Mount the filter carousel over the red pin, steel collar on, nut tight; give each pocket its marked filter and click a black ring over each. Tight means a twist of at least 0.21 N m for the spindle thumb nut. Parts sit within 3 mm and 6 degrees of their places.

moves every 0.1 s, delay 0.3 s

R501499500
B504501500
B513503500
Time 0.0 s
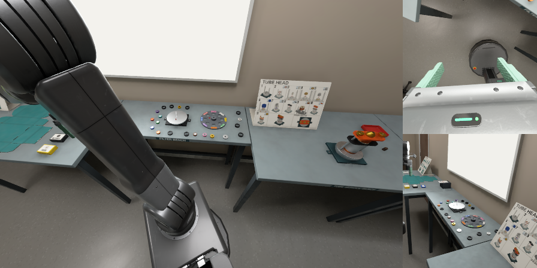C548 R387604348500600500592500540110e452506296

B526506500
B539508500
B549511500
B555512500
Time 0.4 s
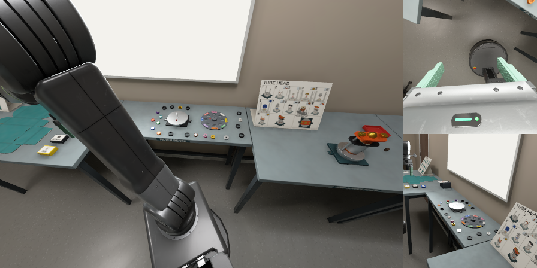C548 R386603349500600500592500540110e451506297

B558513500
R501500500 B559513500
B557513500
B552512500
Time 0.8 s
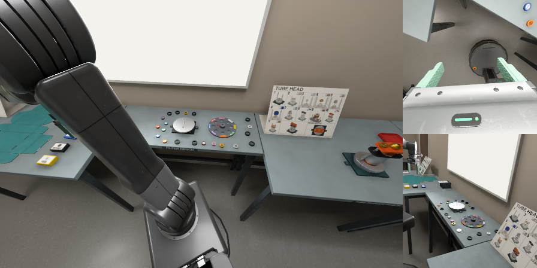C548 R387604349500600500592500540110e452506296

B544510500
B534507500
B522505500
B509502500
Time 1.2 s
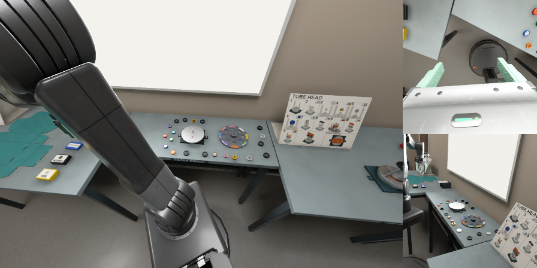C548 R387604348500600500592500540110e453506295

hold
hold
hold
hold
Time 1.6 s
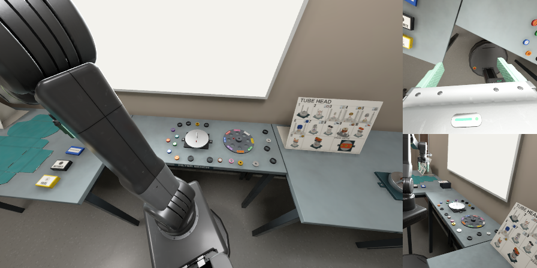C548 R387604348500600500592500540110e453506295

hold
hold
R510502502500502500460
R520505504500505500460
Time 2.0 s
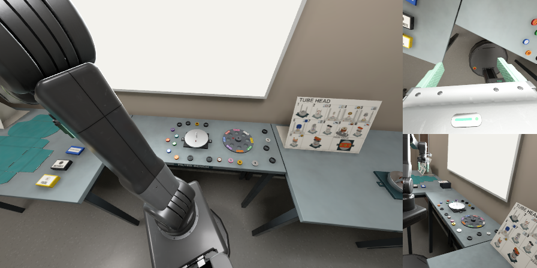C548 R387604349500600500592500540110e452506296

R534508508500508501460
R545512510500511500500
R551514511500512500463
R551514512500512500500
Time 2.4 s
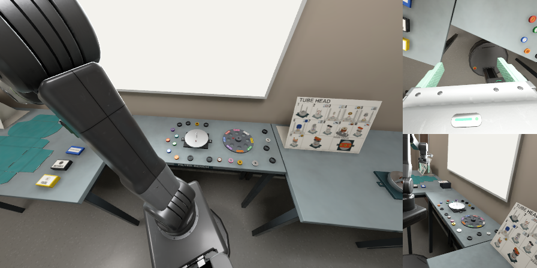C548 R395606351500600500594500534095e456505295

R551513512500513500500
R551514512501513499500
R551514512501512499500
R550514512500512499500
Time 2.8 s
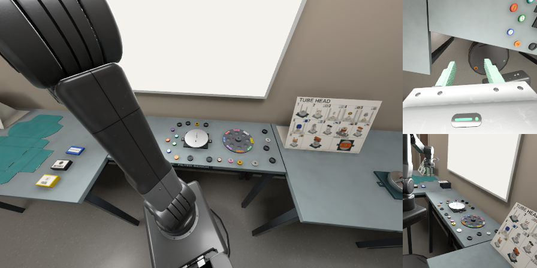C548 R417613356499600499599501515058e464504294

R550514512500512500500
R551514512500512500500
R551514512500513499500
R550514513501513499500
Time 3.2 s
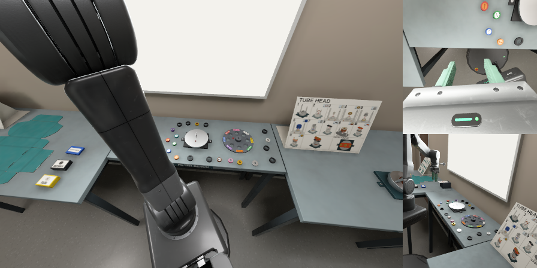C548 R439619361499600500600501496058e469503294

R550514512501512499500
R551514512500512499500
R551514513500512499500
R551514513500513499500
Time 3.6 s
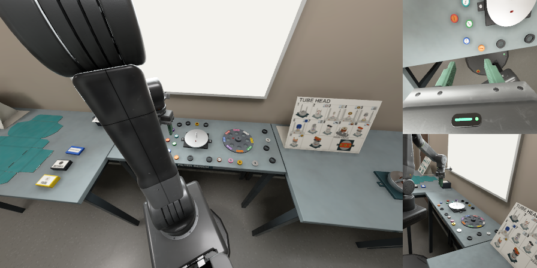C548 R462625366499600500597501477058e471504299

R550514513500513499500
R550514513500512499500
R551514513501512499500
R551514512501512499500
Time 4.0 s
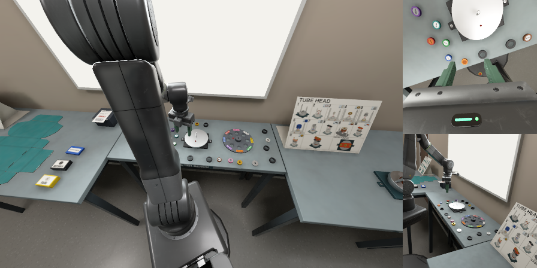C548 R484632371499600499591501458058e474506309

R551514513500513499500
R550514513500513499500
R550514513500512499500
R550514513500512499500
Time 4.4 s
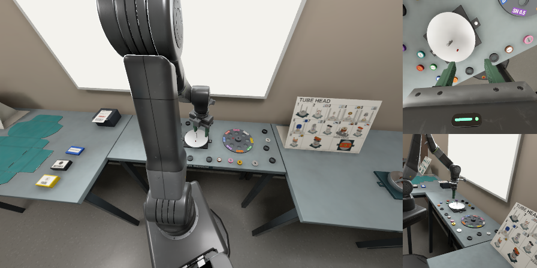C548 R506638376499600500581501441058e482510321

R551514513500512499500
R550514512500512499500
R549514511500512499500
R546513511501512499500
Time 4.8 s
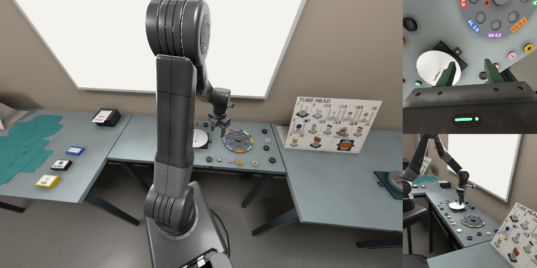C548 R529645382499600500569500427058e494516332

R541513510501511500500
R535512508500509500500
R526512506500506499500
R518512504500504499500
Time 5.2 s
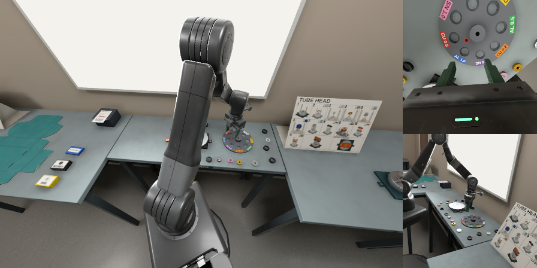C548 R549651387499600500554500416058e507524340

R510510502500503499500
R504506501
R501502500
R500500499
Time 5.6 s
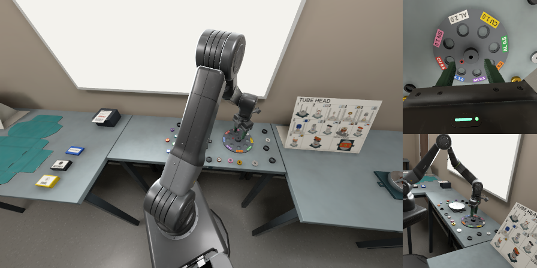C548 R558657389500600499548500412058e513530344

hold
hold
hold
hold
R499499499
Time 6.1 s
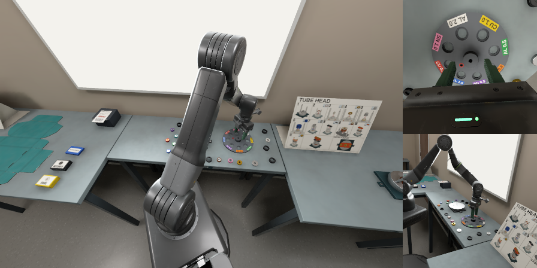C548 R559657389500600500548500412058e513530345

R499499498
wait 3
R498505498
R498511497
R498515498
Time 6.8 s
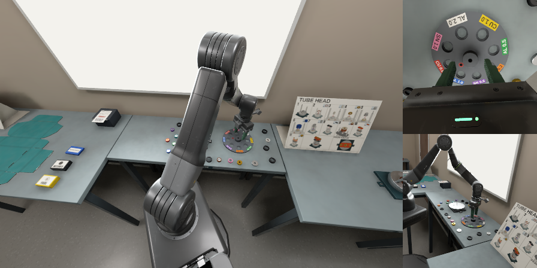C548 R559657389500600500548500412058e513530345

R499516499
R499513499
R499509499
R499505499
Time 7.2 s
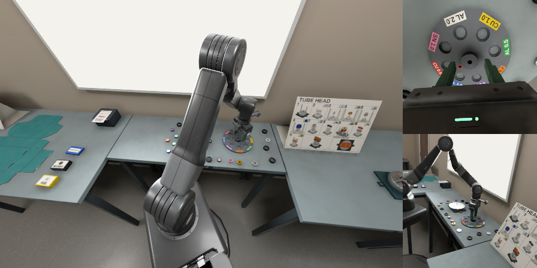C548 R558663388500600500548500412058e515533348

R500502499
R500500499
hold
R499499499501501500460
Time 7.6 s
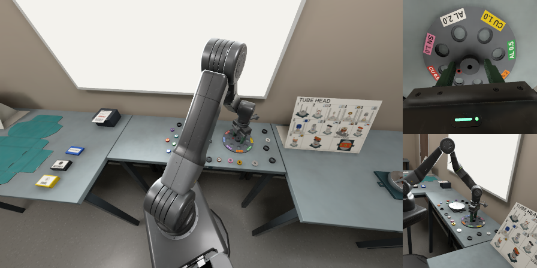C548 R558667388500600500548500412058e516535349

R499499499501501500460
R499499499500500500460
hold
R500500499500500500460
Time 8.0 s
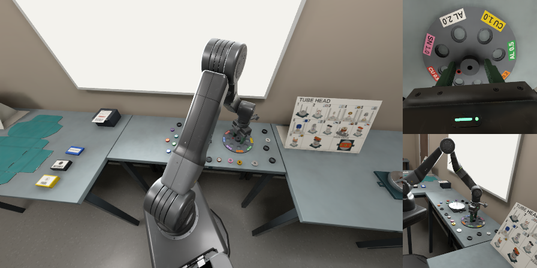C548 R558667388500600500547500412058e516535349

R500500499500500500490
R500499499500500500490
R500494499500500500490
R499488499500498500500
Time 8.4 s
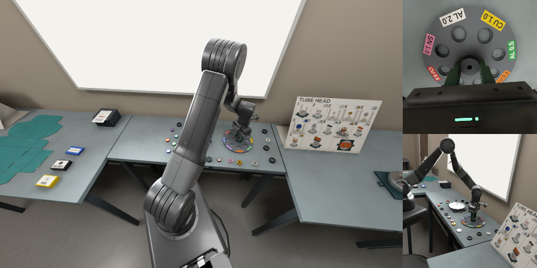C548 R558667388500600500547500412036e516535349

R499482500500493500500
R498479500500489500500
R496476499500485500500
R494475499501483500500
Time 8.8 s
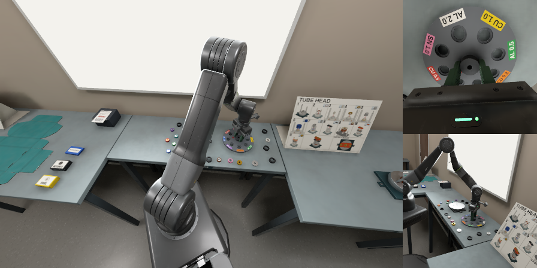C548 R558663388500600500552500414036e515533347

R491477499500482500500
R489480499500482500500
R487483499500482500500
R485485499500482500500
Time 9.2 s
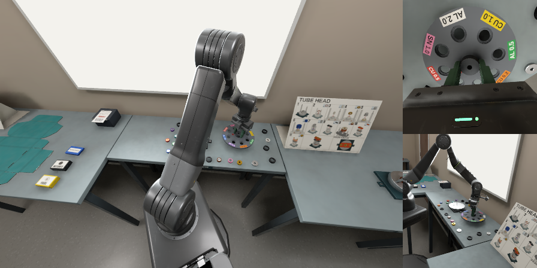C548 R555653388500600500571500430036e511527342

R482486499500482500500
R480488499500482500500
R477491499501482500500
R475493499501482500500
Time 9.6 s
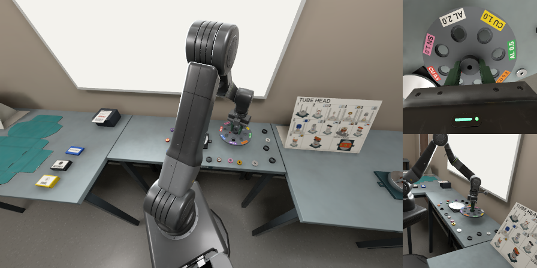C548 R549647388500600500588500453036e505523339

R473494499500482500500
R473495499500482500500
R473495499500482500500
R472495499500482500500
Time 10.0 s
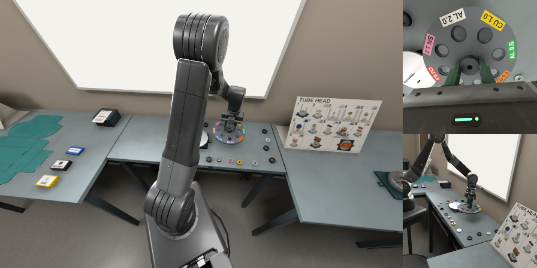C548 R538645388500600500598500480036e499520336

R472496499500482500500
R473496499500483500500
R473495499500482500500
R472495499500482500500
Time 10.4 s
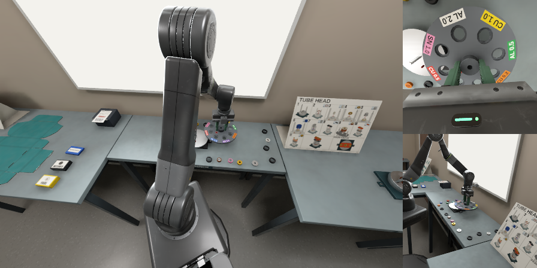C548 R526644388500600500600500508036e493517335

R472495499500482500500
R473495499500482500500
R473496498500482501500
R473496498501483501500
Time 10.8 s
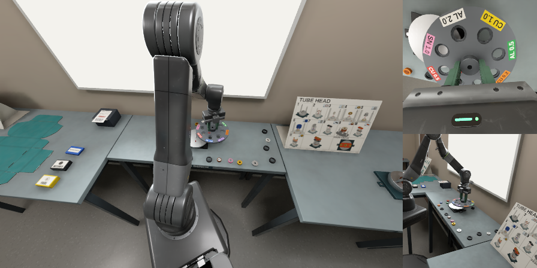C548 R514643389500600500593500536036e487515333

R475497499501484500500
R477498499500485500500
R481499499500487500500
R484500499500490500500
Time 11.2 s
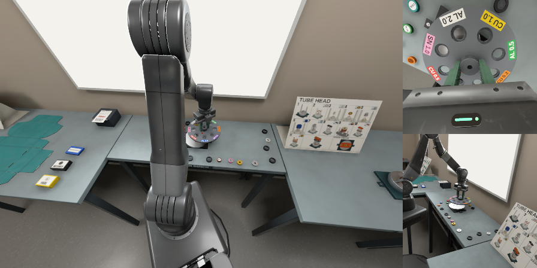C548 R503642389500600500581500559036e481514331

R487501498500492500500
R490502498500494500500
R494503499500496500500
R497503499500498500500
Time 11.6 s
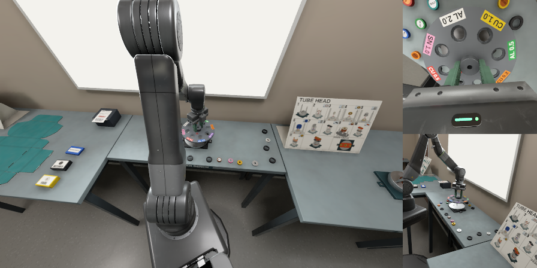C548 R495643389500600500570500572036e478514331

hold
R499498499
hold
hold
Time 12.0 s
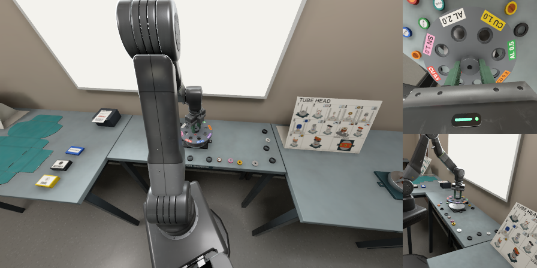C548 R494645389500600500567500575036e477515332

hold
R500499498
R500501498
R500502498
R500503498
R500503498500499500500
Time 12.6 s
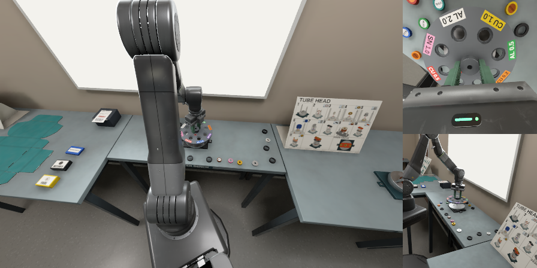C548 R494646388500600500567500575036e477515333

R500503499
R500503499
R500503499
R499503499
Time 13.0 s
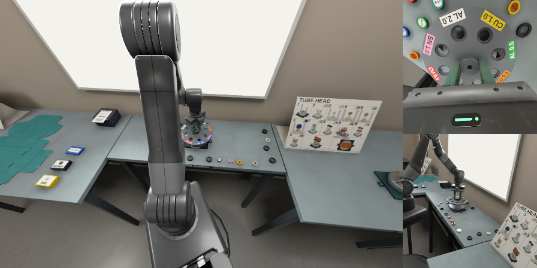C548 R494648388500600500566500575036e477516335

R499503499
R500503498
R500503498
R500503499
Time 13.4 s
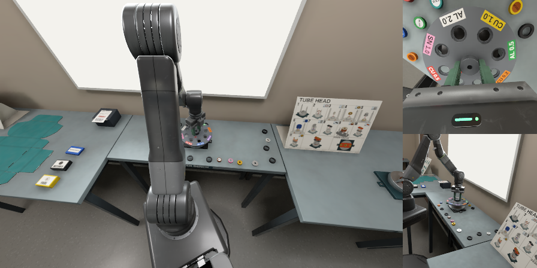C548 R494651388500600500566500575036e477517337

R500503499
R500502499
R499502498
R499503498
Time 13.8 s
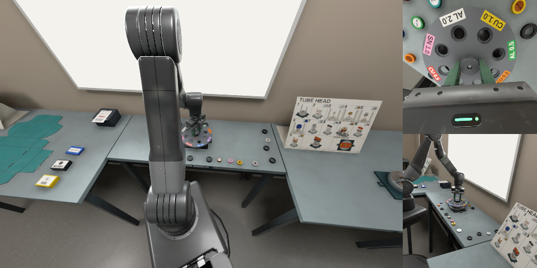C548 R494653388500600500566500575036e477518338

R500503499
R500503499
R500503499
R499503498
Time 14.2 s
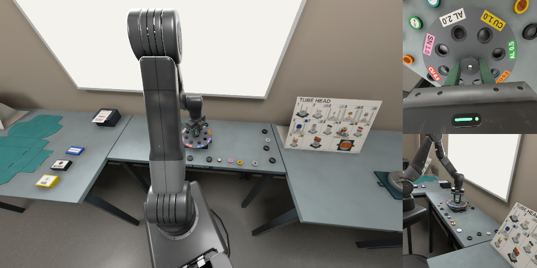C548 R494656388500600499566500575036e477519340

R499503498
R500503499
R500503499
R500502499
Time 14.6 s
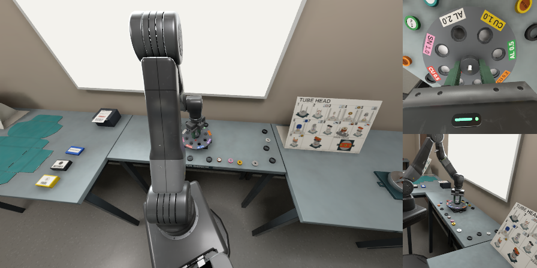C548 R494658388500600500566500575036e477520342

R499502498
hold
R500498499
hold
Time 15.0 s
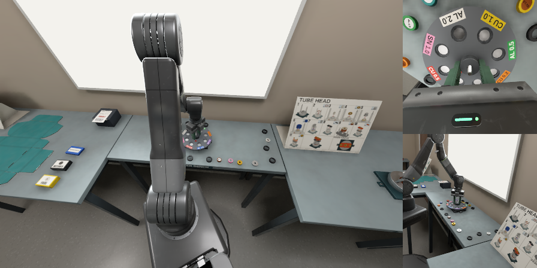C548 R494659389500600500566500575036e477521343

hold
hold
hold
hold
R500499498500500500512
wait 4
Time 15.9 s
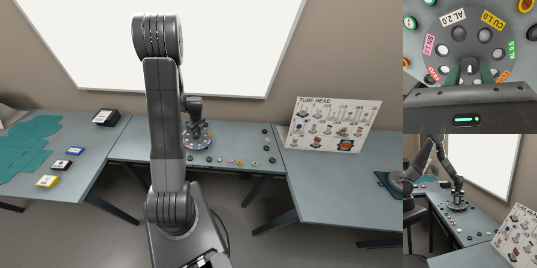C548 R494659388500600500566500575036e477521343

R499500499
R499497499
R500489499
R502479498501501500500
R506466496501504500500
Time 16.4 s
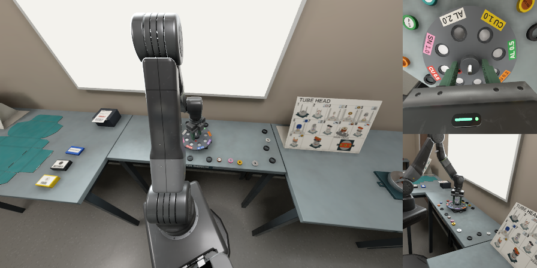C548 R494659388500600500566500575048e477521343

R514461491500506500500
R528472484500508500500
R539487479500508500500
R544500477499507500500
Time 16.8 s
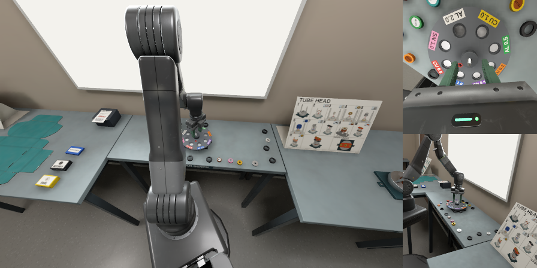C548 R496648387500600501569499572048e479514332

R544509477499507500500
R544512477500506500500
R544512477500506499500
R544512477500506499500
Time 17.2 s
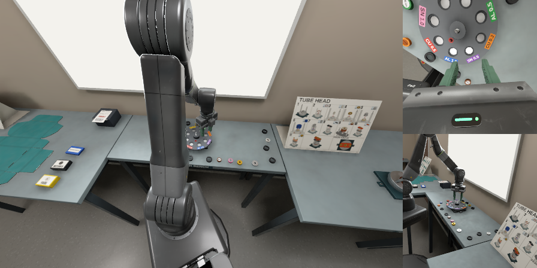C548 R513644379499600500577500564048e487513328

R544512477500506499500
R544511477500506499500
R544511477500506499500
R544512477500506500500
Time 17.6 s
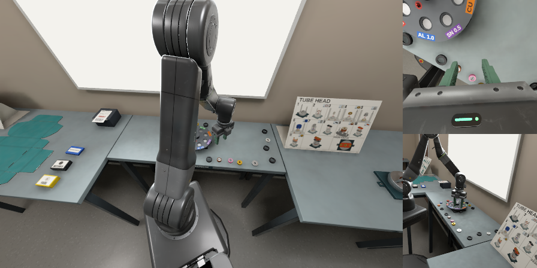C548 R533649368499600500583501556048e499515328

R543512477500506500500
R542511478500505499500
R539511479500505499500
R534511482500505499500
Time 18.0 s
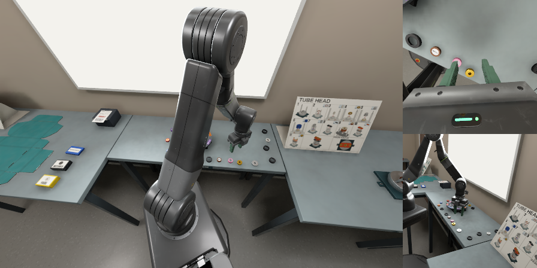C548 R552655358499600500588501548048e512519328

R528511485499504499500
R520511489499503499500
R514510493
R507508496500501500500
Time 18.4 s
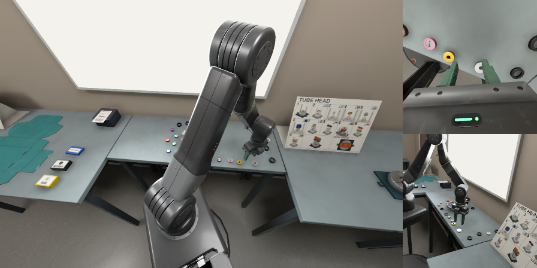C548 R569660350499600501591500541048e524524328

R502505498
R500502499
hold
hold
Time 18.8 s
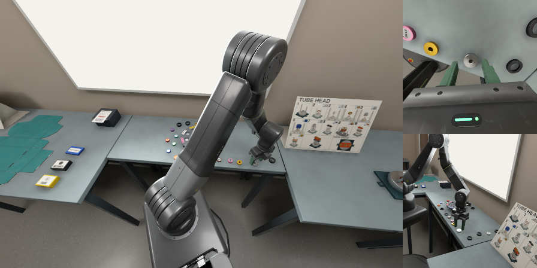C548 R574664347499600500592501539048e528527328

hold
R499500500
R499500501
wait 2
R499503500
R499507500
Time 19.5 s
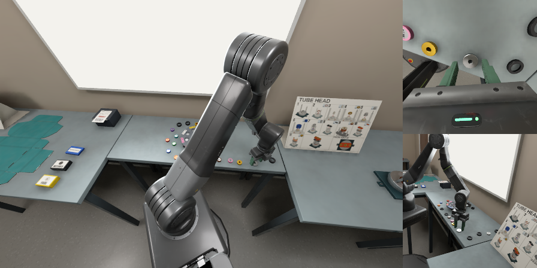C548 R574665347500600500592500539048e529528328

R500508500
R499506500
R499504499
R499502499
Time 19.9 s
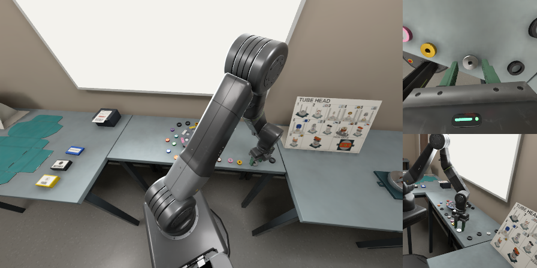C548 R574667347500600500592500539048e530529330

hold
R499500500
R499500500500500499479
hold
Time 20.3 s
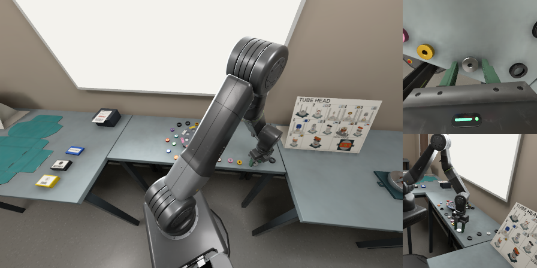C548 R574669347499600500592500539048e531530330

hold
hold
hold
hold
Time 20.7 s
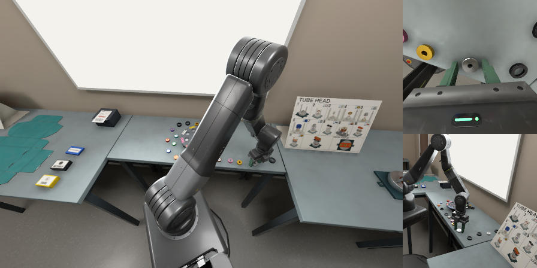C548 R574669347500600500592500539046e530530330

R499495500
R497487501500499500500
R487479506500498500490
R473476512500496500500
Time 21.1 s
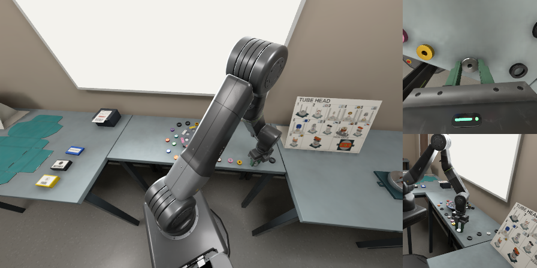C548 R574668347500600500592500539033e530529330

R462477518500495500500
R456483522500495500500
R454488523500495501500
R454490523500496501500
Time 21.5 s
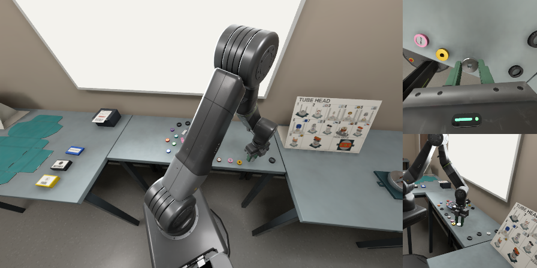C548 R564659352501600500590499544033e519522328

R454490522500496501500
R453490522501495500500
R453490523501495500500
R454491523500496501500
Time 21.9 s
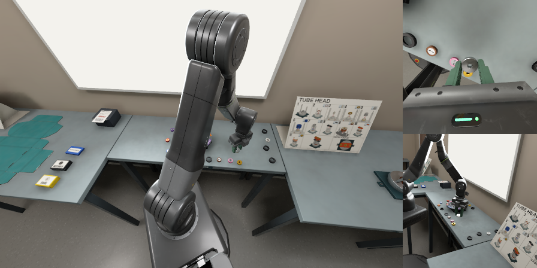C548 R544654363500600499586500550033e505518330

R454491523500496501500
R454490523500495501500
R454490522500495500500
R455490522501496500500
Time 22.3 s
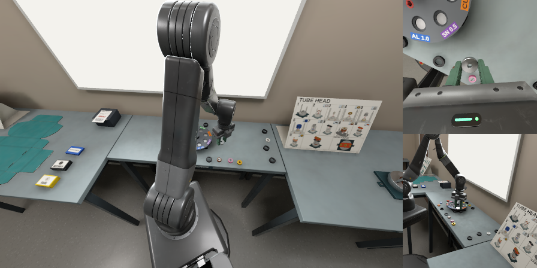C548 R524650373500600500583500556033e492515331

R459492520501496501500
R465494517500497501500
R471498514500497501500
R477501511
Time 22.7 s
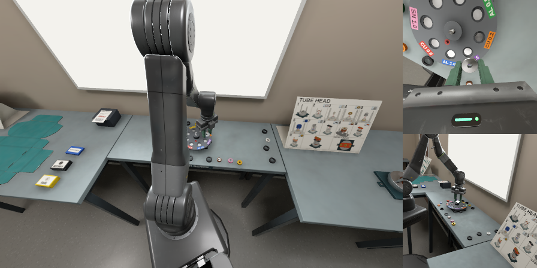C548 R505646383501600500579500562033e482514331

R484504507500499500500
R491505504
R497503501
hold
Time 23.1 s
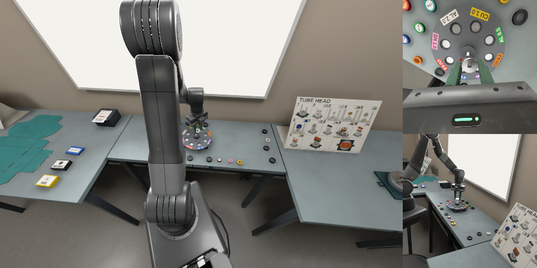C548 R494647388500600500577500564033e477515333

R500500499
hold
hold
hold
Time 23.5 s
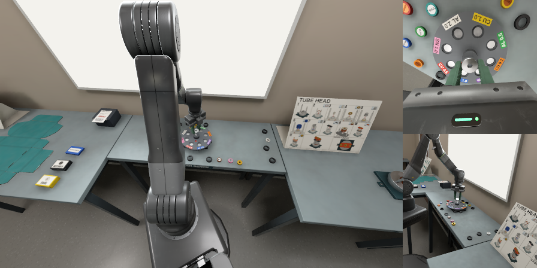C548 R494648389500600500577500564033e477516335

hold
R500499498
hold
R500499498
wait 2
R500501499
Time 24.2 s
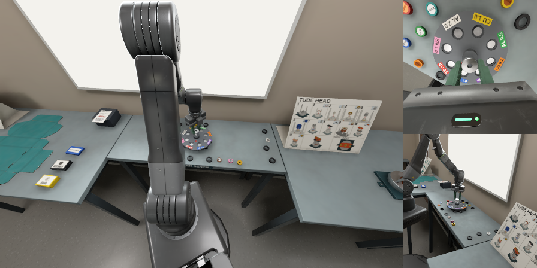C548 R494648389500600500577500564033e477516334

R500503499501499500500
R500504499
R500505499500500500500
R500507499
R500508499
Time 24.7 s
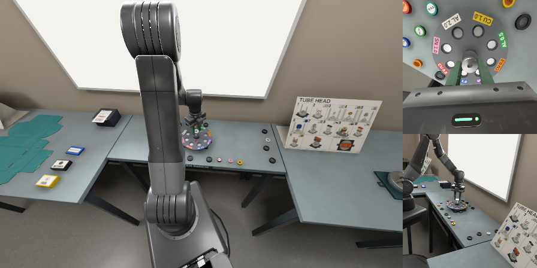C548 R494649389500600500576500565033e477516335

R500509499
R500508499
R500505499
R500503498500500500510
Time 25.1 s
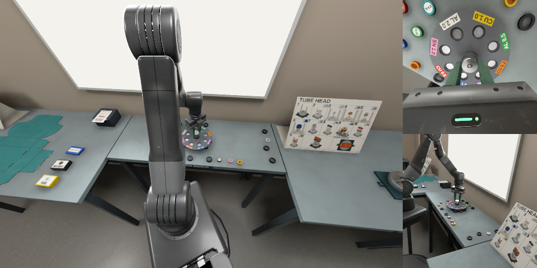C548 R494653389500600500576500565033e477518338

hold
R500500499
hold
R500498499
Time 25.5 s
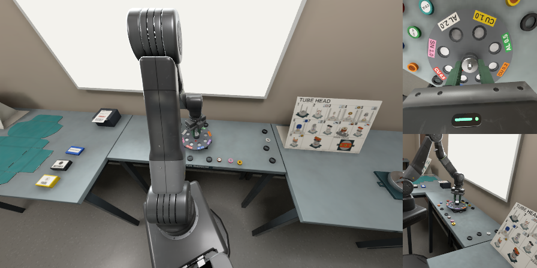C548 R494655388500600500576500565039e477519340

R499491499
R501483498
R511477491500496500500
R523476483501493500500
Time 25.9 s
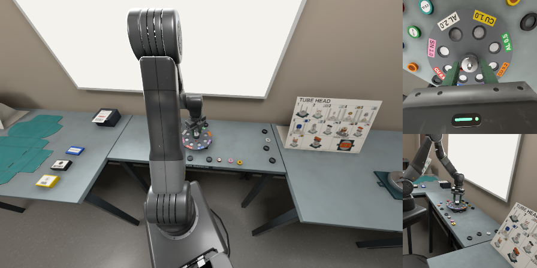C548 R494653389500600500576500565043e477518338

R533487476501492500500
R539501473500492500500
R541509472499492500500
R541510472500493499500
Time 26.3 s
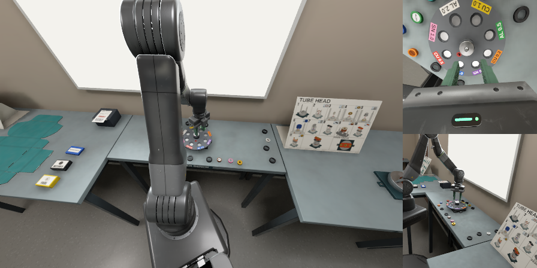C548 R503645382500600501570500571043e482513329

R540511471500493499500
R540511471500493499500
R541512472500493499500
R540512472500493499500
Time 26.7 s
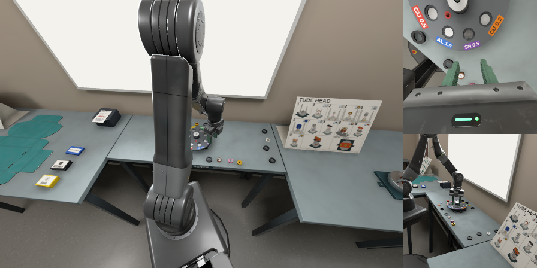C548 R521650370499600500562500579043e491514328

R539511472500493500500
R537511474500494500500
R532511477499494499500
R526511481499495499500
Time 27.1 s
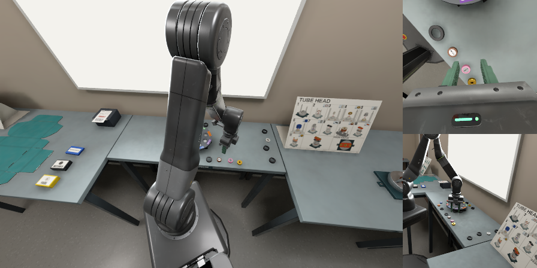C548 R539655358499600501553500585043e503516328

R520511486500497499500
R515510490500498499500
R508508494
R503506497500499500500
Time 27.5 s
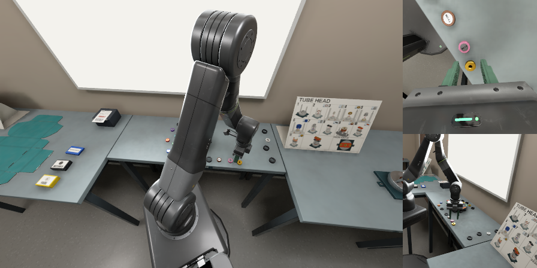C548 R551660349499600500547500589043e513519328

R500504499
hold
hold
hold
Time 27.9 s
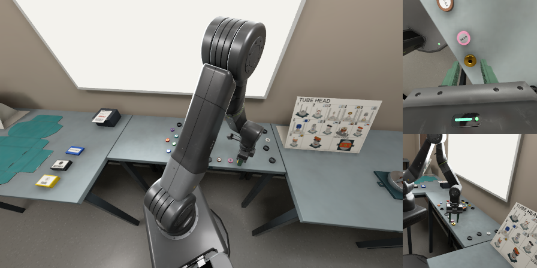C548 R553663347499600500545500589043e517521329

R499499499
hold
R499499500
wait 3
R499506500
R499512500
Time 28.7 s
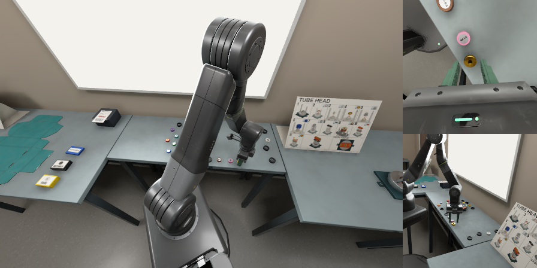C548 R553663348500600500545500589043e516521329

R499511499
R499507499500500499500
R499504499
R499502500
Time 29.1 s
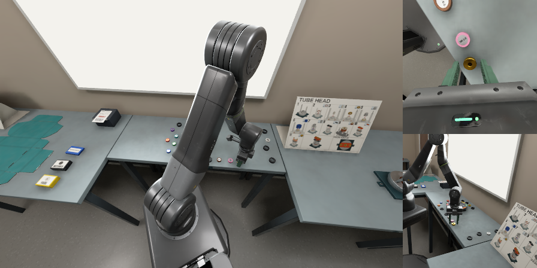C548 R553667348499600500545500589043e518524332

hold
hold
R499500499500500500480
hold
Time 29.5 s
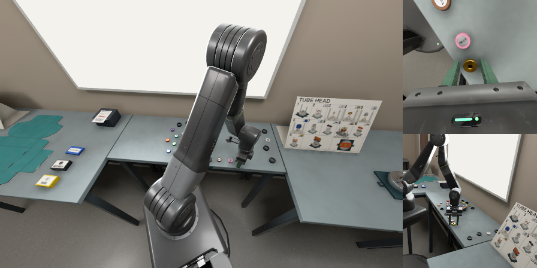C548 R553668348500600500545500589043e519524333

hold
R500499500
R500499500500500500493
hold
R499498500
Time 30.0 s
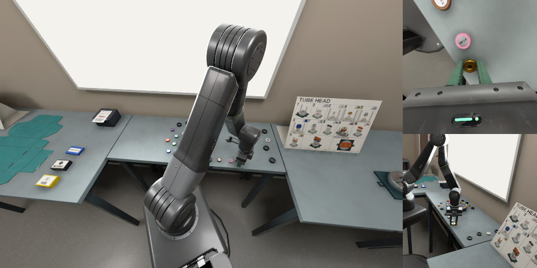C548 R553668348500600500545500589027e519525333

R497490500500499500500
R494481502500498500500
R482473511500496500500
R469470520500494500500
R460475526500494500500
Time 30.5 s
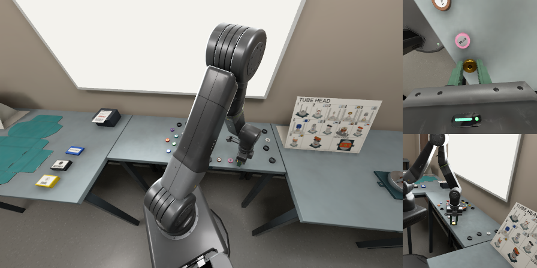C548 R553665348500600500544500590027e516522330

R457483529500494500500
R455488530500494501500
R454489530501494501500
R454489530501494500500
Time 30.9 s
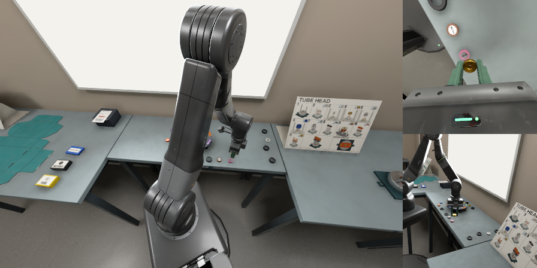C548 R539654357501600500537500593027e501515328

R454489529500494500500
R455489529500494501500
R457489529501495501500
R461491526501495501500
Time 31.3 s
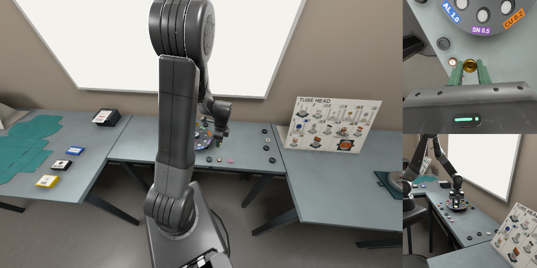C548 R519649371501600500528500596027e488513329

R465494522500496501500
R472498518500497500500
R479502514500497500500
R488504508
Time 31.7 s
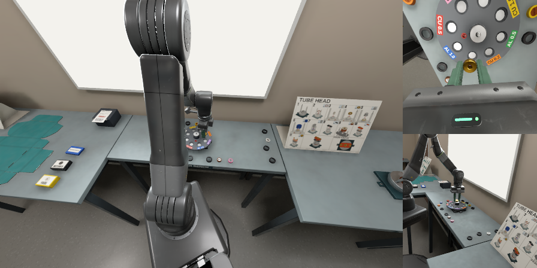C548 R501645383500600500520500598027e480514330

R495505503
R498503501
hold
hold
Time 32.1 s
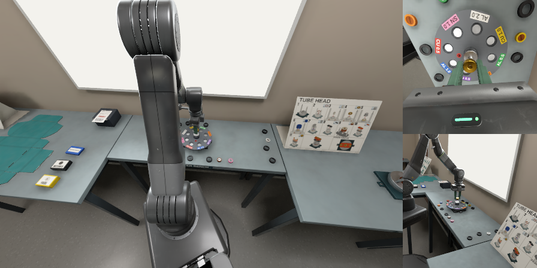C548 R494646388500600500517500599027e477515333

hold
hold
hold
R501499498
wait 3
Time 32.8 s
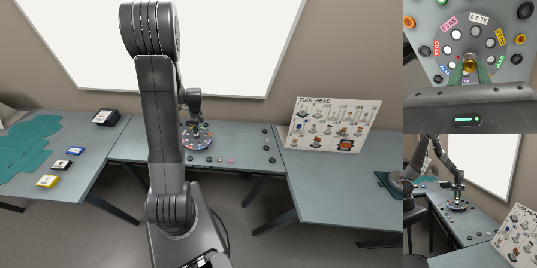C548 R493647389500600500517500599027e477515334

R499502499
R499505499
R499506499
R499505499
R500504499
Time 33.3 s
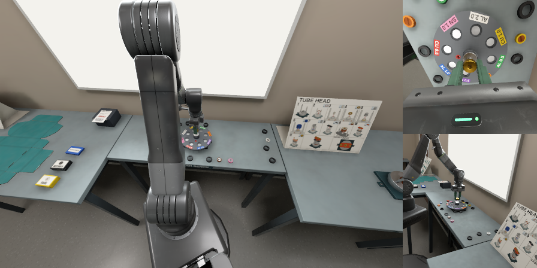C548 R494648389500600500517500599027e477516335

R500504499
hold
R500501499500503500500
R500500499500521500500
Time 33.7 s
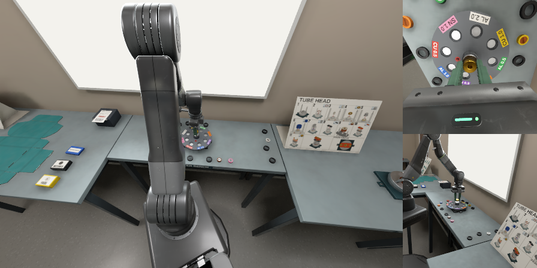C548 R494650389500600500517500599027e477517337

R500500499500541500500
R500501499500549500500
R500501499500550500500
R500500499500551500500
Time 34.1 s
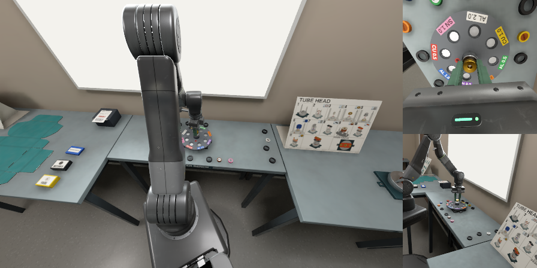C548 R494651389500600500539500592027e477517337

R500500499500551500500
R500500499500550500500
R500500499500550500500
R500500499500551500500
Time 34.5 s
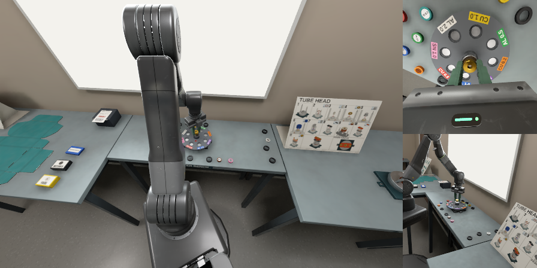C548 R494651389500600500592500539027e477517337

R501500499500551500500
R501501499501551500500
R501501499501551500500
R501501499500551500500
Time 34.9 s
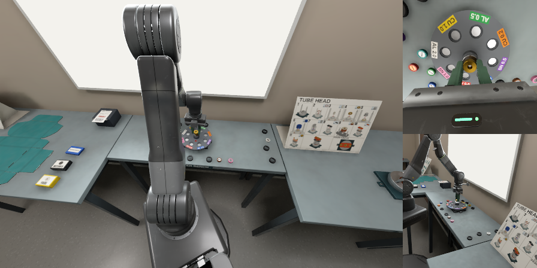C548 R494651389500600500593500464027e477517337

R501501499500551500500
R501500499500550500500
R501500499500550500500
R501500498500551500500
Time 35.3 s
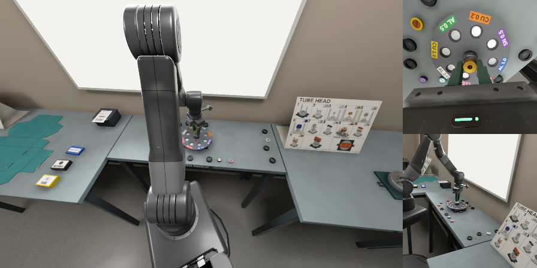C548 R494651389500600500541500409027e477517337

R501500498500551500500
R501500498500551500500
R500500498500551500500
R500501498500551500500
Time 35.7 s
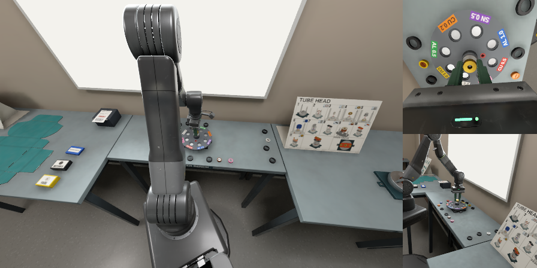C548 R494651389500600500465500406027e477517337

R500501498500547500500
R500500498500529500500
hold
hold
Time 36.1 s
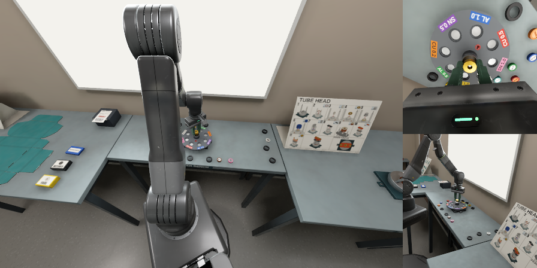C548 R494651389500600500410500457027e477517337

R501500498500500500500
R501501498500500500510
R501501498500500500509
hold
hold
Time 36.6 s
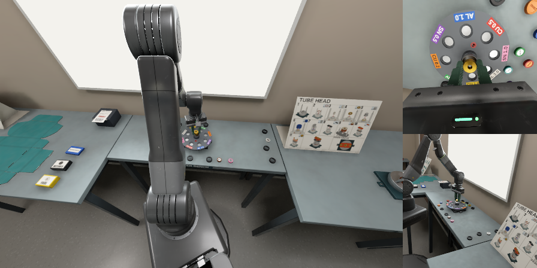C548 R494651389500600500404500474027e477517337

hold
hold
R499499499500496500500
R499499499500477499500
R500499499500457499500
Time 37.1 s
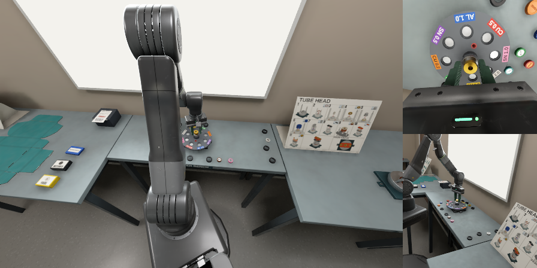C548 R494652388500600500404500473036e477517337

R500499499500448500500
R500499499500446500500
R499499499500446500500
R499499499500447500500
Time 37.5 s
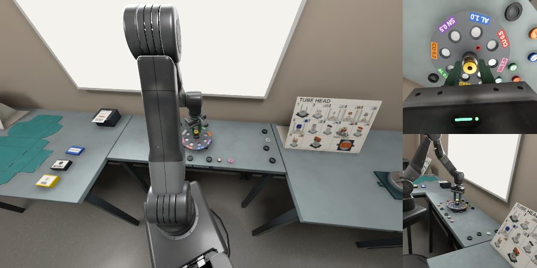C548 R494651388500600500432500427036e477517337

R500499500500447500500
R500500499500447500500
R500500499500447500500
R500499499500446500500
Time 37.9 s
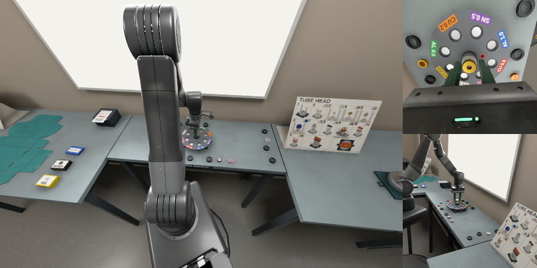C548 R494651388500600500507500400036e477517337

R499499499500446500500
R499499499500447500500
R500499499500447500500
R500499499500447500500
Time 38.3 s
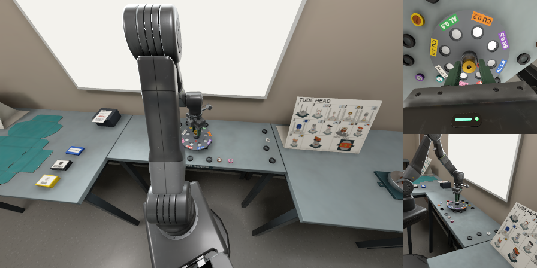C548 R494651388500600500578500437036e477517337

R500500499500446500500
R500500499500446500500
R500499499500447500500
R499499499500447499500
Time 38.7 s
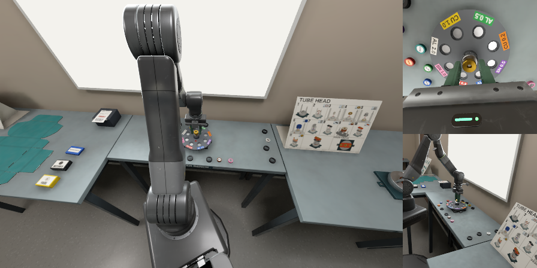C548 R494651388500600500599500514036e477517337

R499499499501447499500
R500500499500446500500
R500499499500446500500
R500499499500447500500
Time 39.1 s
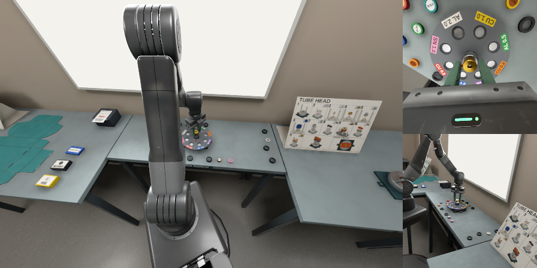C548 R494651388500600500558500581036e477517337

R500499499500447500500
R500500499500447500500
R499500499500447500500
R499499499500446500500
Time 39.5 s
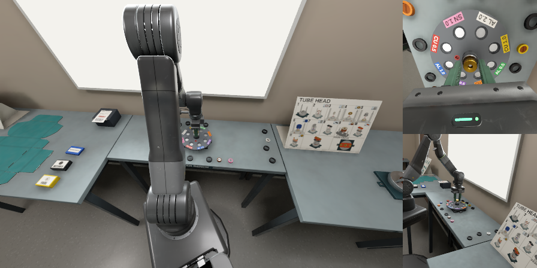C548 R494651389500600500480500598036e477517337

R500499499501446500500
R500499499501450500500
R500499499500470500500
R499499499500490500500
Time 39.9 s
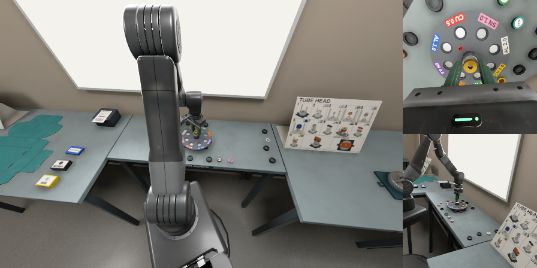C548 R494651388500600500415500552036e477517337

hold
R500500499500500500487
hold
hold
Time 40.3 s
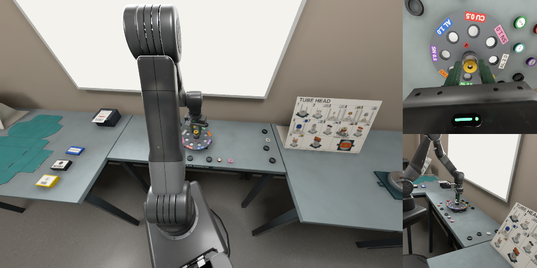C548 R494651388500600500404500527036e477517337

hold
R500499499500500500493
hold
hold
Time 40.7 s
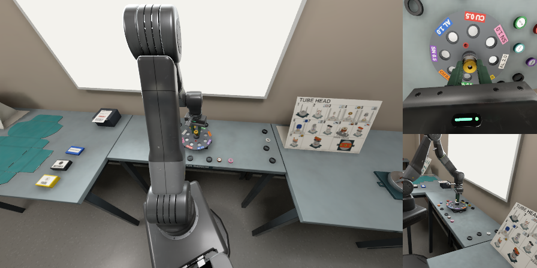C548 R494651389500600500404500527027e477517337

hold
R500499499500523500500
R500499499500546500500
R500499499500553500500
R500499499500553500500
R500499499500553500500
R501499499500553500500
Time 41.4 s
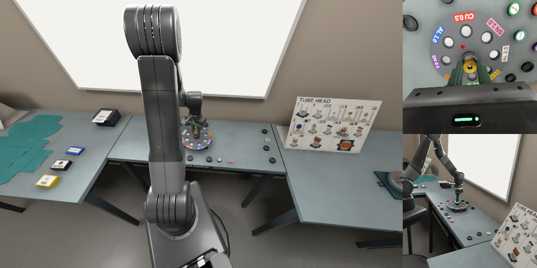C548 R494651389500600500425500566027e477517337

R501499499500554500500
R501499499500554500500
R500499498500553500500
R500499498500553500500
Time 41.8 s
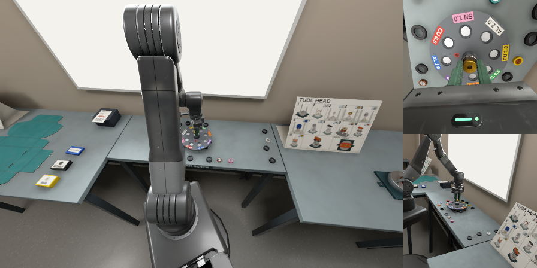C548 R494651389500600500496500600027e477517337

R500499498500554500500
R500499498500552500500
R500499498500539500500
R500499498500525500500
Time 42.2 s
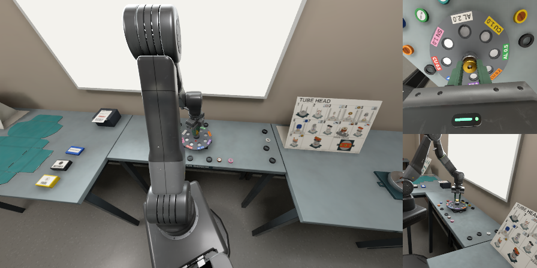C548 R494651389500600500570500571027e477517337

R500499498500518500500
R500499498500517500500
R500499498500518500500
R500499498500520500500
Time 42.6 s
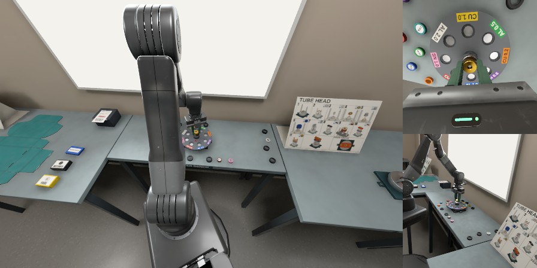C548 R494652389500600500597500525027e477517337

R500499498500533500500
R500499498500544500500
R500499498500537500500
R500499498500525500500
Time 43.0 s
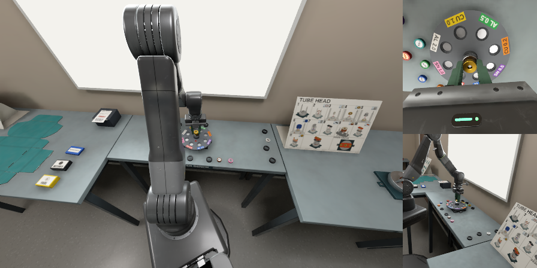C548 R494652389500600500600500494027e477517337

R500499498500519500500
R500499498500517500500
R500499498500517500500
R500499498500518500500
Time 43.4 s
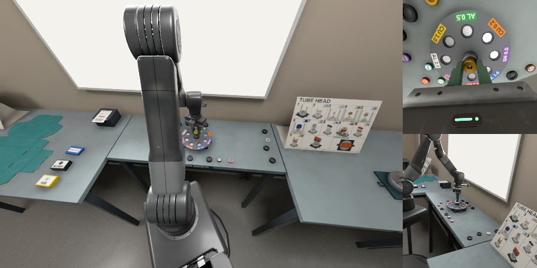C548 R494652389500600500584500446027e477517337

R500499498500518500500
R500499498500517500500
R500499498500517500500
R500499498500518500500
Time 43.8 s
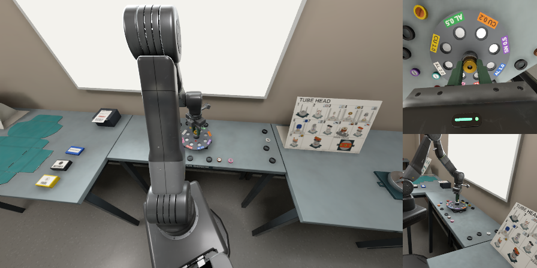C548 R494652389500600500567500426027e477517337

R500499498500518500500
R500499498500520500500
R500499498500532500500
R500499498500546500500
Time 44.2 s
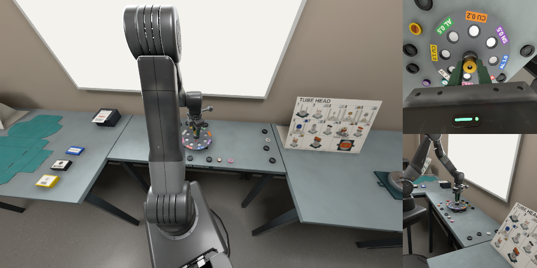C548 R494652389500600500544500410027e477517337

R500499498500552500500
R500499499501551500500
R500499499501539500500
R500499499500483500500
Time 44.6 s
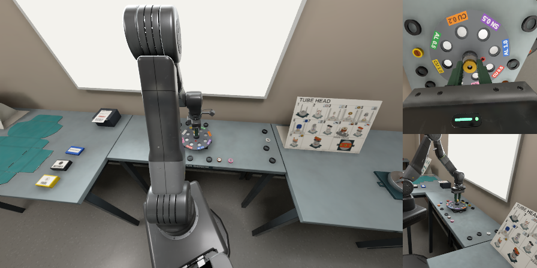C548 R494652389500600500490500401027e477517337

hold
hold
hold
hold
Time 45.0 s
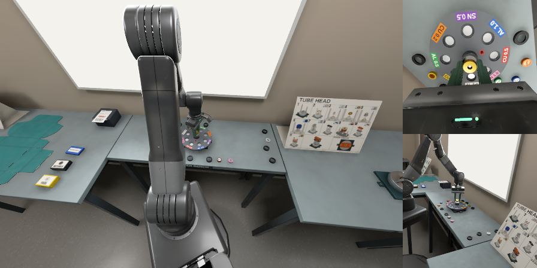C548 R494652389500600500474500403027e477517337

R500499499500500500510
R500499499500496500509
R500499499500478500500
R500499499500459500500
R500500499500451500500
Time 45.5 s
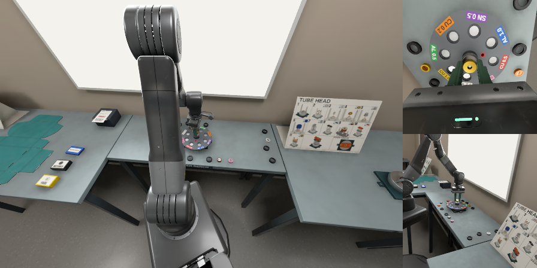C548 R494652389500600500478500402027e477517337

R500500499500450500500
R499499498500449500500
R499499499500449500500
R500500499500449500500
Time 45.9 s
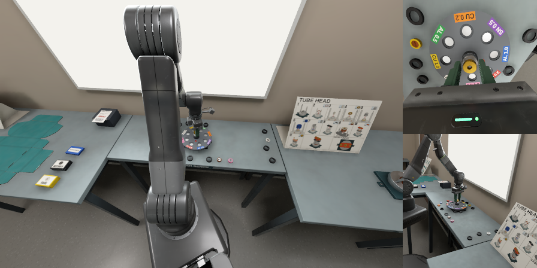C548 R494652389500600500545500411036e477517337

R500500499500449500500
R500499499500449500500
R500499499500449500500
R500500499500449500500
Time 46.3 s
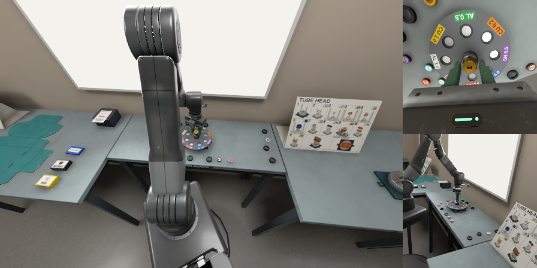C548 R494652389500600500595500469036e477517337

R499500499500449500500
R499499499500449500500
R500499499500449500500
R500500499500450500500
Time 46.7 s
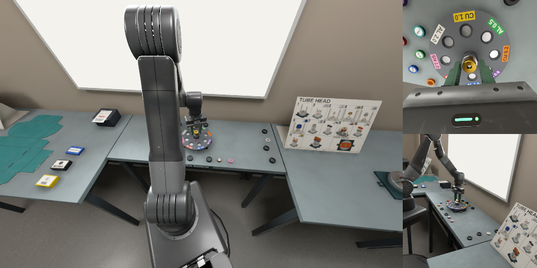C548 R494652389500600500589500545036e477518338

R500500499500450500500
R500499499500449500500
R500499499501449500500
R500500499501449500500
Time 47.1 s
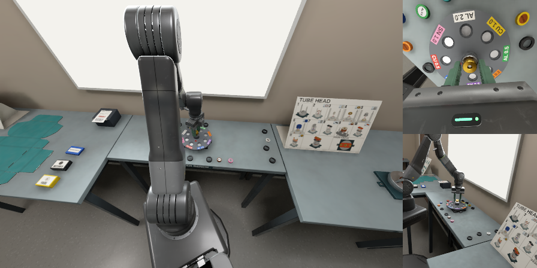C548 R494652389500600500533500595036e477518338

R499500498500449500500
R499500498500449500500
R500499499500449500500
R500499499500449500500
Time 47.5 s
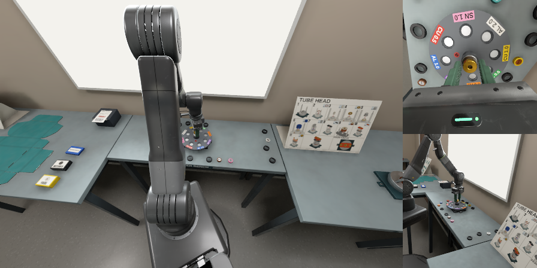C548 R494652389500600500456500590036e477518338

R500500499500453500500
R500500499500471500500
R500499499500490500500
hold
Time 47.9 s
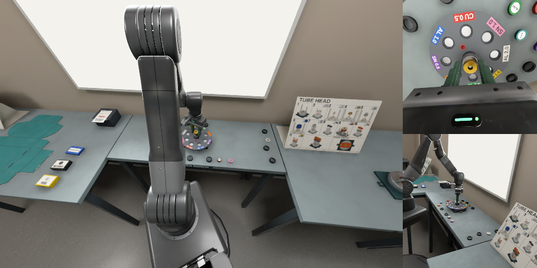C548 R494652388500600500406500535036e477518338

R499499499500500500464
hold
hold
hold
hold
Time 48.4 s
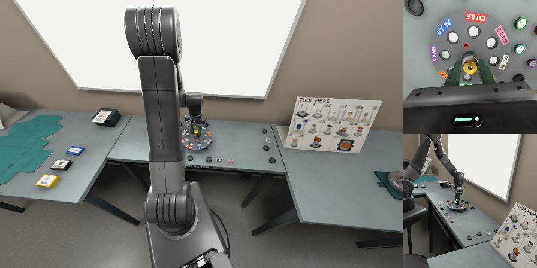C548 R494652388500600500404500526036e477518338

hold
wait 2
R500499499501510500500
R500500499501520500500
R500500499500523500500
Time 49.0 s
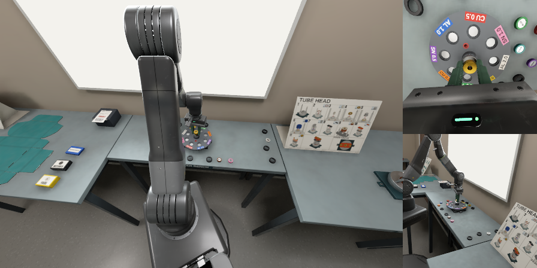C548 R494652388500600500404500527026e477518338

R500500499500524500500
R500500499500524500500
R501500499500523500500
R501500499500523500500
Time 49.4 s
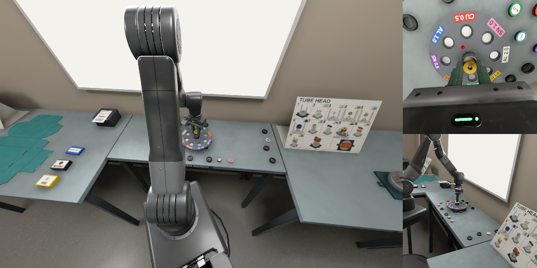C548 R494652389500600500418500557026e477518338

R501499499500523500500
R501499499500523500500
R501499499500523500500
R501499499500523500500
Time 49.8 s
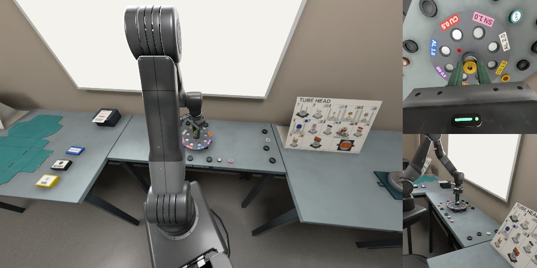C548 R494652389500600500443500582026e477518338

R501499499500523500500
R501499498500523500500
R501499498500523500500
R501499498500524500500
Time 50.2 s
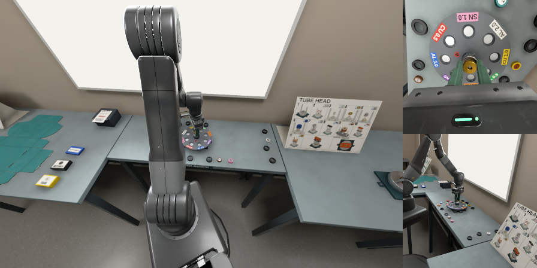C548 R494652389500600500475500597026e477518338

R501499498500524500500
R501499498500523499500
R501499498500523499500
R501499498500523500500
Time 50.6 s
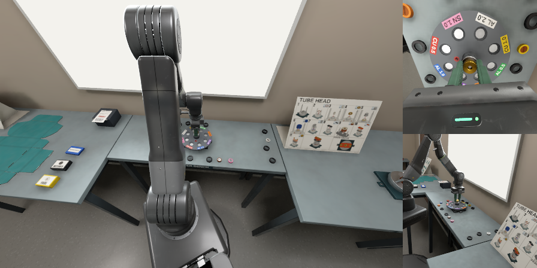C548 R494652389500600500511500599026e477518337

R501499498500523500500
R501499498500523500500
R501499498500523500500
R501499498500523500500
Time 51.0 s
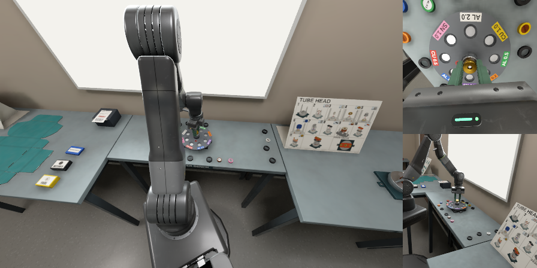C548 R494652389500600500545500589026e477518337

R501499498500523500500
R501499498500523500500
R501499498499523500500
R501499498499523500500
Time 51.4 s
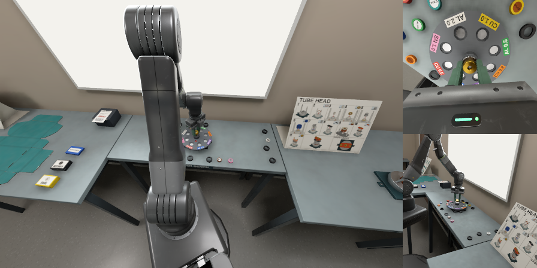C548 R494652389500600500573500568026e477518337

R501499498500523500500
R501499498500523500500
R500499498500523500500
R500499498500524500500
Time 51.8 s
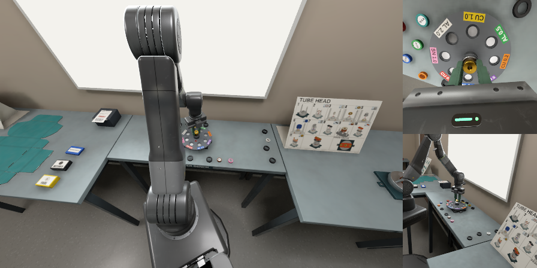C548 R494652389500600500593500538026e477518337

R500499498499524500500
R500499498500523500500
R500499498500523500500
R500499498500523500500
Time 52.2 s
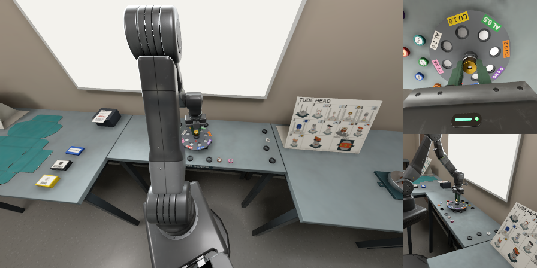C548 R494652389500600500600500502026e477518338

R500499498500523500500
R500499498500523500500
R500499498500523500500
R500499498500523500500
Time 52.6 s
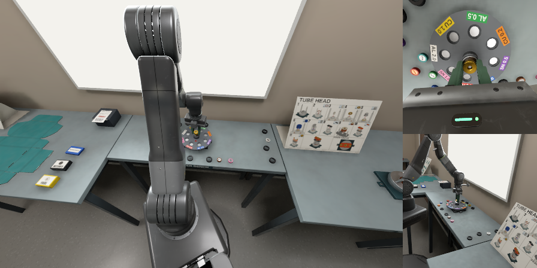C548 R494652389500600500595500467026e477518338

R500499498500523500500
R500499498500523500500
R500499498500523500500
R500499498500523500500
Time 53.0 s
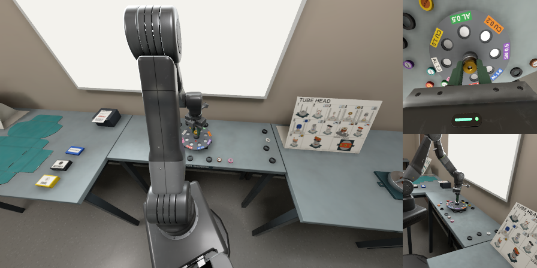C548 R494652389500600500577500436026e477518338

R500499498500523500500
R500499498500523500500
R500499498500523500500
R500499498500523500500
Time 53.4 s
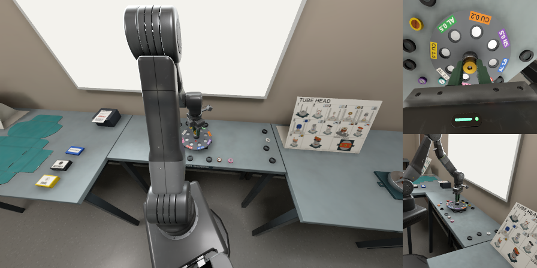C548 R494652389500600500550500413026e477518338

R500499498500522500500
R500499498500514500500
hold
hold
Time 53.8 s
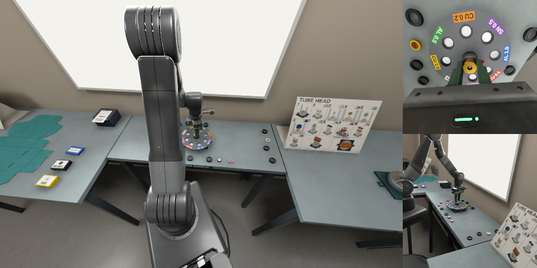C548 R494652389500600500517500401026e477518338

R500499498500519500500
R500499498500539500500
R500499498500546500500
R500499498500546500500
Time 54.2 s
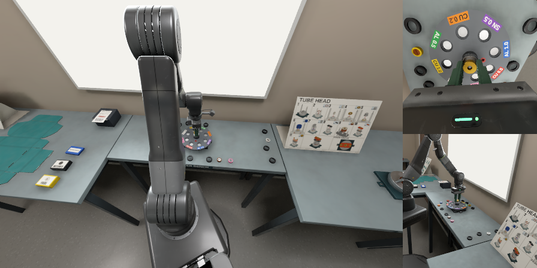C548 R494652389500600500501500400026e477518338

R500499498500546500500
R500499499500547500500
R500499499500547500500
R500499499500543500500
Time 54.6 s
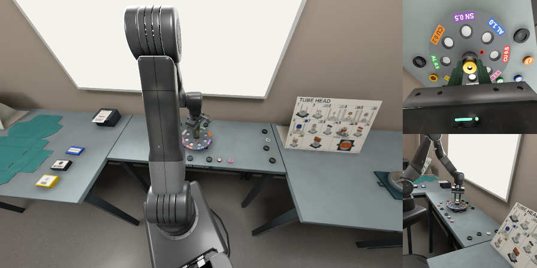C548 R494652388500600500436500423026e477518338

R500499499500527500500
hold
hold
hold
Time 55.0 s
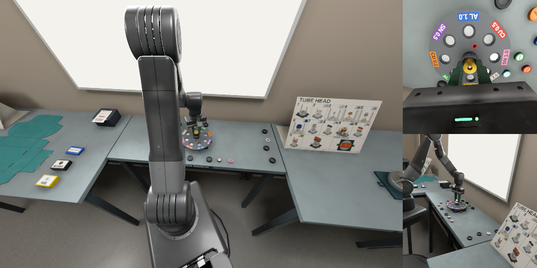C548 R494652388500600500404500472026e477518338

R500499499500500500510
hold
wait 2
R500499499501488500500
R500499499501466500500
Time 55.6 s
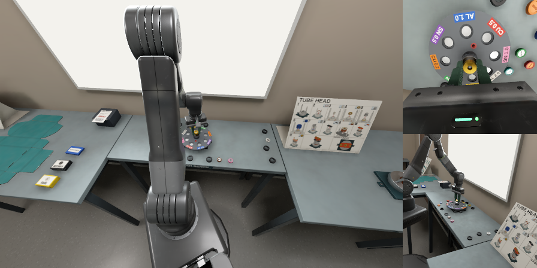C548 R494652389500600500404500473036e477518338

R500499498500451500500
R499499499499447500500
R499499499500447500500
R500500499500447500500
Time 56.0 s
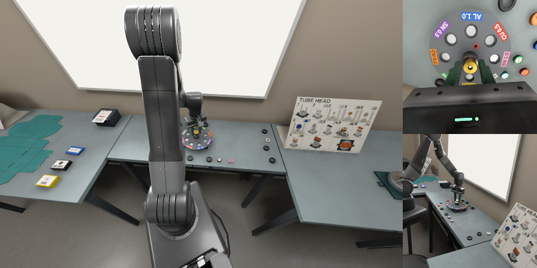C548 R494652389500600500418500442036e477518338

R500499499500446500500
R500499499500446500500
R500499499500447500500
R500499499500447500500
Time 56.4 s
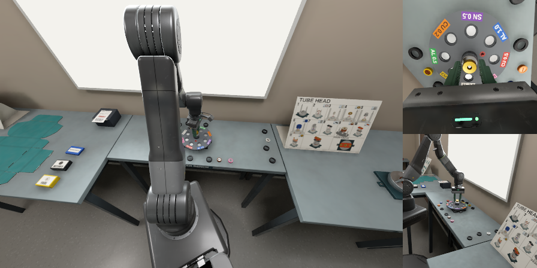C548 R494652388500600500486500401036e477518338

R499499499500446500500
R499499499500446500500
R500499499500447500500
R500499499500447500500
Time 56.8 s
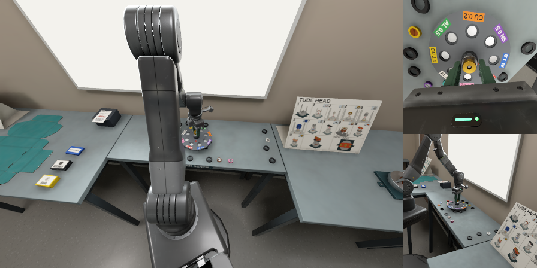C548 R494652389500600500563500422036e477517337

R500500499500447500500
R500500499500446500500
R500499499500446500500
R499499499500447500500
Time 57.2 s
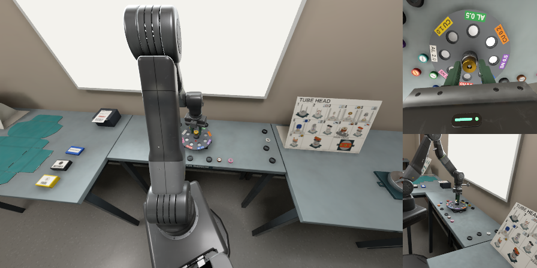C548 R494652389500600500600500493036e477517337

R499499499500447500500
R500499499500446500500
R500499499501446500500
R500499499501447500500
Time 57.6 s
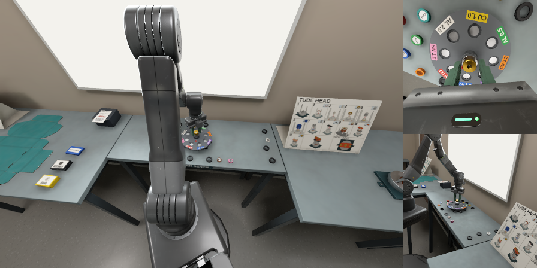C548 R494652389500600500573500568036e477518338

R500499499500447500500
R500499499500447500500
R500499499500447500500
R499499499500446500500
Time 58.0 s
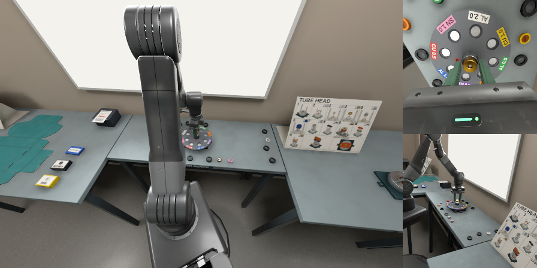C548 R494652389500600500500500600036e477517337

R499499499500446500500
R500500499501447500500
R500499499501459500500
R500499499500480500500
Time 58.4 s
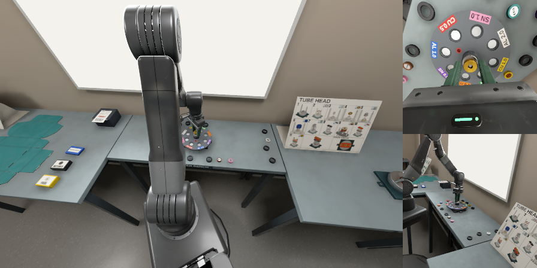C548 R494652389500600500427500568036e477517337

hold
hold
R500499499500501500486
hold
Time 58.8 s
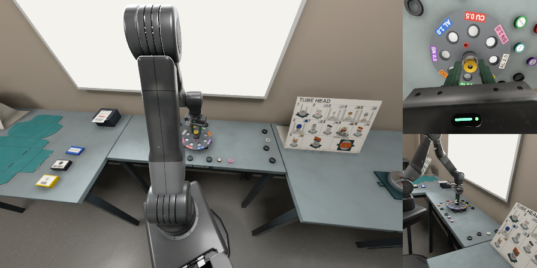C548 R494652389500600500403500526036e477517337

hold
hold
hold
R500500498
hold
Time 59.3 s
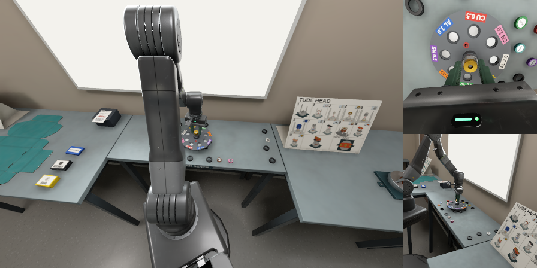C548 R494652389500600500404500527026e477517337

R500500498500500500494
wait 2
R500500498500522500500
R500500498500545500500
R500500498500553500500
R500500498500554500500
R500500498500554500500
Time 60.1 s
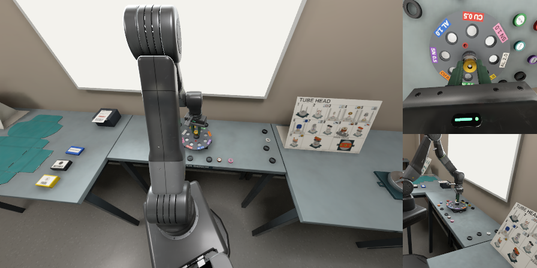C548 R494652389500600500412500548026e477517337

R500500498500554500500
R500500498500554500500
R500500498500554500500
R500500498500554500500
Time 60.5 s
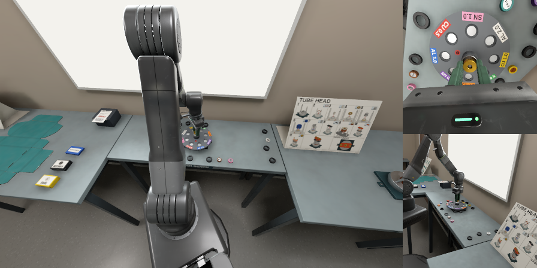C548 R494652389500600500475500597026e477517337

R500500498500554500500
R500500498500554500500
R500500498500553500500
R500500498500553500500
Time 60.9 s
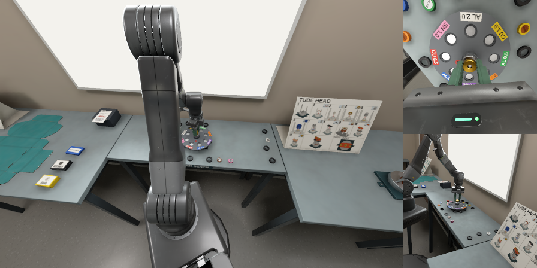C548 R494652389500600500554500584026e477517337

R500500498500554500500
R500500498500554500500
R500500498500554500500
R500500498500553500500
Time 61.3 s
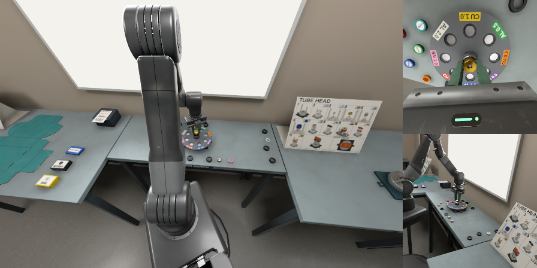C548 R494652389500600500598500518026e477517337

R500500498500553500500
R500500498500554500500
R500500498500554500500
R500500498500554500500
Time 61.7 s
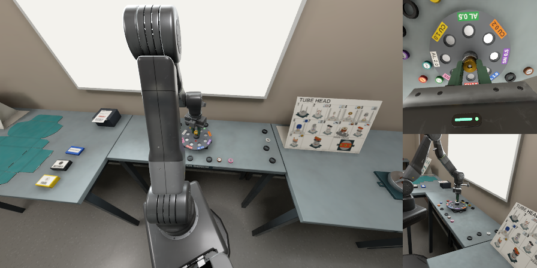C548 R494652389501600500580500440026e477517337

R500500498500554500500
R500500498500553500500
R500500498501553500500
R500500498501554500500
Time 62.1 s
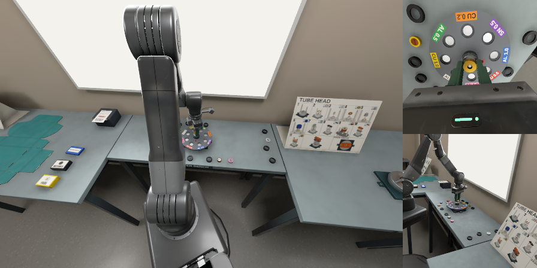C548 R494652389500600500510500401026e477517337

R500500498500554500500
R500500498500554500500
R500500498500550500500
R500500498500531500500
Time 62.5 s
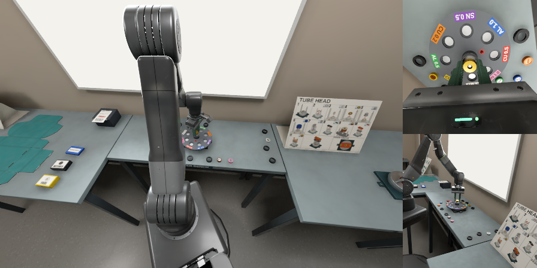C548 R494652389500600500435500424026e477517337

hold
hold
hold
R500500498500500500510
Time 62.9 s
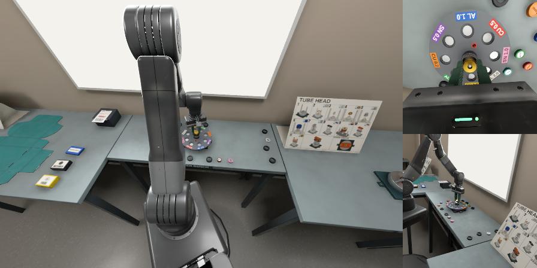C548 R494652389500600500404500473026e477517337

hold
hold
R500499499
R500499499500487500500
R500499499500465500500
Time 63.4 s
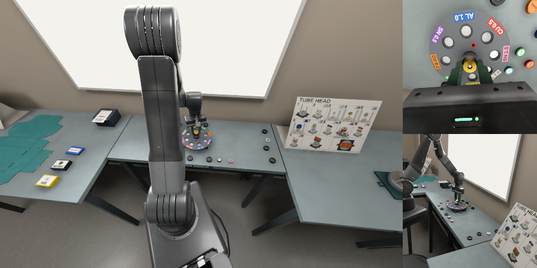C548 R494652388500600500404500474036e477517337

R500499499500451500500
R499499499500447500500
R499499499500447500500
R500500499500447500500
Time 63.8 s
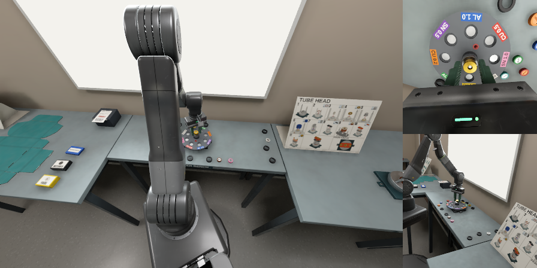C548 R494652388500600500418500442036e477517337

R500500499500446500500
R500499499500446500500
R500499499500447500500
R500499499500447500500
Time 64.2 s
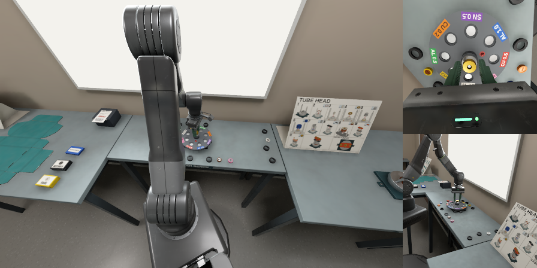C548 R494652388500600500486500401036e477517337

R499500499500446500500
R499500499500446500500
R500499499500447500500
R500499499500447500500
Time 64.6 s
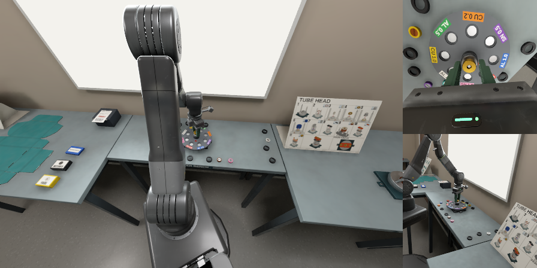C548 R494652388500600500563500422036e477517337

R500499499500446500500
R500500499500446500500
R500500499500447500500
R499499499500447500500
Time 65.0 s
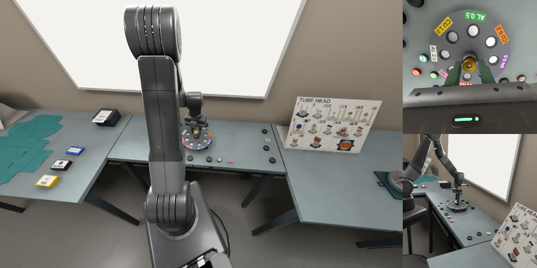C548 R494652388500600500600500493036e477517337

R499499499500447500500
R500499499500446499500
R500499499500446499500
R500499499500447500500
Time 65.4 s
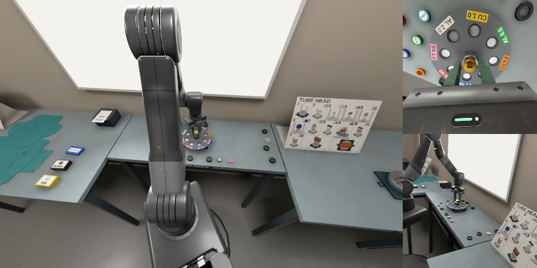C548 R494652388500600500573500568036e477517337

R500500499500447501500
R500500499500446500500
R500499499501446500500
R499499499501447500500
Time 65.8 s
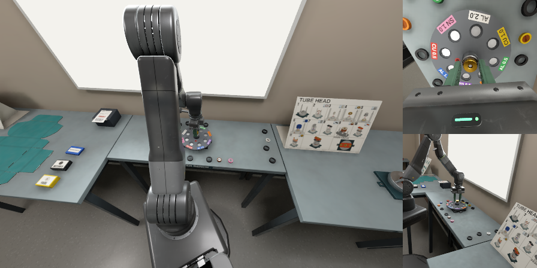C548 R494652388500600500500500600036e477518338

R500499499500447500500
R500499499500447500500
R500500499500459500500
R499500499500480500500
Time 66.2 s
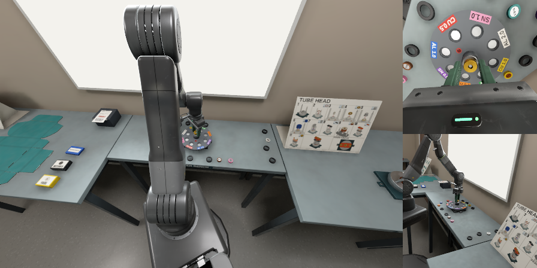C548 R494652388500600500427500568036e477517337

hold
hold
R500499499500500500464
hold
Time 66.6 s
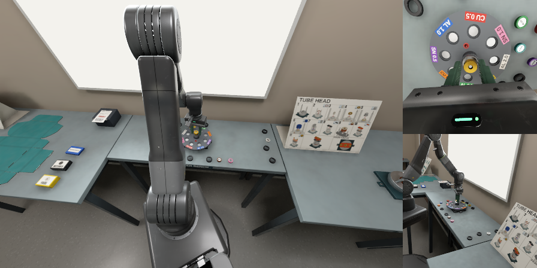C548 R494652388500600500403500526036e477518338

hold
hold
hold
hold
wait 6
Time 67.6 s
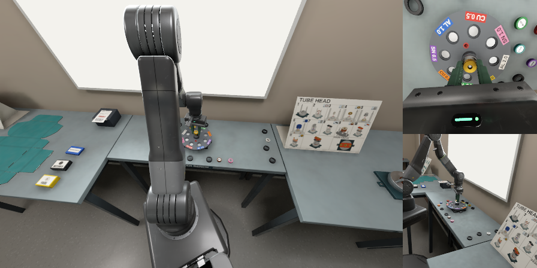C548 R494652389500600500403500526026e477517337

R500499499500523500500
R500499499500545500500
R500499499500552500500
R500499499500553500500
R500499499500553500500
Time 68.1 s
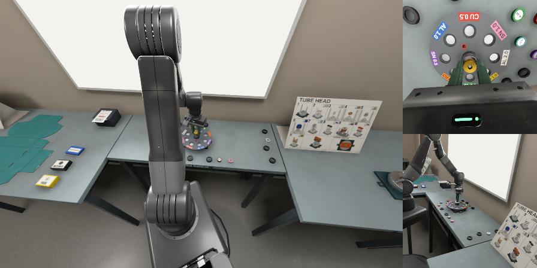C548 R494652389500600500418500557026e477518337

R501499498500553500500
R501499498500553500500
R501499498500553500500
R501499498500553500500
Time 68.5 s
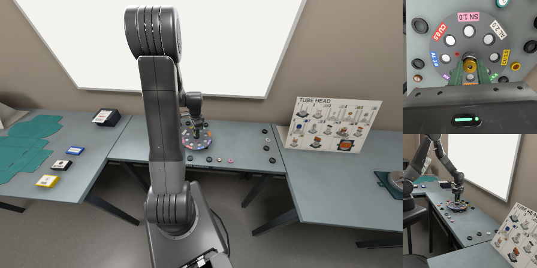C548 R494652389500600500484500599026e477518337

R500499498500553500500
R500499498500553500500
R500499498500552500500
R501499498500552500500
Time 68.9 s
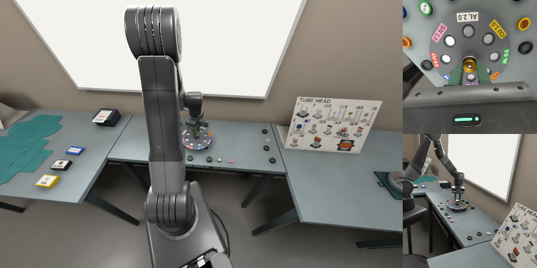C548 R494652389500600500561500579026e477518337

R500499498500553500500
R500499498500553500500
R500499498500553500500
R500499498500553500500
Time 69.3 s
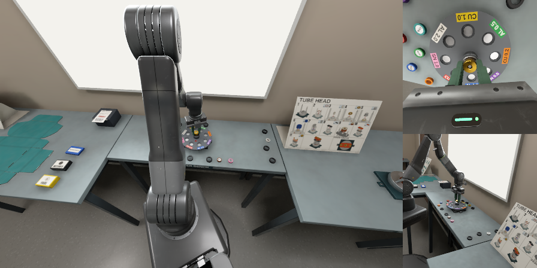C548 R494652389500600500599500511026e477518337

R500499498500553500500
R500499498500553500500
R500499498500551500500
R500499498500540500500
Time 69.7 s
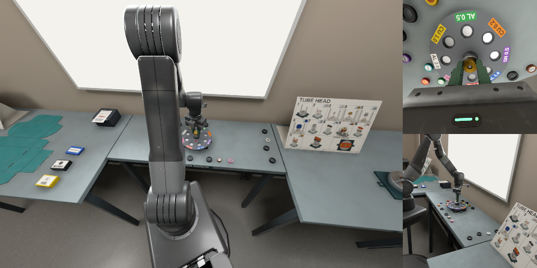C548 R494652389500600500577500436026e477518337

R500499498500527500500
R500499498500516500500
R500499498500510500500
R500499498500508500500
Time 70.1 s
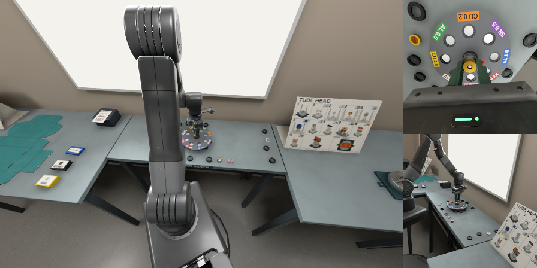C548 R494652389500600500526500403026e477518337

R500499498500507500500
R500499498500507500500
R500499498500508500500
R500499498500513500500
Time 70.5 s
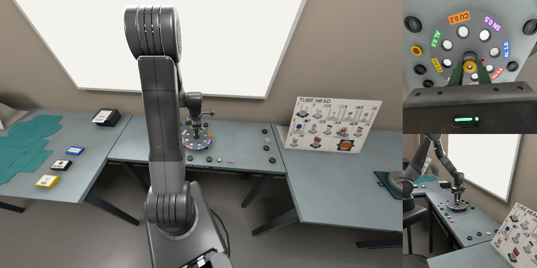C548 R494652389500600500512500401026e477518337

R500499498500517500500
R500499498500515500500
R500499498500510500500
R500499498500508500500
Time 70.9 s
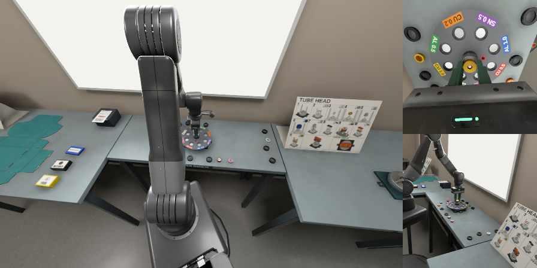C548 R494652389500600500492500400026e477518337

R500499498500507500500
R500499498500507500500
R500499498500508500500
R500499498500514500500
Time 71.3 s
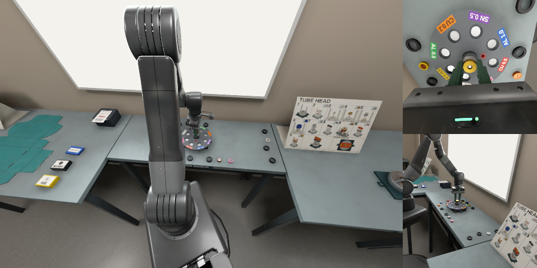C548 R494652389500600500479500402026e477518337

R500499498500520500500
R499499498500522500500
R500499499500497500500
hold
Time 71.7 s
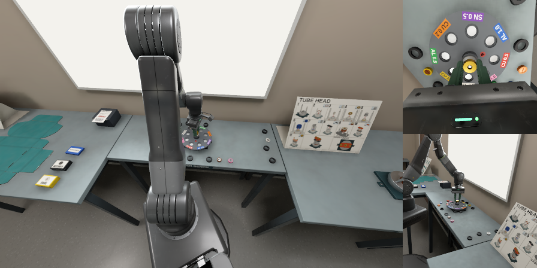C548 R494652388500600500460500408026e477518337

hold
hold
hold
R499499499500508500500
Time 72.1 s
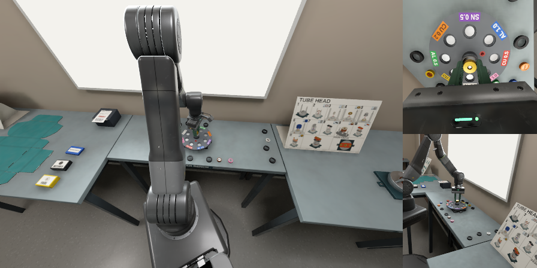C548 R494652389500600500461500408026e477518338

R499499499501518500500
R500499499501524500500
R500499499500523500500
R500499499500515500500
hold
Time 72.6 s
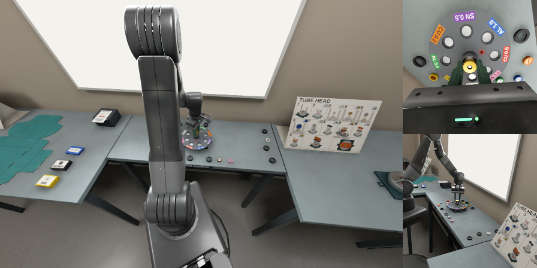C548 R494652389500600500443500418027e477518338

hold
R500499499500502500511
hold
hold
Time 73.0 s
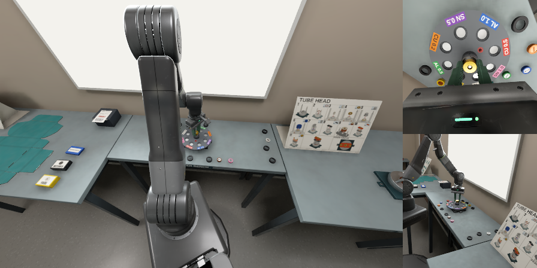C548 R494652389500600500434500425027e477518338

hold
hold
hold
R499498499
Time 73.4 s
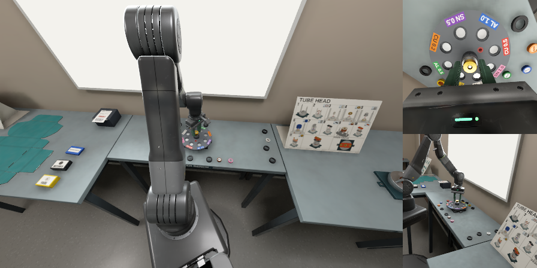C548 R494652389500600500433500426038e477518338

R499492499500499500500
R499486499500497500500
R498487498500492500500
R496490497501486500500
R494493496500483500500
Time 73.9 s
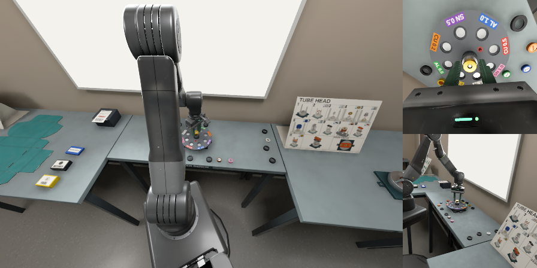C548 R494650389500600500434500425038e477516335

R493496495500482500503
R492498494500482500500
R491498494500482500500
R490499494500482500500
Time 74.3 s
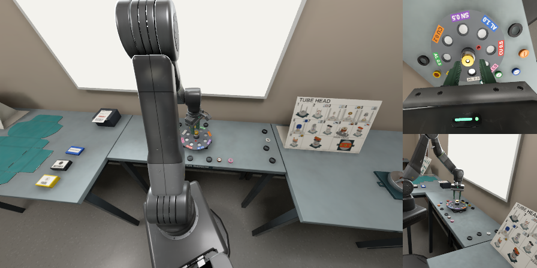C548 R492646388500600500451500413038e476514332

R489501494500482500500
R489501493500483500500
R488501493500483500500
R488502493500482500500
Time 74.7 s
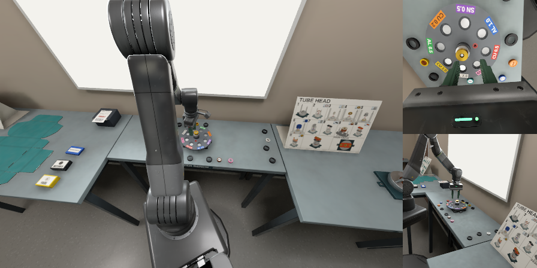C548 R488646385500600500477500403041e474514330

R488503493500482500500
R488503493500483500500
R488503493500483500500
R487503492500482500500
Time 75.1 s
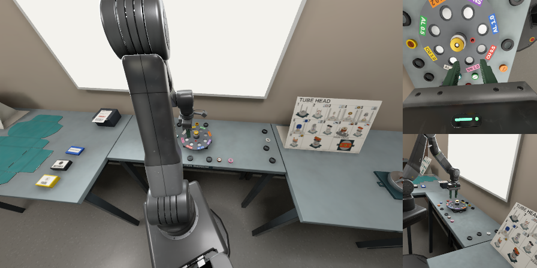C548 R483647383500600500505500400041e472513329

R488503492500482500500
R488503493500483500500
R488504493500483500500
R487504492500482500500
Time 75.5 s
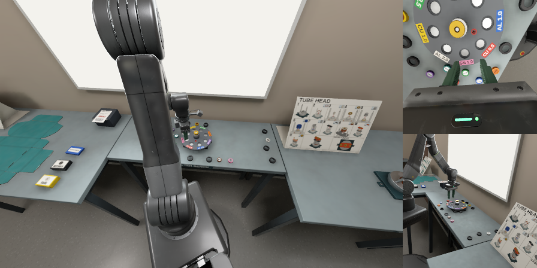C548 R477648380500600500531500405041e469513328

R487503492500482500500
R487503493500482501500
R488504493500483501500
R488504492500483500500
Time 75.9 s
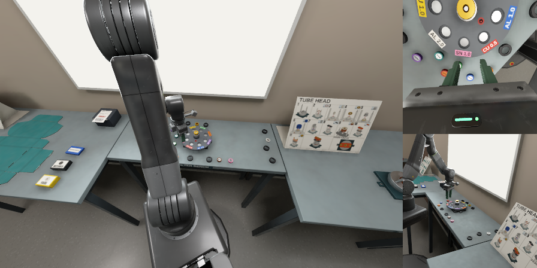C548 R471650377501600500556500417041e466513328

R488504492500482500500
R487504493500482500500
R488505493500483500500
R488506493500483500500
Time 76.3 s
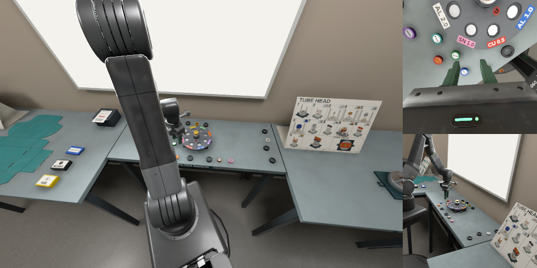C548 R466652374500600500576500435041e463513327

R488507493500482500500
R488507493500483500500
R488508493500484500500
R490509493500485500500
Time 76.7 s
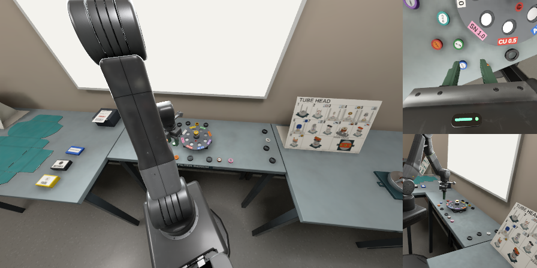C548 R460655371500600500591500458041e459514328

R491510494500487500500
R493511496500490500500
R495511497500493501500
R497509498500496501500
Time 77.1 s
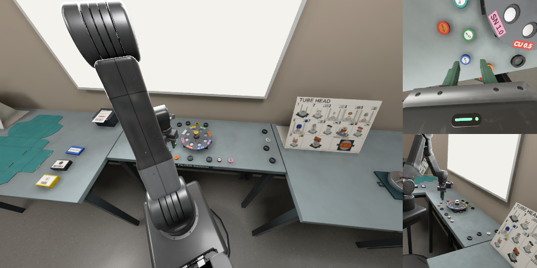C548 R456659368501600500598499482041e455516330

R499507499500498500500
R500504499
hold
hold
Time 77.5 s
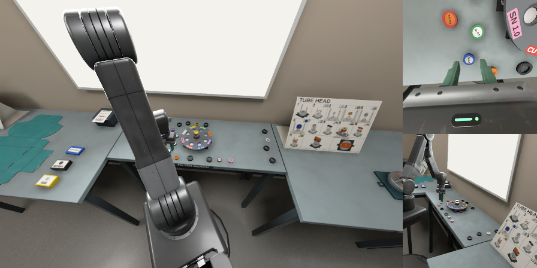C548 R453663368500600500600500491041e452519334

R500503500
R500506501
R500507501
R500506500
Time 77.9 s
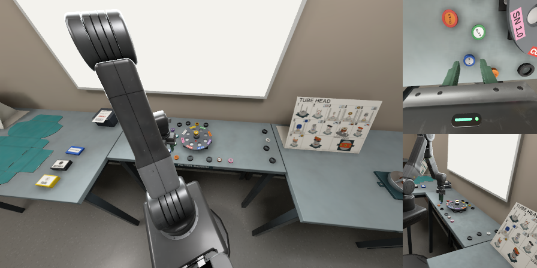C548 R453664368500600500600500491041e451519335

R500504499
R500502499
hold
hold
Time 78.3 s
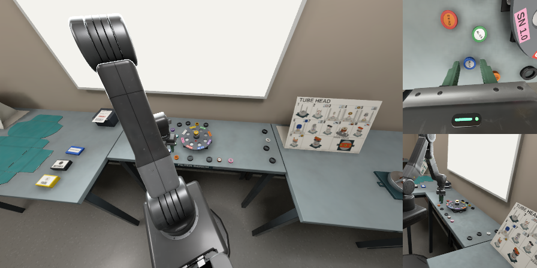C548 R453667368500600500600500491041e450521337

R501499499500500500480
hold
hold
hold
hold
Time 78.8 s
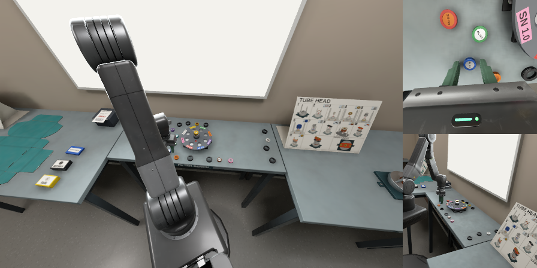C548 R453668368500600500600500491041e450522337

hold
R500498499500500500494
R501490499
R504481500
R516471501
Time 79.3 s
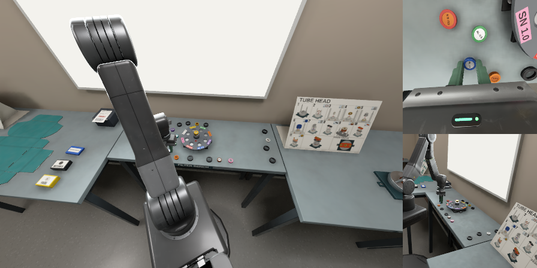C548 R453668368500600500600500491024e450521337

R529466503
R542474505
R550487507
R552495508
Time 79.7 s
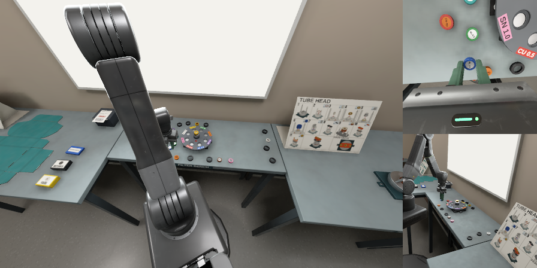C548 R460656369500600500600500491024e459514328

R551498507
R546500506
R540502505
R532504504
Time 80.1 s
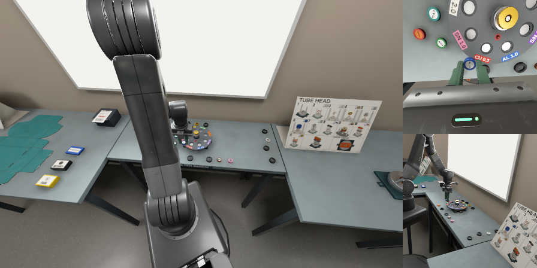C548 R482652372499600500600500491024e471513328

R523506503
R513507502
R506506500
R502503499
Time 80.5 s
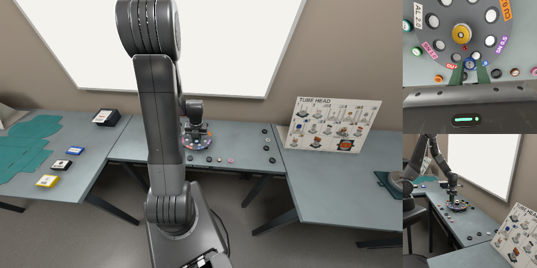C548 R497654374500600500600500491024e479514332

hold
hold
R499503499
R498507499
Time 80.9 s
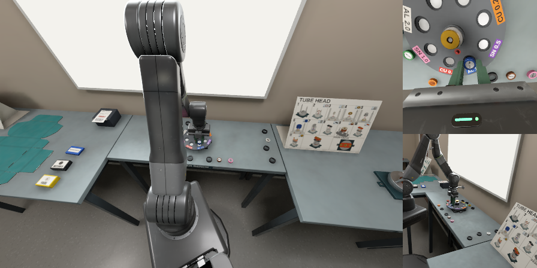C548 R498656374500600500600500491024e480516334

R499508499
R499506499
R500504499
R500502499501500500511
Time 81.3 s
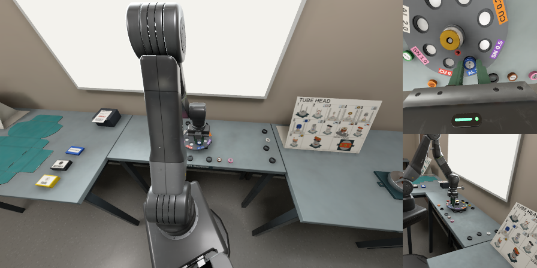C548 R498658374500600500600500491024e480517336

R500501499
hold
hold
R499498500
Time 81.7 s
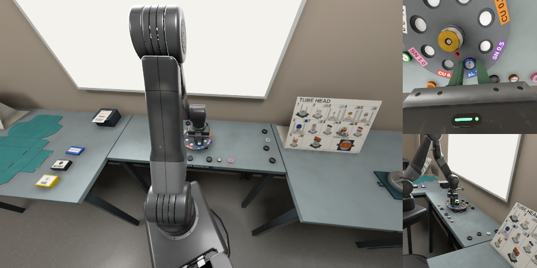C548 R498659374500600501600500491024e480517337

R499490500
R499481500
R495468503
R488460508500500500505
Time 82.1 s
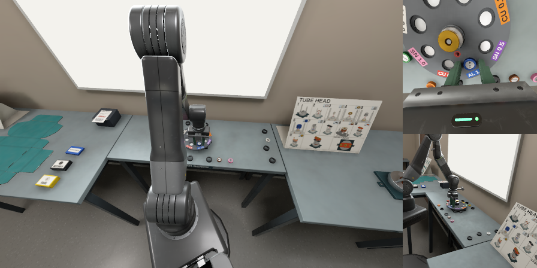C548 R498658374500600501600500491035e480517336

R476471517
R465489526
R461505531
R461514531
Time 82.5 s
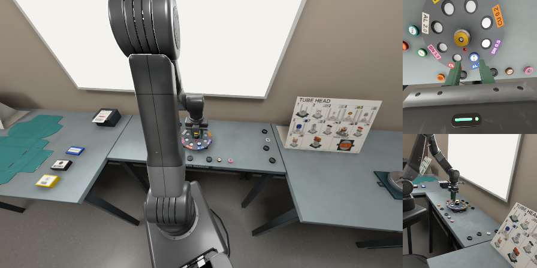C548 R492644379500600501600500491035e476511326

R462518531
R462519530500500501500
R462518529
R464517527
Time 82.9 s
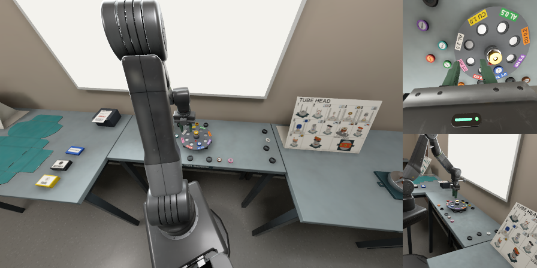C548 R475649393501600500600499491040e468517336

R469516524
R475516520
R481514515
R486513510
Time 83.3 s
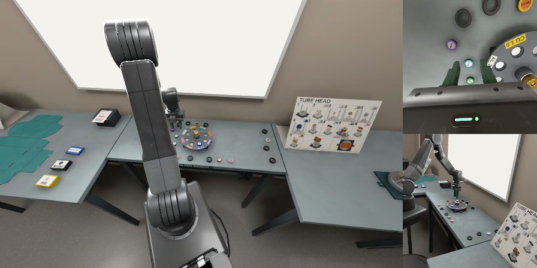C548 R460657405500600500600500491040e459526347

R492510505
R497506502
R499503500
hold
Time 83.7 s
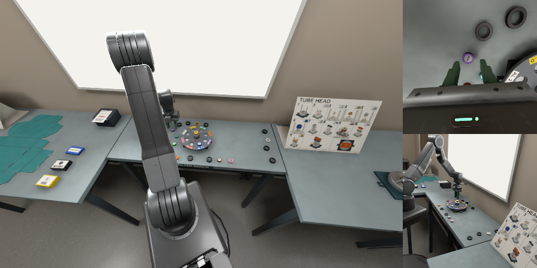C548 R454663410500600500600500491040e455532352

hold
hold
R501503499
R501507499
R501507499
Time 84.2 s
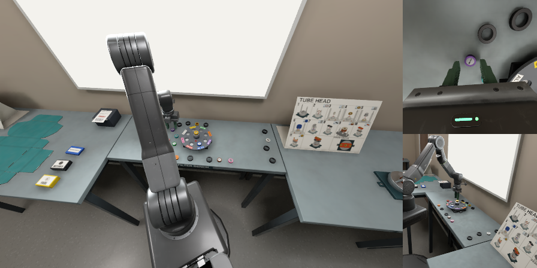C548 R453664411500600500600500491040e454532353

R501505499
R500504499
R500503499
hold
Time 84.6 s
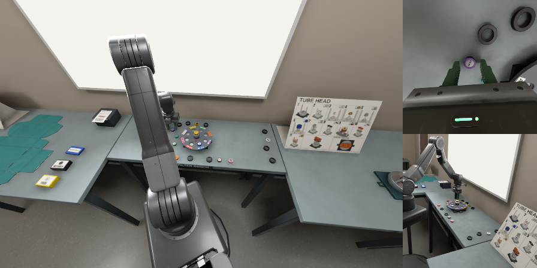C548 R454667411500600500600500491040e454534355

hold
R500499499500501500481
hold
hold
hold
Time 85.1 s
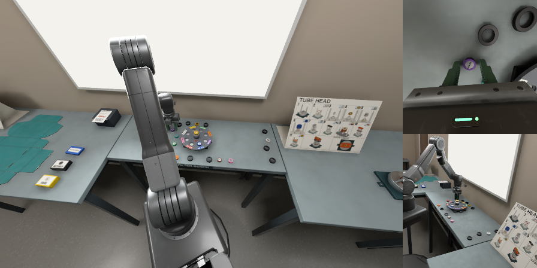C548 R453668411500600500600500491040e454534355

hold
R500499499500500500494
hold
hold
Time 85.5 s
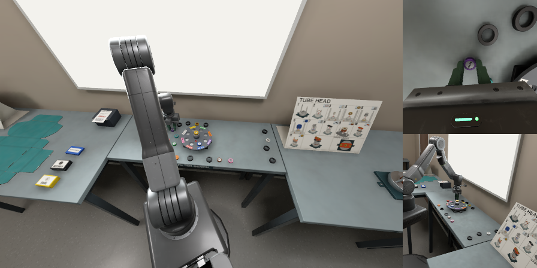C548 R453668411500600500600500490024e454534355

R501498499
R501490499
R504480497
R515469491
R527463485
R537468479
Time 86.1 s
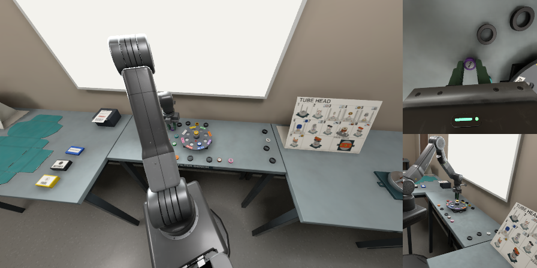C548 R454664410500600500600500490024e455532353

R543477476
R545482475
R546484475
R547484474
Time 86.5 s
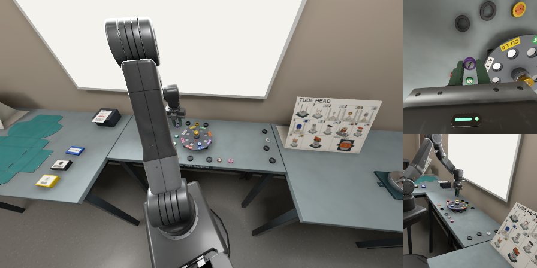C548 R469650402499600500600501490024e465521342

R547485474
R546490474
R544497475
R535510480
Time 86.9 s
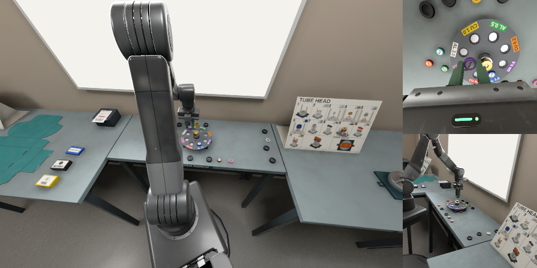C548 R490643391499600500600501490024e476514332

R524522487
R513526493
R506524497
R502517498
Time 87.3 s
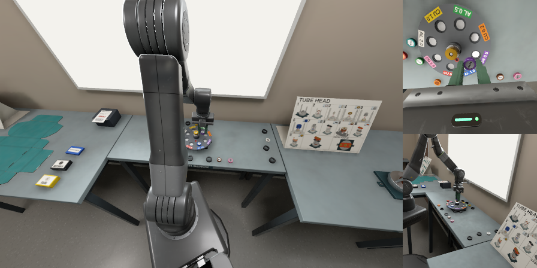C548 R505647383499600500600501490024e483514332

R500509499
R499503499
hold
hold
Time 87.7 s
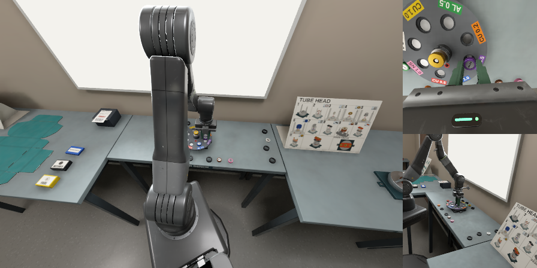C548 R507655382500600500600500490024e485518338

R499503499
R499507499
R499508499
R499506498
R499504499
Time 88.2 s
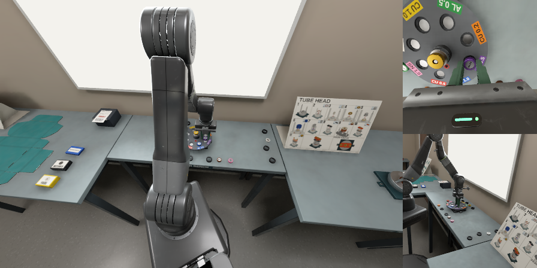C548 R507657382500600500600500490024e485519339

R500502499501500500511
R500501499
hold
hold
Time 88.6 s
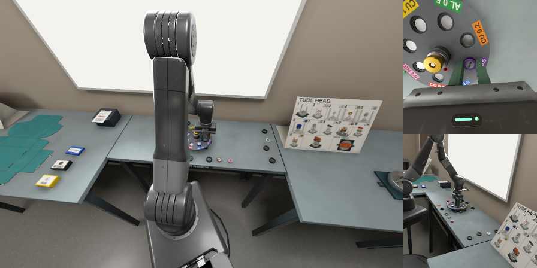C548 R507659382500600500600500490024e485520341

hold
hold
R499497499
R499489499
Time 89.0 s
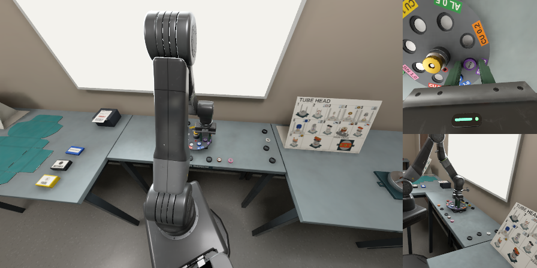C548 R507660382500600501600500490035e485520341

R498480498500500500505
R491468493
R480462487
R467473479
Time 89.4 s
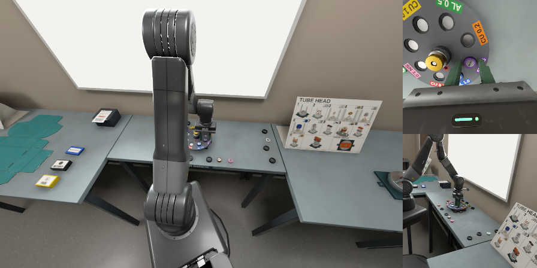C548 R506655381500600501600500490035e484518337

R458491474
R455505472
R455511472
R456515472
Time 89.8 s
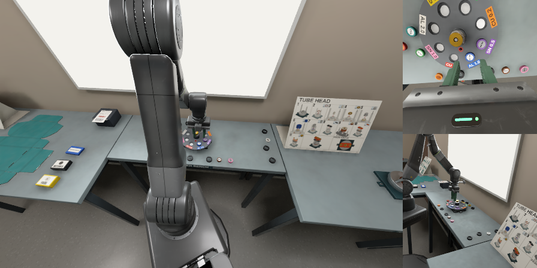C548 R493644374500600501600500490040e477510323

R458518474
R465522479
R474525484
R484525490
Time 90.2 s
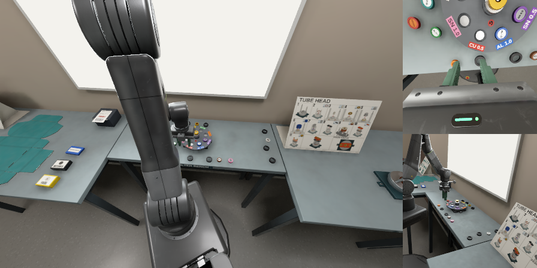C548 R474651362500600501600500490040e468509320

R491522495
R497516497
R499510499
R500504499
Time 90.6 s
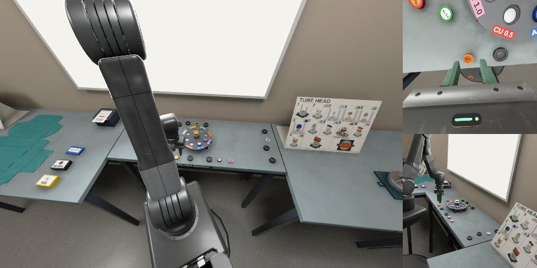C548 R466661357500600501600500490040e459515329

hold
hold
R500504500
R500507500
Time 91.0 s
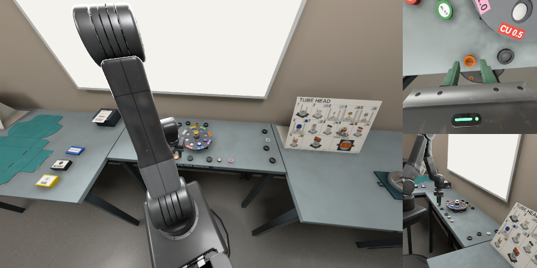C548 R466664357500600501600500490040e458516332

R500507500
R500506500
R500504500
R500502499
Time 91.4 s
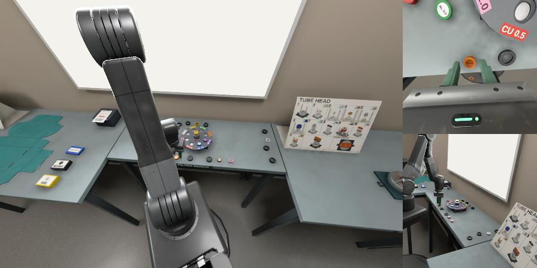C548 R466666357500600500600500490040e457518335

R500501499
hold
hold
R500499499500500500481
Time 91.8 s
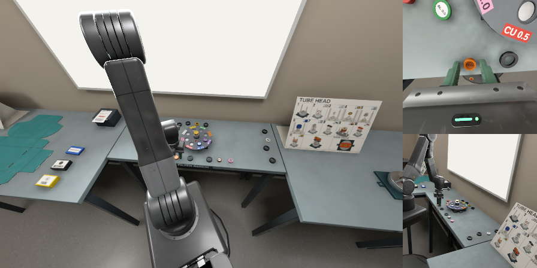C548 R466668357500600501600500490040e456519337

hold
hold
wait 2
R500500500500500500494
hold
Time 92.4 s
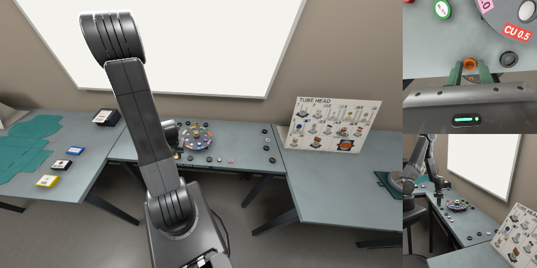C548 R466668357500600500600500490025e456519336

hold
R501499499
R501491499
R503481501
R510469507
R518462515
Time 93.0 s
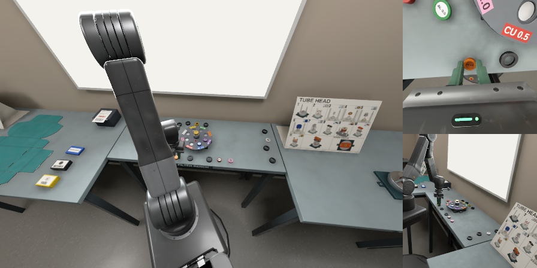C548 R466666357500600500600500490024e457518334

R527466522
R534474528
R537481532
R538484533
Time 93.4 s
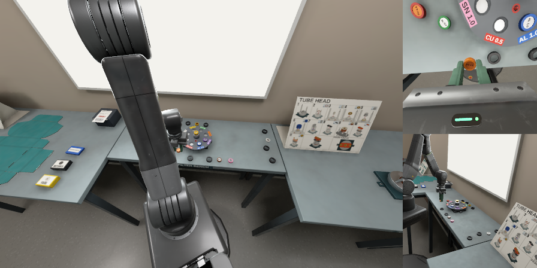C548 R473652364499600501600501490024e467510323

R539486533
R539487533
R538492532
R535500530
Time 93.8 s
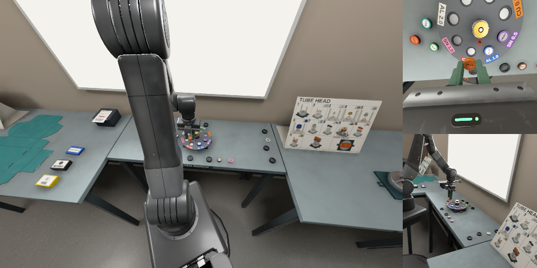C548 R490644378499600500600501490024e476511325

R527514523
R518524515
R509525508
R503522503
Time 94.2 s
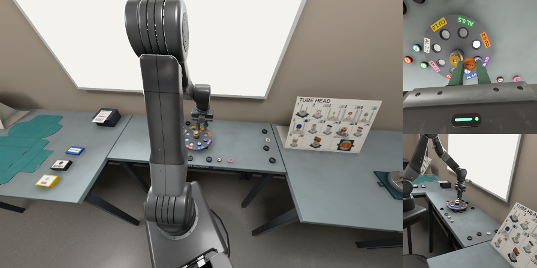C548 R505645391499600500600501490024e483516334

R500515500
R499508498
R499503498
hold
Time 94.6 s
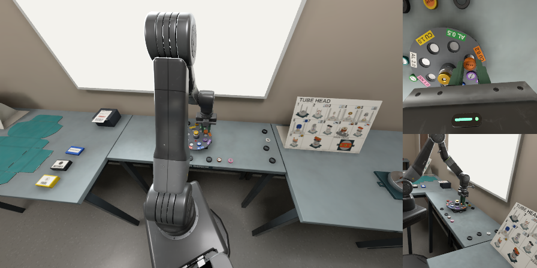C548 R508655393500600500600500490024e485521343

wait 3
R500503499
R500507498
R500507498
R499505499
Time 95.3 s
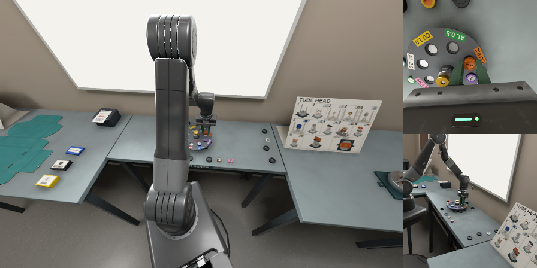C548 R508656393500600500600500490024e485522344

R499504499
R500503499500500499511
hold
R499500499500500500500
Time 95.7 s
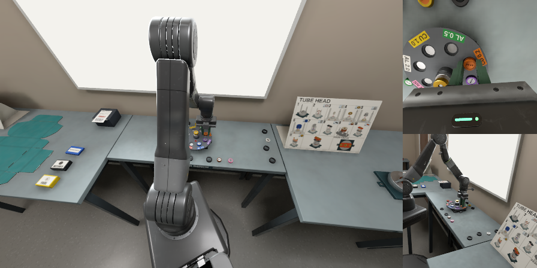C548 R508659393500600500600500490024e485524346

hold
R500498499
R500491499
R499481499500501500500
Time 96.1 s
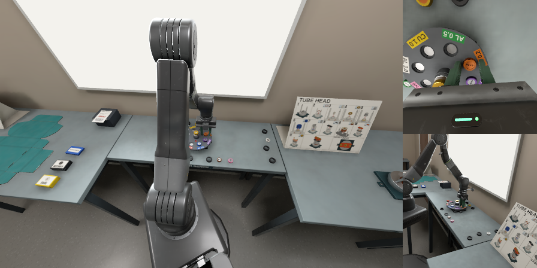C548 R508660393500600500600500490035e485524346

R494468497500505500500
R487461495500508500505
R473468492500509500500
R460481489500510500500
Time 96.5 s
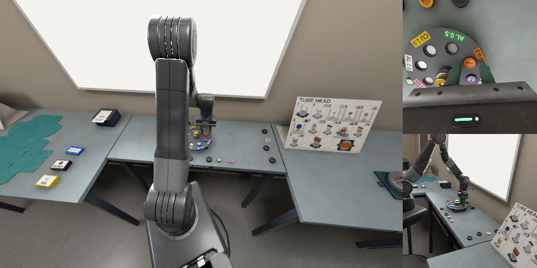C548 R508654393500600500599500489035e484520340

R454497488500509500500
R452508487500508500500
R452513487500507500500
R453514487500507501500
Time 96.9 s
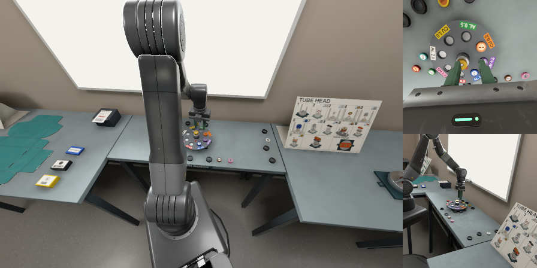C548 R494642390500600500597500474040e476514331

R456516488500507501500
R460519489500506501500
R469523491500504501500
R478524494500503500500
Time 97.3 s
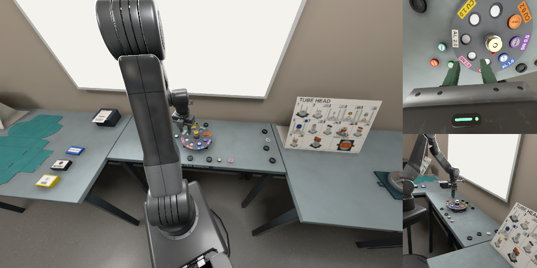C548 R473648384501600500593499464040e466515331

R487522497500502500500
R493519497500501501500
R498514498
R500508499
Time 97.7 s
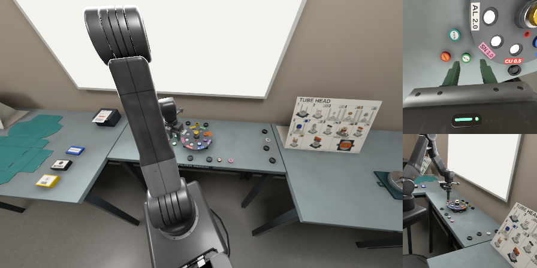C548 R461659381501600500591499458040e458519337

R500503499
hold
hold
hold
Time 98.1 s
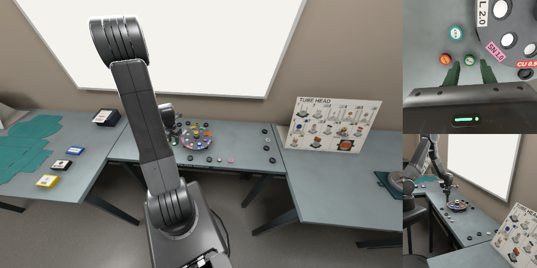C548 R460664381500600500590500457040e457522341

R500503500
R500506500
R500507500
R501506499
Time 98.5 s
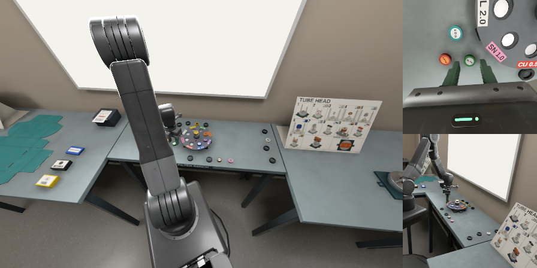C548 R460665381500600500590500457040e456522342

R501504499
hold
R500500499
R500500499501501500481
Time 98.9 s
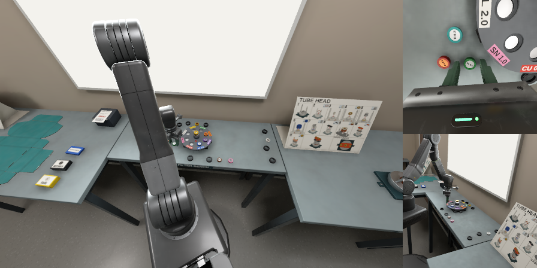C548 R460668381500600500590500457040e456524344

hold
R500499499500500500500
hold
hold
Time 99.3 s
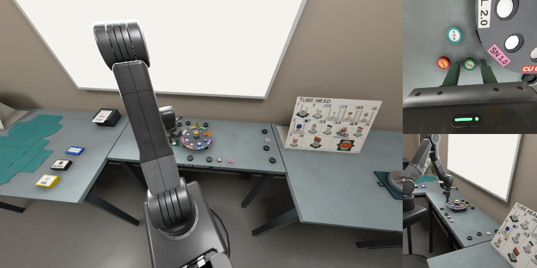C548 R460668381500600500590500457040e456524344

R500500499500500500494
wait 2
R500498499
R500492499500499500500
R501483500500498500500
R505469501500495500500
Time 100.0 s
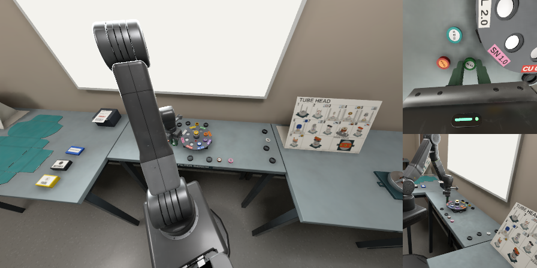C548 R460668381500600500590500457024e456524344

R510460503500493500500
R520460508500491500500
R529466514500490500500
R536476518500491499500
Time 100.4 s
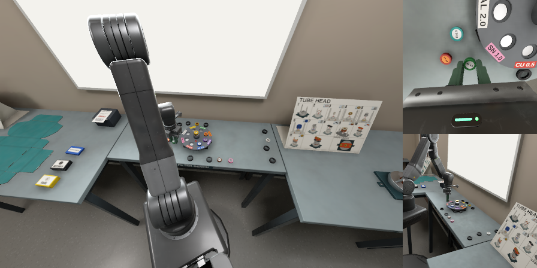C548 R461658382500600500592500462024e460517334

R541484521500492499500
R543490522500493500500
R543493521500493500500
R541499520501493499500
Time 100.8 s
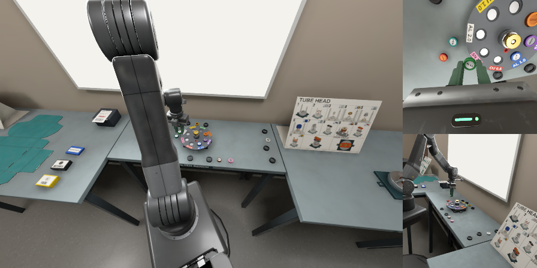C548 R475645389500600500597500475024e470514331

R537507518501493499500
R528516513500495499500
R518522508500497500500
R509522504
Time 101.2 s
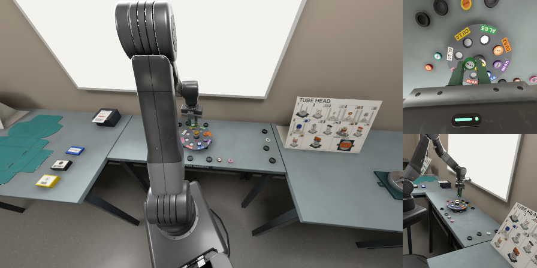C548 R493643398500600500599500486024e478518338

R504518501
R500512500
R499508499
hold
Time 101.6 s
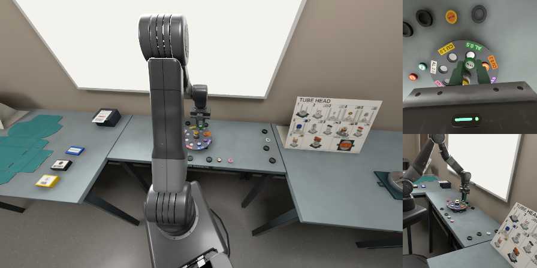C548 R501653402500600500600500490024e481523346

hold
hold
hold
R500503499
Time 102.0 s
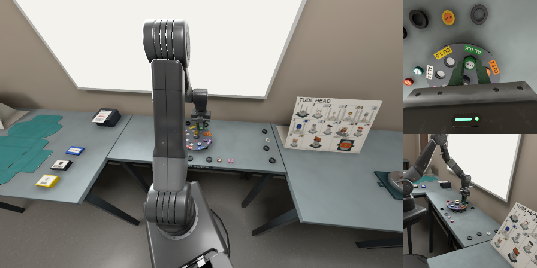C548 R501656402500600500600500490024e481524347

R500507499
R500507498
R500505498
R500503499
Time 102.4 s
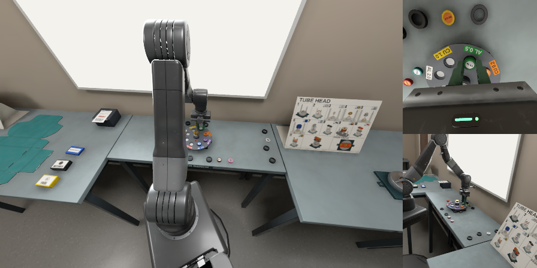C548 R501657402500600500600500490024e481525349

R500502499500500499511
R500501499
hold
hold
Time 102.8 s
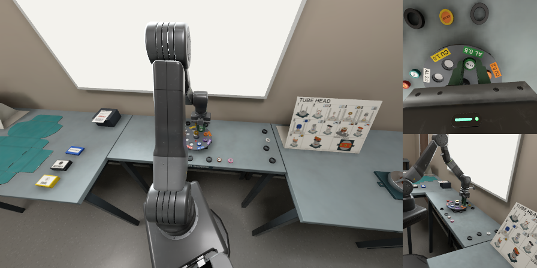C548 R501659402500600500600500490024e481526350

R499498499
R498491502502500500500
R496484509504500500505
R491483526506500500500
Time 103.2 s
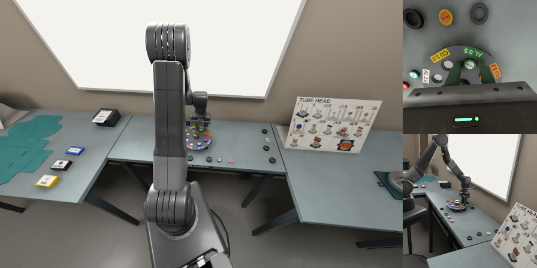C548 R501659402501600500600499490035e481526350

R486489541508500499500
R486502542508500499500
R488513534507499499500
R493519521505500500500
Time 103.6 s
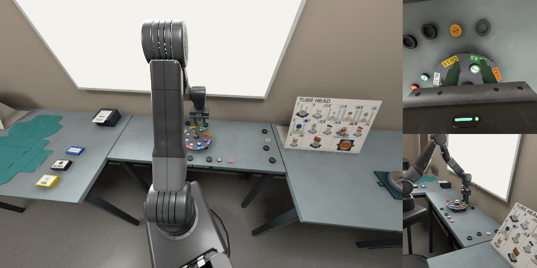C548 R497654413501600508599500490040e479526349

R497520510503500500500
R499515502
R499509499
R499504499
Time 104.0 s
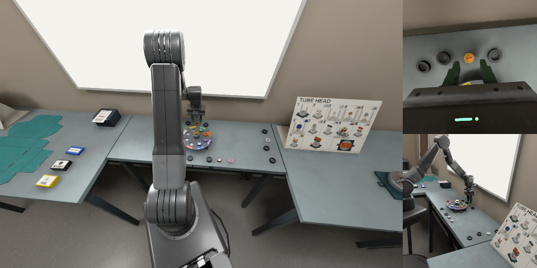C548 R494661424502599515600500490040e477532357

hold
hold
hold
R500502499
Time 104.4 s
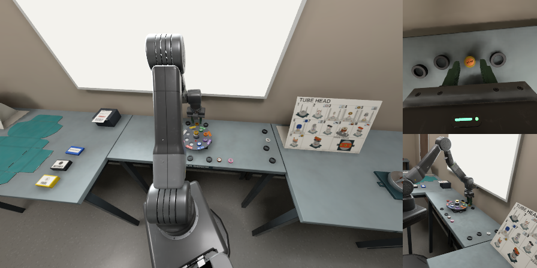C548 R494664424502599516600500491040e477534358

R500506499
R500507499
R500505499
R500503499
R500502499
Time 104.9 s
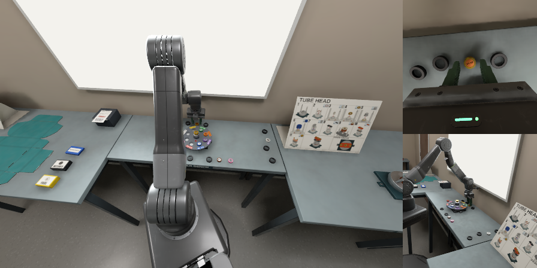C548 R494666424502599516600500491040e477535360

hold
hold
R499499498500500500481
hold
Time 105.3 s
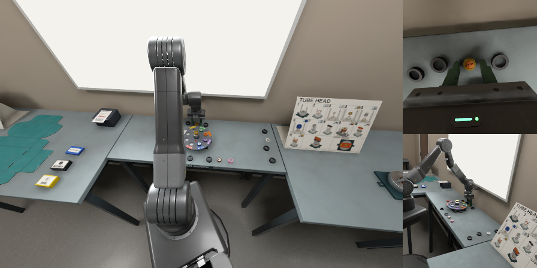C548 R494668424502599516600500491040e477536360

hold
hold
R500498499500500500494
R500491499
R499482498
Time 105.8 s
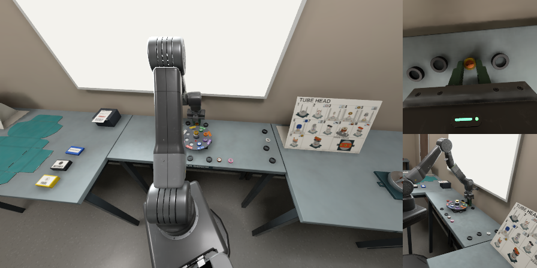C548 R494668424502599516600500491025e477536360

R498468493
R497460486
R495465475
R493478466
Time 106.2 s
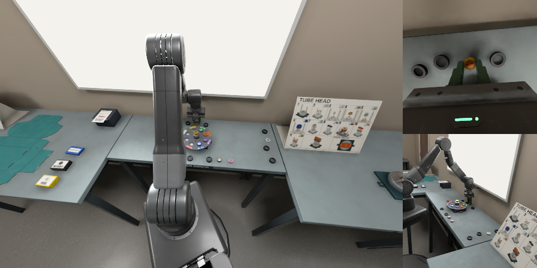C548 R494660423502599516600500491024e477531355

R492492464
R493502468
R495509476
R497512484
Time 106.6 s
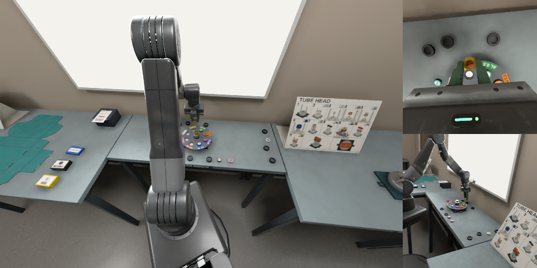C548 R491650410502599516600500491024e475521343

R498511492
R499507496
R500503498
hold
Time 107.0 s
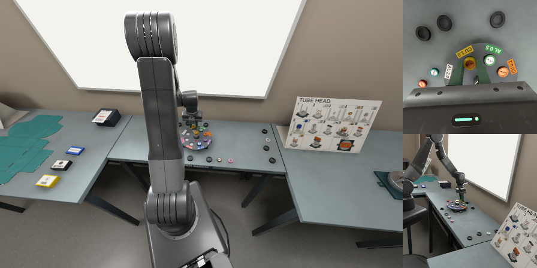C548 R489654403502599516600500491024e474521342

hold
hold
R500503500
R499507500
R499507499
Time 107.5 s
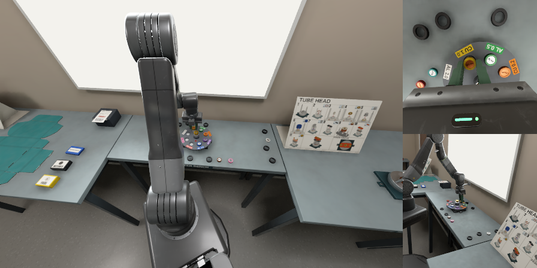C548 R489655403502599516600500491024e474521343

R500505499
R500503498
R500502499500500500511
R500502499
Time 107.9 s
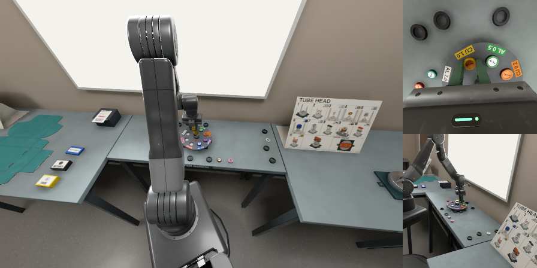C548 R489658403502599516600500491024e474523345

hold
hold
hold
hold
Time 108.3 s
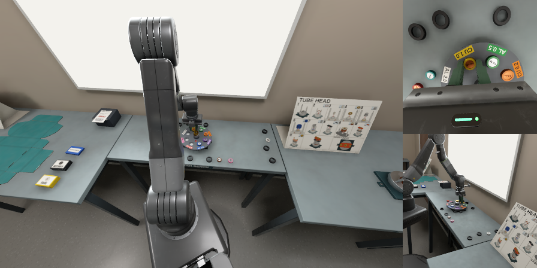C548 R489659403502599515600500491024e474523346

R500497499
R500490499
R500481499
R505467497499500500500
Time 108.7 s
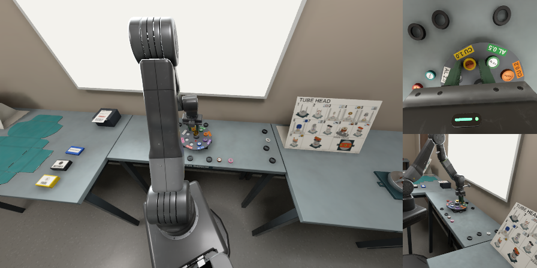C548 R489659403502599515600500491035e474523346

R514458496498500500505
R529466495498500501500
R541480494498500501500
R549494494498500500500
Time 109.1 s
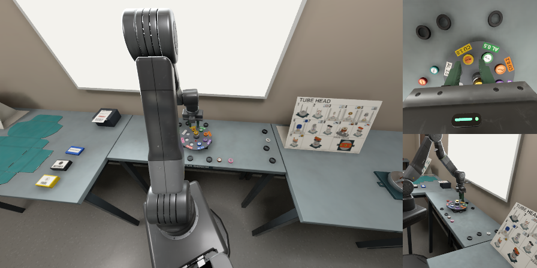C548 R492646402502599514600500491035e476517336

R551504493498500500500
R551509492498500500500
R550509492498500499500
R550509492498501499500
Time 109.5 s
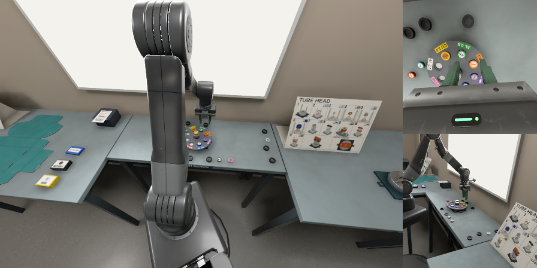C548 R513642400500599511600501491040e486516335

R550509493
R551510493499500500500
R551509493498500500500
R550508492498500499500
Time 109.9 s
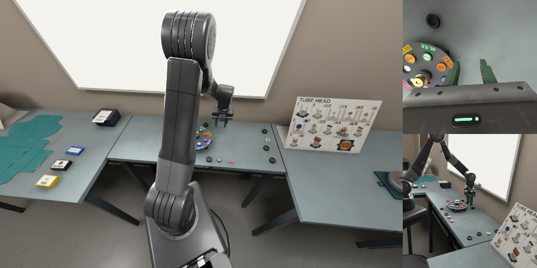C548 R535647396500600509599500490040e498521339

R550508492498500499500
R550509493
R550510493499500500500
R550509493498500500500
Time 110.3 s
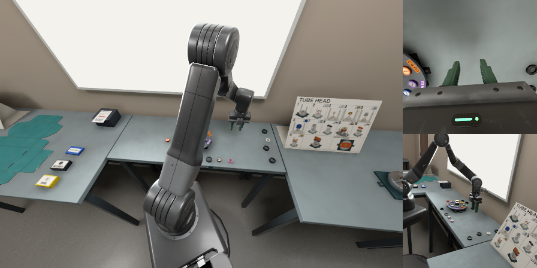C548 R558651393500600505600500490040e511527342

R550508493
R549509493499500499500
R547509493498500499500
R541509494
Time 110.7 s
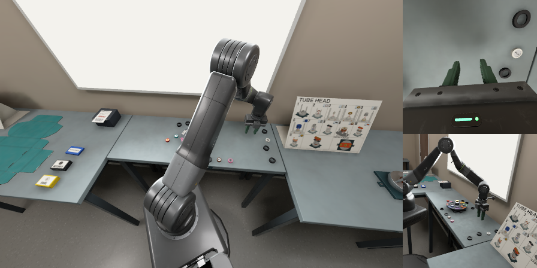C548 R580655390500600503600501490040e525536344

R534509495499500500500
R526509495
R519510497
R511508498500500499500
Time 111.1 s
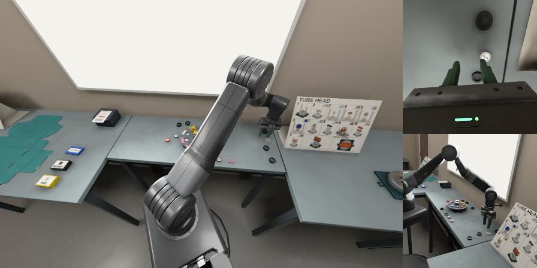C548 R599660388499600501600501490040e536546345

R504506499
hold
R499501499
R499500499
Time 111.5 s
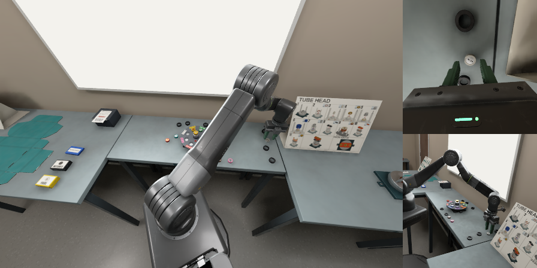C548 R605664387500600500600500490040e540551346

hold
hold
R499499500
hold
R498499501
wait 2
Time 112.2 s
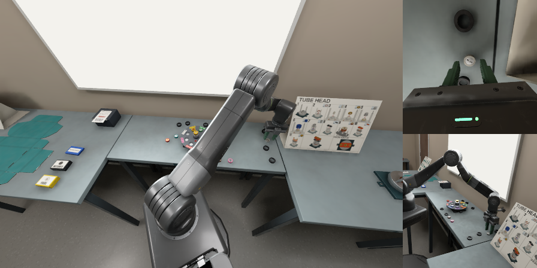C548 R605664387500600500600500490040e541551346

hold
R500503499
R500507499
R500507499
R500506499
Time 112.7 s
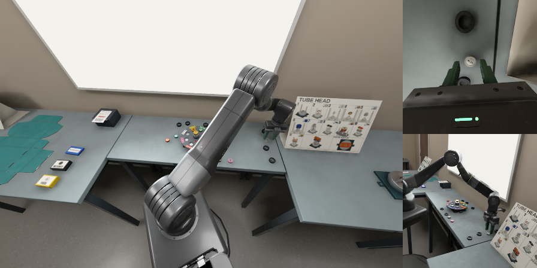C548 R605665387500600500600500490040e541552346

R499504499
R499502499
hold
R499499499500500500481
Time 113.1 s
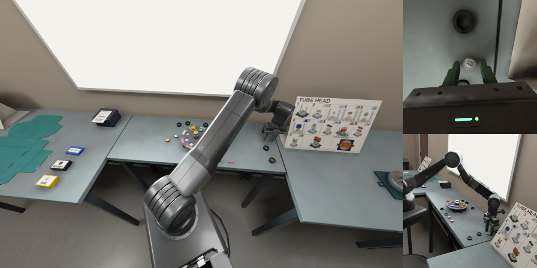C548 R605668387500600500600500490040e541553347

hold
hold
hold
R500499500500500500494
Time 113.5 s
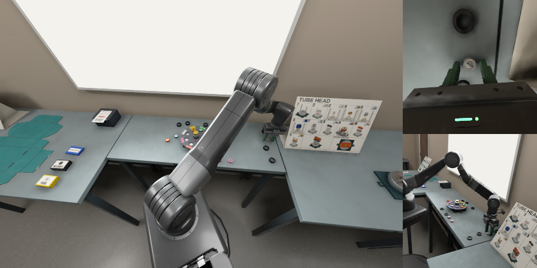C548 R605668387500600500600500490034e541553347

hold
R499498499
R496490499
R491482500
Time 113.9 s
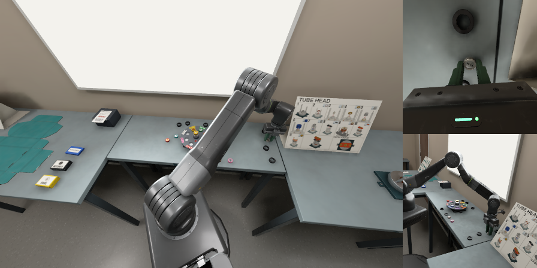C548 R605668387500600500600500490024e542554347

R476476501
R460476502
R450480502
R446486503
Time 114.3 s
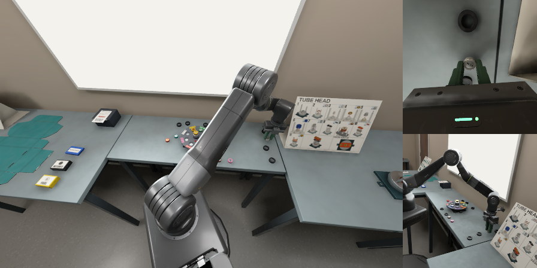C548 R600661388500600500600500490024e537547346

R445490503
R445490503
R446490502
R446490502
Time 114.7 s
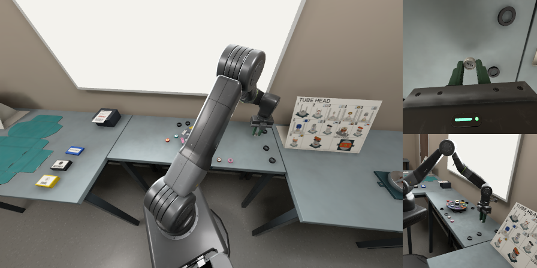C548 R577654389500600500600500490024e523535344

R445490503
R445490503
R445490502
R446490502
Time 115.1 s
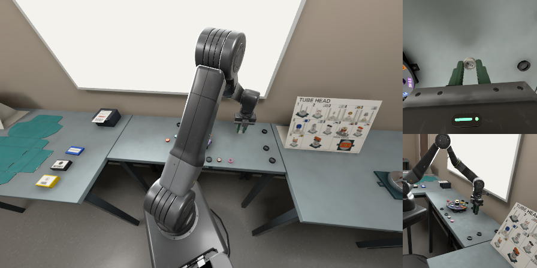C548 R553650391500600500600500490024e508526342

R446490502
R446490502
R446490503
R445490503
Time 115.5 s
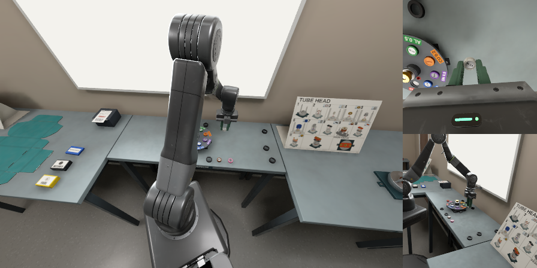C548 R529646392500600500600500490024e495520338

R445490502
R446491502
R447496502
R450504502
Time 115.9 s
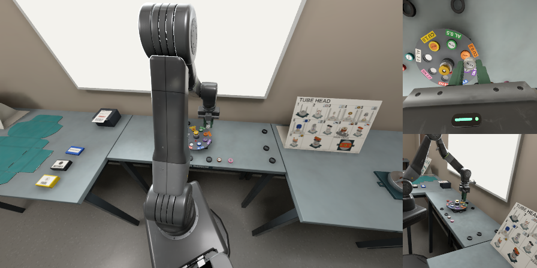C548 R505642394500600500600500490024e482516334

R461515502
R474525501
R486527500
R494523500
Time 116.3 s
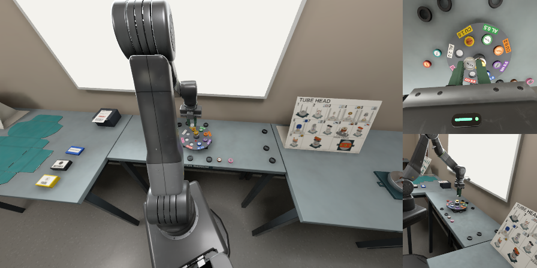C548 R484644396501600500600500490024e473516335

R498516499
R500510499
hold
hold
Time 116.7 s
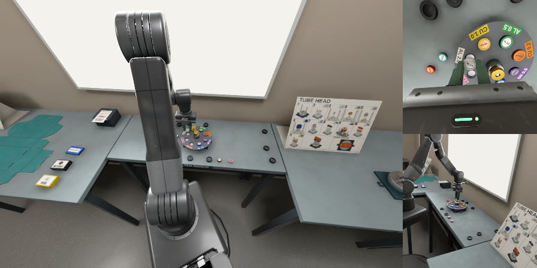C548 R480654396500600500600500490024e470521342

R500499499
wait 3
R500499498
hold
R501499498
hold
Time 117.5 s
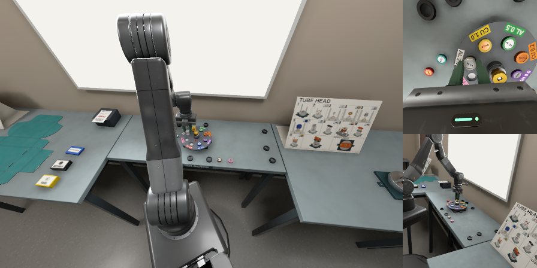C548 R480656396500600500600500490024e470521343

hold
hold
R499504499
R499507498
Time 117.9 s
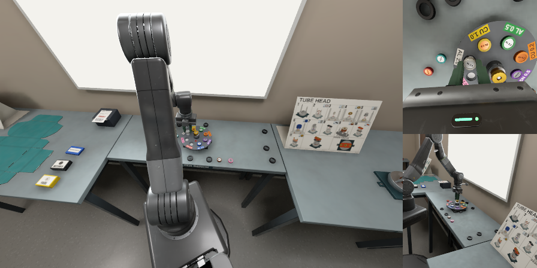C548 R481656395500600500600500490024e470521343

R500507498
R500505499
R500504499
R500503499500500500511
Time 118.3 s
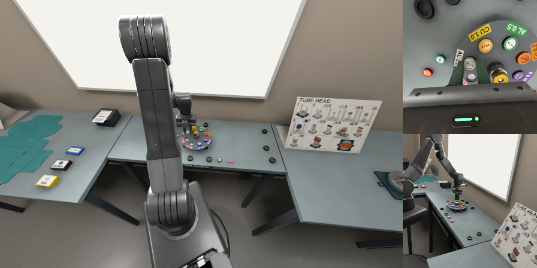C548 R480658395500600500600500490024e470522344

hold
hold
hold
hold
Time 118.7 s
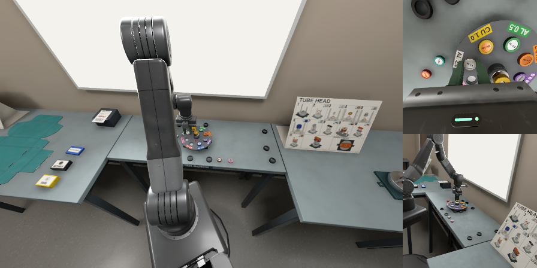C548 R480659395500600500600500490024e470523345

hold
R500498499
R500489499
R501479498
R506466494
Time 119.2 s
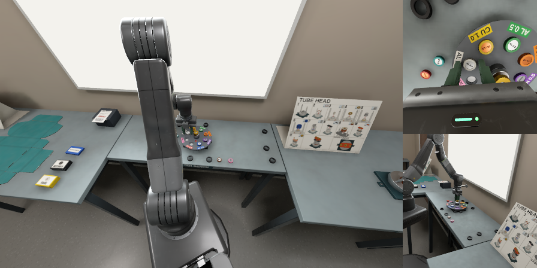C548 R480659395500600500600500490035e470523346

R514458489500500500505
R527470479
R538488472
R543503469
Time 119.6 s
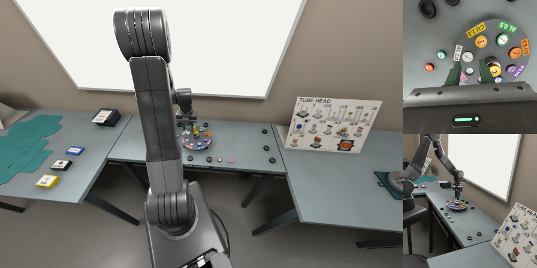C548 R484646393500600500600500490035e473516334

R543512468
R543515469
R543515469
R543515469
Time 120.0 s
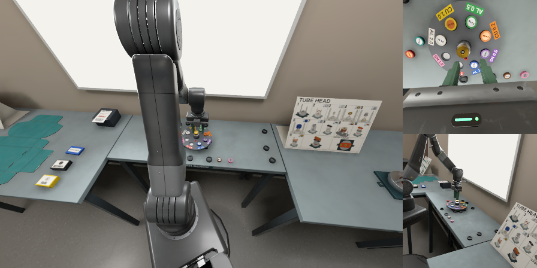C548 R501645380499600500600501490040e481513328

R543515469
R542515469
R540514470
R536514473
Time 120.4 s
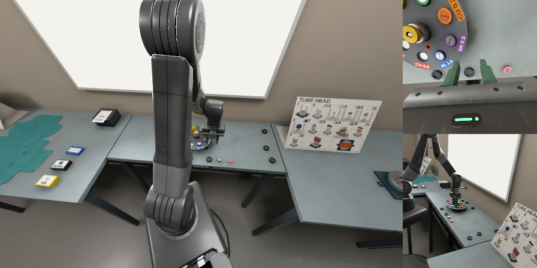C548 R520652367499600500600501490040e492514329

R531514477
R524514483
R517513488
R509510493
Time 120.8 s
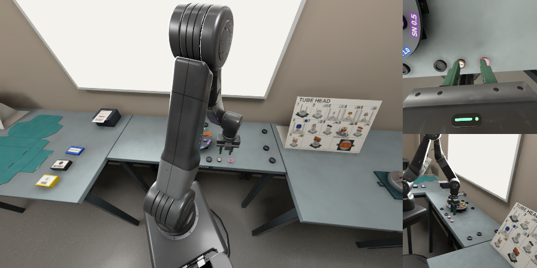C548 R536659355499600500600501490040e504517330

R504507496
hold
hold
R499500500
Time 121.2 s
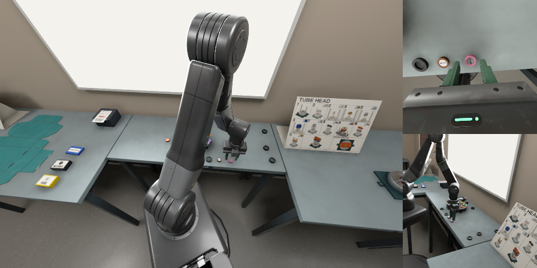C548 R542664351500600500600500490040e509520332

R499500500
hold
hold
hold
R499500500
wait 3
R499503500
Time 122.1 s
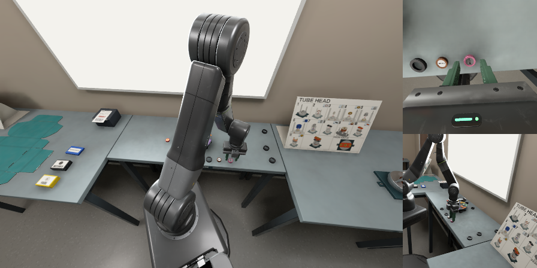C548 R542664351500600500600500490040e510520332

R499506500
R499507499
R499506499
R499504499
R499502500
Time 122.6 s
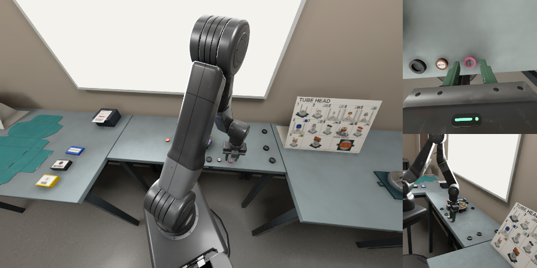C548 R541666351500600500600500490040e511522334

hold
hold
R499500499500500500481
hold
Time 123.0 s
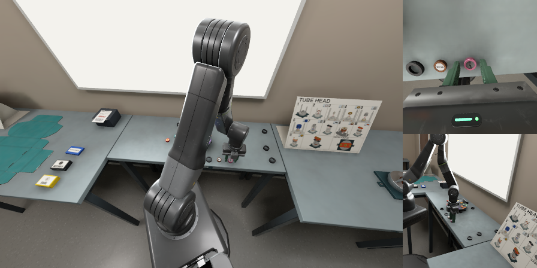C548 R541668351500600500600500490040e511523335

hold
hold
hold
R500499499500500500494
hold
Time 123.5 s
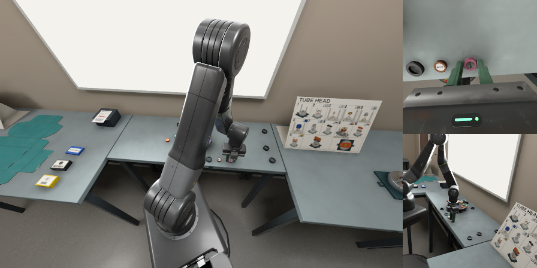C548 R541668351500600500600500490025e511523335

hold
R499498500
R497492501
R492484503
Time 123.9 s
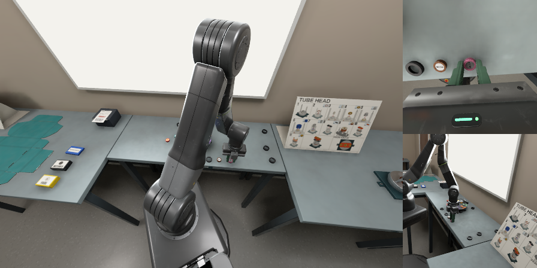C548 R541668351500600500600500490024e511523335

R479478510
R466475516
R459477520
R457481522
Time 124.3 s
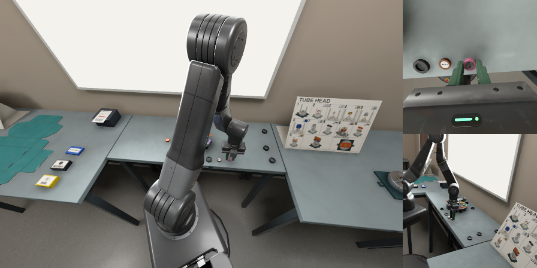C548 R537662354500600500600500490024e505518332

R456483523
R455483523
R455483522
R455483522
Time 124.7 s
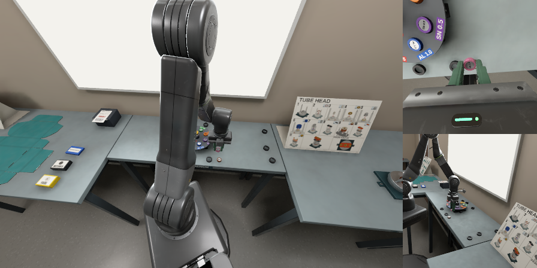C548 R519653363500600500600500490024e491513327

R455483523
R455485523
R456491522
R458499521
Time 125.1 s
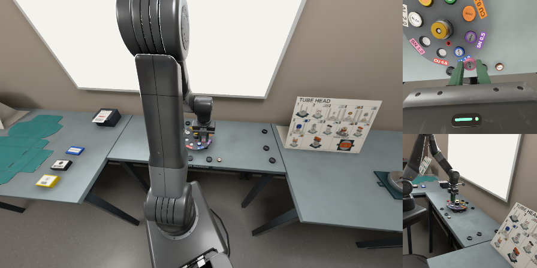C548 R499645374500600500600500490024e480511324

R468512517
R479523511
R490525505
R496522501
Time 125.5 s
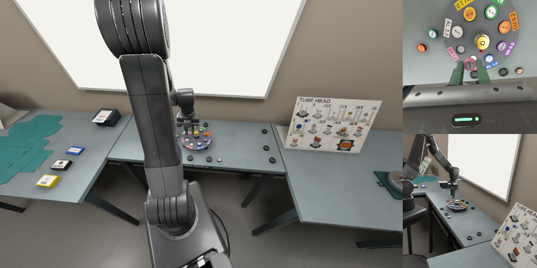C548 R482645383500600500600500490024e472512328

R499515499
R500508499
R500503499
hold
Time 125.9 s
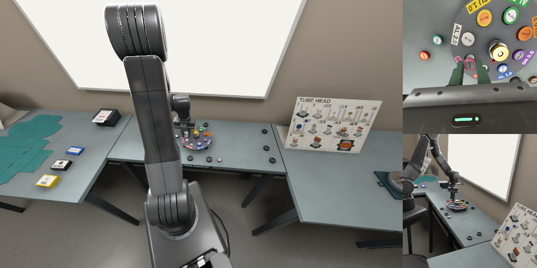C548 R479655384500600500600500490024e470517336

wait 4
R501499499
hold
hold
hold
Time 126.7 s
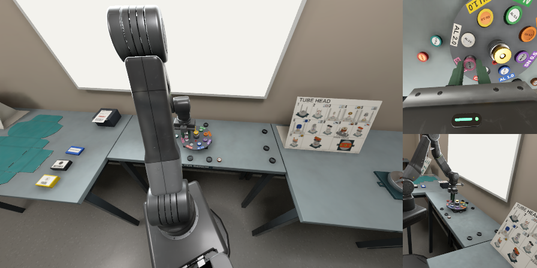C548 R479656384500600500600500490024e470518337

R500504499
R500507499
R500507499
R500506499
R500504499
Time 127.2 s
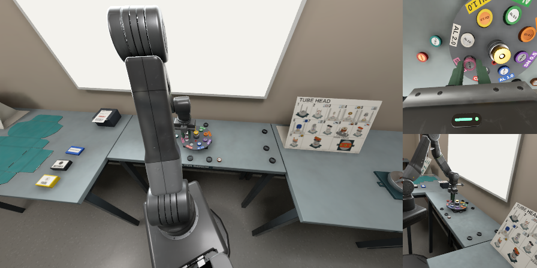C548 R479657384500600500600500490024e469518339

R499503499500500499511
hold
hold
hold
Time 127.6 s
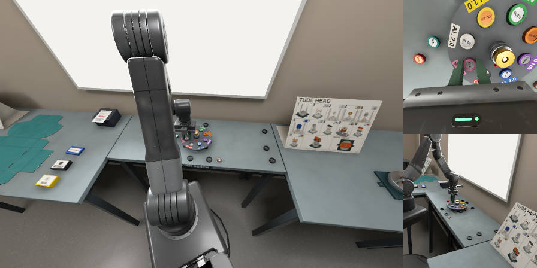C548 R479659384500600500600500490024e469520340

R500498499
R498492499
R493487500500500500505
R476488503
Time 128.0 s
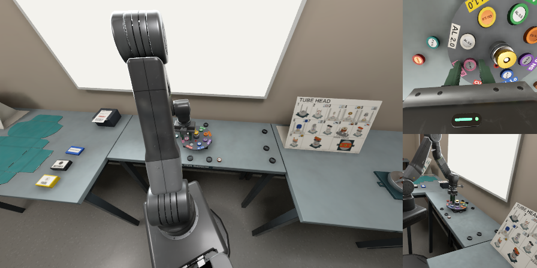C548 R479660384501600500600499490035e469520340

R460493505
R453499505
R455503506
R462507505
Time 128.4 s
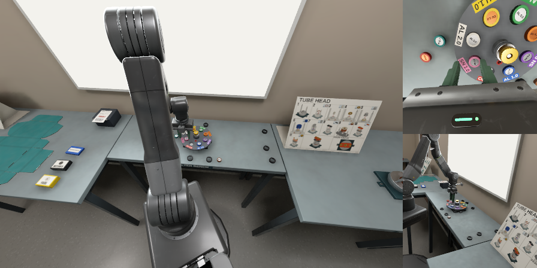C548 R472655385501600500600499490040e464518337

R469511503
R479514502
R487515501
R494512500
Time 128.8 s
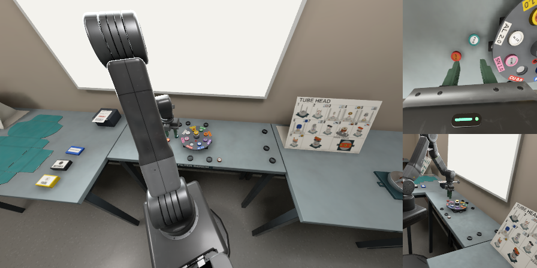C548 R454658388501600500600499490040e454521339

R498507499
R501503499
hold
hold
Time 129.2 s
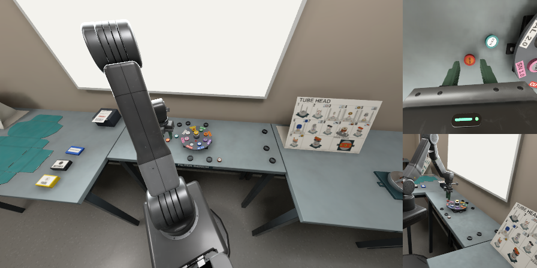C548 R449664389501600500600499490040e451525342

hold
R500503499
R500506500
R500507500
R500505499
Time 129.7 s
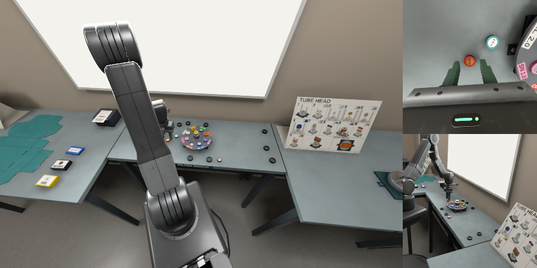C548 R449664389501600500600499490040e450525343

R500504499
R500502499
R500501499
R501500499500500501481
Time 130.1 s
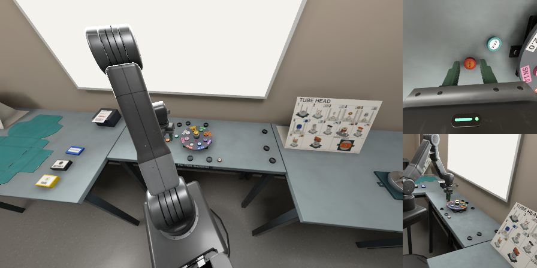C548 R449667389501600500600499490040e450527345

hold
hold
hold
hold
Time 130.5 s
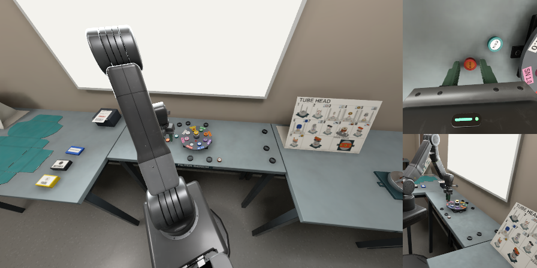C548 R449668389500600500600500490040e450527345

R500499499500500500494
hold
hold
R500498499
R501491499
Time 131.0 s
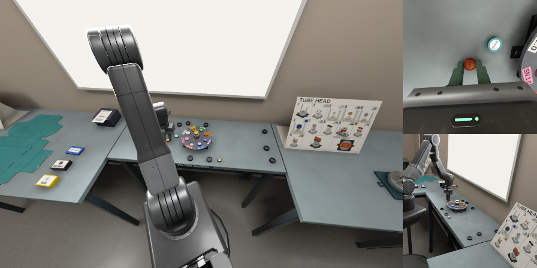C548 R449668389500600500600500490024e450527345

R503482498
R513472495
R524467491
R536474487
R543484484
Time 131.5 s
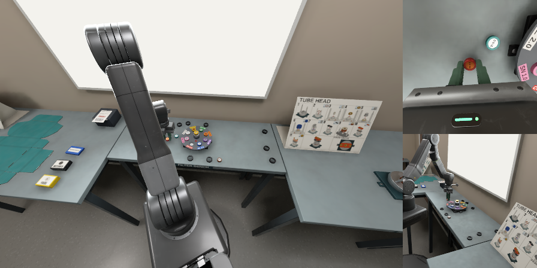C548 R450662388500600500600500491024e453522340

R546492483
R545497484
R539500486
R533502488
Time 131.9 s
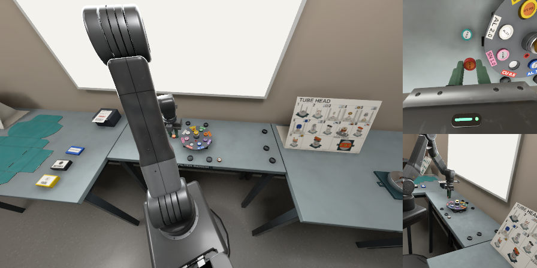C548 R466653383499600500600501490024e465515332

R526504490
R519506492
R511506495
R505505498
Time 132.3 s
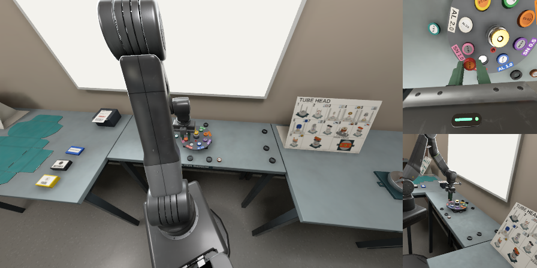C548 R482653377499600500600501490024e472514332

R501503499
hold
hold
hold
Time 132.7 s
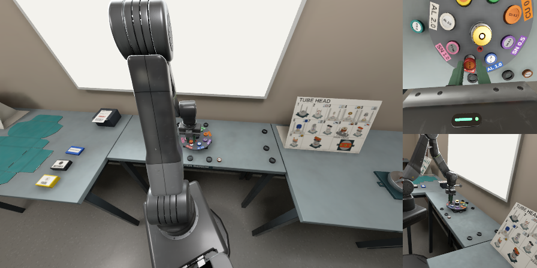C548 R487656375500600499600500490024e473515334

R500503500
R500507500501501500500
R500507500
R500505500
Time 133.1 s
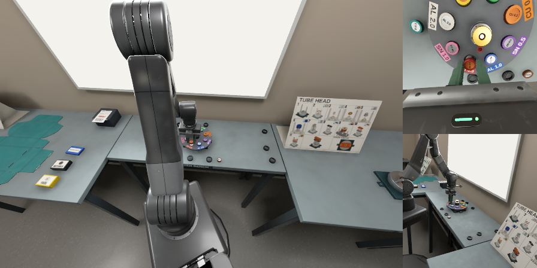C548 R487656375500600500600500490024e473516334

R500504499
R500503499500500500511
hold
hold
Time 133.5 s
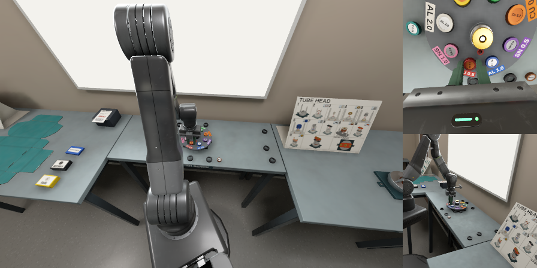C548 R487659375500600500599500490024e473517337

hold
R500498499
R500491496
R499484490500500500513
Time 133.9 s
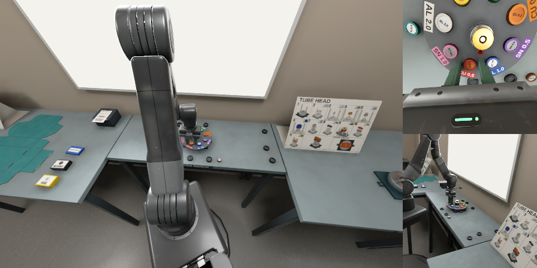C548 R487660375500600500599500490035e473517337

R497482473
R496486459
R497501459
R498516468
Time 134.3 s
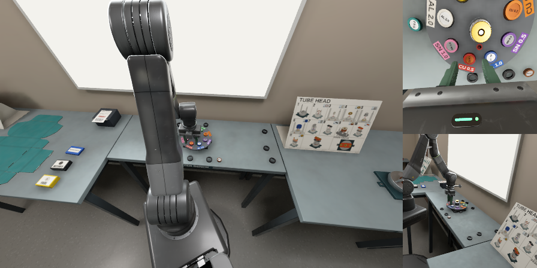C548 R486654370500600500599500490048e473513329

R498523482
R499523492
R500517497
R500510499
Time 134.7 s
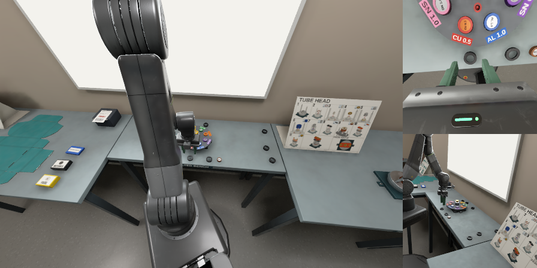C548 R485659357500600500599500490048e472513329

hold
hold
hold
R500504500
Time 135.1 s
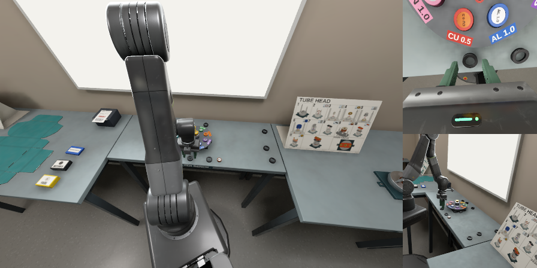C548 R485664356500600500599500490048e471516335

R500508500
R500508500
R500506499
R500504499
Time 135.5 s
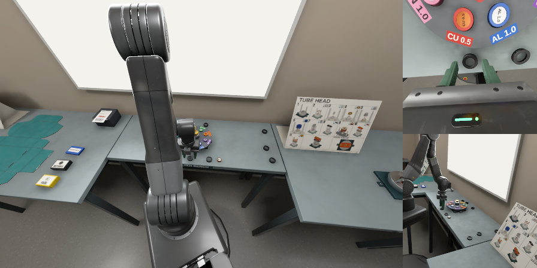C548 R485666356500600500599500490048e471518337

R500503499
hold
hold
R500499499500499499479
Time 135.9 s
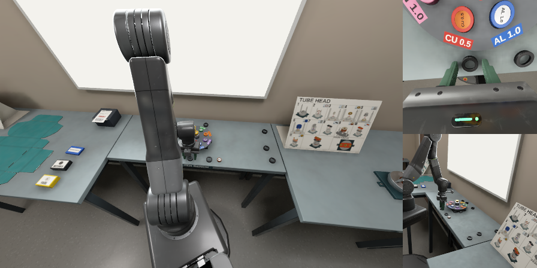C548 R485668356500600500599500490048e471519340

hold
R500500499500500500500
R500500500
hold
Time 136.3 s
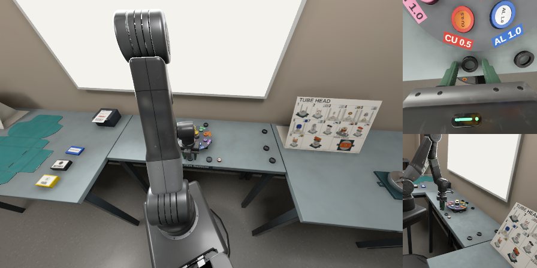C548 R485668356501600500600499490048e470519340

hold
R500498499
R500491499500500500491
R500481499
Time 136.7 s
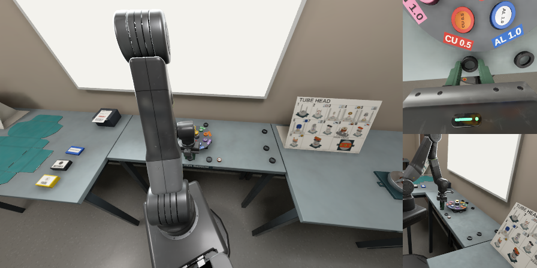C548 R485668356500600500600500490033e470519340

R502467503
R506458508
R514464518
R520477528
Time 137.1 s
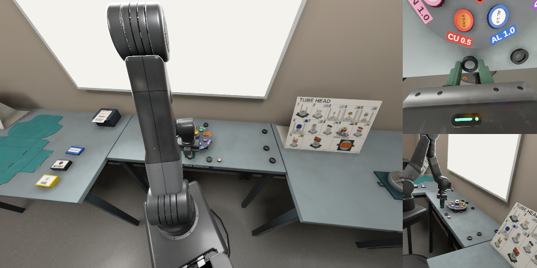C548 R486660357500600500600500490033e472513330

R522492532
R520504528
R514511521
R509513513
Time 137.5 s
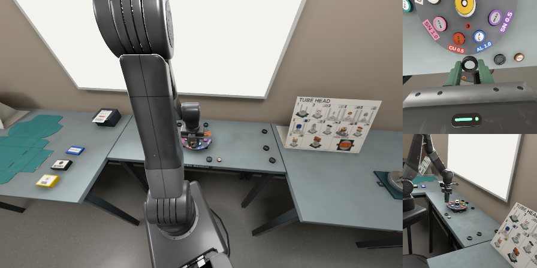C548 R493649367500600500600500490033e477510324

R504511506
R501508502
R500504499
hold
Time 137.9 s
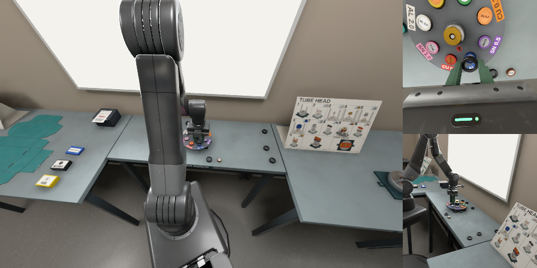C548 R498654374500600500600500490033e479515332

hold
hold
R500501500
R500504500
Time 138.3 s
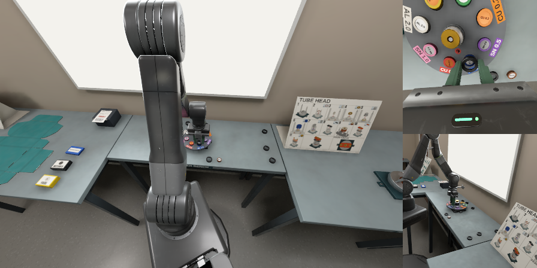C548 R498655374500600500600500490033e479515334

R499505499
R499505499
R500504499
R500503499501500500510
R500501499501500500507
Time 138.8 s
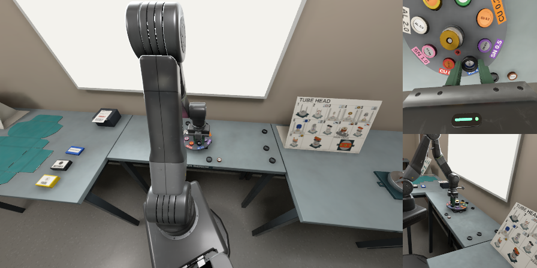C548 R498657374500600500600500490033e480516336

R500499499500500500500
hold
hold
R499495499
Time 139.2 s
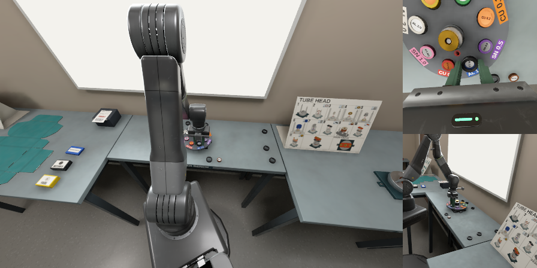C548 R498658374500600500600500490040e480517336

R499491500
R500493500
R500496499
hold
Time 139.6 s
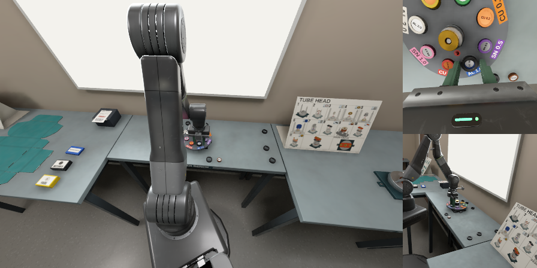C548 R498657374500600500600500490040e480516335

hold
R499500499500500500482
hold
hold
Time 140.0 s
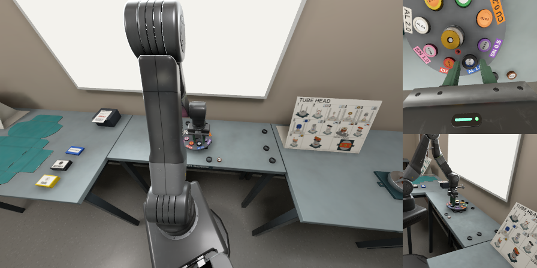C548 R498655374500600500600500490040e480515334

hold
R500500499
R500503499
R500506499
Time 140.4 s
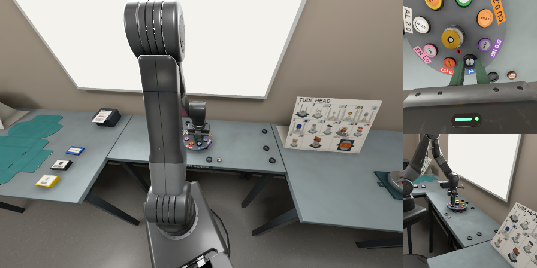C548 R498656374500600500600500490022e479515334

R500508499
R500509499
R500512500
R500514500
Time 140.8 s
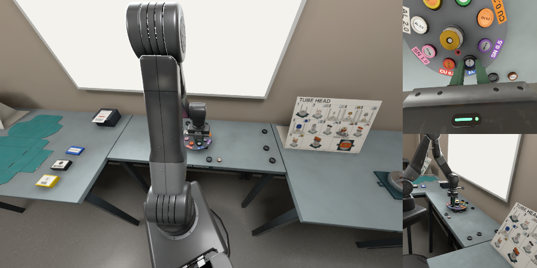C548 R498657375500600500600500490022e480516336

R500515500
hold
hold
R500507499
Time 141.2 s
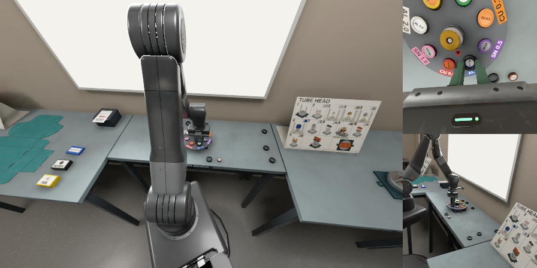C548 R498657375500600501600500490022e480517337

R500497500
R501479504501500500500
R502462510503500500526
R505465522505500499500
R508479537505500499500
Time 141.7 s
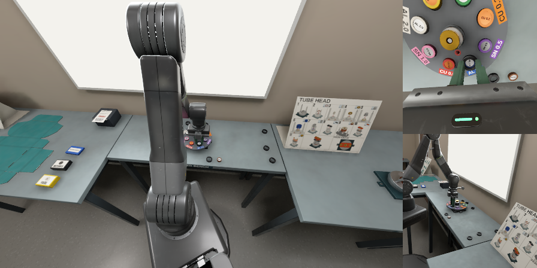C548 R498656375500600500600500490022e480514332

R510495545504500500500
R511508547504500500500
R511514547504500499500
R510515546504500499500
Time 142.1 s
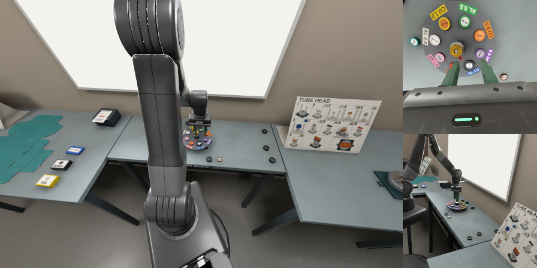C548 R501643388501600507599500490048e481514331

R509516543504500500500
R508518539503500500500
R507520531503500500500
R505521522
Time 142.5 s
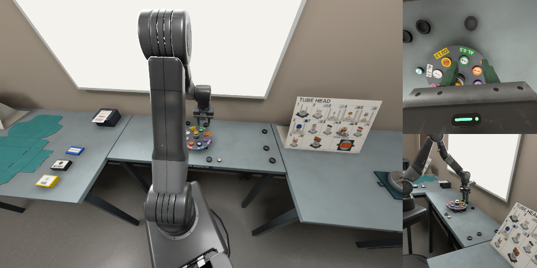C548 R506650408501599512599500490048e483523345

R503519513502500499500
R502517507
R500512502
R500507500
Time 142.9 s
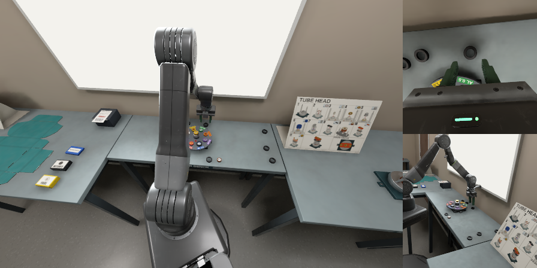C548 R509659421501599515599500490048e485532356

hold
hold
hold
R499503499
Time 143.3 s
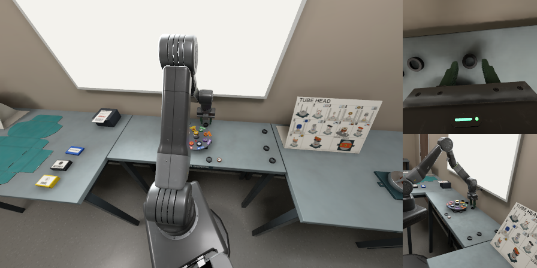C548 R509664422502599515600500490048e486534358

R499507500
R499507500
R500505499
R500504498
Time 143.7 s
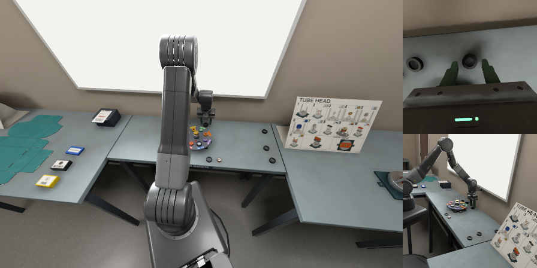C548 R509665422502599515600500490048e486535360

hold
R499501499
R499500499500500500480
hold
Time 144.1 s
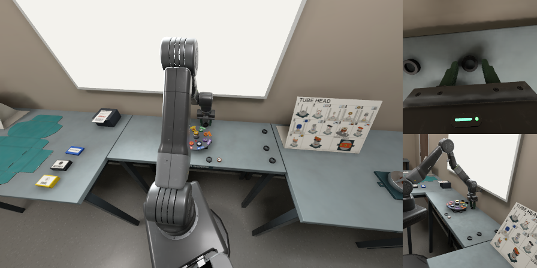C548 R509668422502599516600500490048e486537361

hold
hold
hold
hold
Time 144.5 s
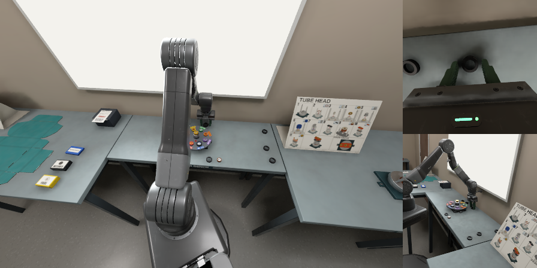C548 R509668422502599515600500490047e486537361

R500497499
R500489498
R499479497500500500490
R499466490
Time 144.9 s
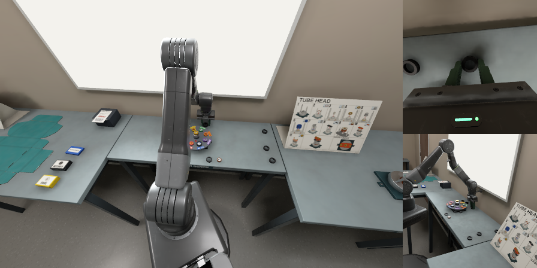C548 R509668422502599515600500490033e486537360

R499458481
R498465466
R497479454
R497493448
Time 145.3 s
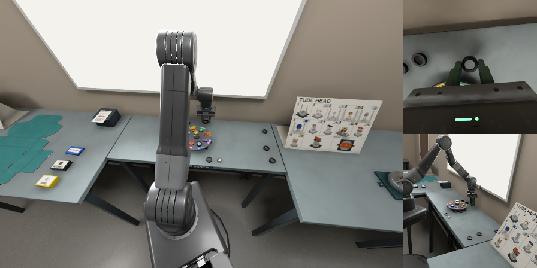C548 R509654418502599516600500490033e485527351

R497501448
R497505453
R497506460
R498507469500500500500
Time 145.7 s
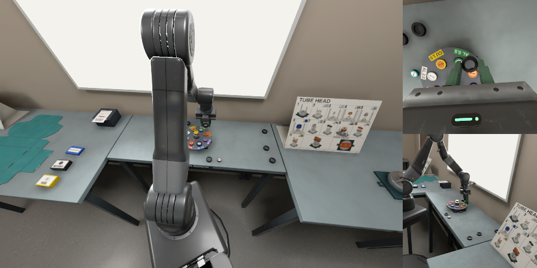C548 R508650397502599516600500490033e484518337

R499508477
R499508486
R499507493
hold
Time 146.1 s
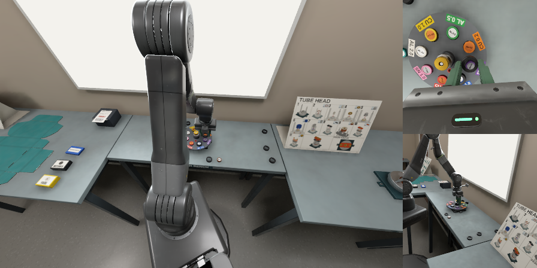C548 R507653383502599516600500490033e484515333

R500501499
hold
hold
R499502499
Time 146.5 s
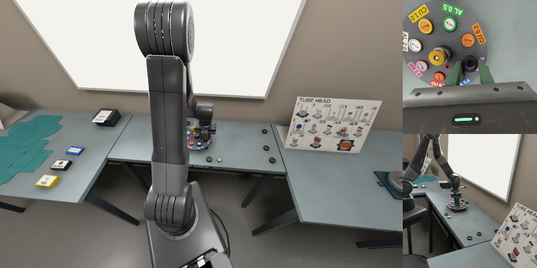C548 R507655382502599516600500490033e484516334

R499505500
R500506500
R500505499
R499503499
R499502499500500500510
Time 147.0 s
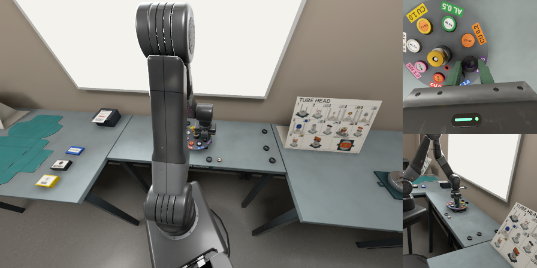C548 R507657382502599516600500490033e484517336

R500501499500500500507
hold
hold
hold
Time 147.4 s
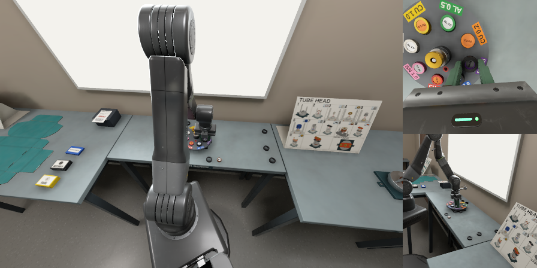C548 R507658382502599516600500490037e484517337

R499495499496500501500
R499491499492500501500
R500493500490500501500
R500496499490500501500
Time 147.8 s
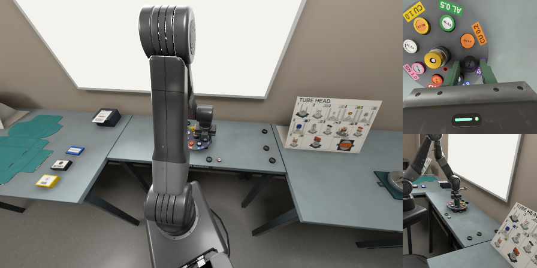C548 R507658382501599513600500490040e484517337

R500498499494500500500
R499499499
R499500499500500500500
R499500499500500500482
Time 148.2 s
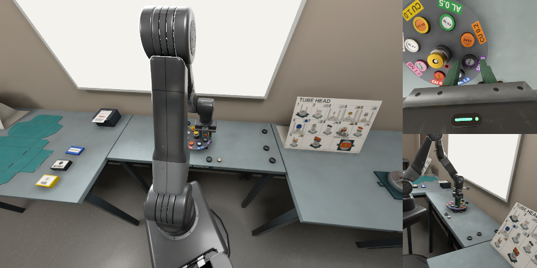C548 R507656381500600500600500490040e484518338

hold
hold
R500499499
hold
hold
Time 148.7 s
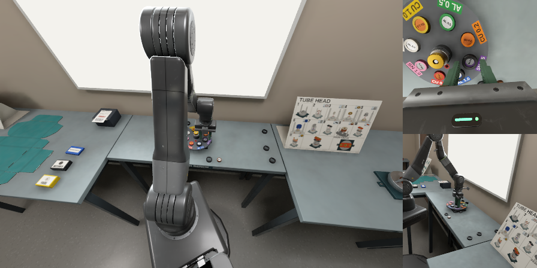C548 R507656382500600500600500490038e484518338

hold
R499502499
R499506499
R500508499
R500509499
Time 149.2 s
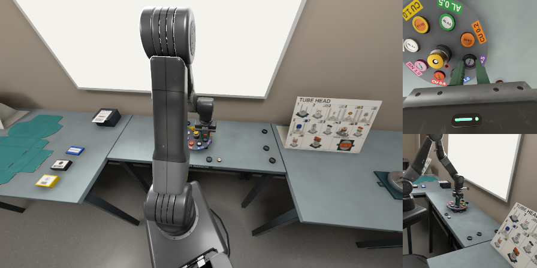C548 R507656382500600500600500490022e484518338

R500512499
R500514499
R500515499
hold
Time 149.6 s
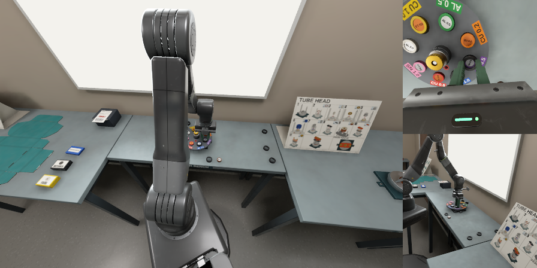C548 R507657382500600500600500490022e485519340

hold
R500506499
R500497496499500500526
R503490480500500500500
R507484462
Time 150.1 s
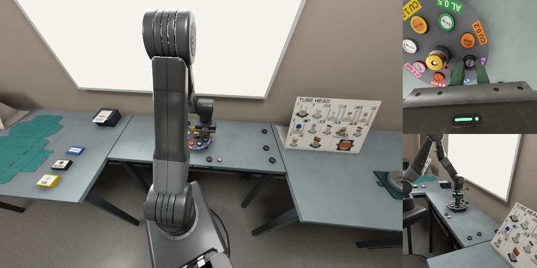C548 R507657382500600501600500490022e485519340

R508489453
R508499453
R507510460
R505517469
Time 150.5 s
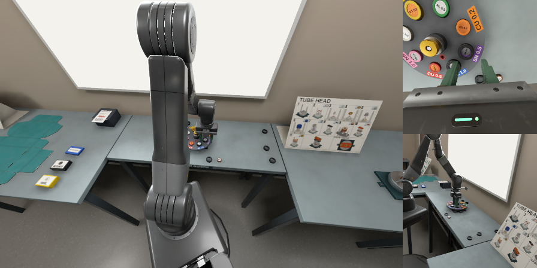C548 R509653371500600500600500490048e485513329

R503521481
R501520491
R500515496
R500509498
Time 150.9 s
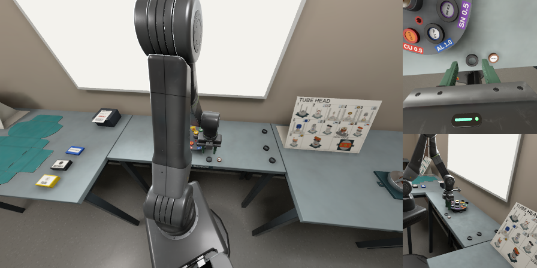C548 R512658355500600500600500490048e489514330

hold
hold
hold
R499505500
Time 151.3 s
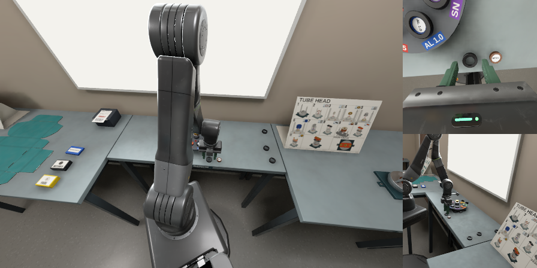C548 R512664353500600500600500490048e490517335

R499509500
R499508500
R500506499
R500504499
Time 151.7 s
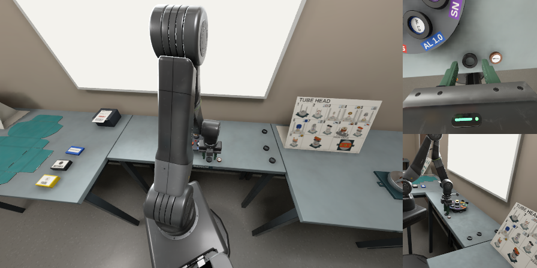C548 R512666354500600500600500490048e491519338

R499502499
R499501500
hold
hold
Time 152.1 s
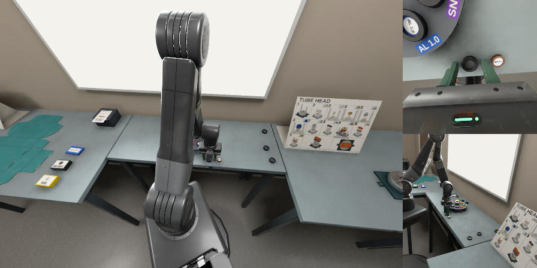C548 R512668354500600500600500490048e491520340

R500500499500500500480
hold
R499499499
R499499499
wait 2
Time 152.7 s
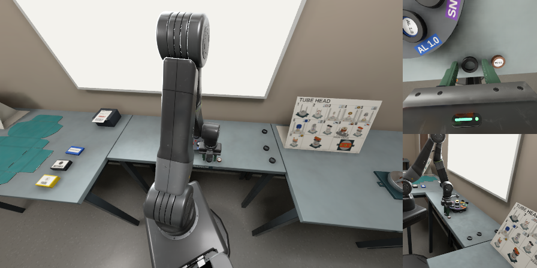C548 R512668354500600500600500490048e492520340

R499498499
R499491500
R499481502500500500490
R499469509
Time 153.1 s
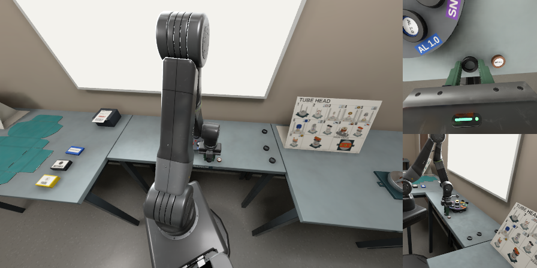C548 R512668354500600500600500490033e491520340

R498462518
R496468532
R495480543
R494492549
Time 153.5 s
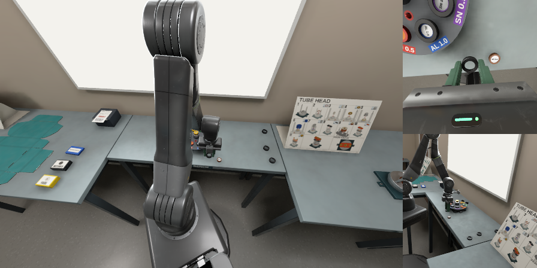C548 R511656358500600500600500490033e487513328

R494499548
R495503543
R496504536
R497506527
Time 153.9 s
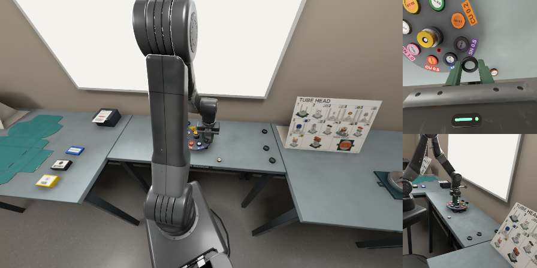C548 R509651378500600499600500490033e485515333

R497507519
R498507511
R499506505
hold
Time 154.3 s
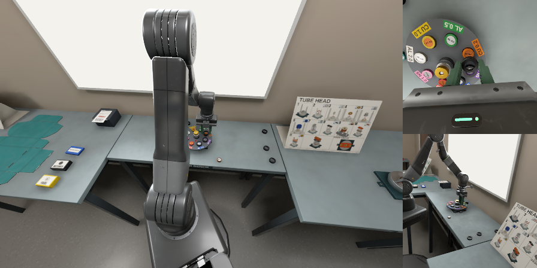C548 R508654391500600500600500490033e485520341

hold
hold
hold
R500502499
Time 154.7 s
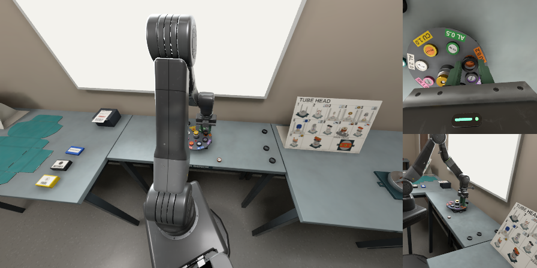C548 R508655393500600500600500490033e485522343

R500505499
R500506499
R500505498
R500504498
R499502499500500500510
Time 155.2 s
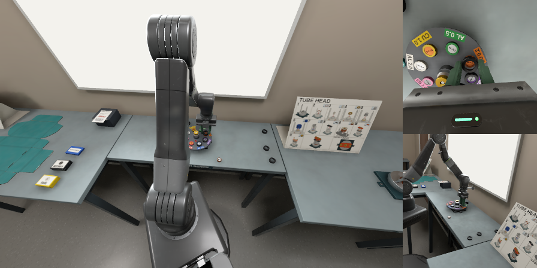C548 R508657393500600500600500490033e485523345

R500501499500500500507
hold
hold
R499498499
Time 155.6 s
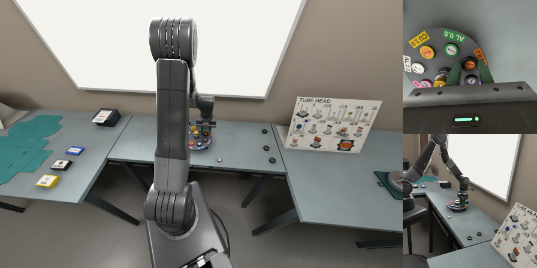C548 R508659393500600500600500490033e485523346

R499494498
R499490498
R500492499
R500496499
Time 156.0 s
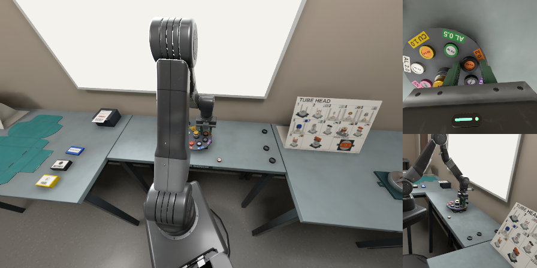C548 R508658393500600500600500490040e485523345

hold
hold
R499499499500500500482
hold
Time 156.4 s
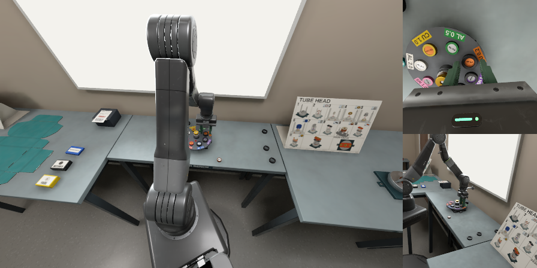C548 R508656393500600500600500490040e485522344

hold
hold
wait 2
R500500499
R500502499
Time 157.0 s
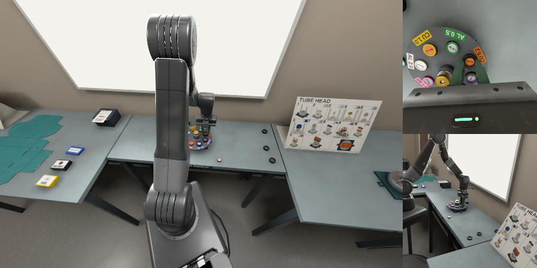C548 R508656393500600500600500490022e485522344

R500505499
R499508499
R499509499
R499513499
R499515499
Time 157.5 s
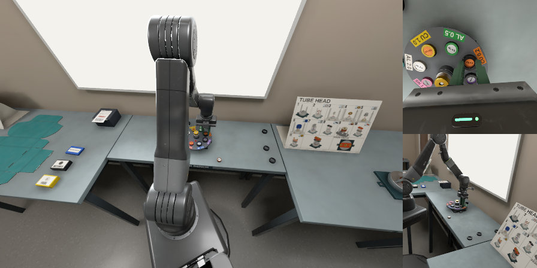C548 R508657393500600500600500490022e485522345

hold
R499515499
hold
hold
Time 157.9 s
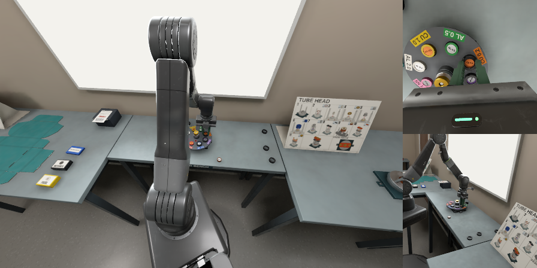C548 R508657394500600501600500490022e485523346

R499505499
R497496502500500500526
R485489515503500500500
R471485530505500499500
R464489538506500499500
R462495540506500500500
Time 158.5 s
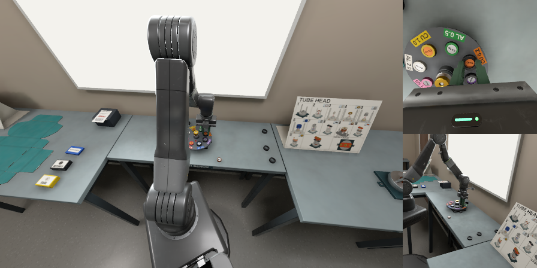C548 R507656394500600501599500490022e483522344

R463500539505500500500
R465503538505500500500
R470509532505500500500
R476516525504500500500
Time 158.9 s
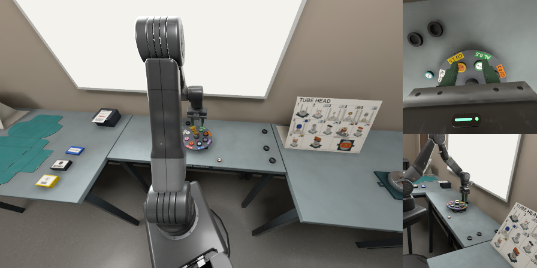C548 R491653411501600509599500490048e475525348

R484520515
R492520507502500500500
R497515503
R499509500
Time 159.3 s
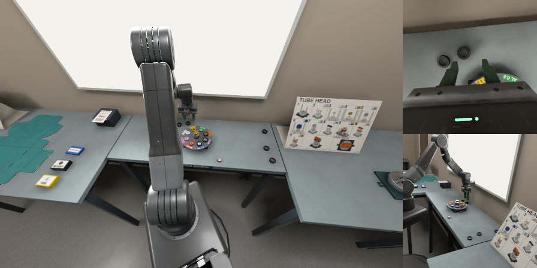C548 R479658425502599514599500490048e469532356

hold
R500500499
hold
hold
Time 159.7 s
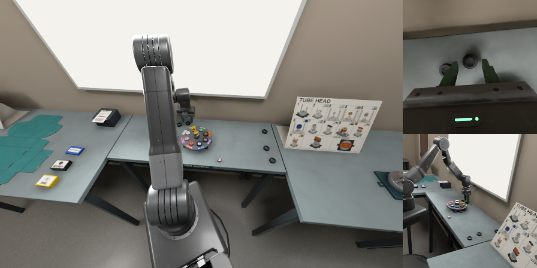C548 R478664426502599516599500490048e468535358

R500503499
R500507499
R500508500
R500506499
R500504499
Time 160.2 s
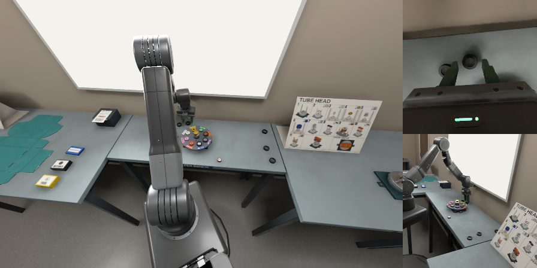C548 R478665426502599516599500490048e468536360

hold
R499500499
R499499499500500500480
hold
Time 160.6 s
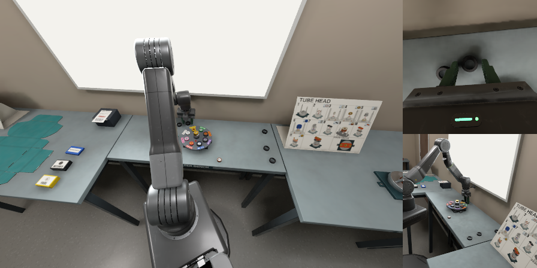C548 R478668426502599516599500490048e468537361

hold
hold
hold
hold
R500500499500500500491
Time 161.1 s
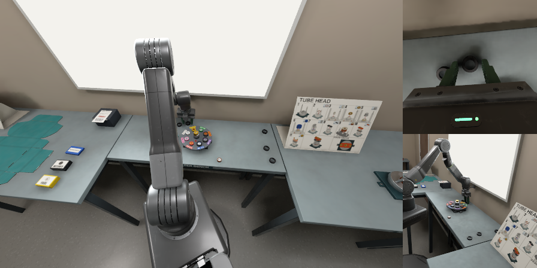C548 R478668426502599516599500490033e467537361

hold
R500498498
R501490498
R502479497
R509467489
R518462479
R527471469
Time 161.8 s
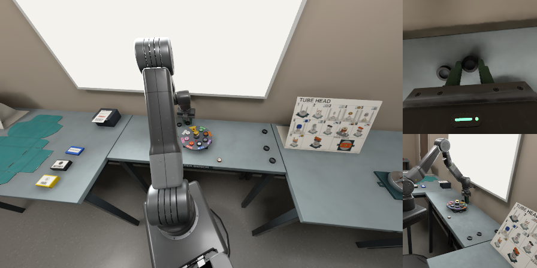C548 R478665426501599515599500490033e468534358

R532485464
R532495465
R528500469
R522504475
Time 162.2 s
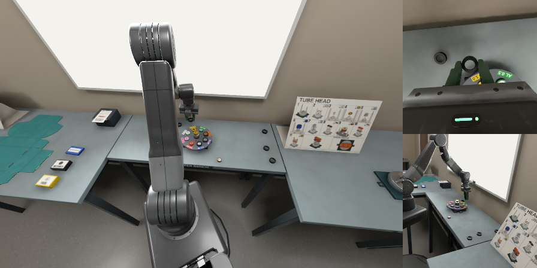C548 R487652416501599516599500490033e475523346

R516506481
R509507488
R504506494
R501504498
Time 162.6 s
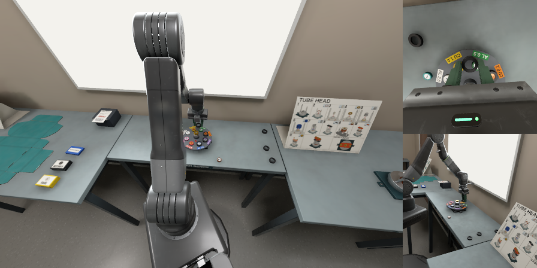C548 R499653404501599516599500490033e480520342

R500501499
hold
hold
R500501499
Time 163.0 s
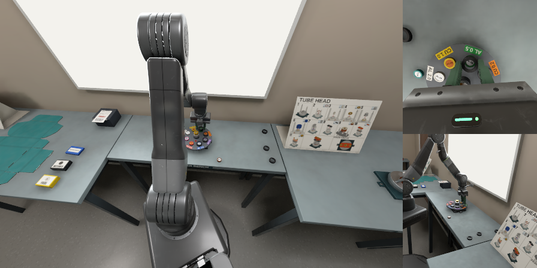C548 R501655402501599515599500490033e480521343

R500503499
R500504499
R499505498
R499504498
R500502499500499500510
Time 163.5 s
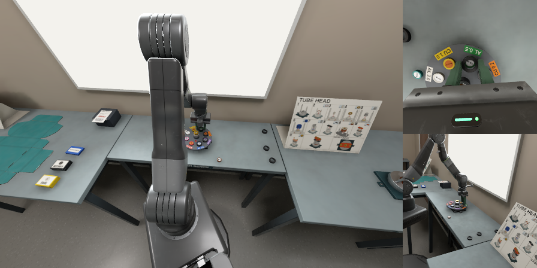C548 R501656402501599515599500490033e481522344

R500501499500499500507
hold
hold
R500498499
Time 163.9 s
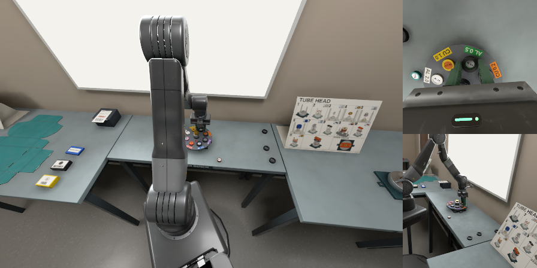C548 R501658402501599515600500491033e481523345

R500495499496500500500
R500492499492500501500
R499494499490500501500
R499497499490500501500
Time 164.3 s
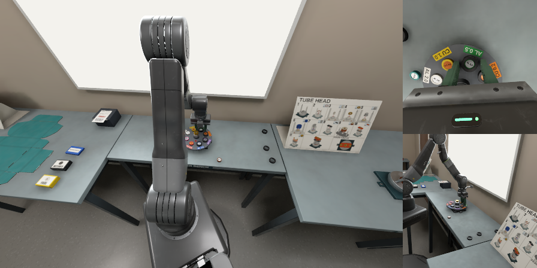C548 R501658402501599515600500491043e481523345

R499498499494500500500
hold
hold
R500499499500500500482
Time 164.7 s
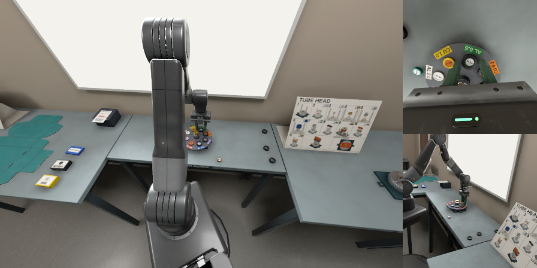C548 R501656402500600501600500491040e481524347

hold
hold
hold
hold
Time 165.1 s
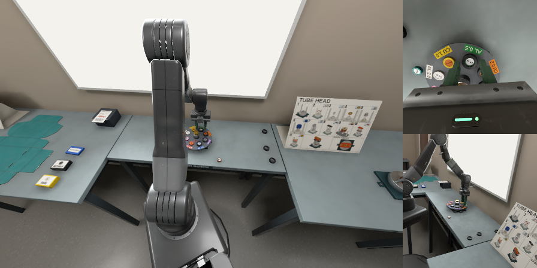C548 R501656402500600500600500491040e481524347

hold
hold
R500503499
R500506499
R499508498
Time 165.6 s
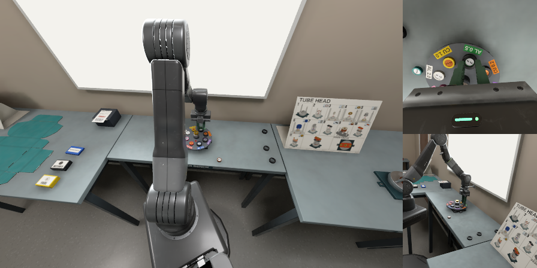C548 R501656402500600500600500491022e481524347

R499509498
R499512498
R499514498
R499514498
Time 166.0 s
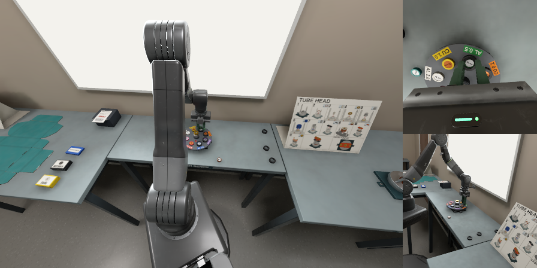C548 R501657402500600500600500491022e481525349

hold
hold
R499506498
R496497500500500500526
R482490508502495500500
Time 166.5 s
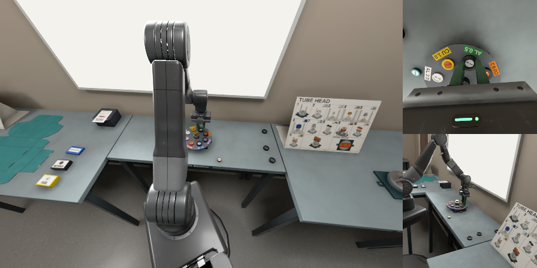C548 R501657403500600501600500491022e481525350

R466486518505489500500
R457491523506487500500
R454497525506488500500
R454501525505489501500
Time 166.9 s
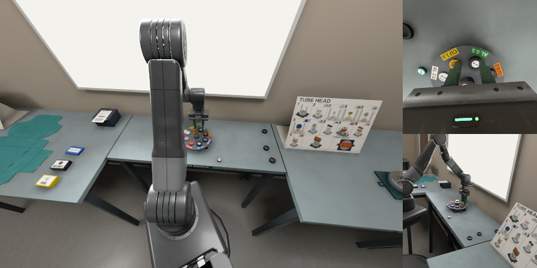C548 R493654406500600504600500499048e477524347

R456504523505489501500
R462509520505491501500
R470514515504493501500
R481517510502495501500
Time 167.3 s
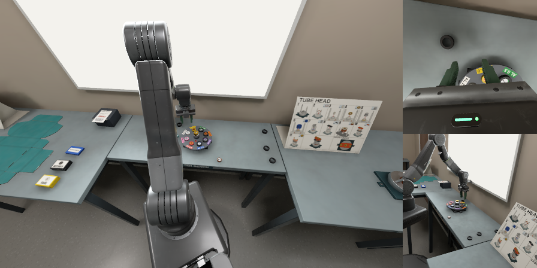C548 R473654417498599511599500517048e467527349

R489517505501497501500
R495513502
R499508500
R500503499
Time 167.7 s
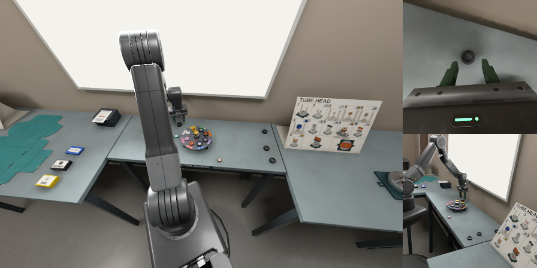C548 R464662423496599515597500525048e462532355

R500501499
hold
hold
R500503499
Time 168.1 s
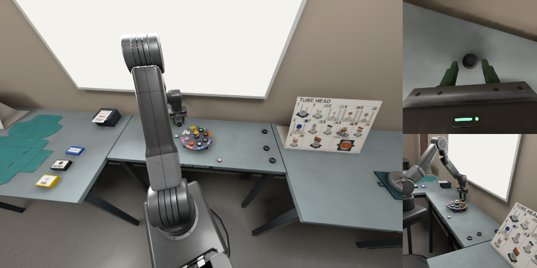C548 R463664423496599515597500525048e461533356

R500507500
R500507500
R501505499
R501503499
R500502499
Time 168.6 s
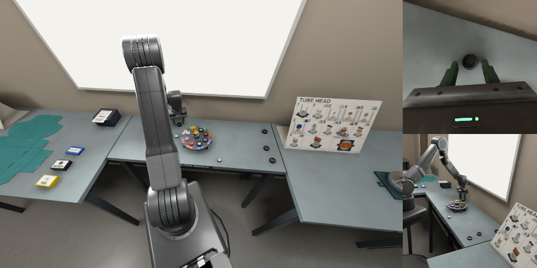C548 R463666423496599515597500525048e461535358

hold
hold
R500500499501500500480
hold
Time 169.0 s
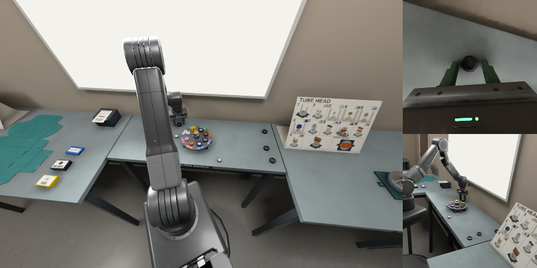C548 R463668423496599515597500525048e461536358

hold
hold
hold
hold
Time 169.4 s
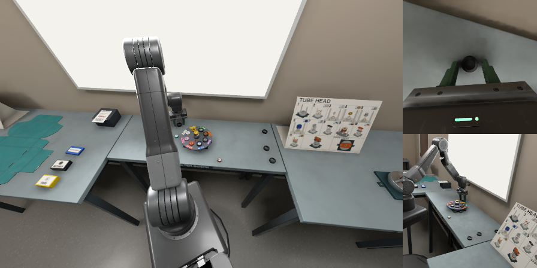C548 R463668423496599516597500525048e461536358

R500497499500499500500
R500490498500498500500
R503480497500496500490
R512469490500491500500
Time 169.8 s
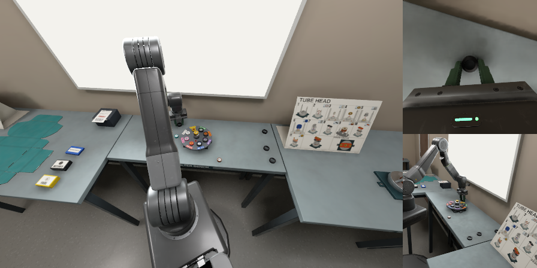C548 R463668423496599516597500525033e461535358

R522465481500487500500
R531473474500487500500
R537485470500488500500
R536494472499489500500
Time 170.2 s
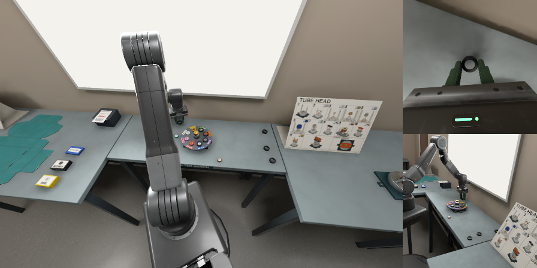C548 R467658420494599515594500535033e466527350

R531498475499491499500
R524502480500493499500
R518505484500495500500
R511506490500497500500
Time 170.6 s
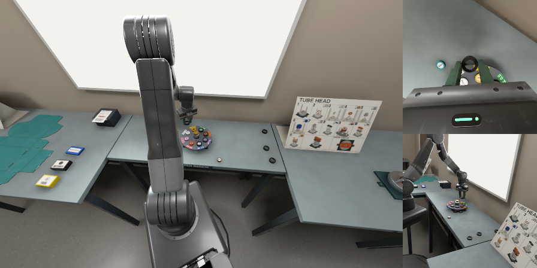C548 R482652408491599514586500551033e475521343

R505506495
hold
hold
hold
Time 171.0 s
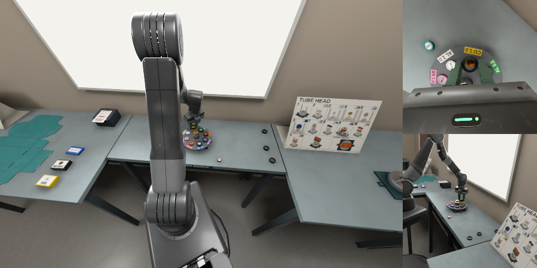C548 R489654403491599513582500557033e478521343

R500502499
R500504499
R500505499
R500505499
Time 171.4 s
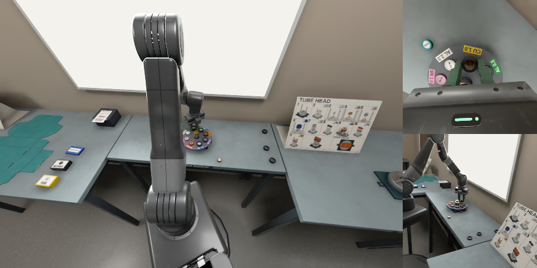C548 R489655403491599513582500557033e478522344

R500504499
R499503499500500500510
R499501499500500500507
hold
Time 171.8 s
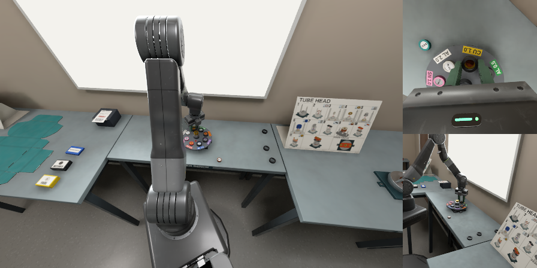C548 R489658403491599513583500556033e478523345

hold
R500499499500500499500
R500495499497500497500
R500491499493500495500
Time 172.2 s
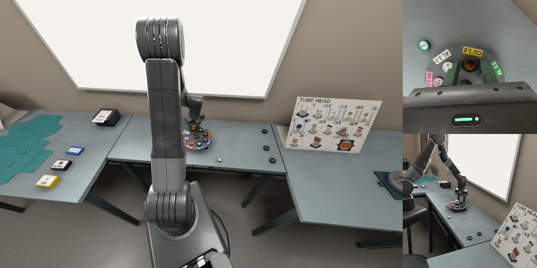C548 R489658403491599513583500556041e478523346

R499493499492500494500
R499497499492500494500
R500498499
hold
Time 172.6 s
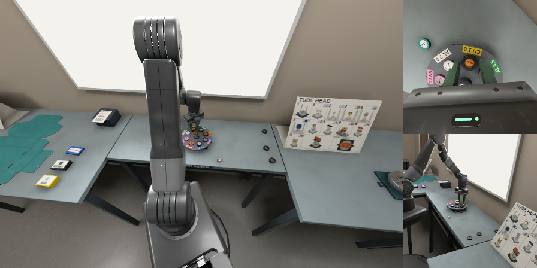C548 R489656403497600505583500557040e476523346

R500499498500500500500
R500499499500500500482
hold
hold
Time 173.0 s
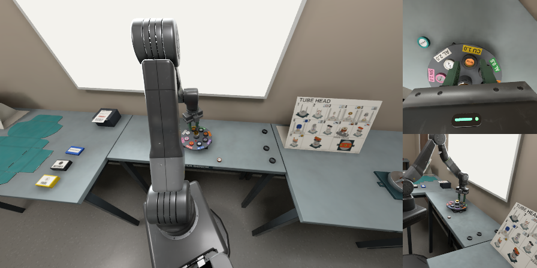C548 R489656403500600500583500556040e475524347

hold
hold
hold
R499501499
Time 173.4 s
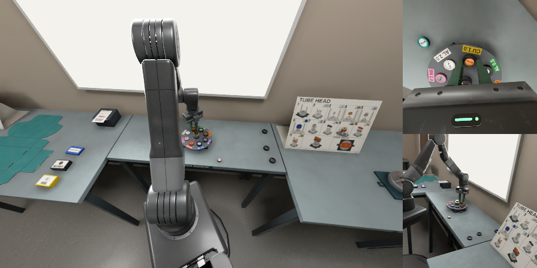C548 R489656403500600500583500557022e475524347

R499504499
R500507499
R500509498
R500511498
R500514498
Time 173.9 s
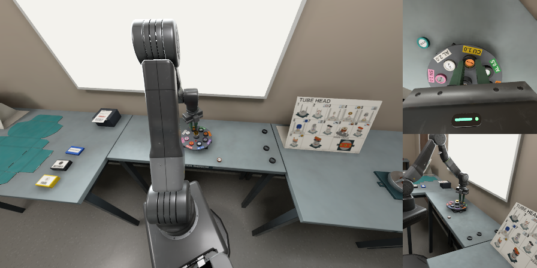C548 R489657403500600500582500557022e475525348

R500515498
R500515498
hold
hold
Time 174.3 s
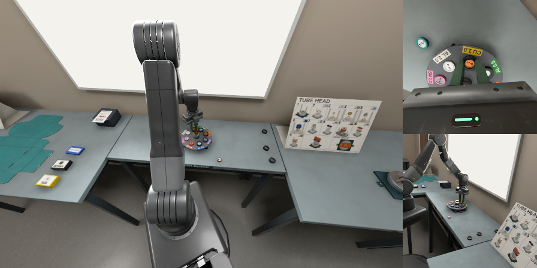C548 R489657404500600501582499557022e475525349

R500506498
R501496498499501500500
R506478497499504500500
R513461495500507500526
R527464491501510500500
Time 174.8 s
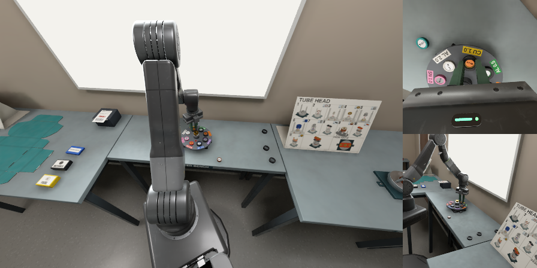C548 R489657403500600500583500556022e475525348

R540478487500511500500
R547493486500510500500
R549502487500508499500
R549506486500508499500
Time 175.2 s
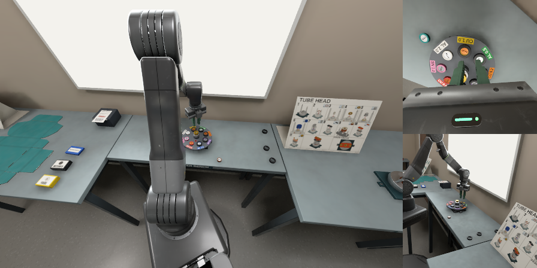C548 R498644400500600500589500546035e481518338

R549506486500508500500
R549506485500508500500
R549507485500508499500
R548507485500508499500
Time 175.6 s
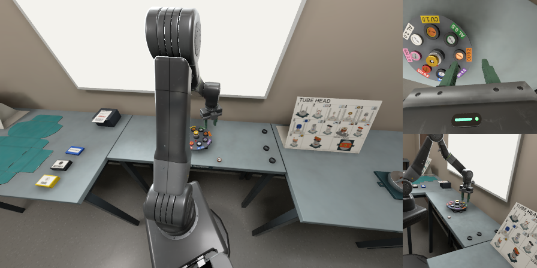C548 R520645394500600500594500534048e492519338

R548506486500508499500
R549506486500508500500
R549506485500508500500
R548506485500508499500
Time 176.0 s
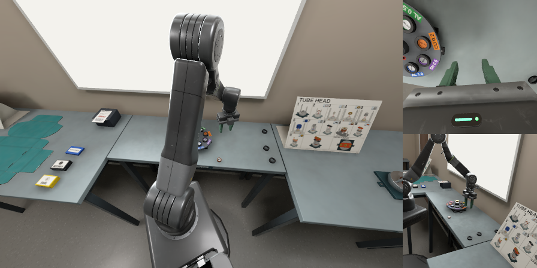C548 R542648388500600500598500522048e503522339

R548506486500508499500
R548506486500508499500
R548507486500508499500
R547507487500507500500
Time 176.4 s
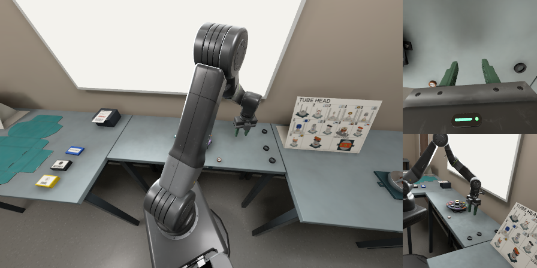C548 R563651382500600500600500510048e516527339

R544508487500507500500
R538511489500506499500
R530513491500505499500
R520515494500504500500
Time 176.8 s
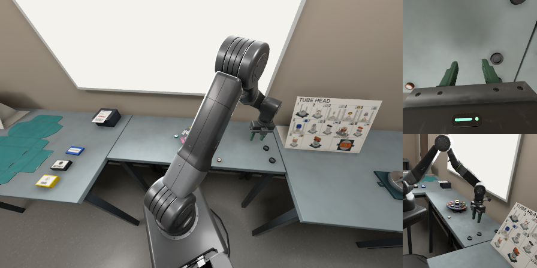C548 R585655376499600500600501498048e529534338

R512515496
R506512498500501499500
R502508499
hold
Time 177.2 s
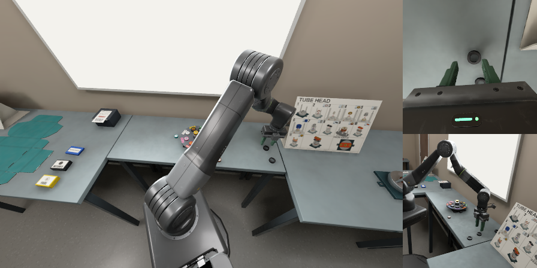C548 R597661373499600500600501491048e537541339

hold
hold
hold
hold
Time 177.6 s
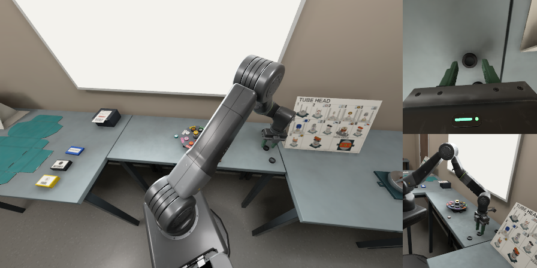C548 R598664372500600500600500490048e538542339

R498499500
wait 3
R500505499
R500509499
R500509499
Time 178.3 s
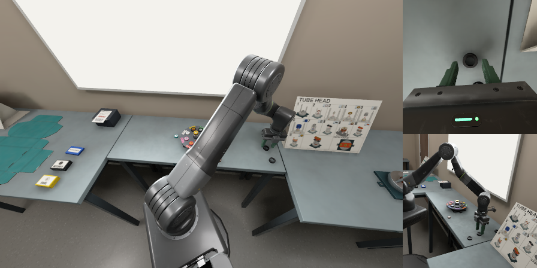C548 R598664373500600500600500490048e538542339

R499506500
R499504500
R499502499
hold
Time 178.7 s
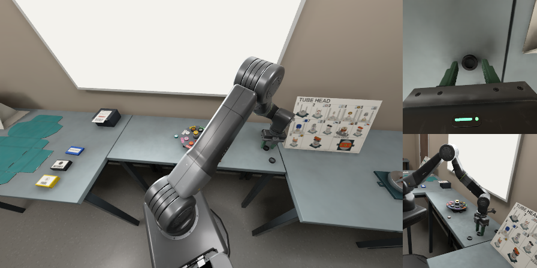C548 R598667372500600500600500490048e539544340

hold
R499499500500500500480
hold
hold
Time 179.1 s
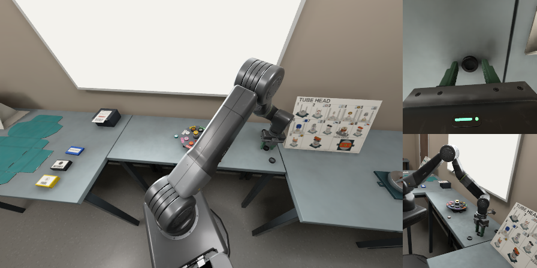C548 R598668372500600500600500490048e539544341

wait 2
R500500499500500500491
R499498499
R497491500
R493483501
R478477503
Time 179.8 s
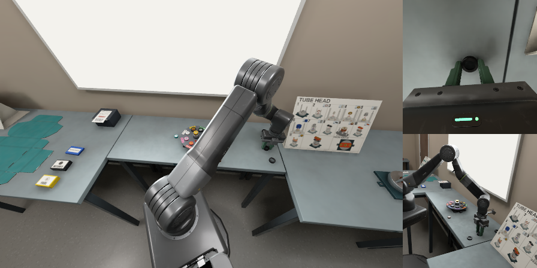C548 R598668372500600500600500490033e539544341

R462476506
R453480509
R450487510
R449490509
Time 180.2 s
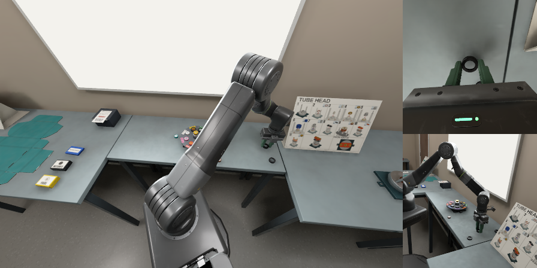C548 R591661374500600500600500490033e531536339

R448490509
R448490509
R448491509
R448491509
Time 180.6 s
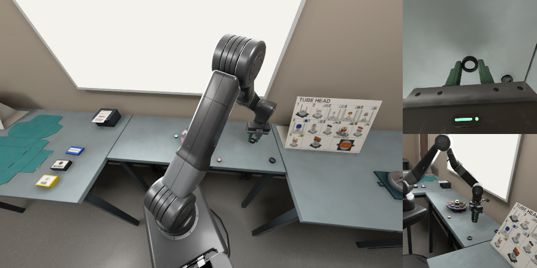C548 R570655378501600500600499490033e517528339

R448491509
R449490509
R449490509
R449491508
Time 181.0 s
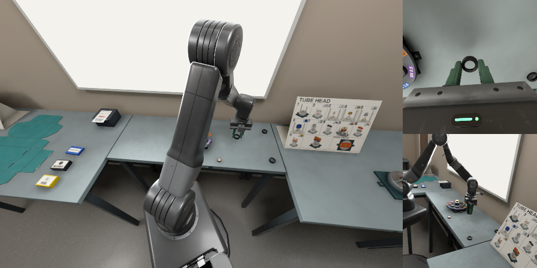C548 R547651383501600500600499490033e503521338

R449491509
R448490509
R448490508
R449491508
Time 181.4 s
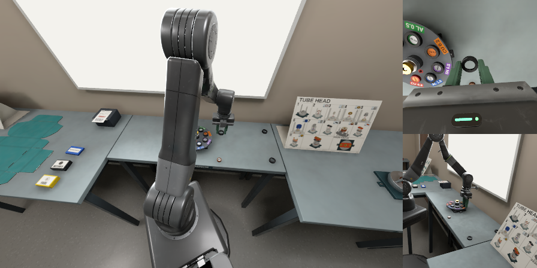C548 R524647387501600500600499490033e491517335

R449491509
R450496509
R453502508
R463513506
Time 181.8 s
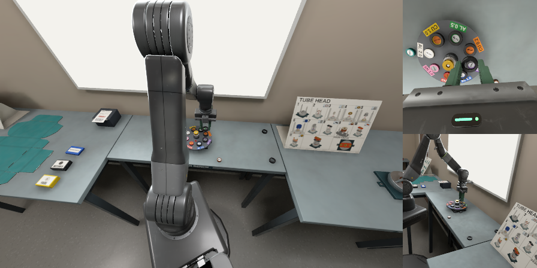C548 R502643391501600500600499490033e479515333

R474522504
R485524502
R493521501
R498514500
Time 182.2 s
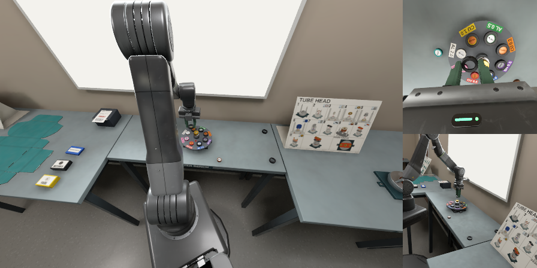C548 R483647395501600500600499490033e472518337

R500508499
R500503498
hold
R500500499
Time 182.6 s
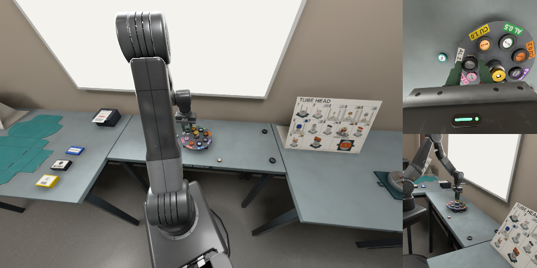C548 R480655396500600500600500490033e470521342

hold
hold
hold
hold
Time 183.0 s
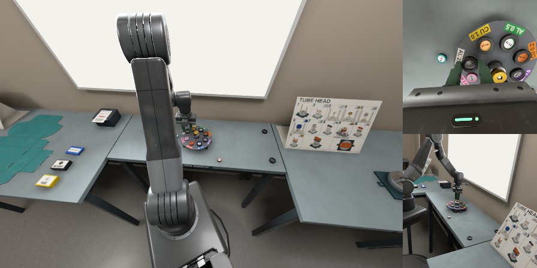C548 R480655396500600500600500490033e470521343

R501499498
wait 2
R500499499
hold
R500500499
R499502499
R499504499
R500505499
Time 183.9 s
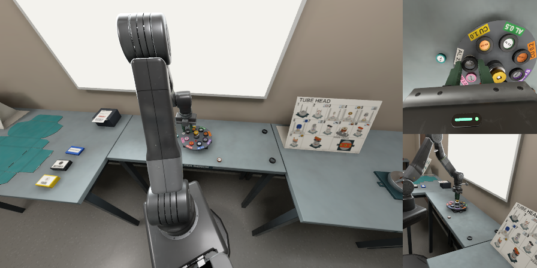C548 R481655395500600500600500490033e470521343

R500505499
R500504499
R500502498500500500510
R500500498500500500507
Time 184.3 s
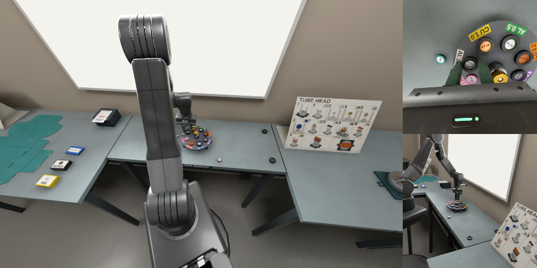C548 R480657395500600500600500490033e470522344

hold
hold
R500497499
R500492499
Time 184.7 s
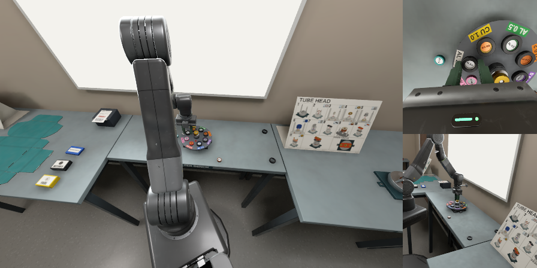C548 R480658395500600500600500490043e470523345

R500491499
R500494499
hold
hold
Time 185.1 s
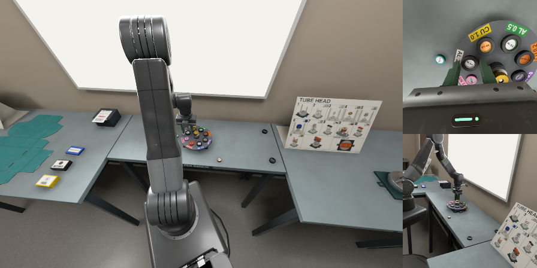C548 R480657395500600500600500490040e470521343

R500499499501500500482
hold
R500499499500500500500
hold
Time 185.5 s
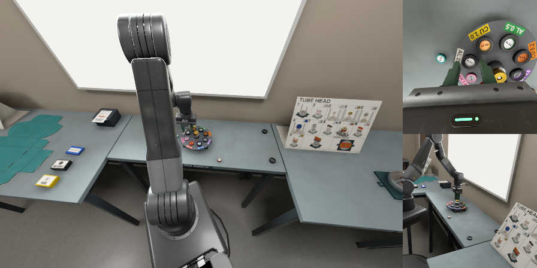C548 R480656395500600500600500490040e470521343

R500500499
R500503499
R500505499
R500507499
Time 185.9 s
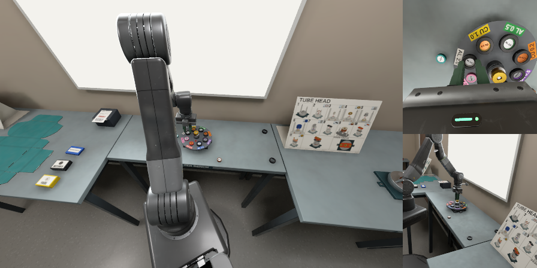C548 R480656395500600500600500490022e470521343

R500509499
R500512499
R500514499
hold
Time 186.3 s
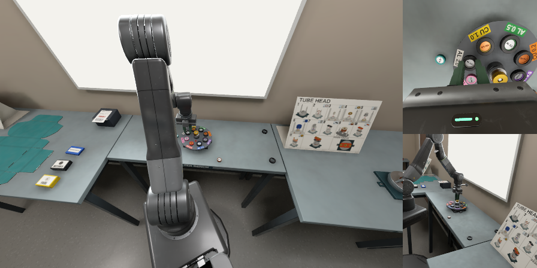C548 R480657396500600500600500490022e470522345

R500515499
hold
hold
R500506499
R500495498
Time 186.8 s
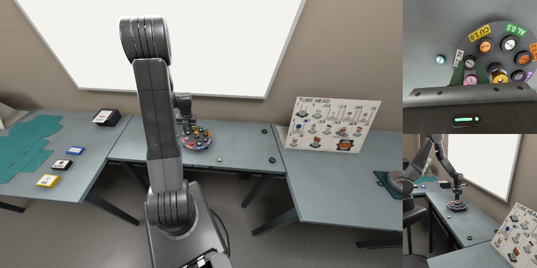C548 R480657397500600501600500490022e470522345

R504476497
R511459494500500500526
R525462489
R538475485
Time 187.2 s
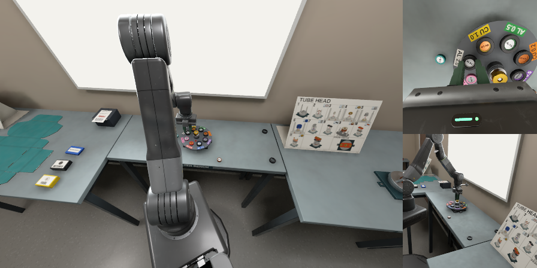C548 R481653395500600500600500490022e471520340

R546491483
R548502482
R548507482
R548509482
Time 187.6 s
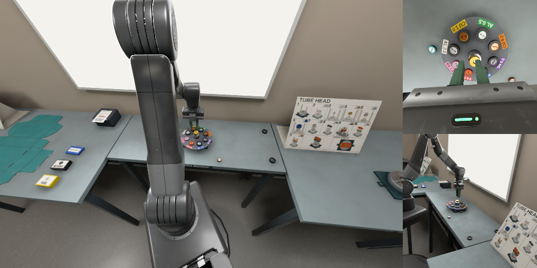C548 R496642390500600500600500490036e478514331

R548509482
R548508482
R548508482
R548508482
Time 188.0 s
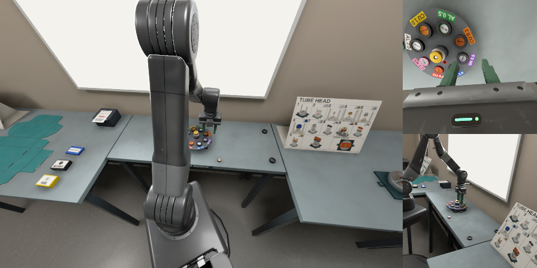C548 R518645382499600500600501490048e489515331

R548508481
R548508481
R548509482
R548508482
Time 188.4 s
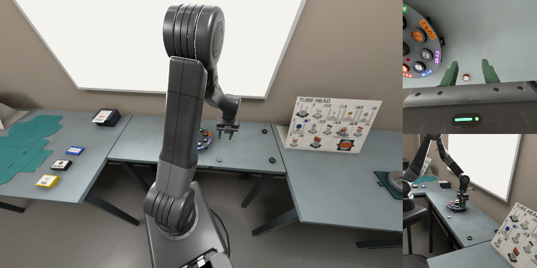C548 R539649374499600500600501490048e501517332

R548508482
R547508482
R547508482
R547508482
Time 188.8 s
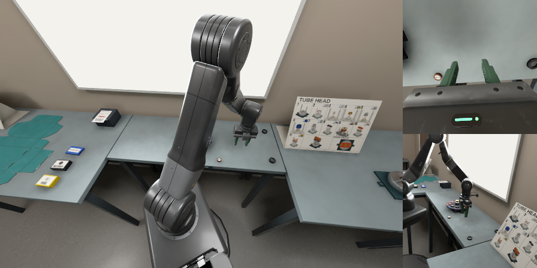C548 R561653366499600500600501490048e514522332

R546508482
R544508483
R539508486
R533509488
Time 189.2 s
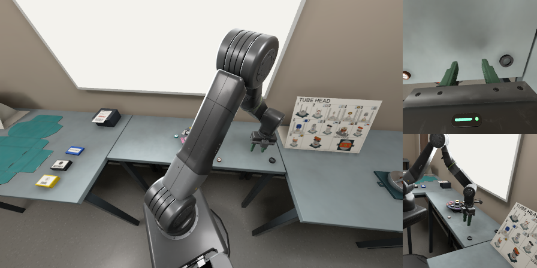C548 R582657358499600500600501490048e528528330

R525509491
R517509493
R509508496
R504506498
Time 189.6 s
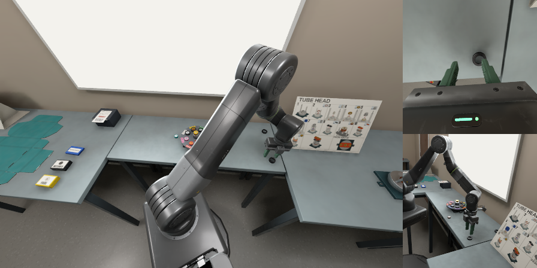C548 R597661352500600500600500490048e538534329

R501503499
R499501500
hold
hold
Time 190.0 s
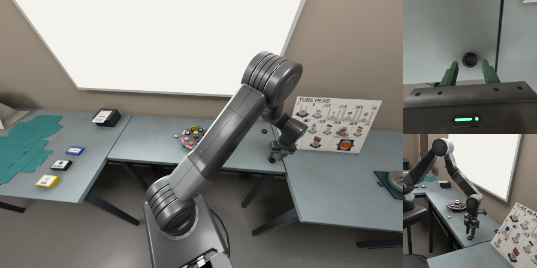C548 R600664351500600500600500490048e541537329

hold
hold
hold
R499499501
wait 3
R499504499
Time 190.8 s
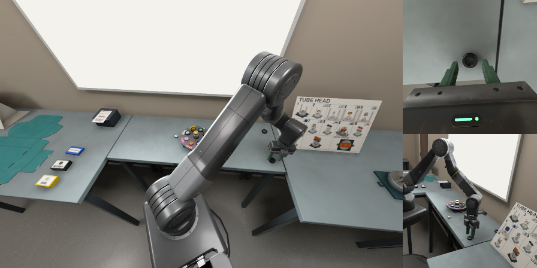C548 R600664352500600500600500490048e541537329

R499508499
R499508500
R499506500
R499504499
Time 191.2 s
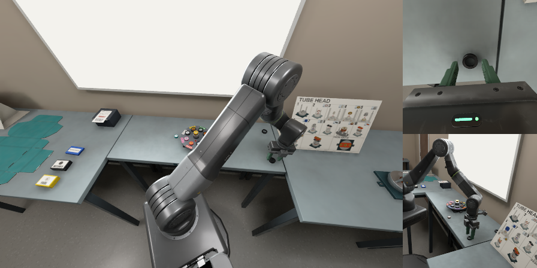C548 R600666351500600500600500490048e541538330

R499503499
hold
hold
R499499500500500500480
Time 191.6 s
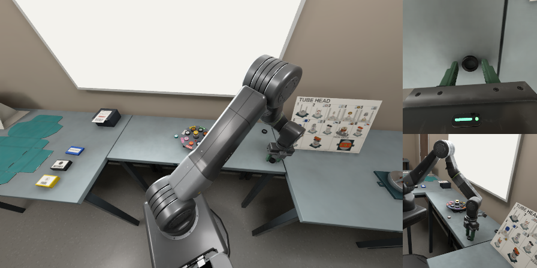C548 R600668351500600500600500490048e542539330

hold
hold
hold
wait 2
R499498500
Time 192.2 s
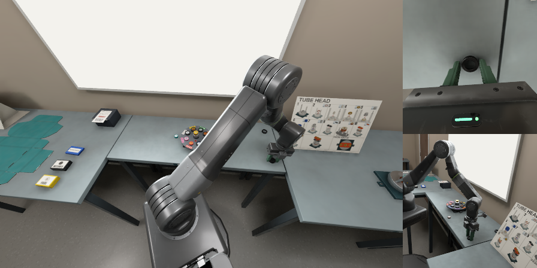C548 R600668351500600500600500490033e542539330

R497490500500500500490
R492482502
R477477506
R461476510
R452481512
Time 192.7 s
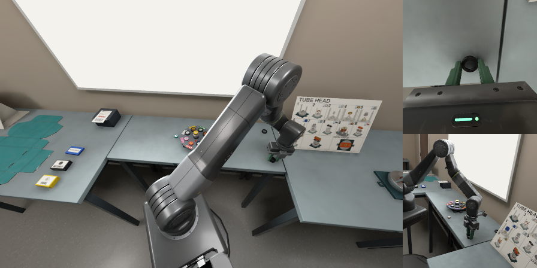C548 R598664352500600500600500490033e540537329

R448487513
R448490513
R447491513
R447491513
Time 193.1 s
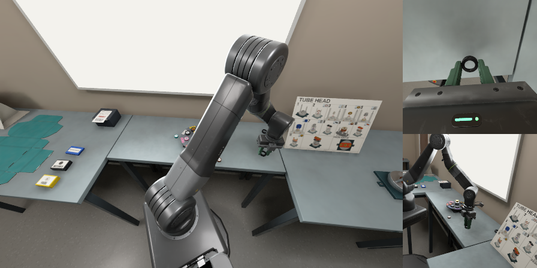C548 R579656357500600500600500490033e526526329

R448491513
R448491513
R448491513
R447491513
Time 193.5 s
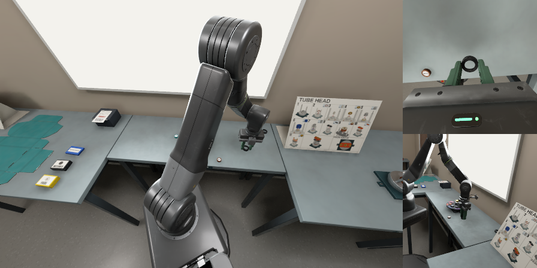C548 R556652363500600500600500490033e511520330

R447490514
R448490514
R448491513
R448491513
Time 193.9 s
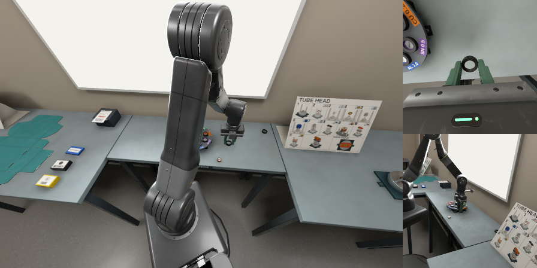C548 R533648370500600500600500490033e497515328

R447491513
R447491513
R448491513
R449495514
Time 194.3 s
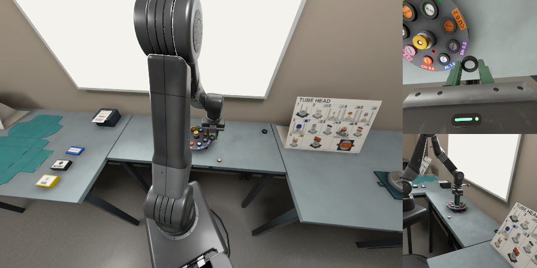C548 R510645376500600500600500490033e485512326

R451501513
R460512510
R472521508
R484524505
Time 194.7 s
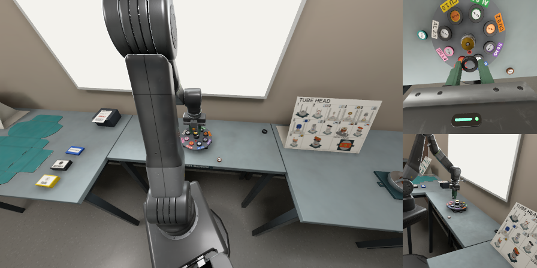C548 R488643382500600500600500490033e474511326

R493522502
R497516500501500500500
R499509499
R500504499
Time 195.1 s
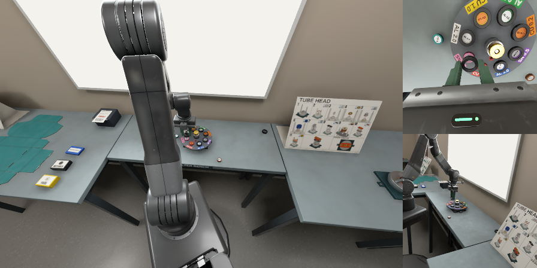C548 R479653384500600500600500490033e470516335

hold
hold
hold
hold
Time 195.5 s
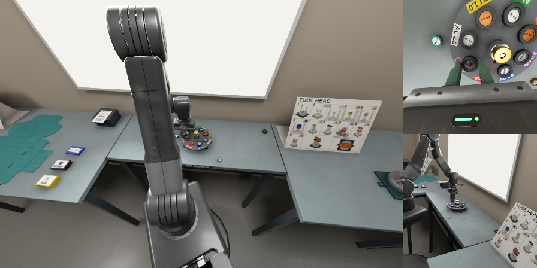C548 R479655384500600500600500490033e469517337

hold
R501499498
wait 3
R500502499
R500505499
R500506499
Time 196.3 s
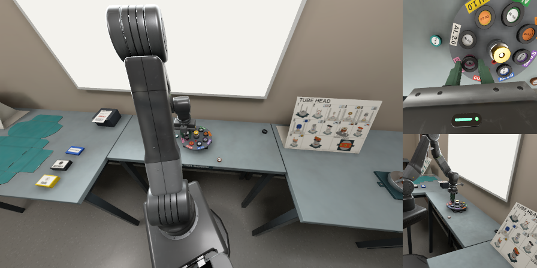C548 R479655384500600500600500490033e469517337

R500505499
R500503499
R500502499500500500510
R500501499500500500507
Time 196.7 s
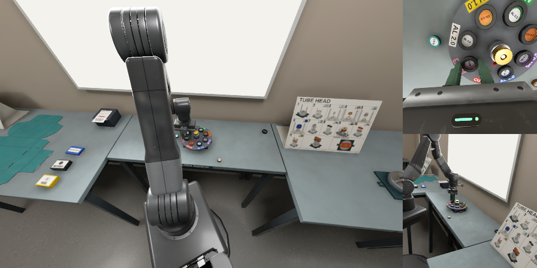C548 R479658384500600500600500490033e469519339

hold
hold
hold
R500495499
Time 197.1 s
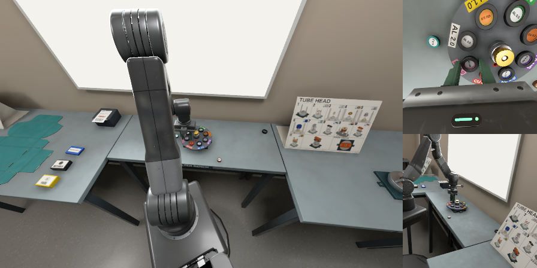C548 R479659384500600500600500490041e469519339

R500491500
R500492500
R500496499
R500498499
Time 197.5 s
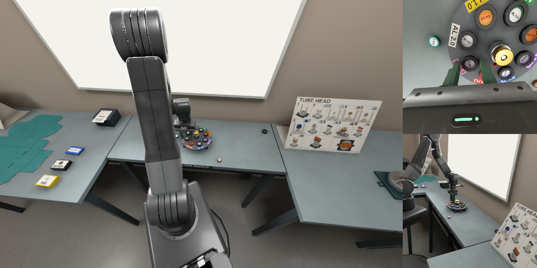C548 R480657384500600500600500490040e469518338

hold
R499499499500500500482
hold
hold
hold
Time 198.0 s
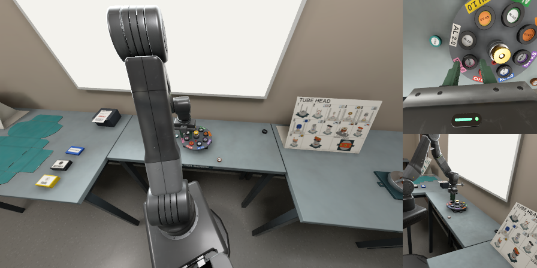C548 R479656384500600500600500490040e469518337

R500500499
R500503499
R500506499
R500508499
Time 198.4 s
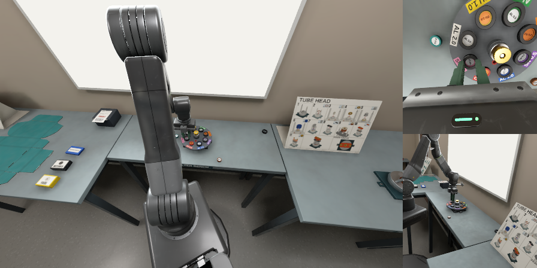C548 R479656384500600500600500490022e469518337

R500510499
R500513499
R500515499
R501515499
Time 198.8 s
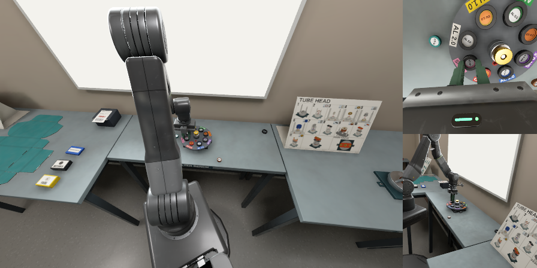C548 R479657384500600500600500490022e469518339

hold
hold
R501506499
R501495499
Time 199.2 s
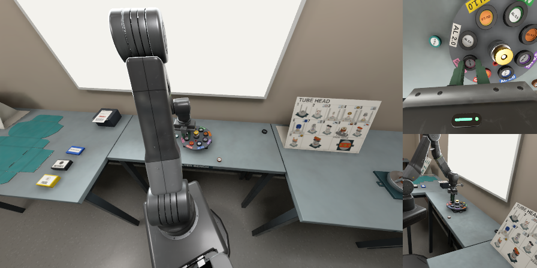C548 R479657385500600501600500490022e469519340

R506476500500498500500
R513459502500496500526
R526463503500496500500
R539476506500496500500
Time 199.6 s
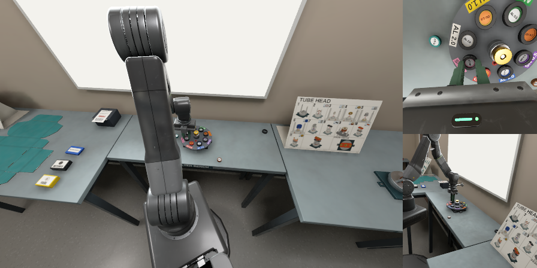C548 R480653384500600500600500492022e470516334

R548491508500495500500
R551502509500496500500
R551508509500497499500
R551509508500496499500
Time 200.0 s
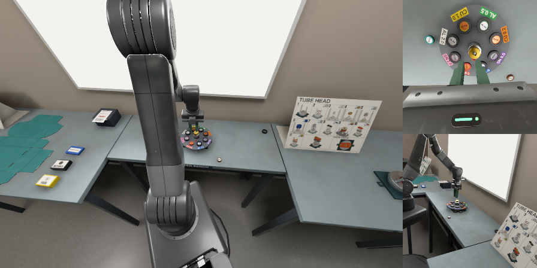C548 R496642387499600500600501498039e478513329

R551508508500496499500
R551508508500497499500
R550508508500497499500
R550508508501496500500
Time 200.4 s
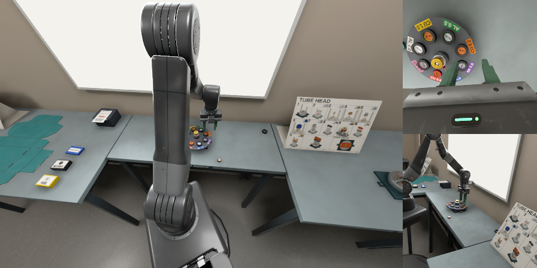C548 R519645391500600500600501504048e490518336

R550508508501496500500
R551508508500497499500
R550508508500497499500
R550508509500496499500
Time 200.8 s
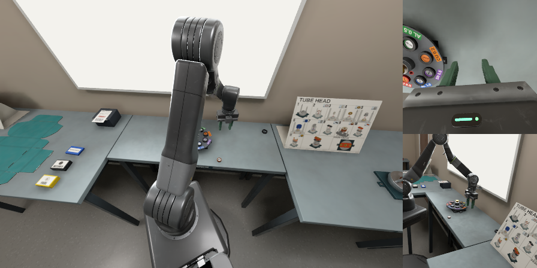C548 R542649395499600500600501510048e502525343

R550508508500496499500
R550508508501497499500
R551507508501497500500
R550507508500496500500
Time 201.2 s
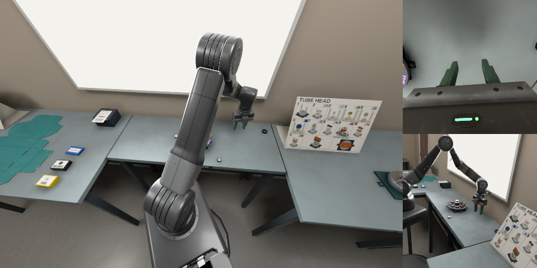C548 R564653399500600500599500515048e515534348

R549508508500496499500
R547508508500497499500
R541508507501498499500
R534509505501498499500
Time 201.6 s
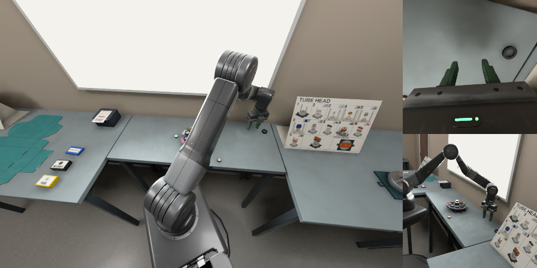C548 R587657403500600500598501521048e528546352

R526509504500498500500
R519509503500498500500
R511508501
R505506500
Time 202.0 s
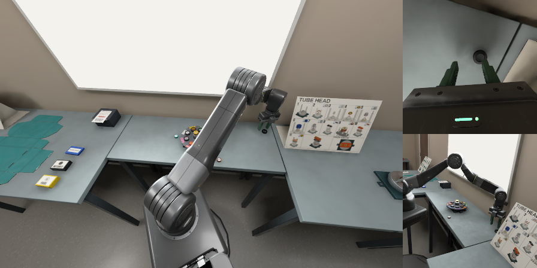C548 R602661405499600500597501524048e538559355

hold
hold
hold
hold
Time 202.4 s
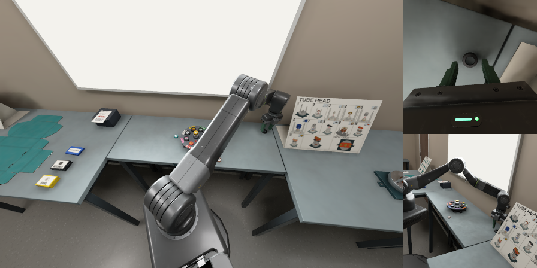C548 R606664406500600500597500525048e540563355

hold
R498499499
hold
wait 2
R500504500
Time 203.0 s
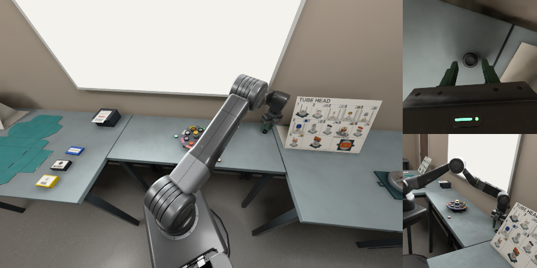C548 R606664406500600500597500525048e540562355

R500508500
R500508500
R500506499
R499504499
R499502499
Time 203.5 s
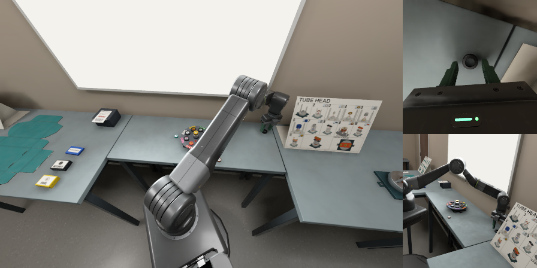C548 R606666406500600500597500525048e540564356

hold
R500499499500500500480
hold
hold
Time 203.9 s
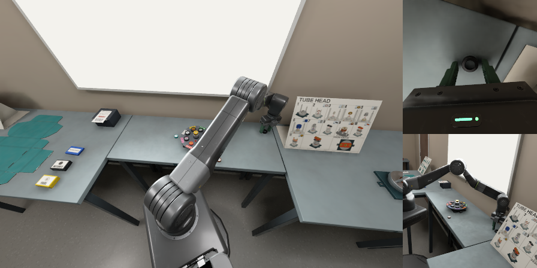C548 R606668406500600500597500525048e541565356

hold
hold
R499499500500500500491
R499498499
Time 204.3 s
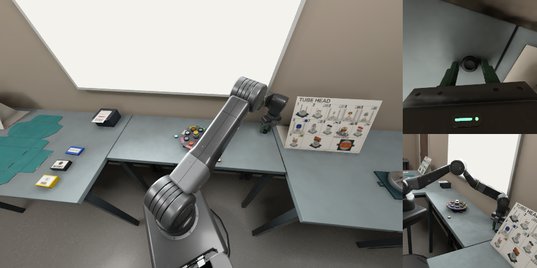C548 R606668406500600500597500525033e541565356

R497490498
R492482497500499500500
R477477494500497500500
R462476489500495500500
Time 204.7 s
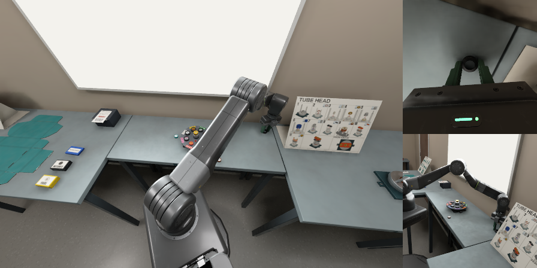C548 R606668406500600500597500525033e540564356

R453480486500495500500
R449486486500496500500
R448490486500496500500
R448490485500496500500
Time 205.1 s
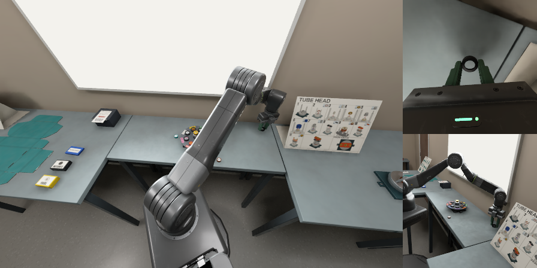C548 R594658403500600500595500530033e531548352

R448491485500496501500
R448491486500496501500
R448490486500496500500
R448490485500496500500
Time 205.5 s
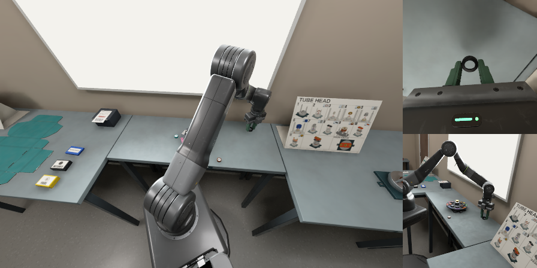C548 R571654397501600501593499536033e517534347

R449491485499496501500
R449491486499496501500
R448490486500496500500
R448490485500496500500
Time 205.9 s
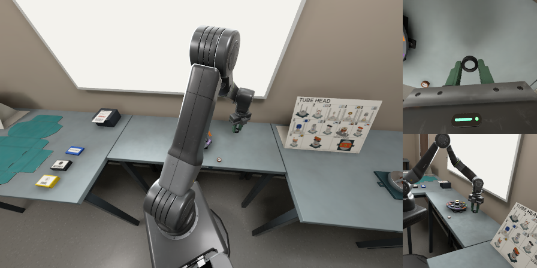C548 R548650391500600500591499542033e504524341

R448491485500496501500
R448491486500496501500
R448490486500496500500
R449491485500496500500
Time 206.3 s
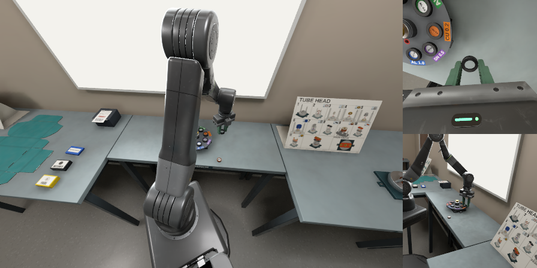C548 R525646385501600500588499547033e491516333

R450496486500496501500
R452502487500496501500
R461512489500497501500
R472521492500498501500
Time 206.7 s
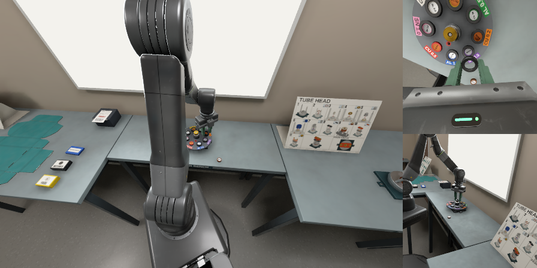C548 R503642379501600500585499553033e480511325

R485524496
R493522498500499500500
R497516498
R499509499
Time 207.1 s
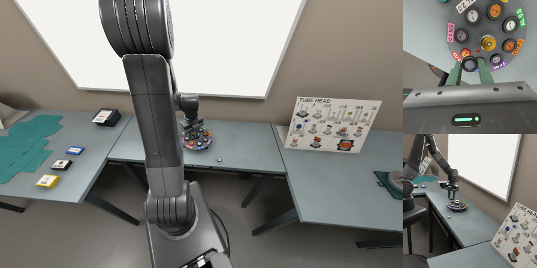C548 R488649376500600500583500556033e474513328

hold
R500501500
hold
R500499499
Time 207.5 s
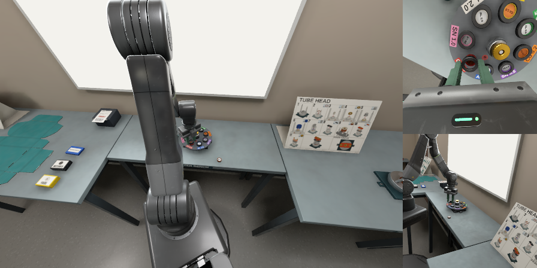C548 R486655375500600500582500557033e473515333

R500499499
R501502499
R502504499
R501505499
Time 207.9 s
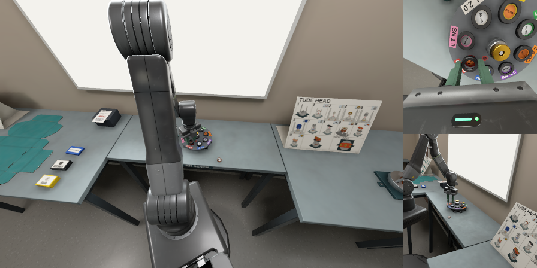C548 R486655375500600500582500557033e473515333

R500505499
R500504499
R500502499500500500510
R500501499500500500507
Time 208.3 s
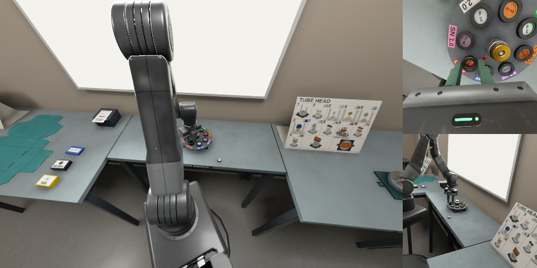C548 R487657375500600500582500557033e473516335

hold
hold
hold
hold
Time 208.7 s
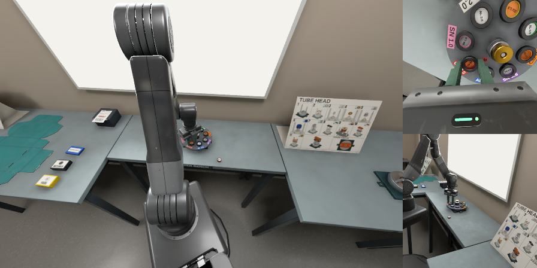C548 R487658375500600500582500557033e473517336

R500499499
R499495499
R499491500
R499492500
R500496499
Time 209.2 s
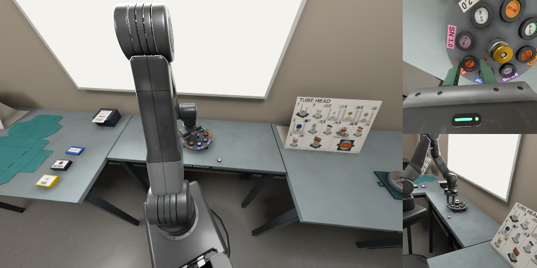C548 R487658375500600500582500557040e473516335

hold
hold
R500499499500500500482
hold
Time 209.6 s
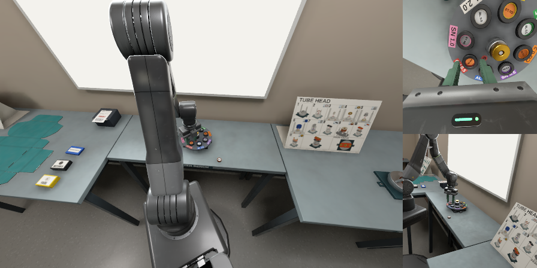C548 R487656375500600500582500557040e473515333

hold
hold
R500501499
R500503499
R499506499
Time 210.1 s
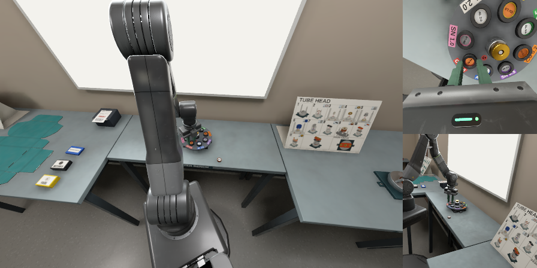C548 R487655375500600500582500557022e473515333

R499508499
R500508500
R500511500
R500514500
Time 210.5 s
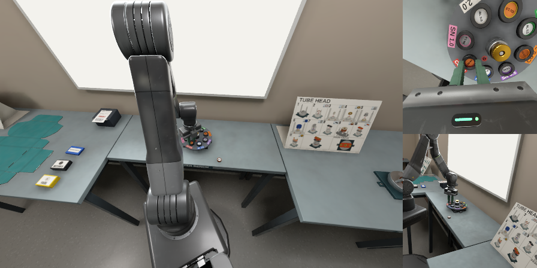C548 R487657375500600500582500557022e473516335

hold
hold
R500505500
R500495501500501500522
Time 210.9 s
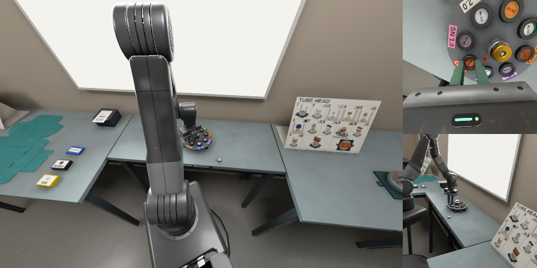C548 R487657376500600500582500557022e473516336

R502479505500504500500
R506466510500506500500
R510472518500507500500
R512486524500507500500
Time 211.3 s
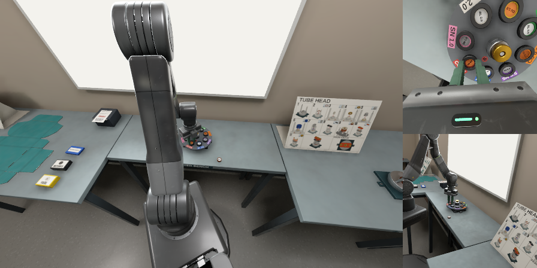C548 R487655376500600500583500555022e474514331

R512499524500505500500
R509507519500503500500
R505512510
R502513502
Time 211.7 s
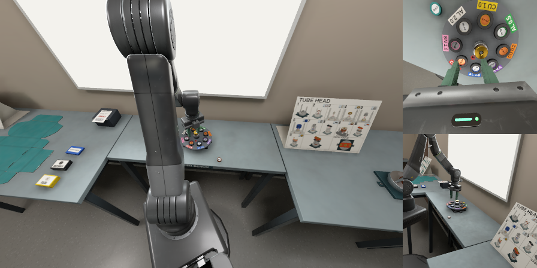C548 R491646385500600500588500547044e476514331

R500509499
R499505499
R499502499
R500501499
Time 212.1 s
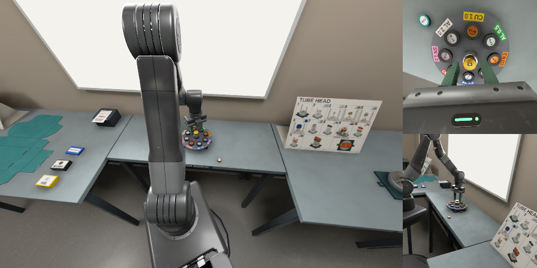C548 R494651389500600500589500545044e477517337

R500500499500501500460
R500499499500501500460
R500499499501500500460
hold
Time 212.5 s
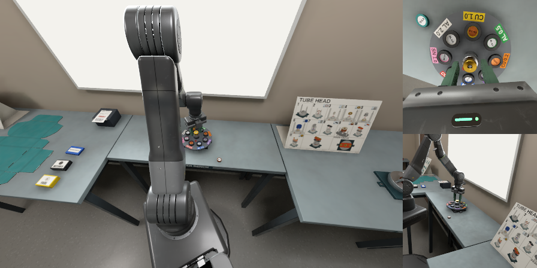C548 R494652389500600500589500545044e477518338

R500499499500500500474
hold
hold
hold
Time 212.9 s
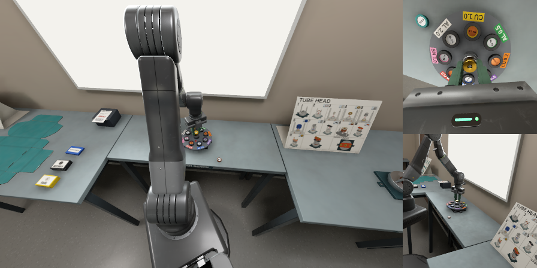C548 R494652389500600500590500545026e477518338

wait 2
R500499499500505500500
R500499499500509500500
R500499499500512500500
R500499499500513500500
R500499499500513500500
R500499499500513500500
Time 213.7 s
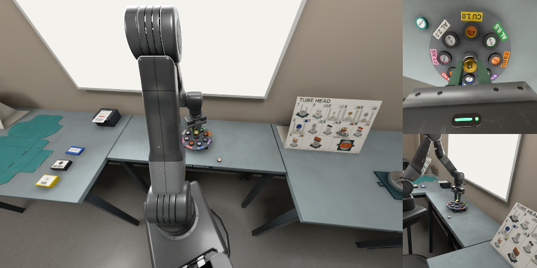C548 R494652389500600500593500538026e477518338

R500499499500514500500
R500499499500513500500
R500499499500509500500
hold
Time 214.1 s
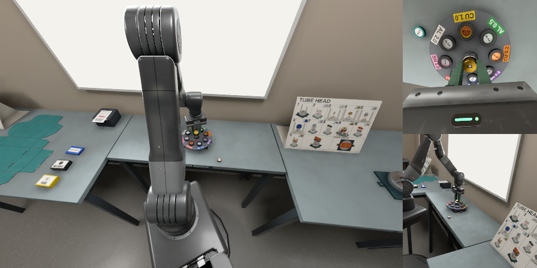C548 R494652389500600500598500521026e477518338

hold
hold
hold
R500500499500501500511
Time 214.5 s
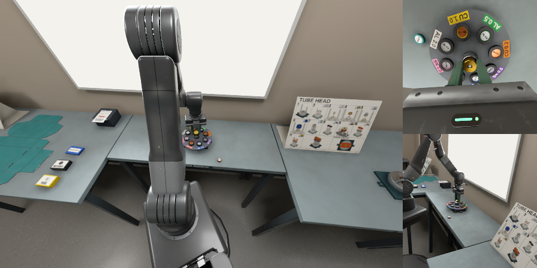C548 R494652389500600500599500512026e477518338

hold
hold
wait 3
R499493499501501500500
R499483499501502500500
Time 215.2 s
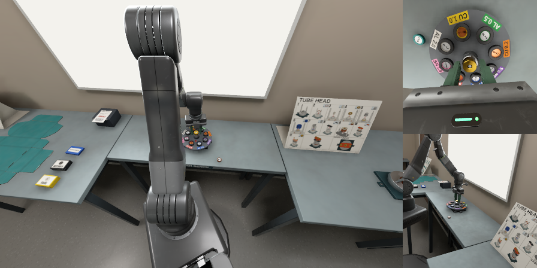C548 R494652389500600500599500512037e477518338

R499470495500505500540
R499457490500509500540
R499455485500511500540
R498463481500511500533
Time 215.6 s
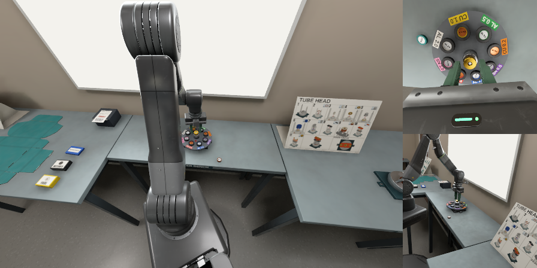C548 R493645388500600500600500508059e477514331

R498474483499508500500
R499484488499505500500
R499492494
hold
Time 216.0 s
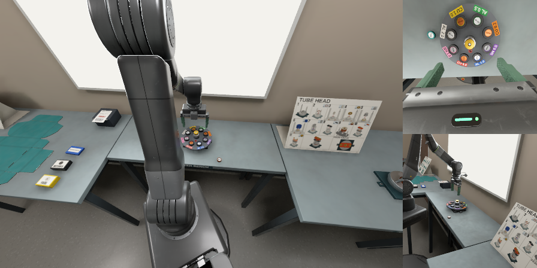C548 R493629382500600500600500492110e477507315

hold
R500500499
hold
hold
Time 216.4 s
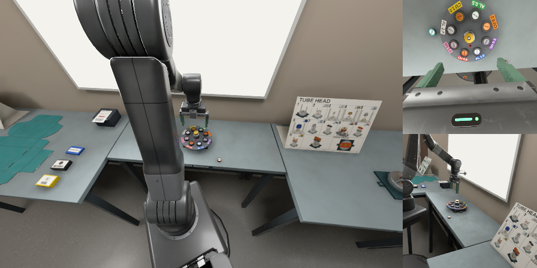C548 R493627380500600500600500490110e477507312

hold
hold
R500500499
hold
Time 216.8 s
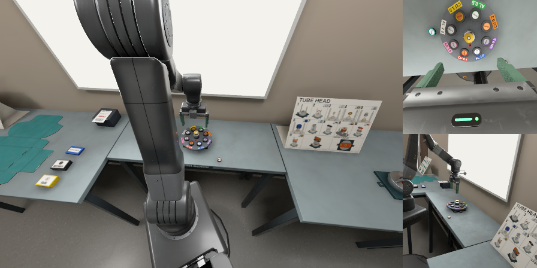C548 R493627380500600500600500490110e477507312

hold
hold
hold
hold
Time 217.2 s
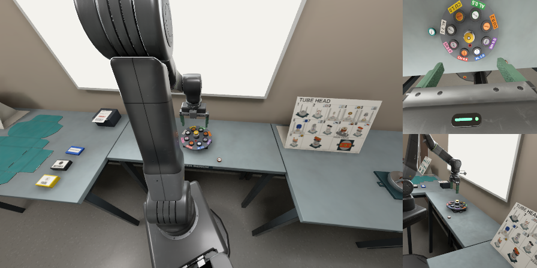C548 R493627380500600500600500490110e477507312

done
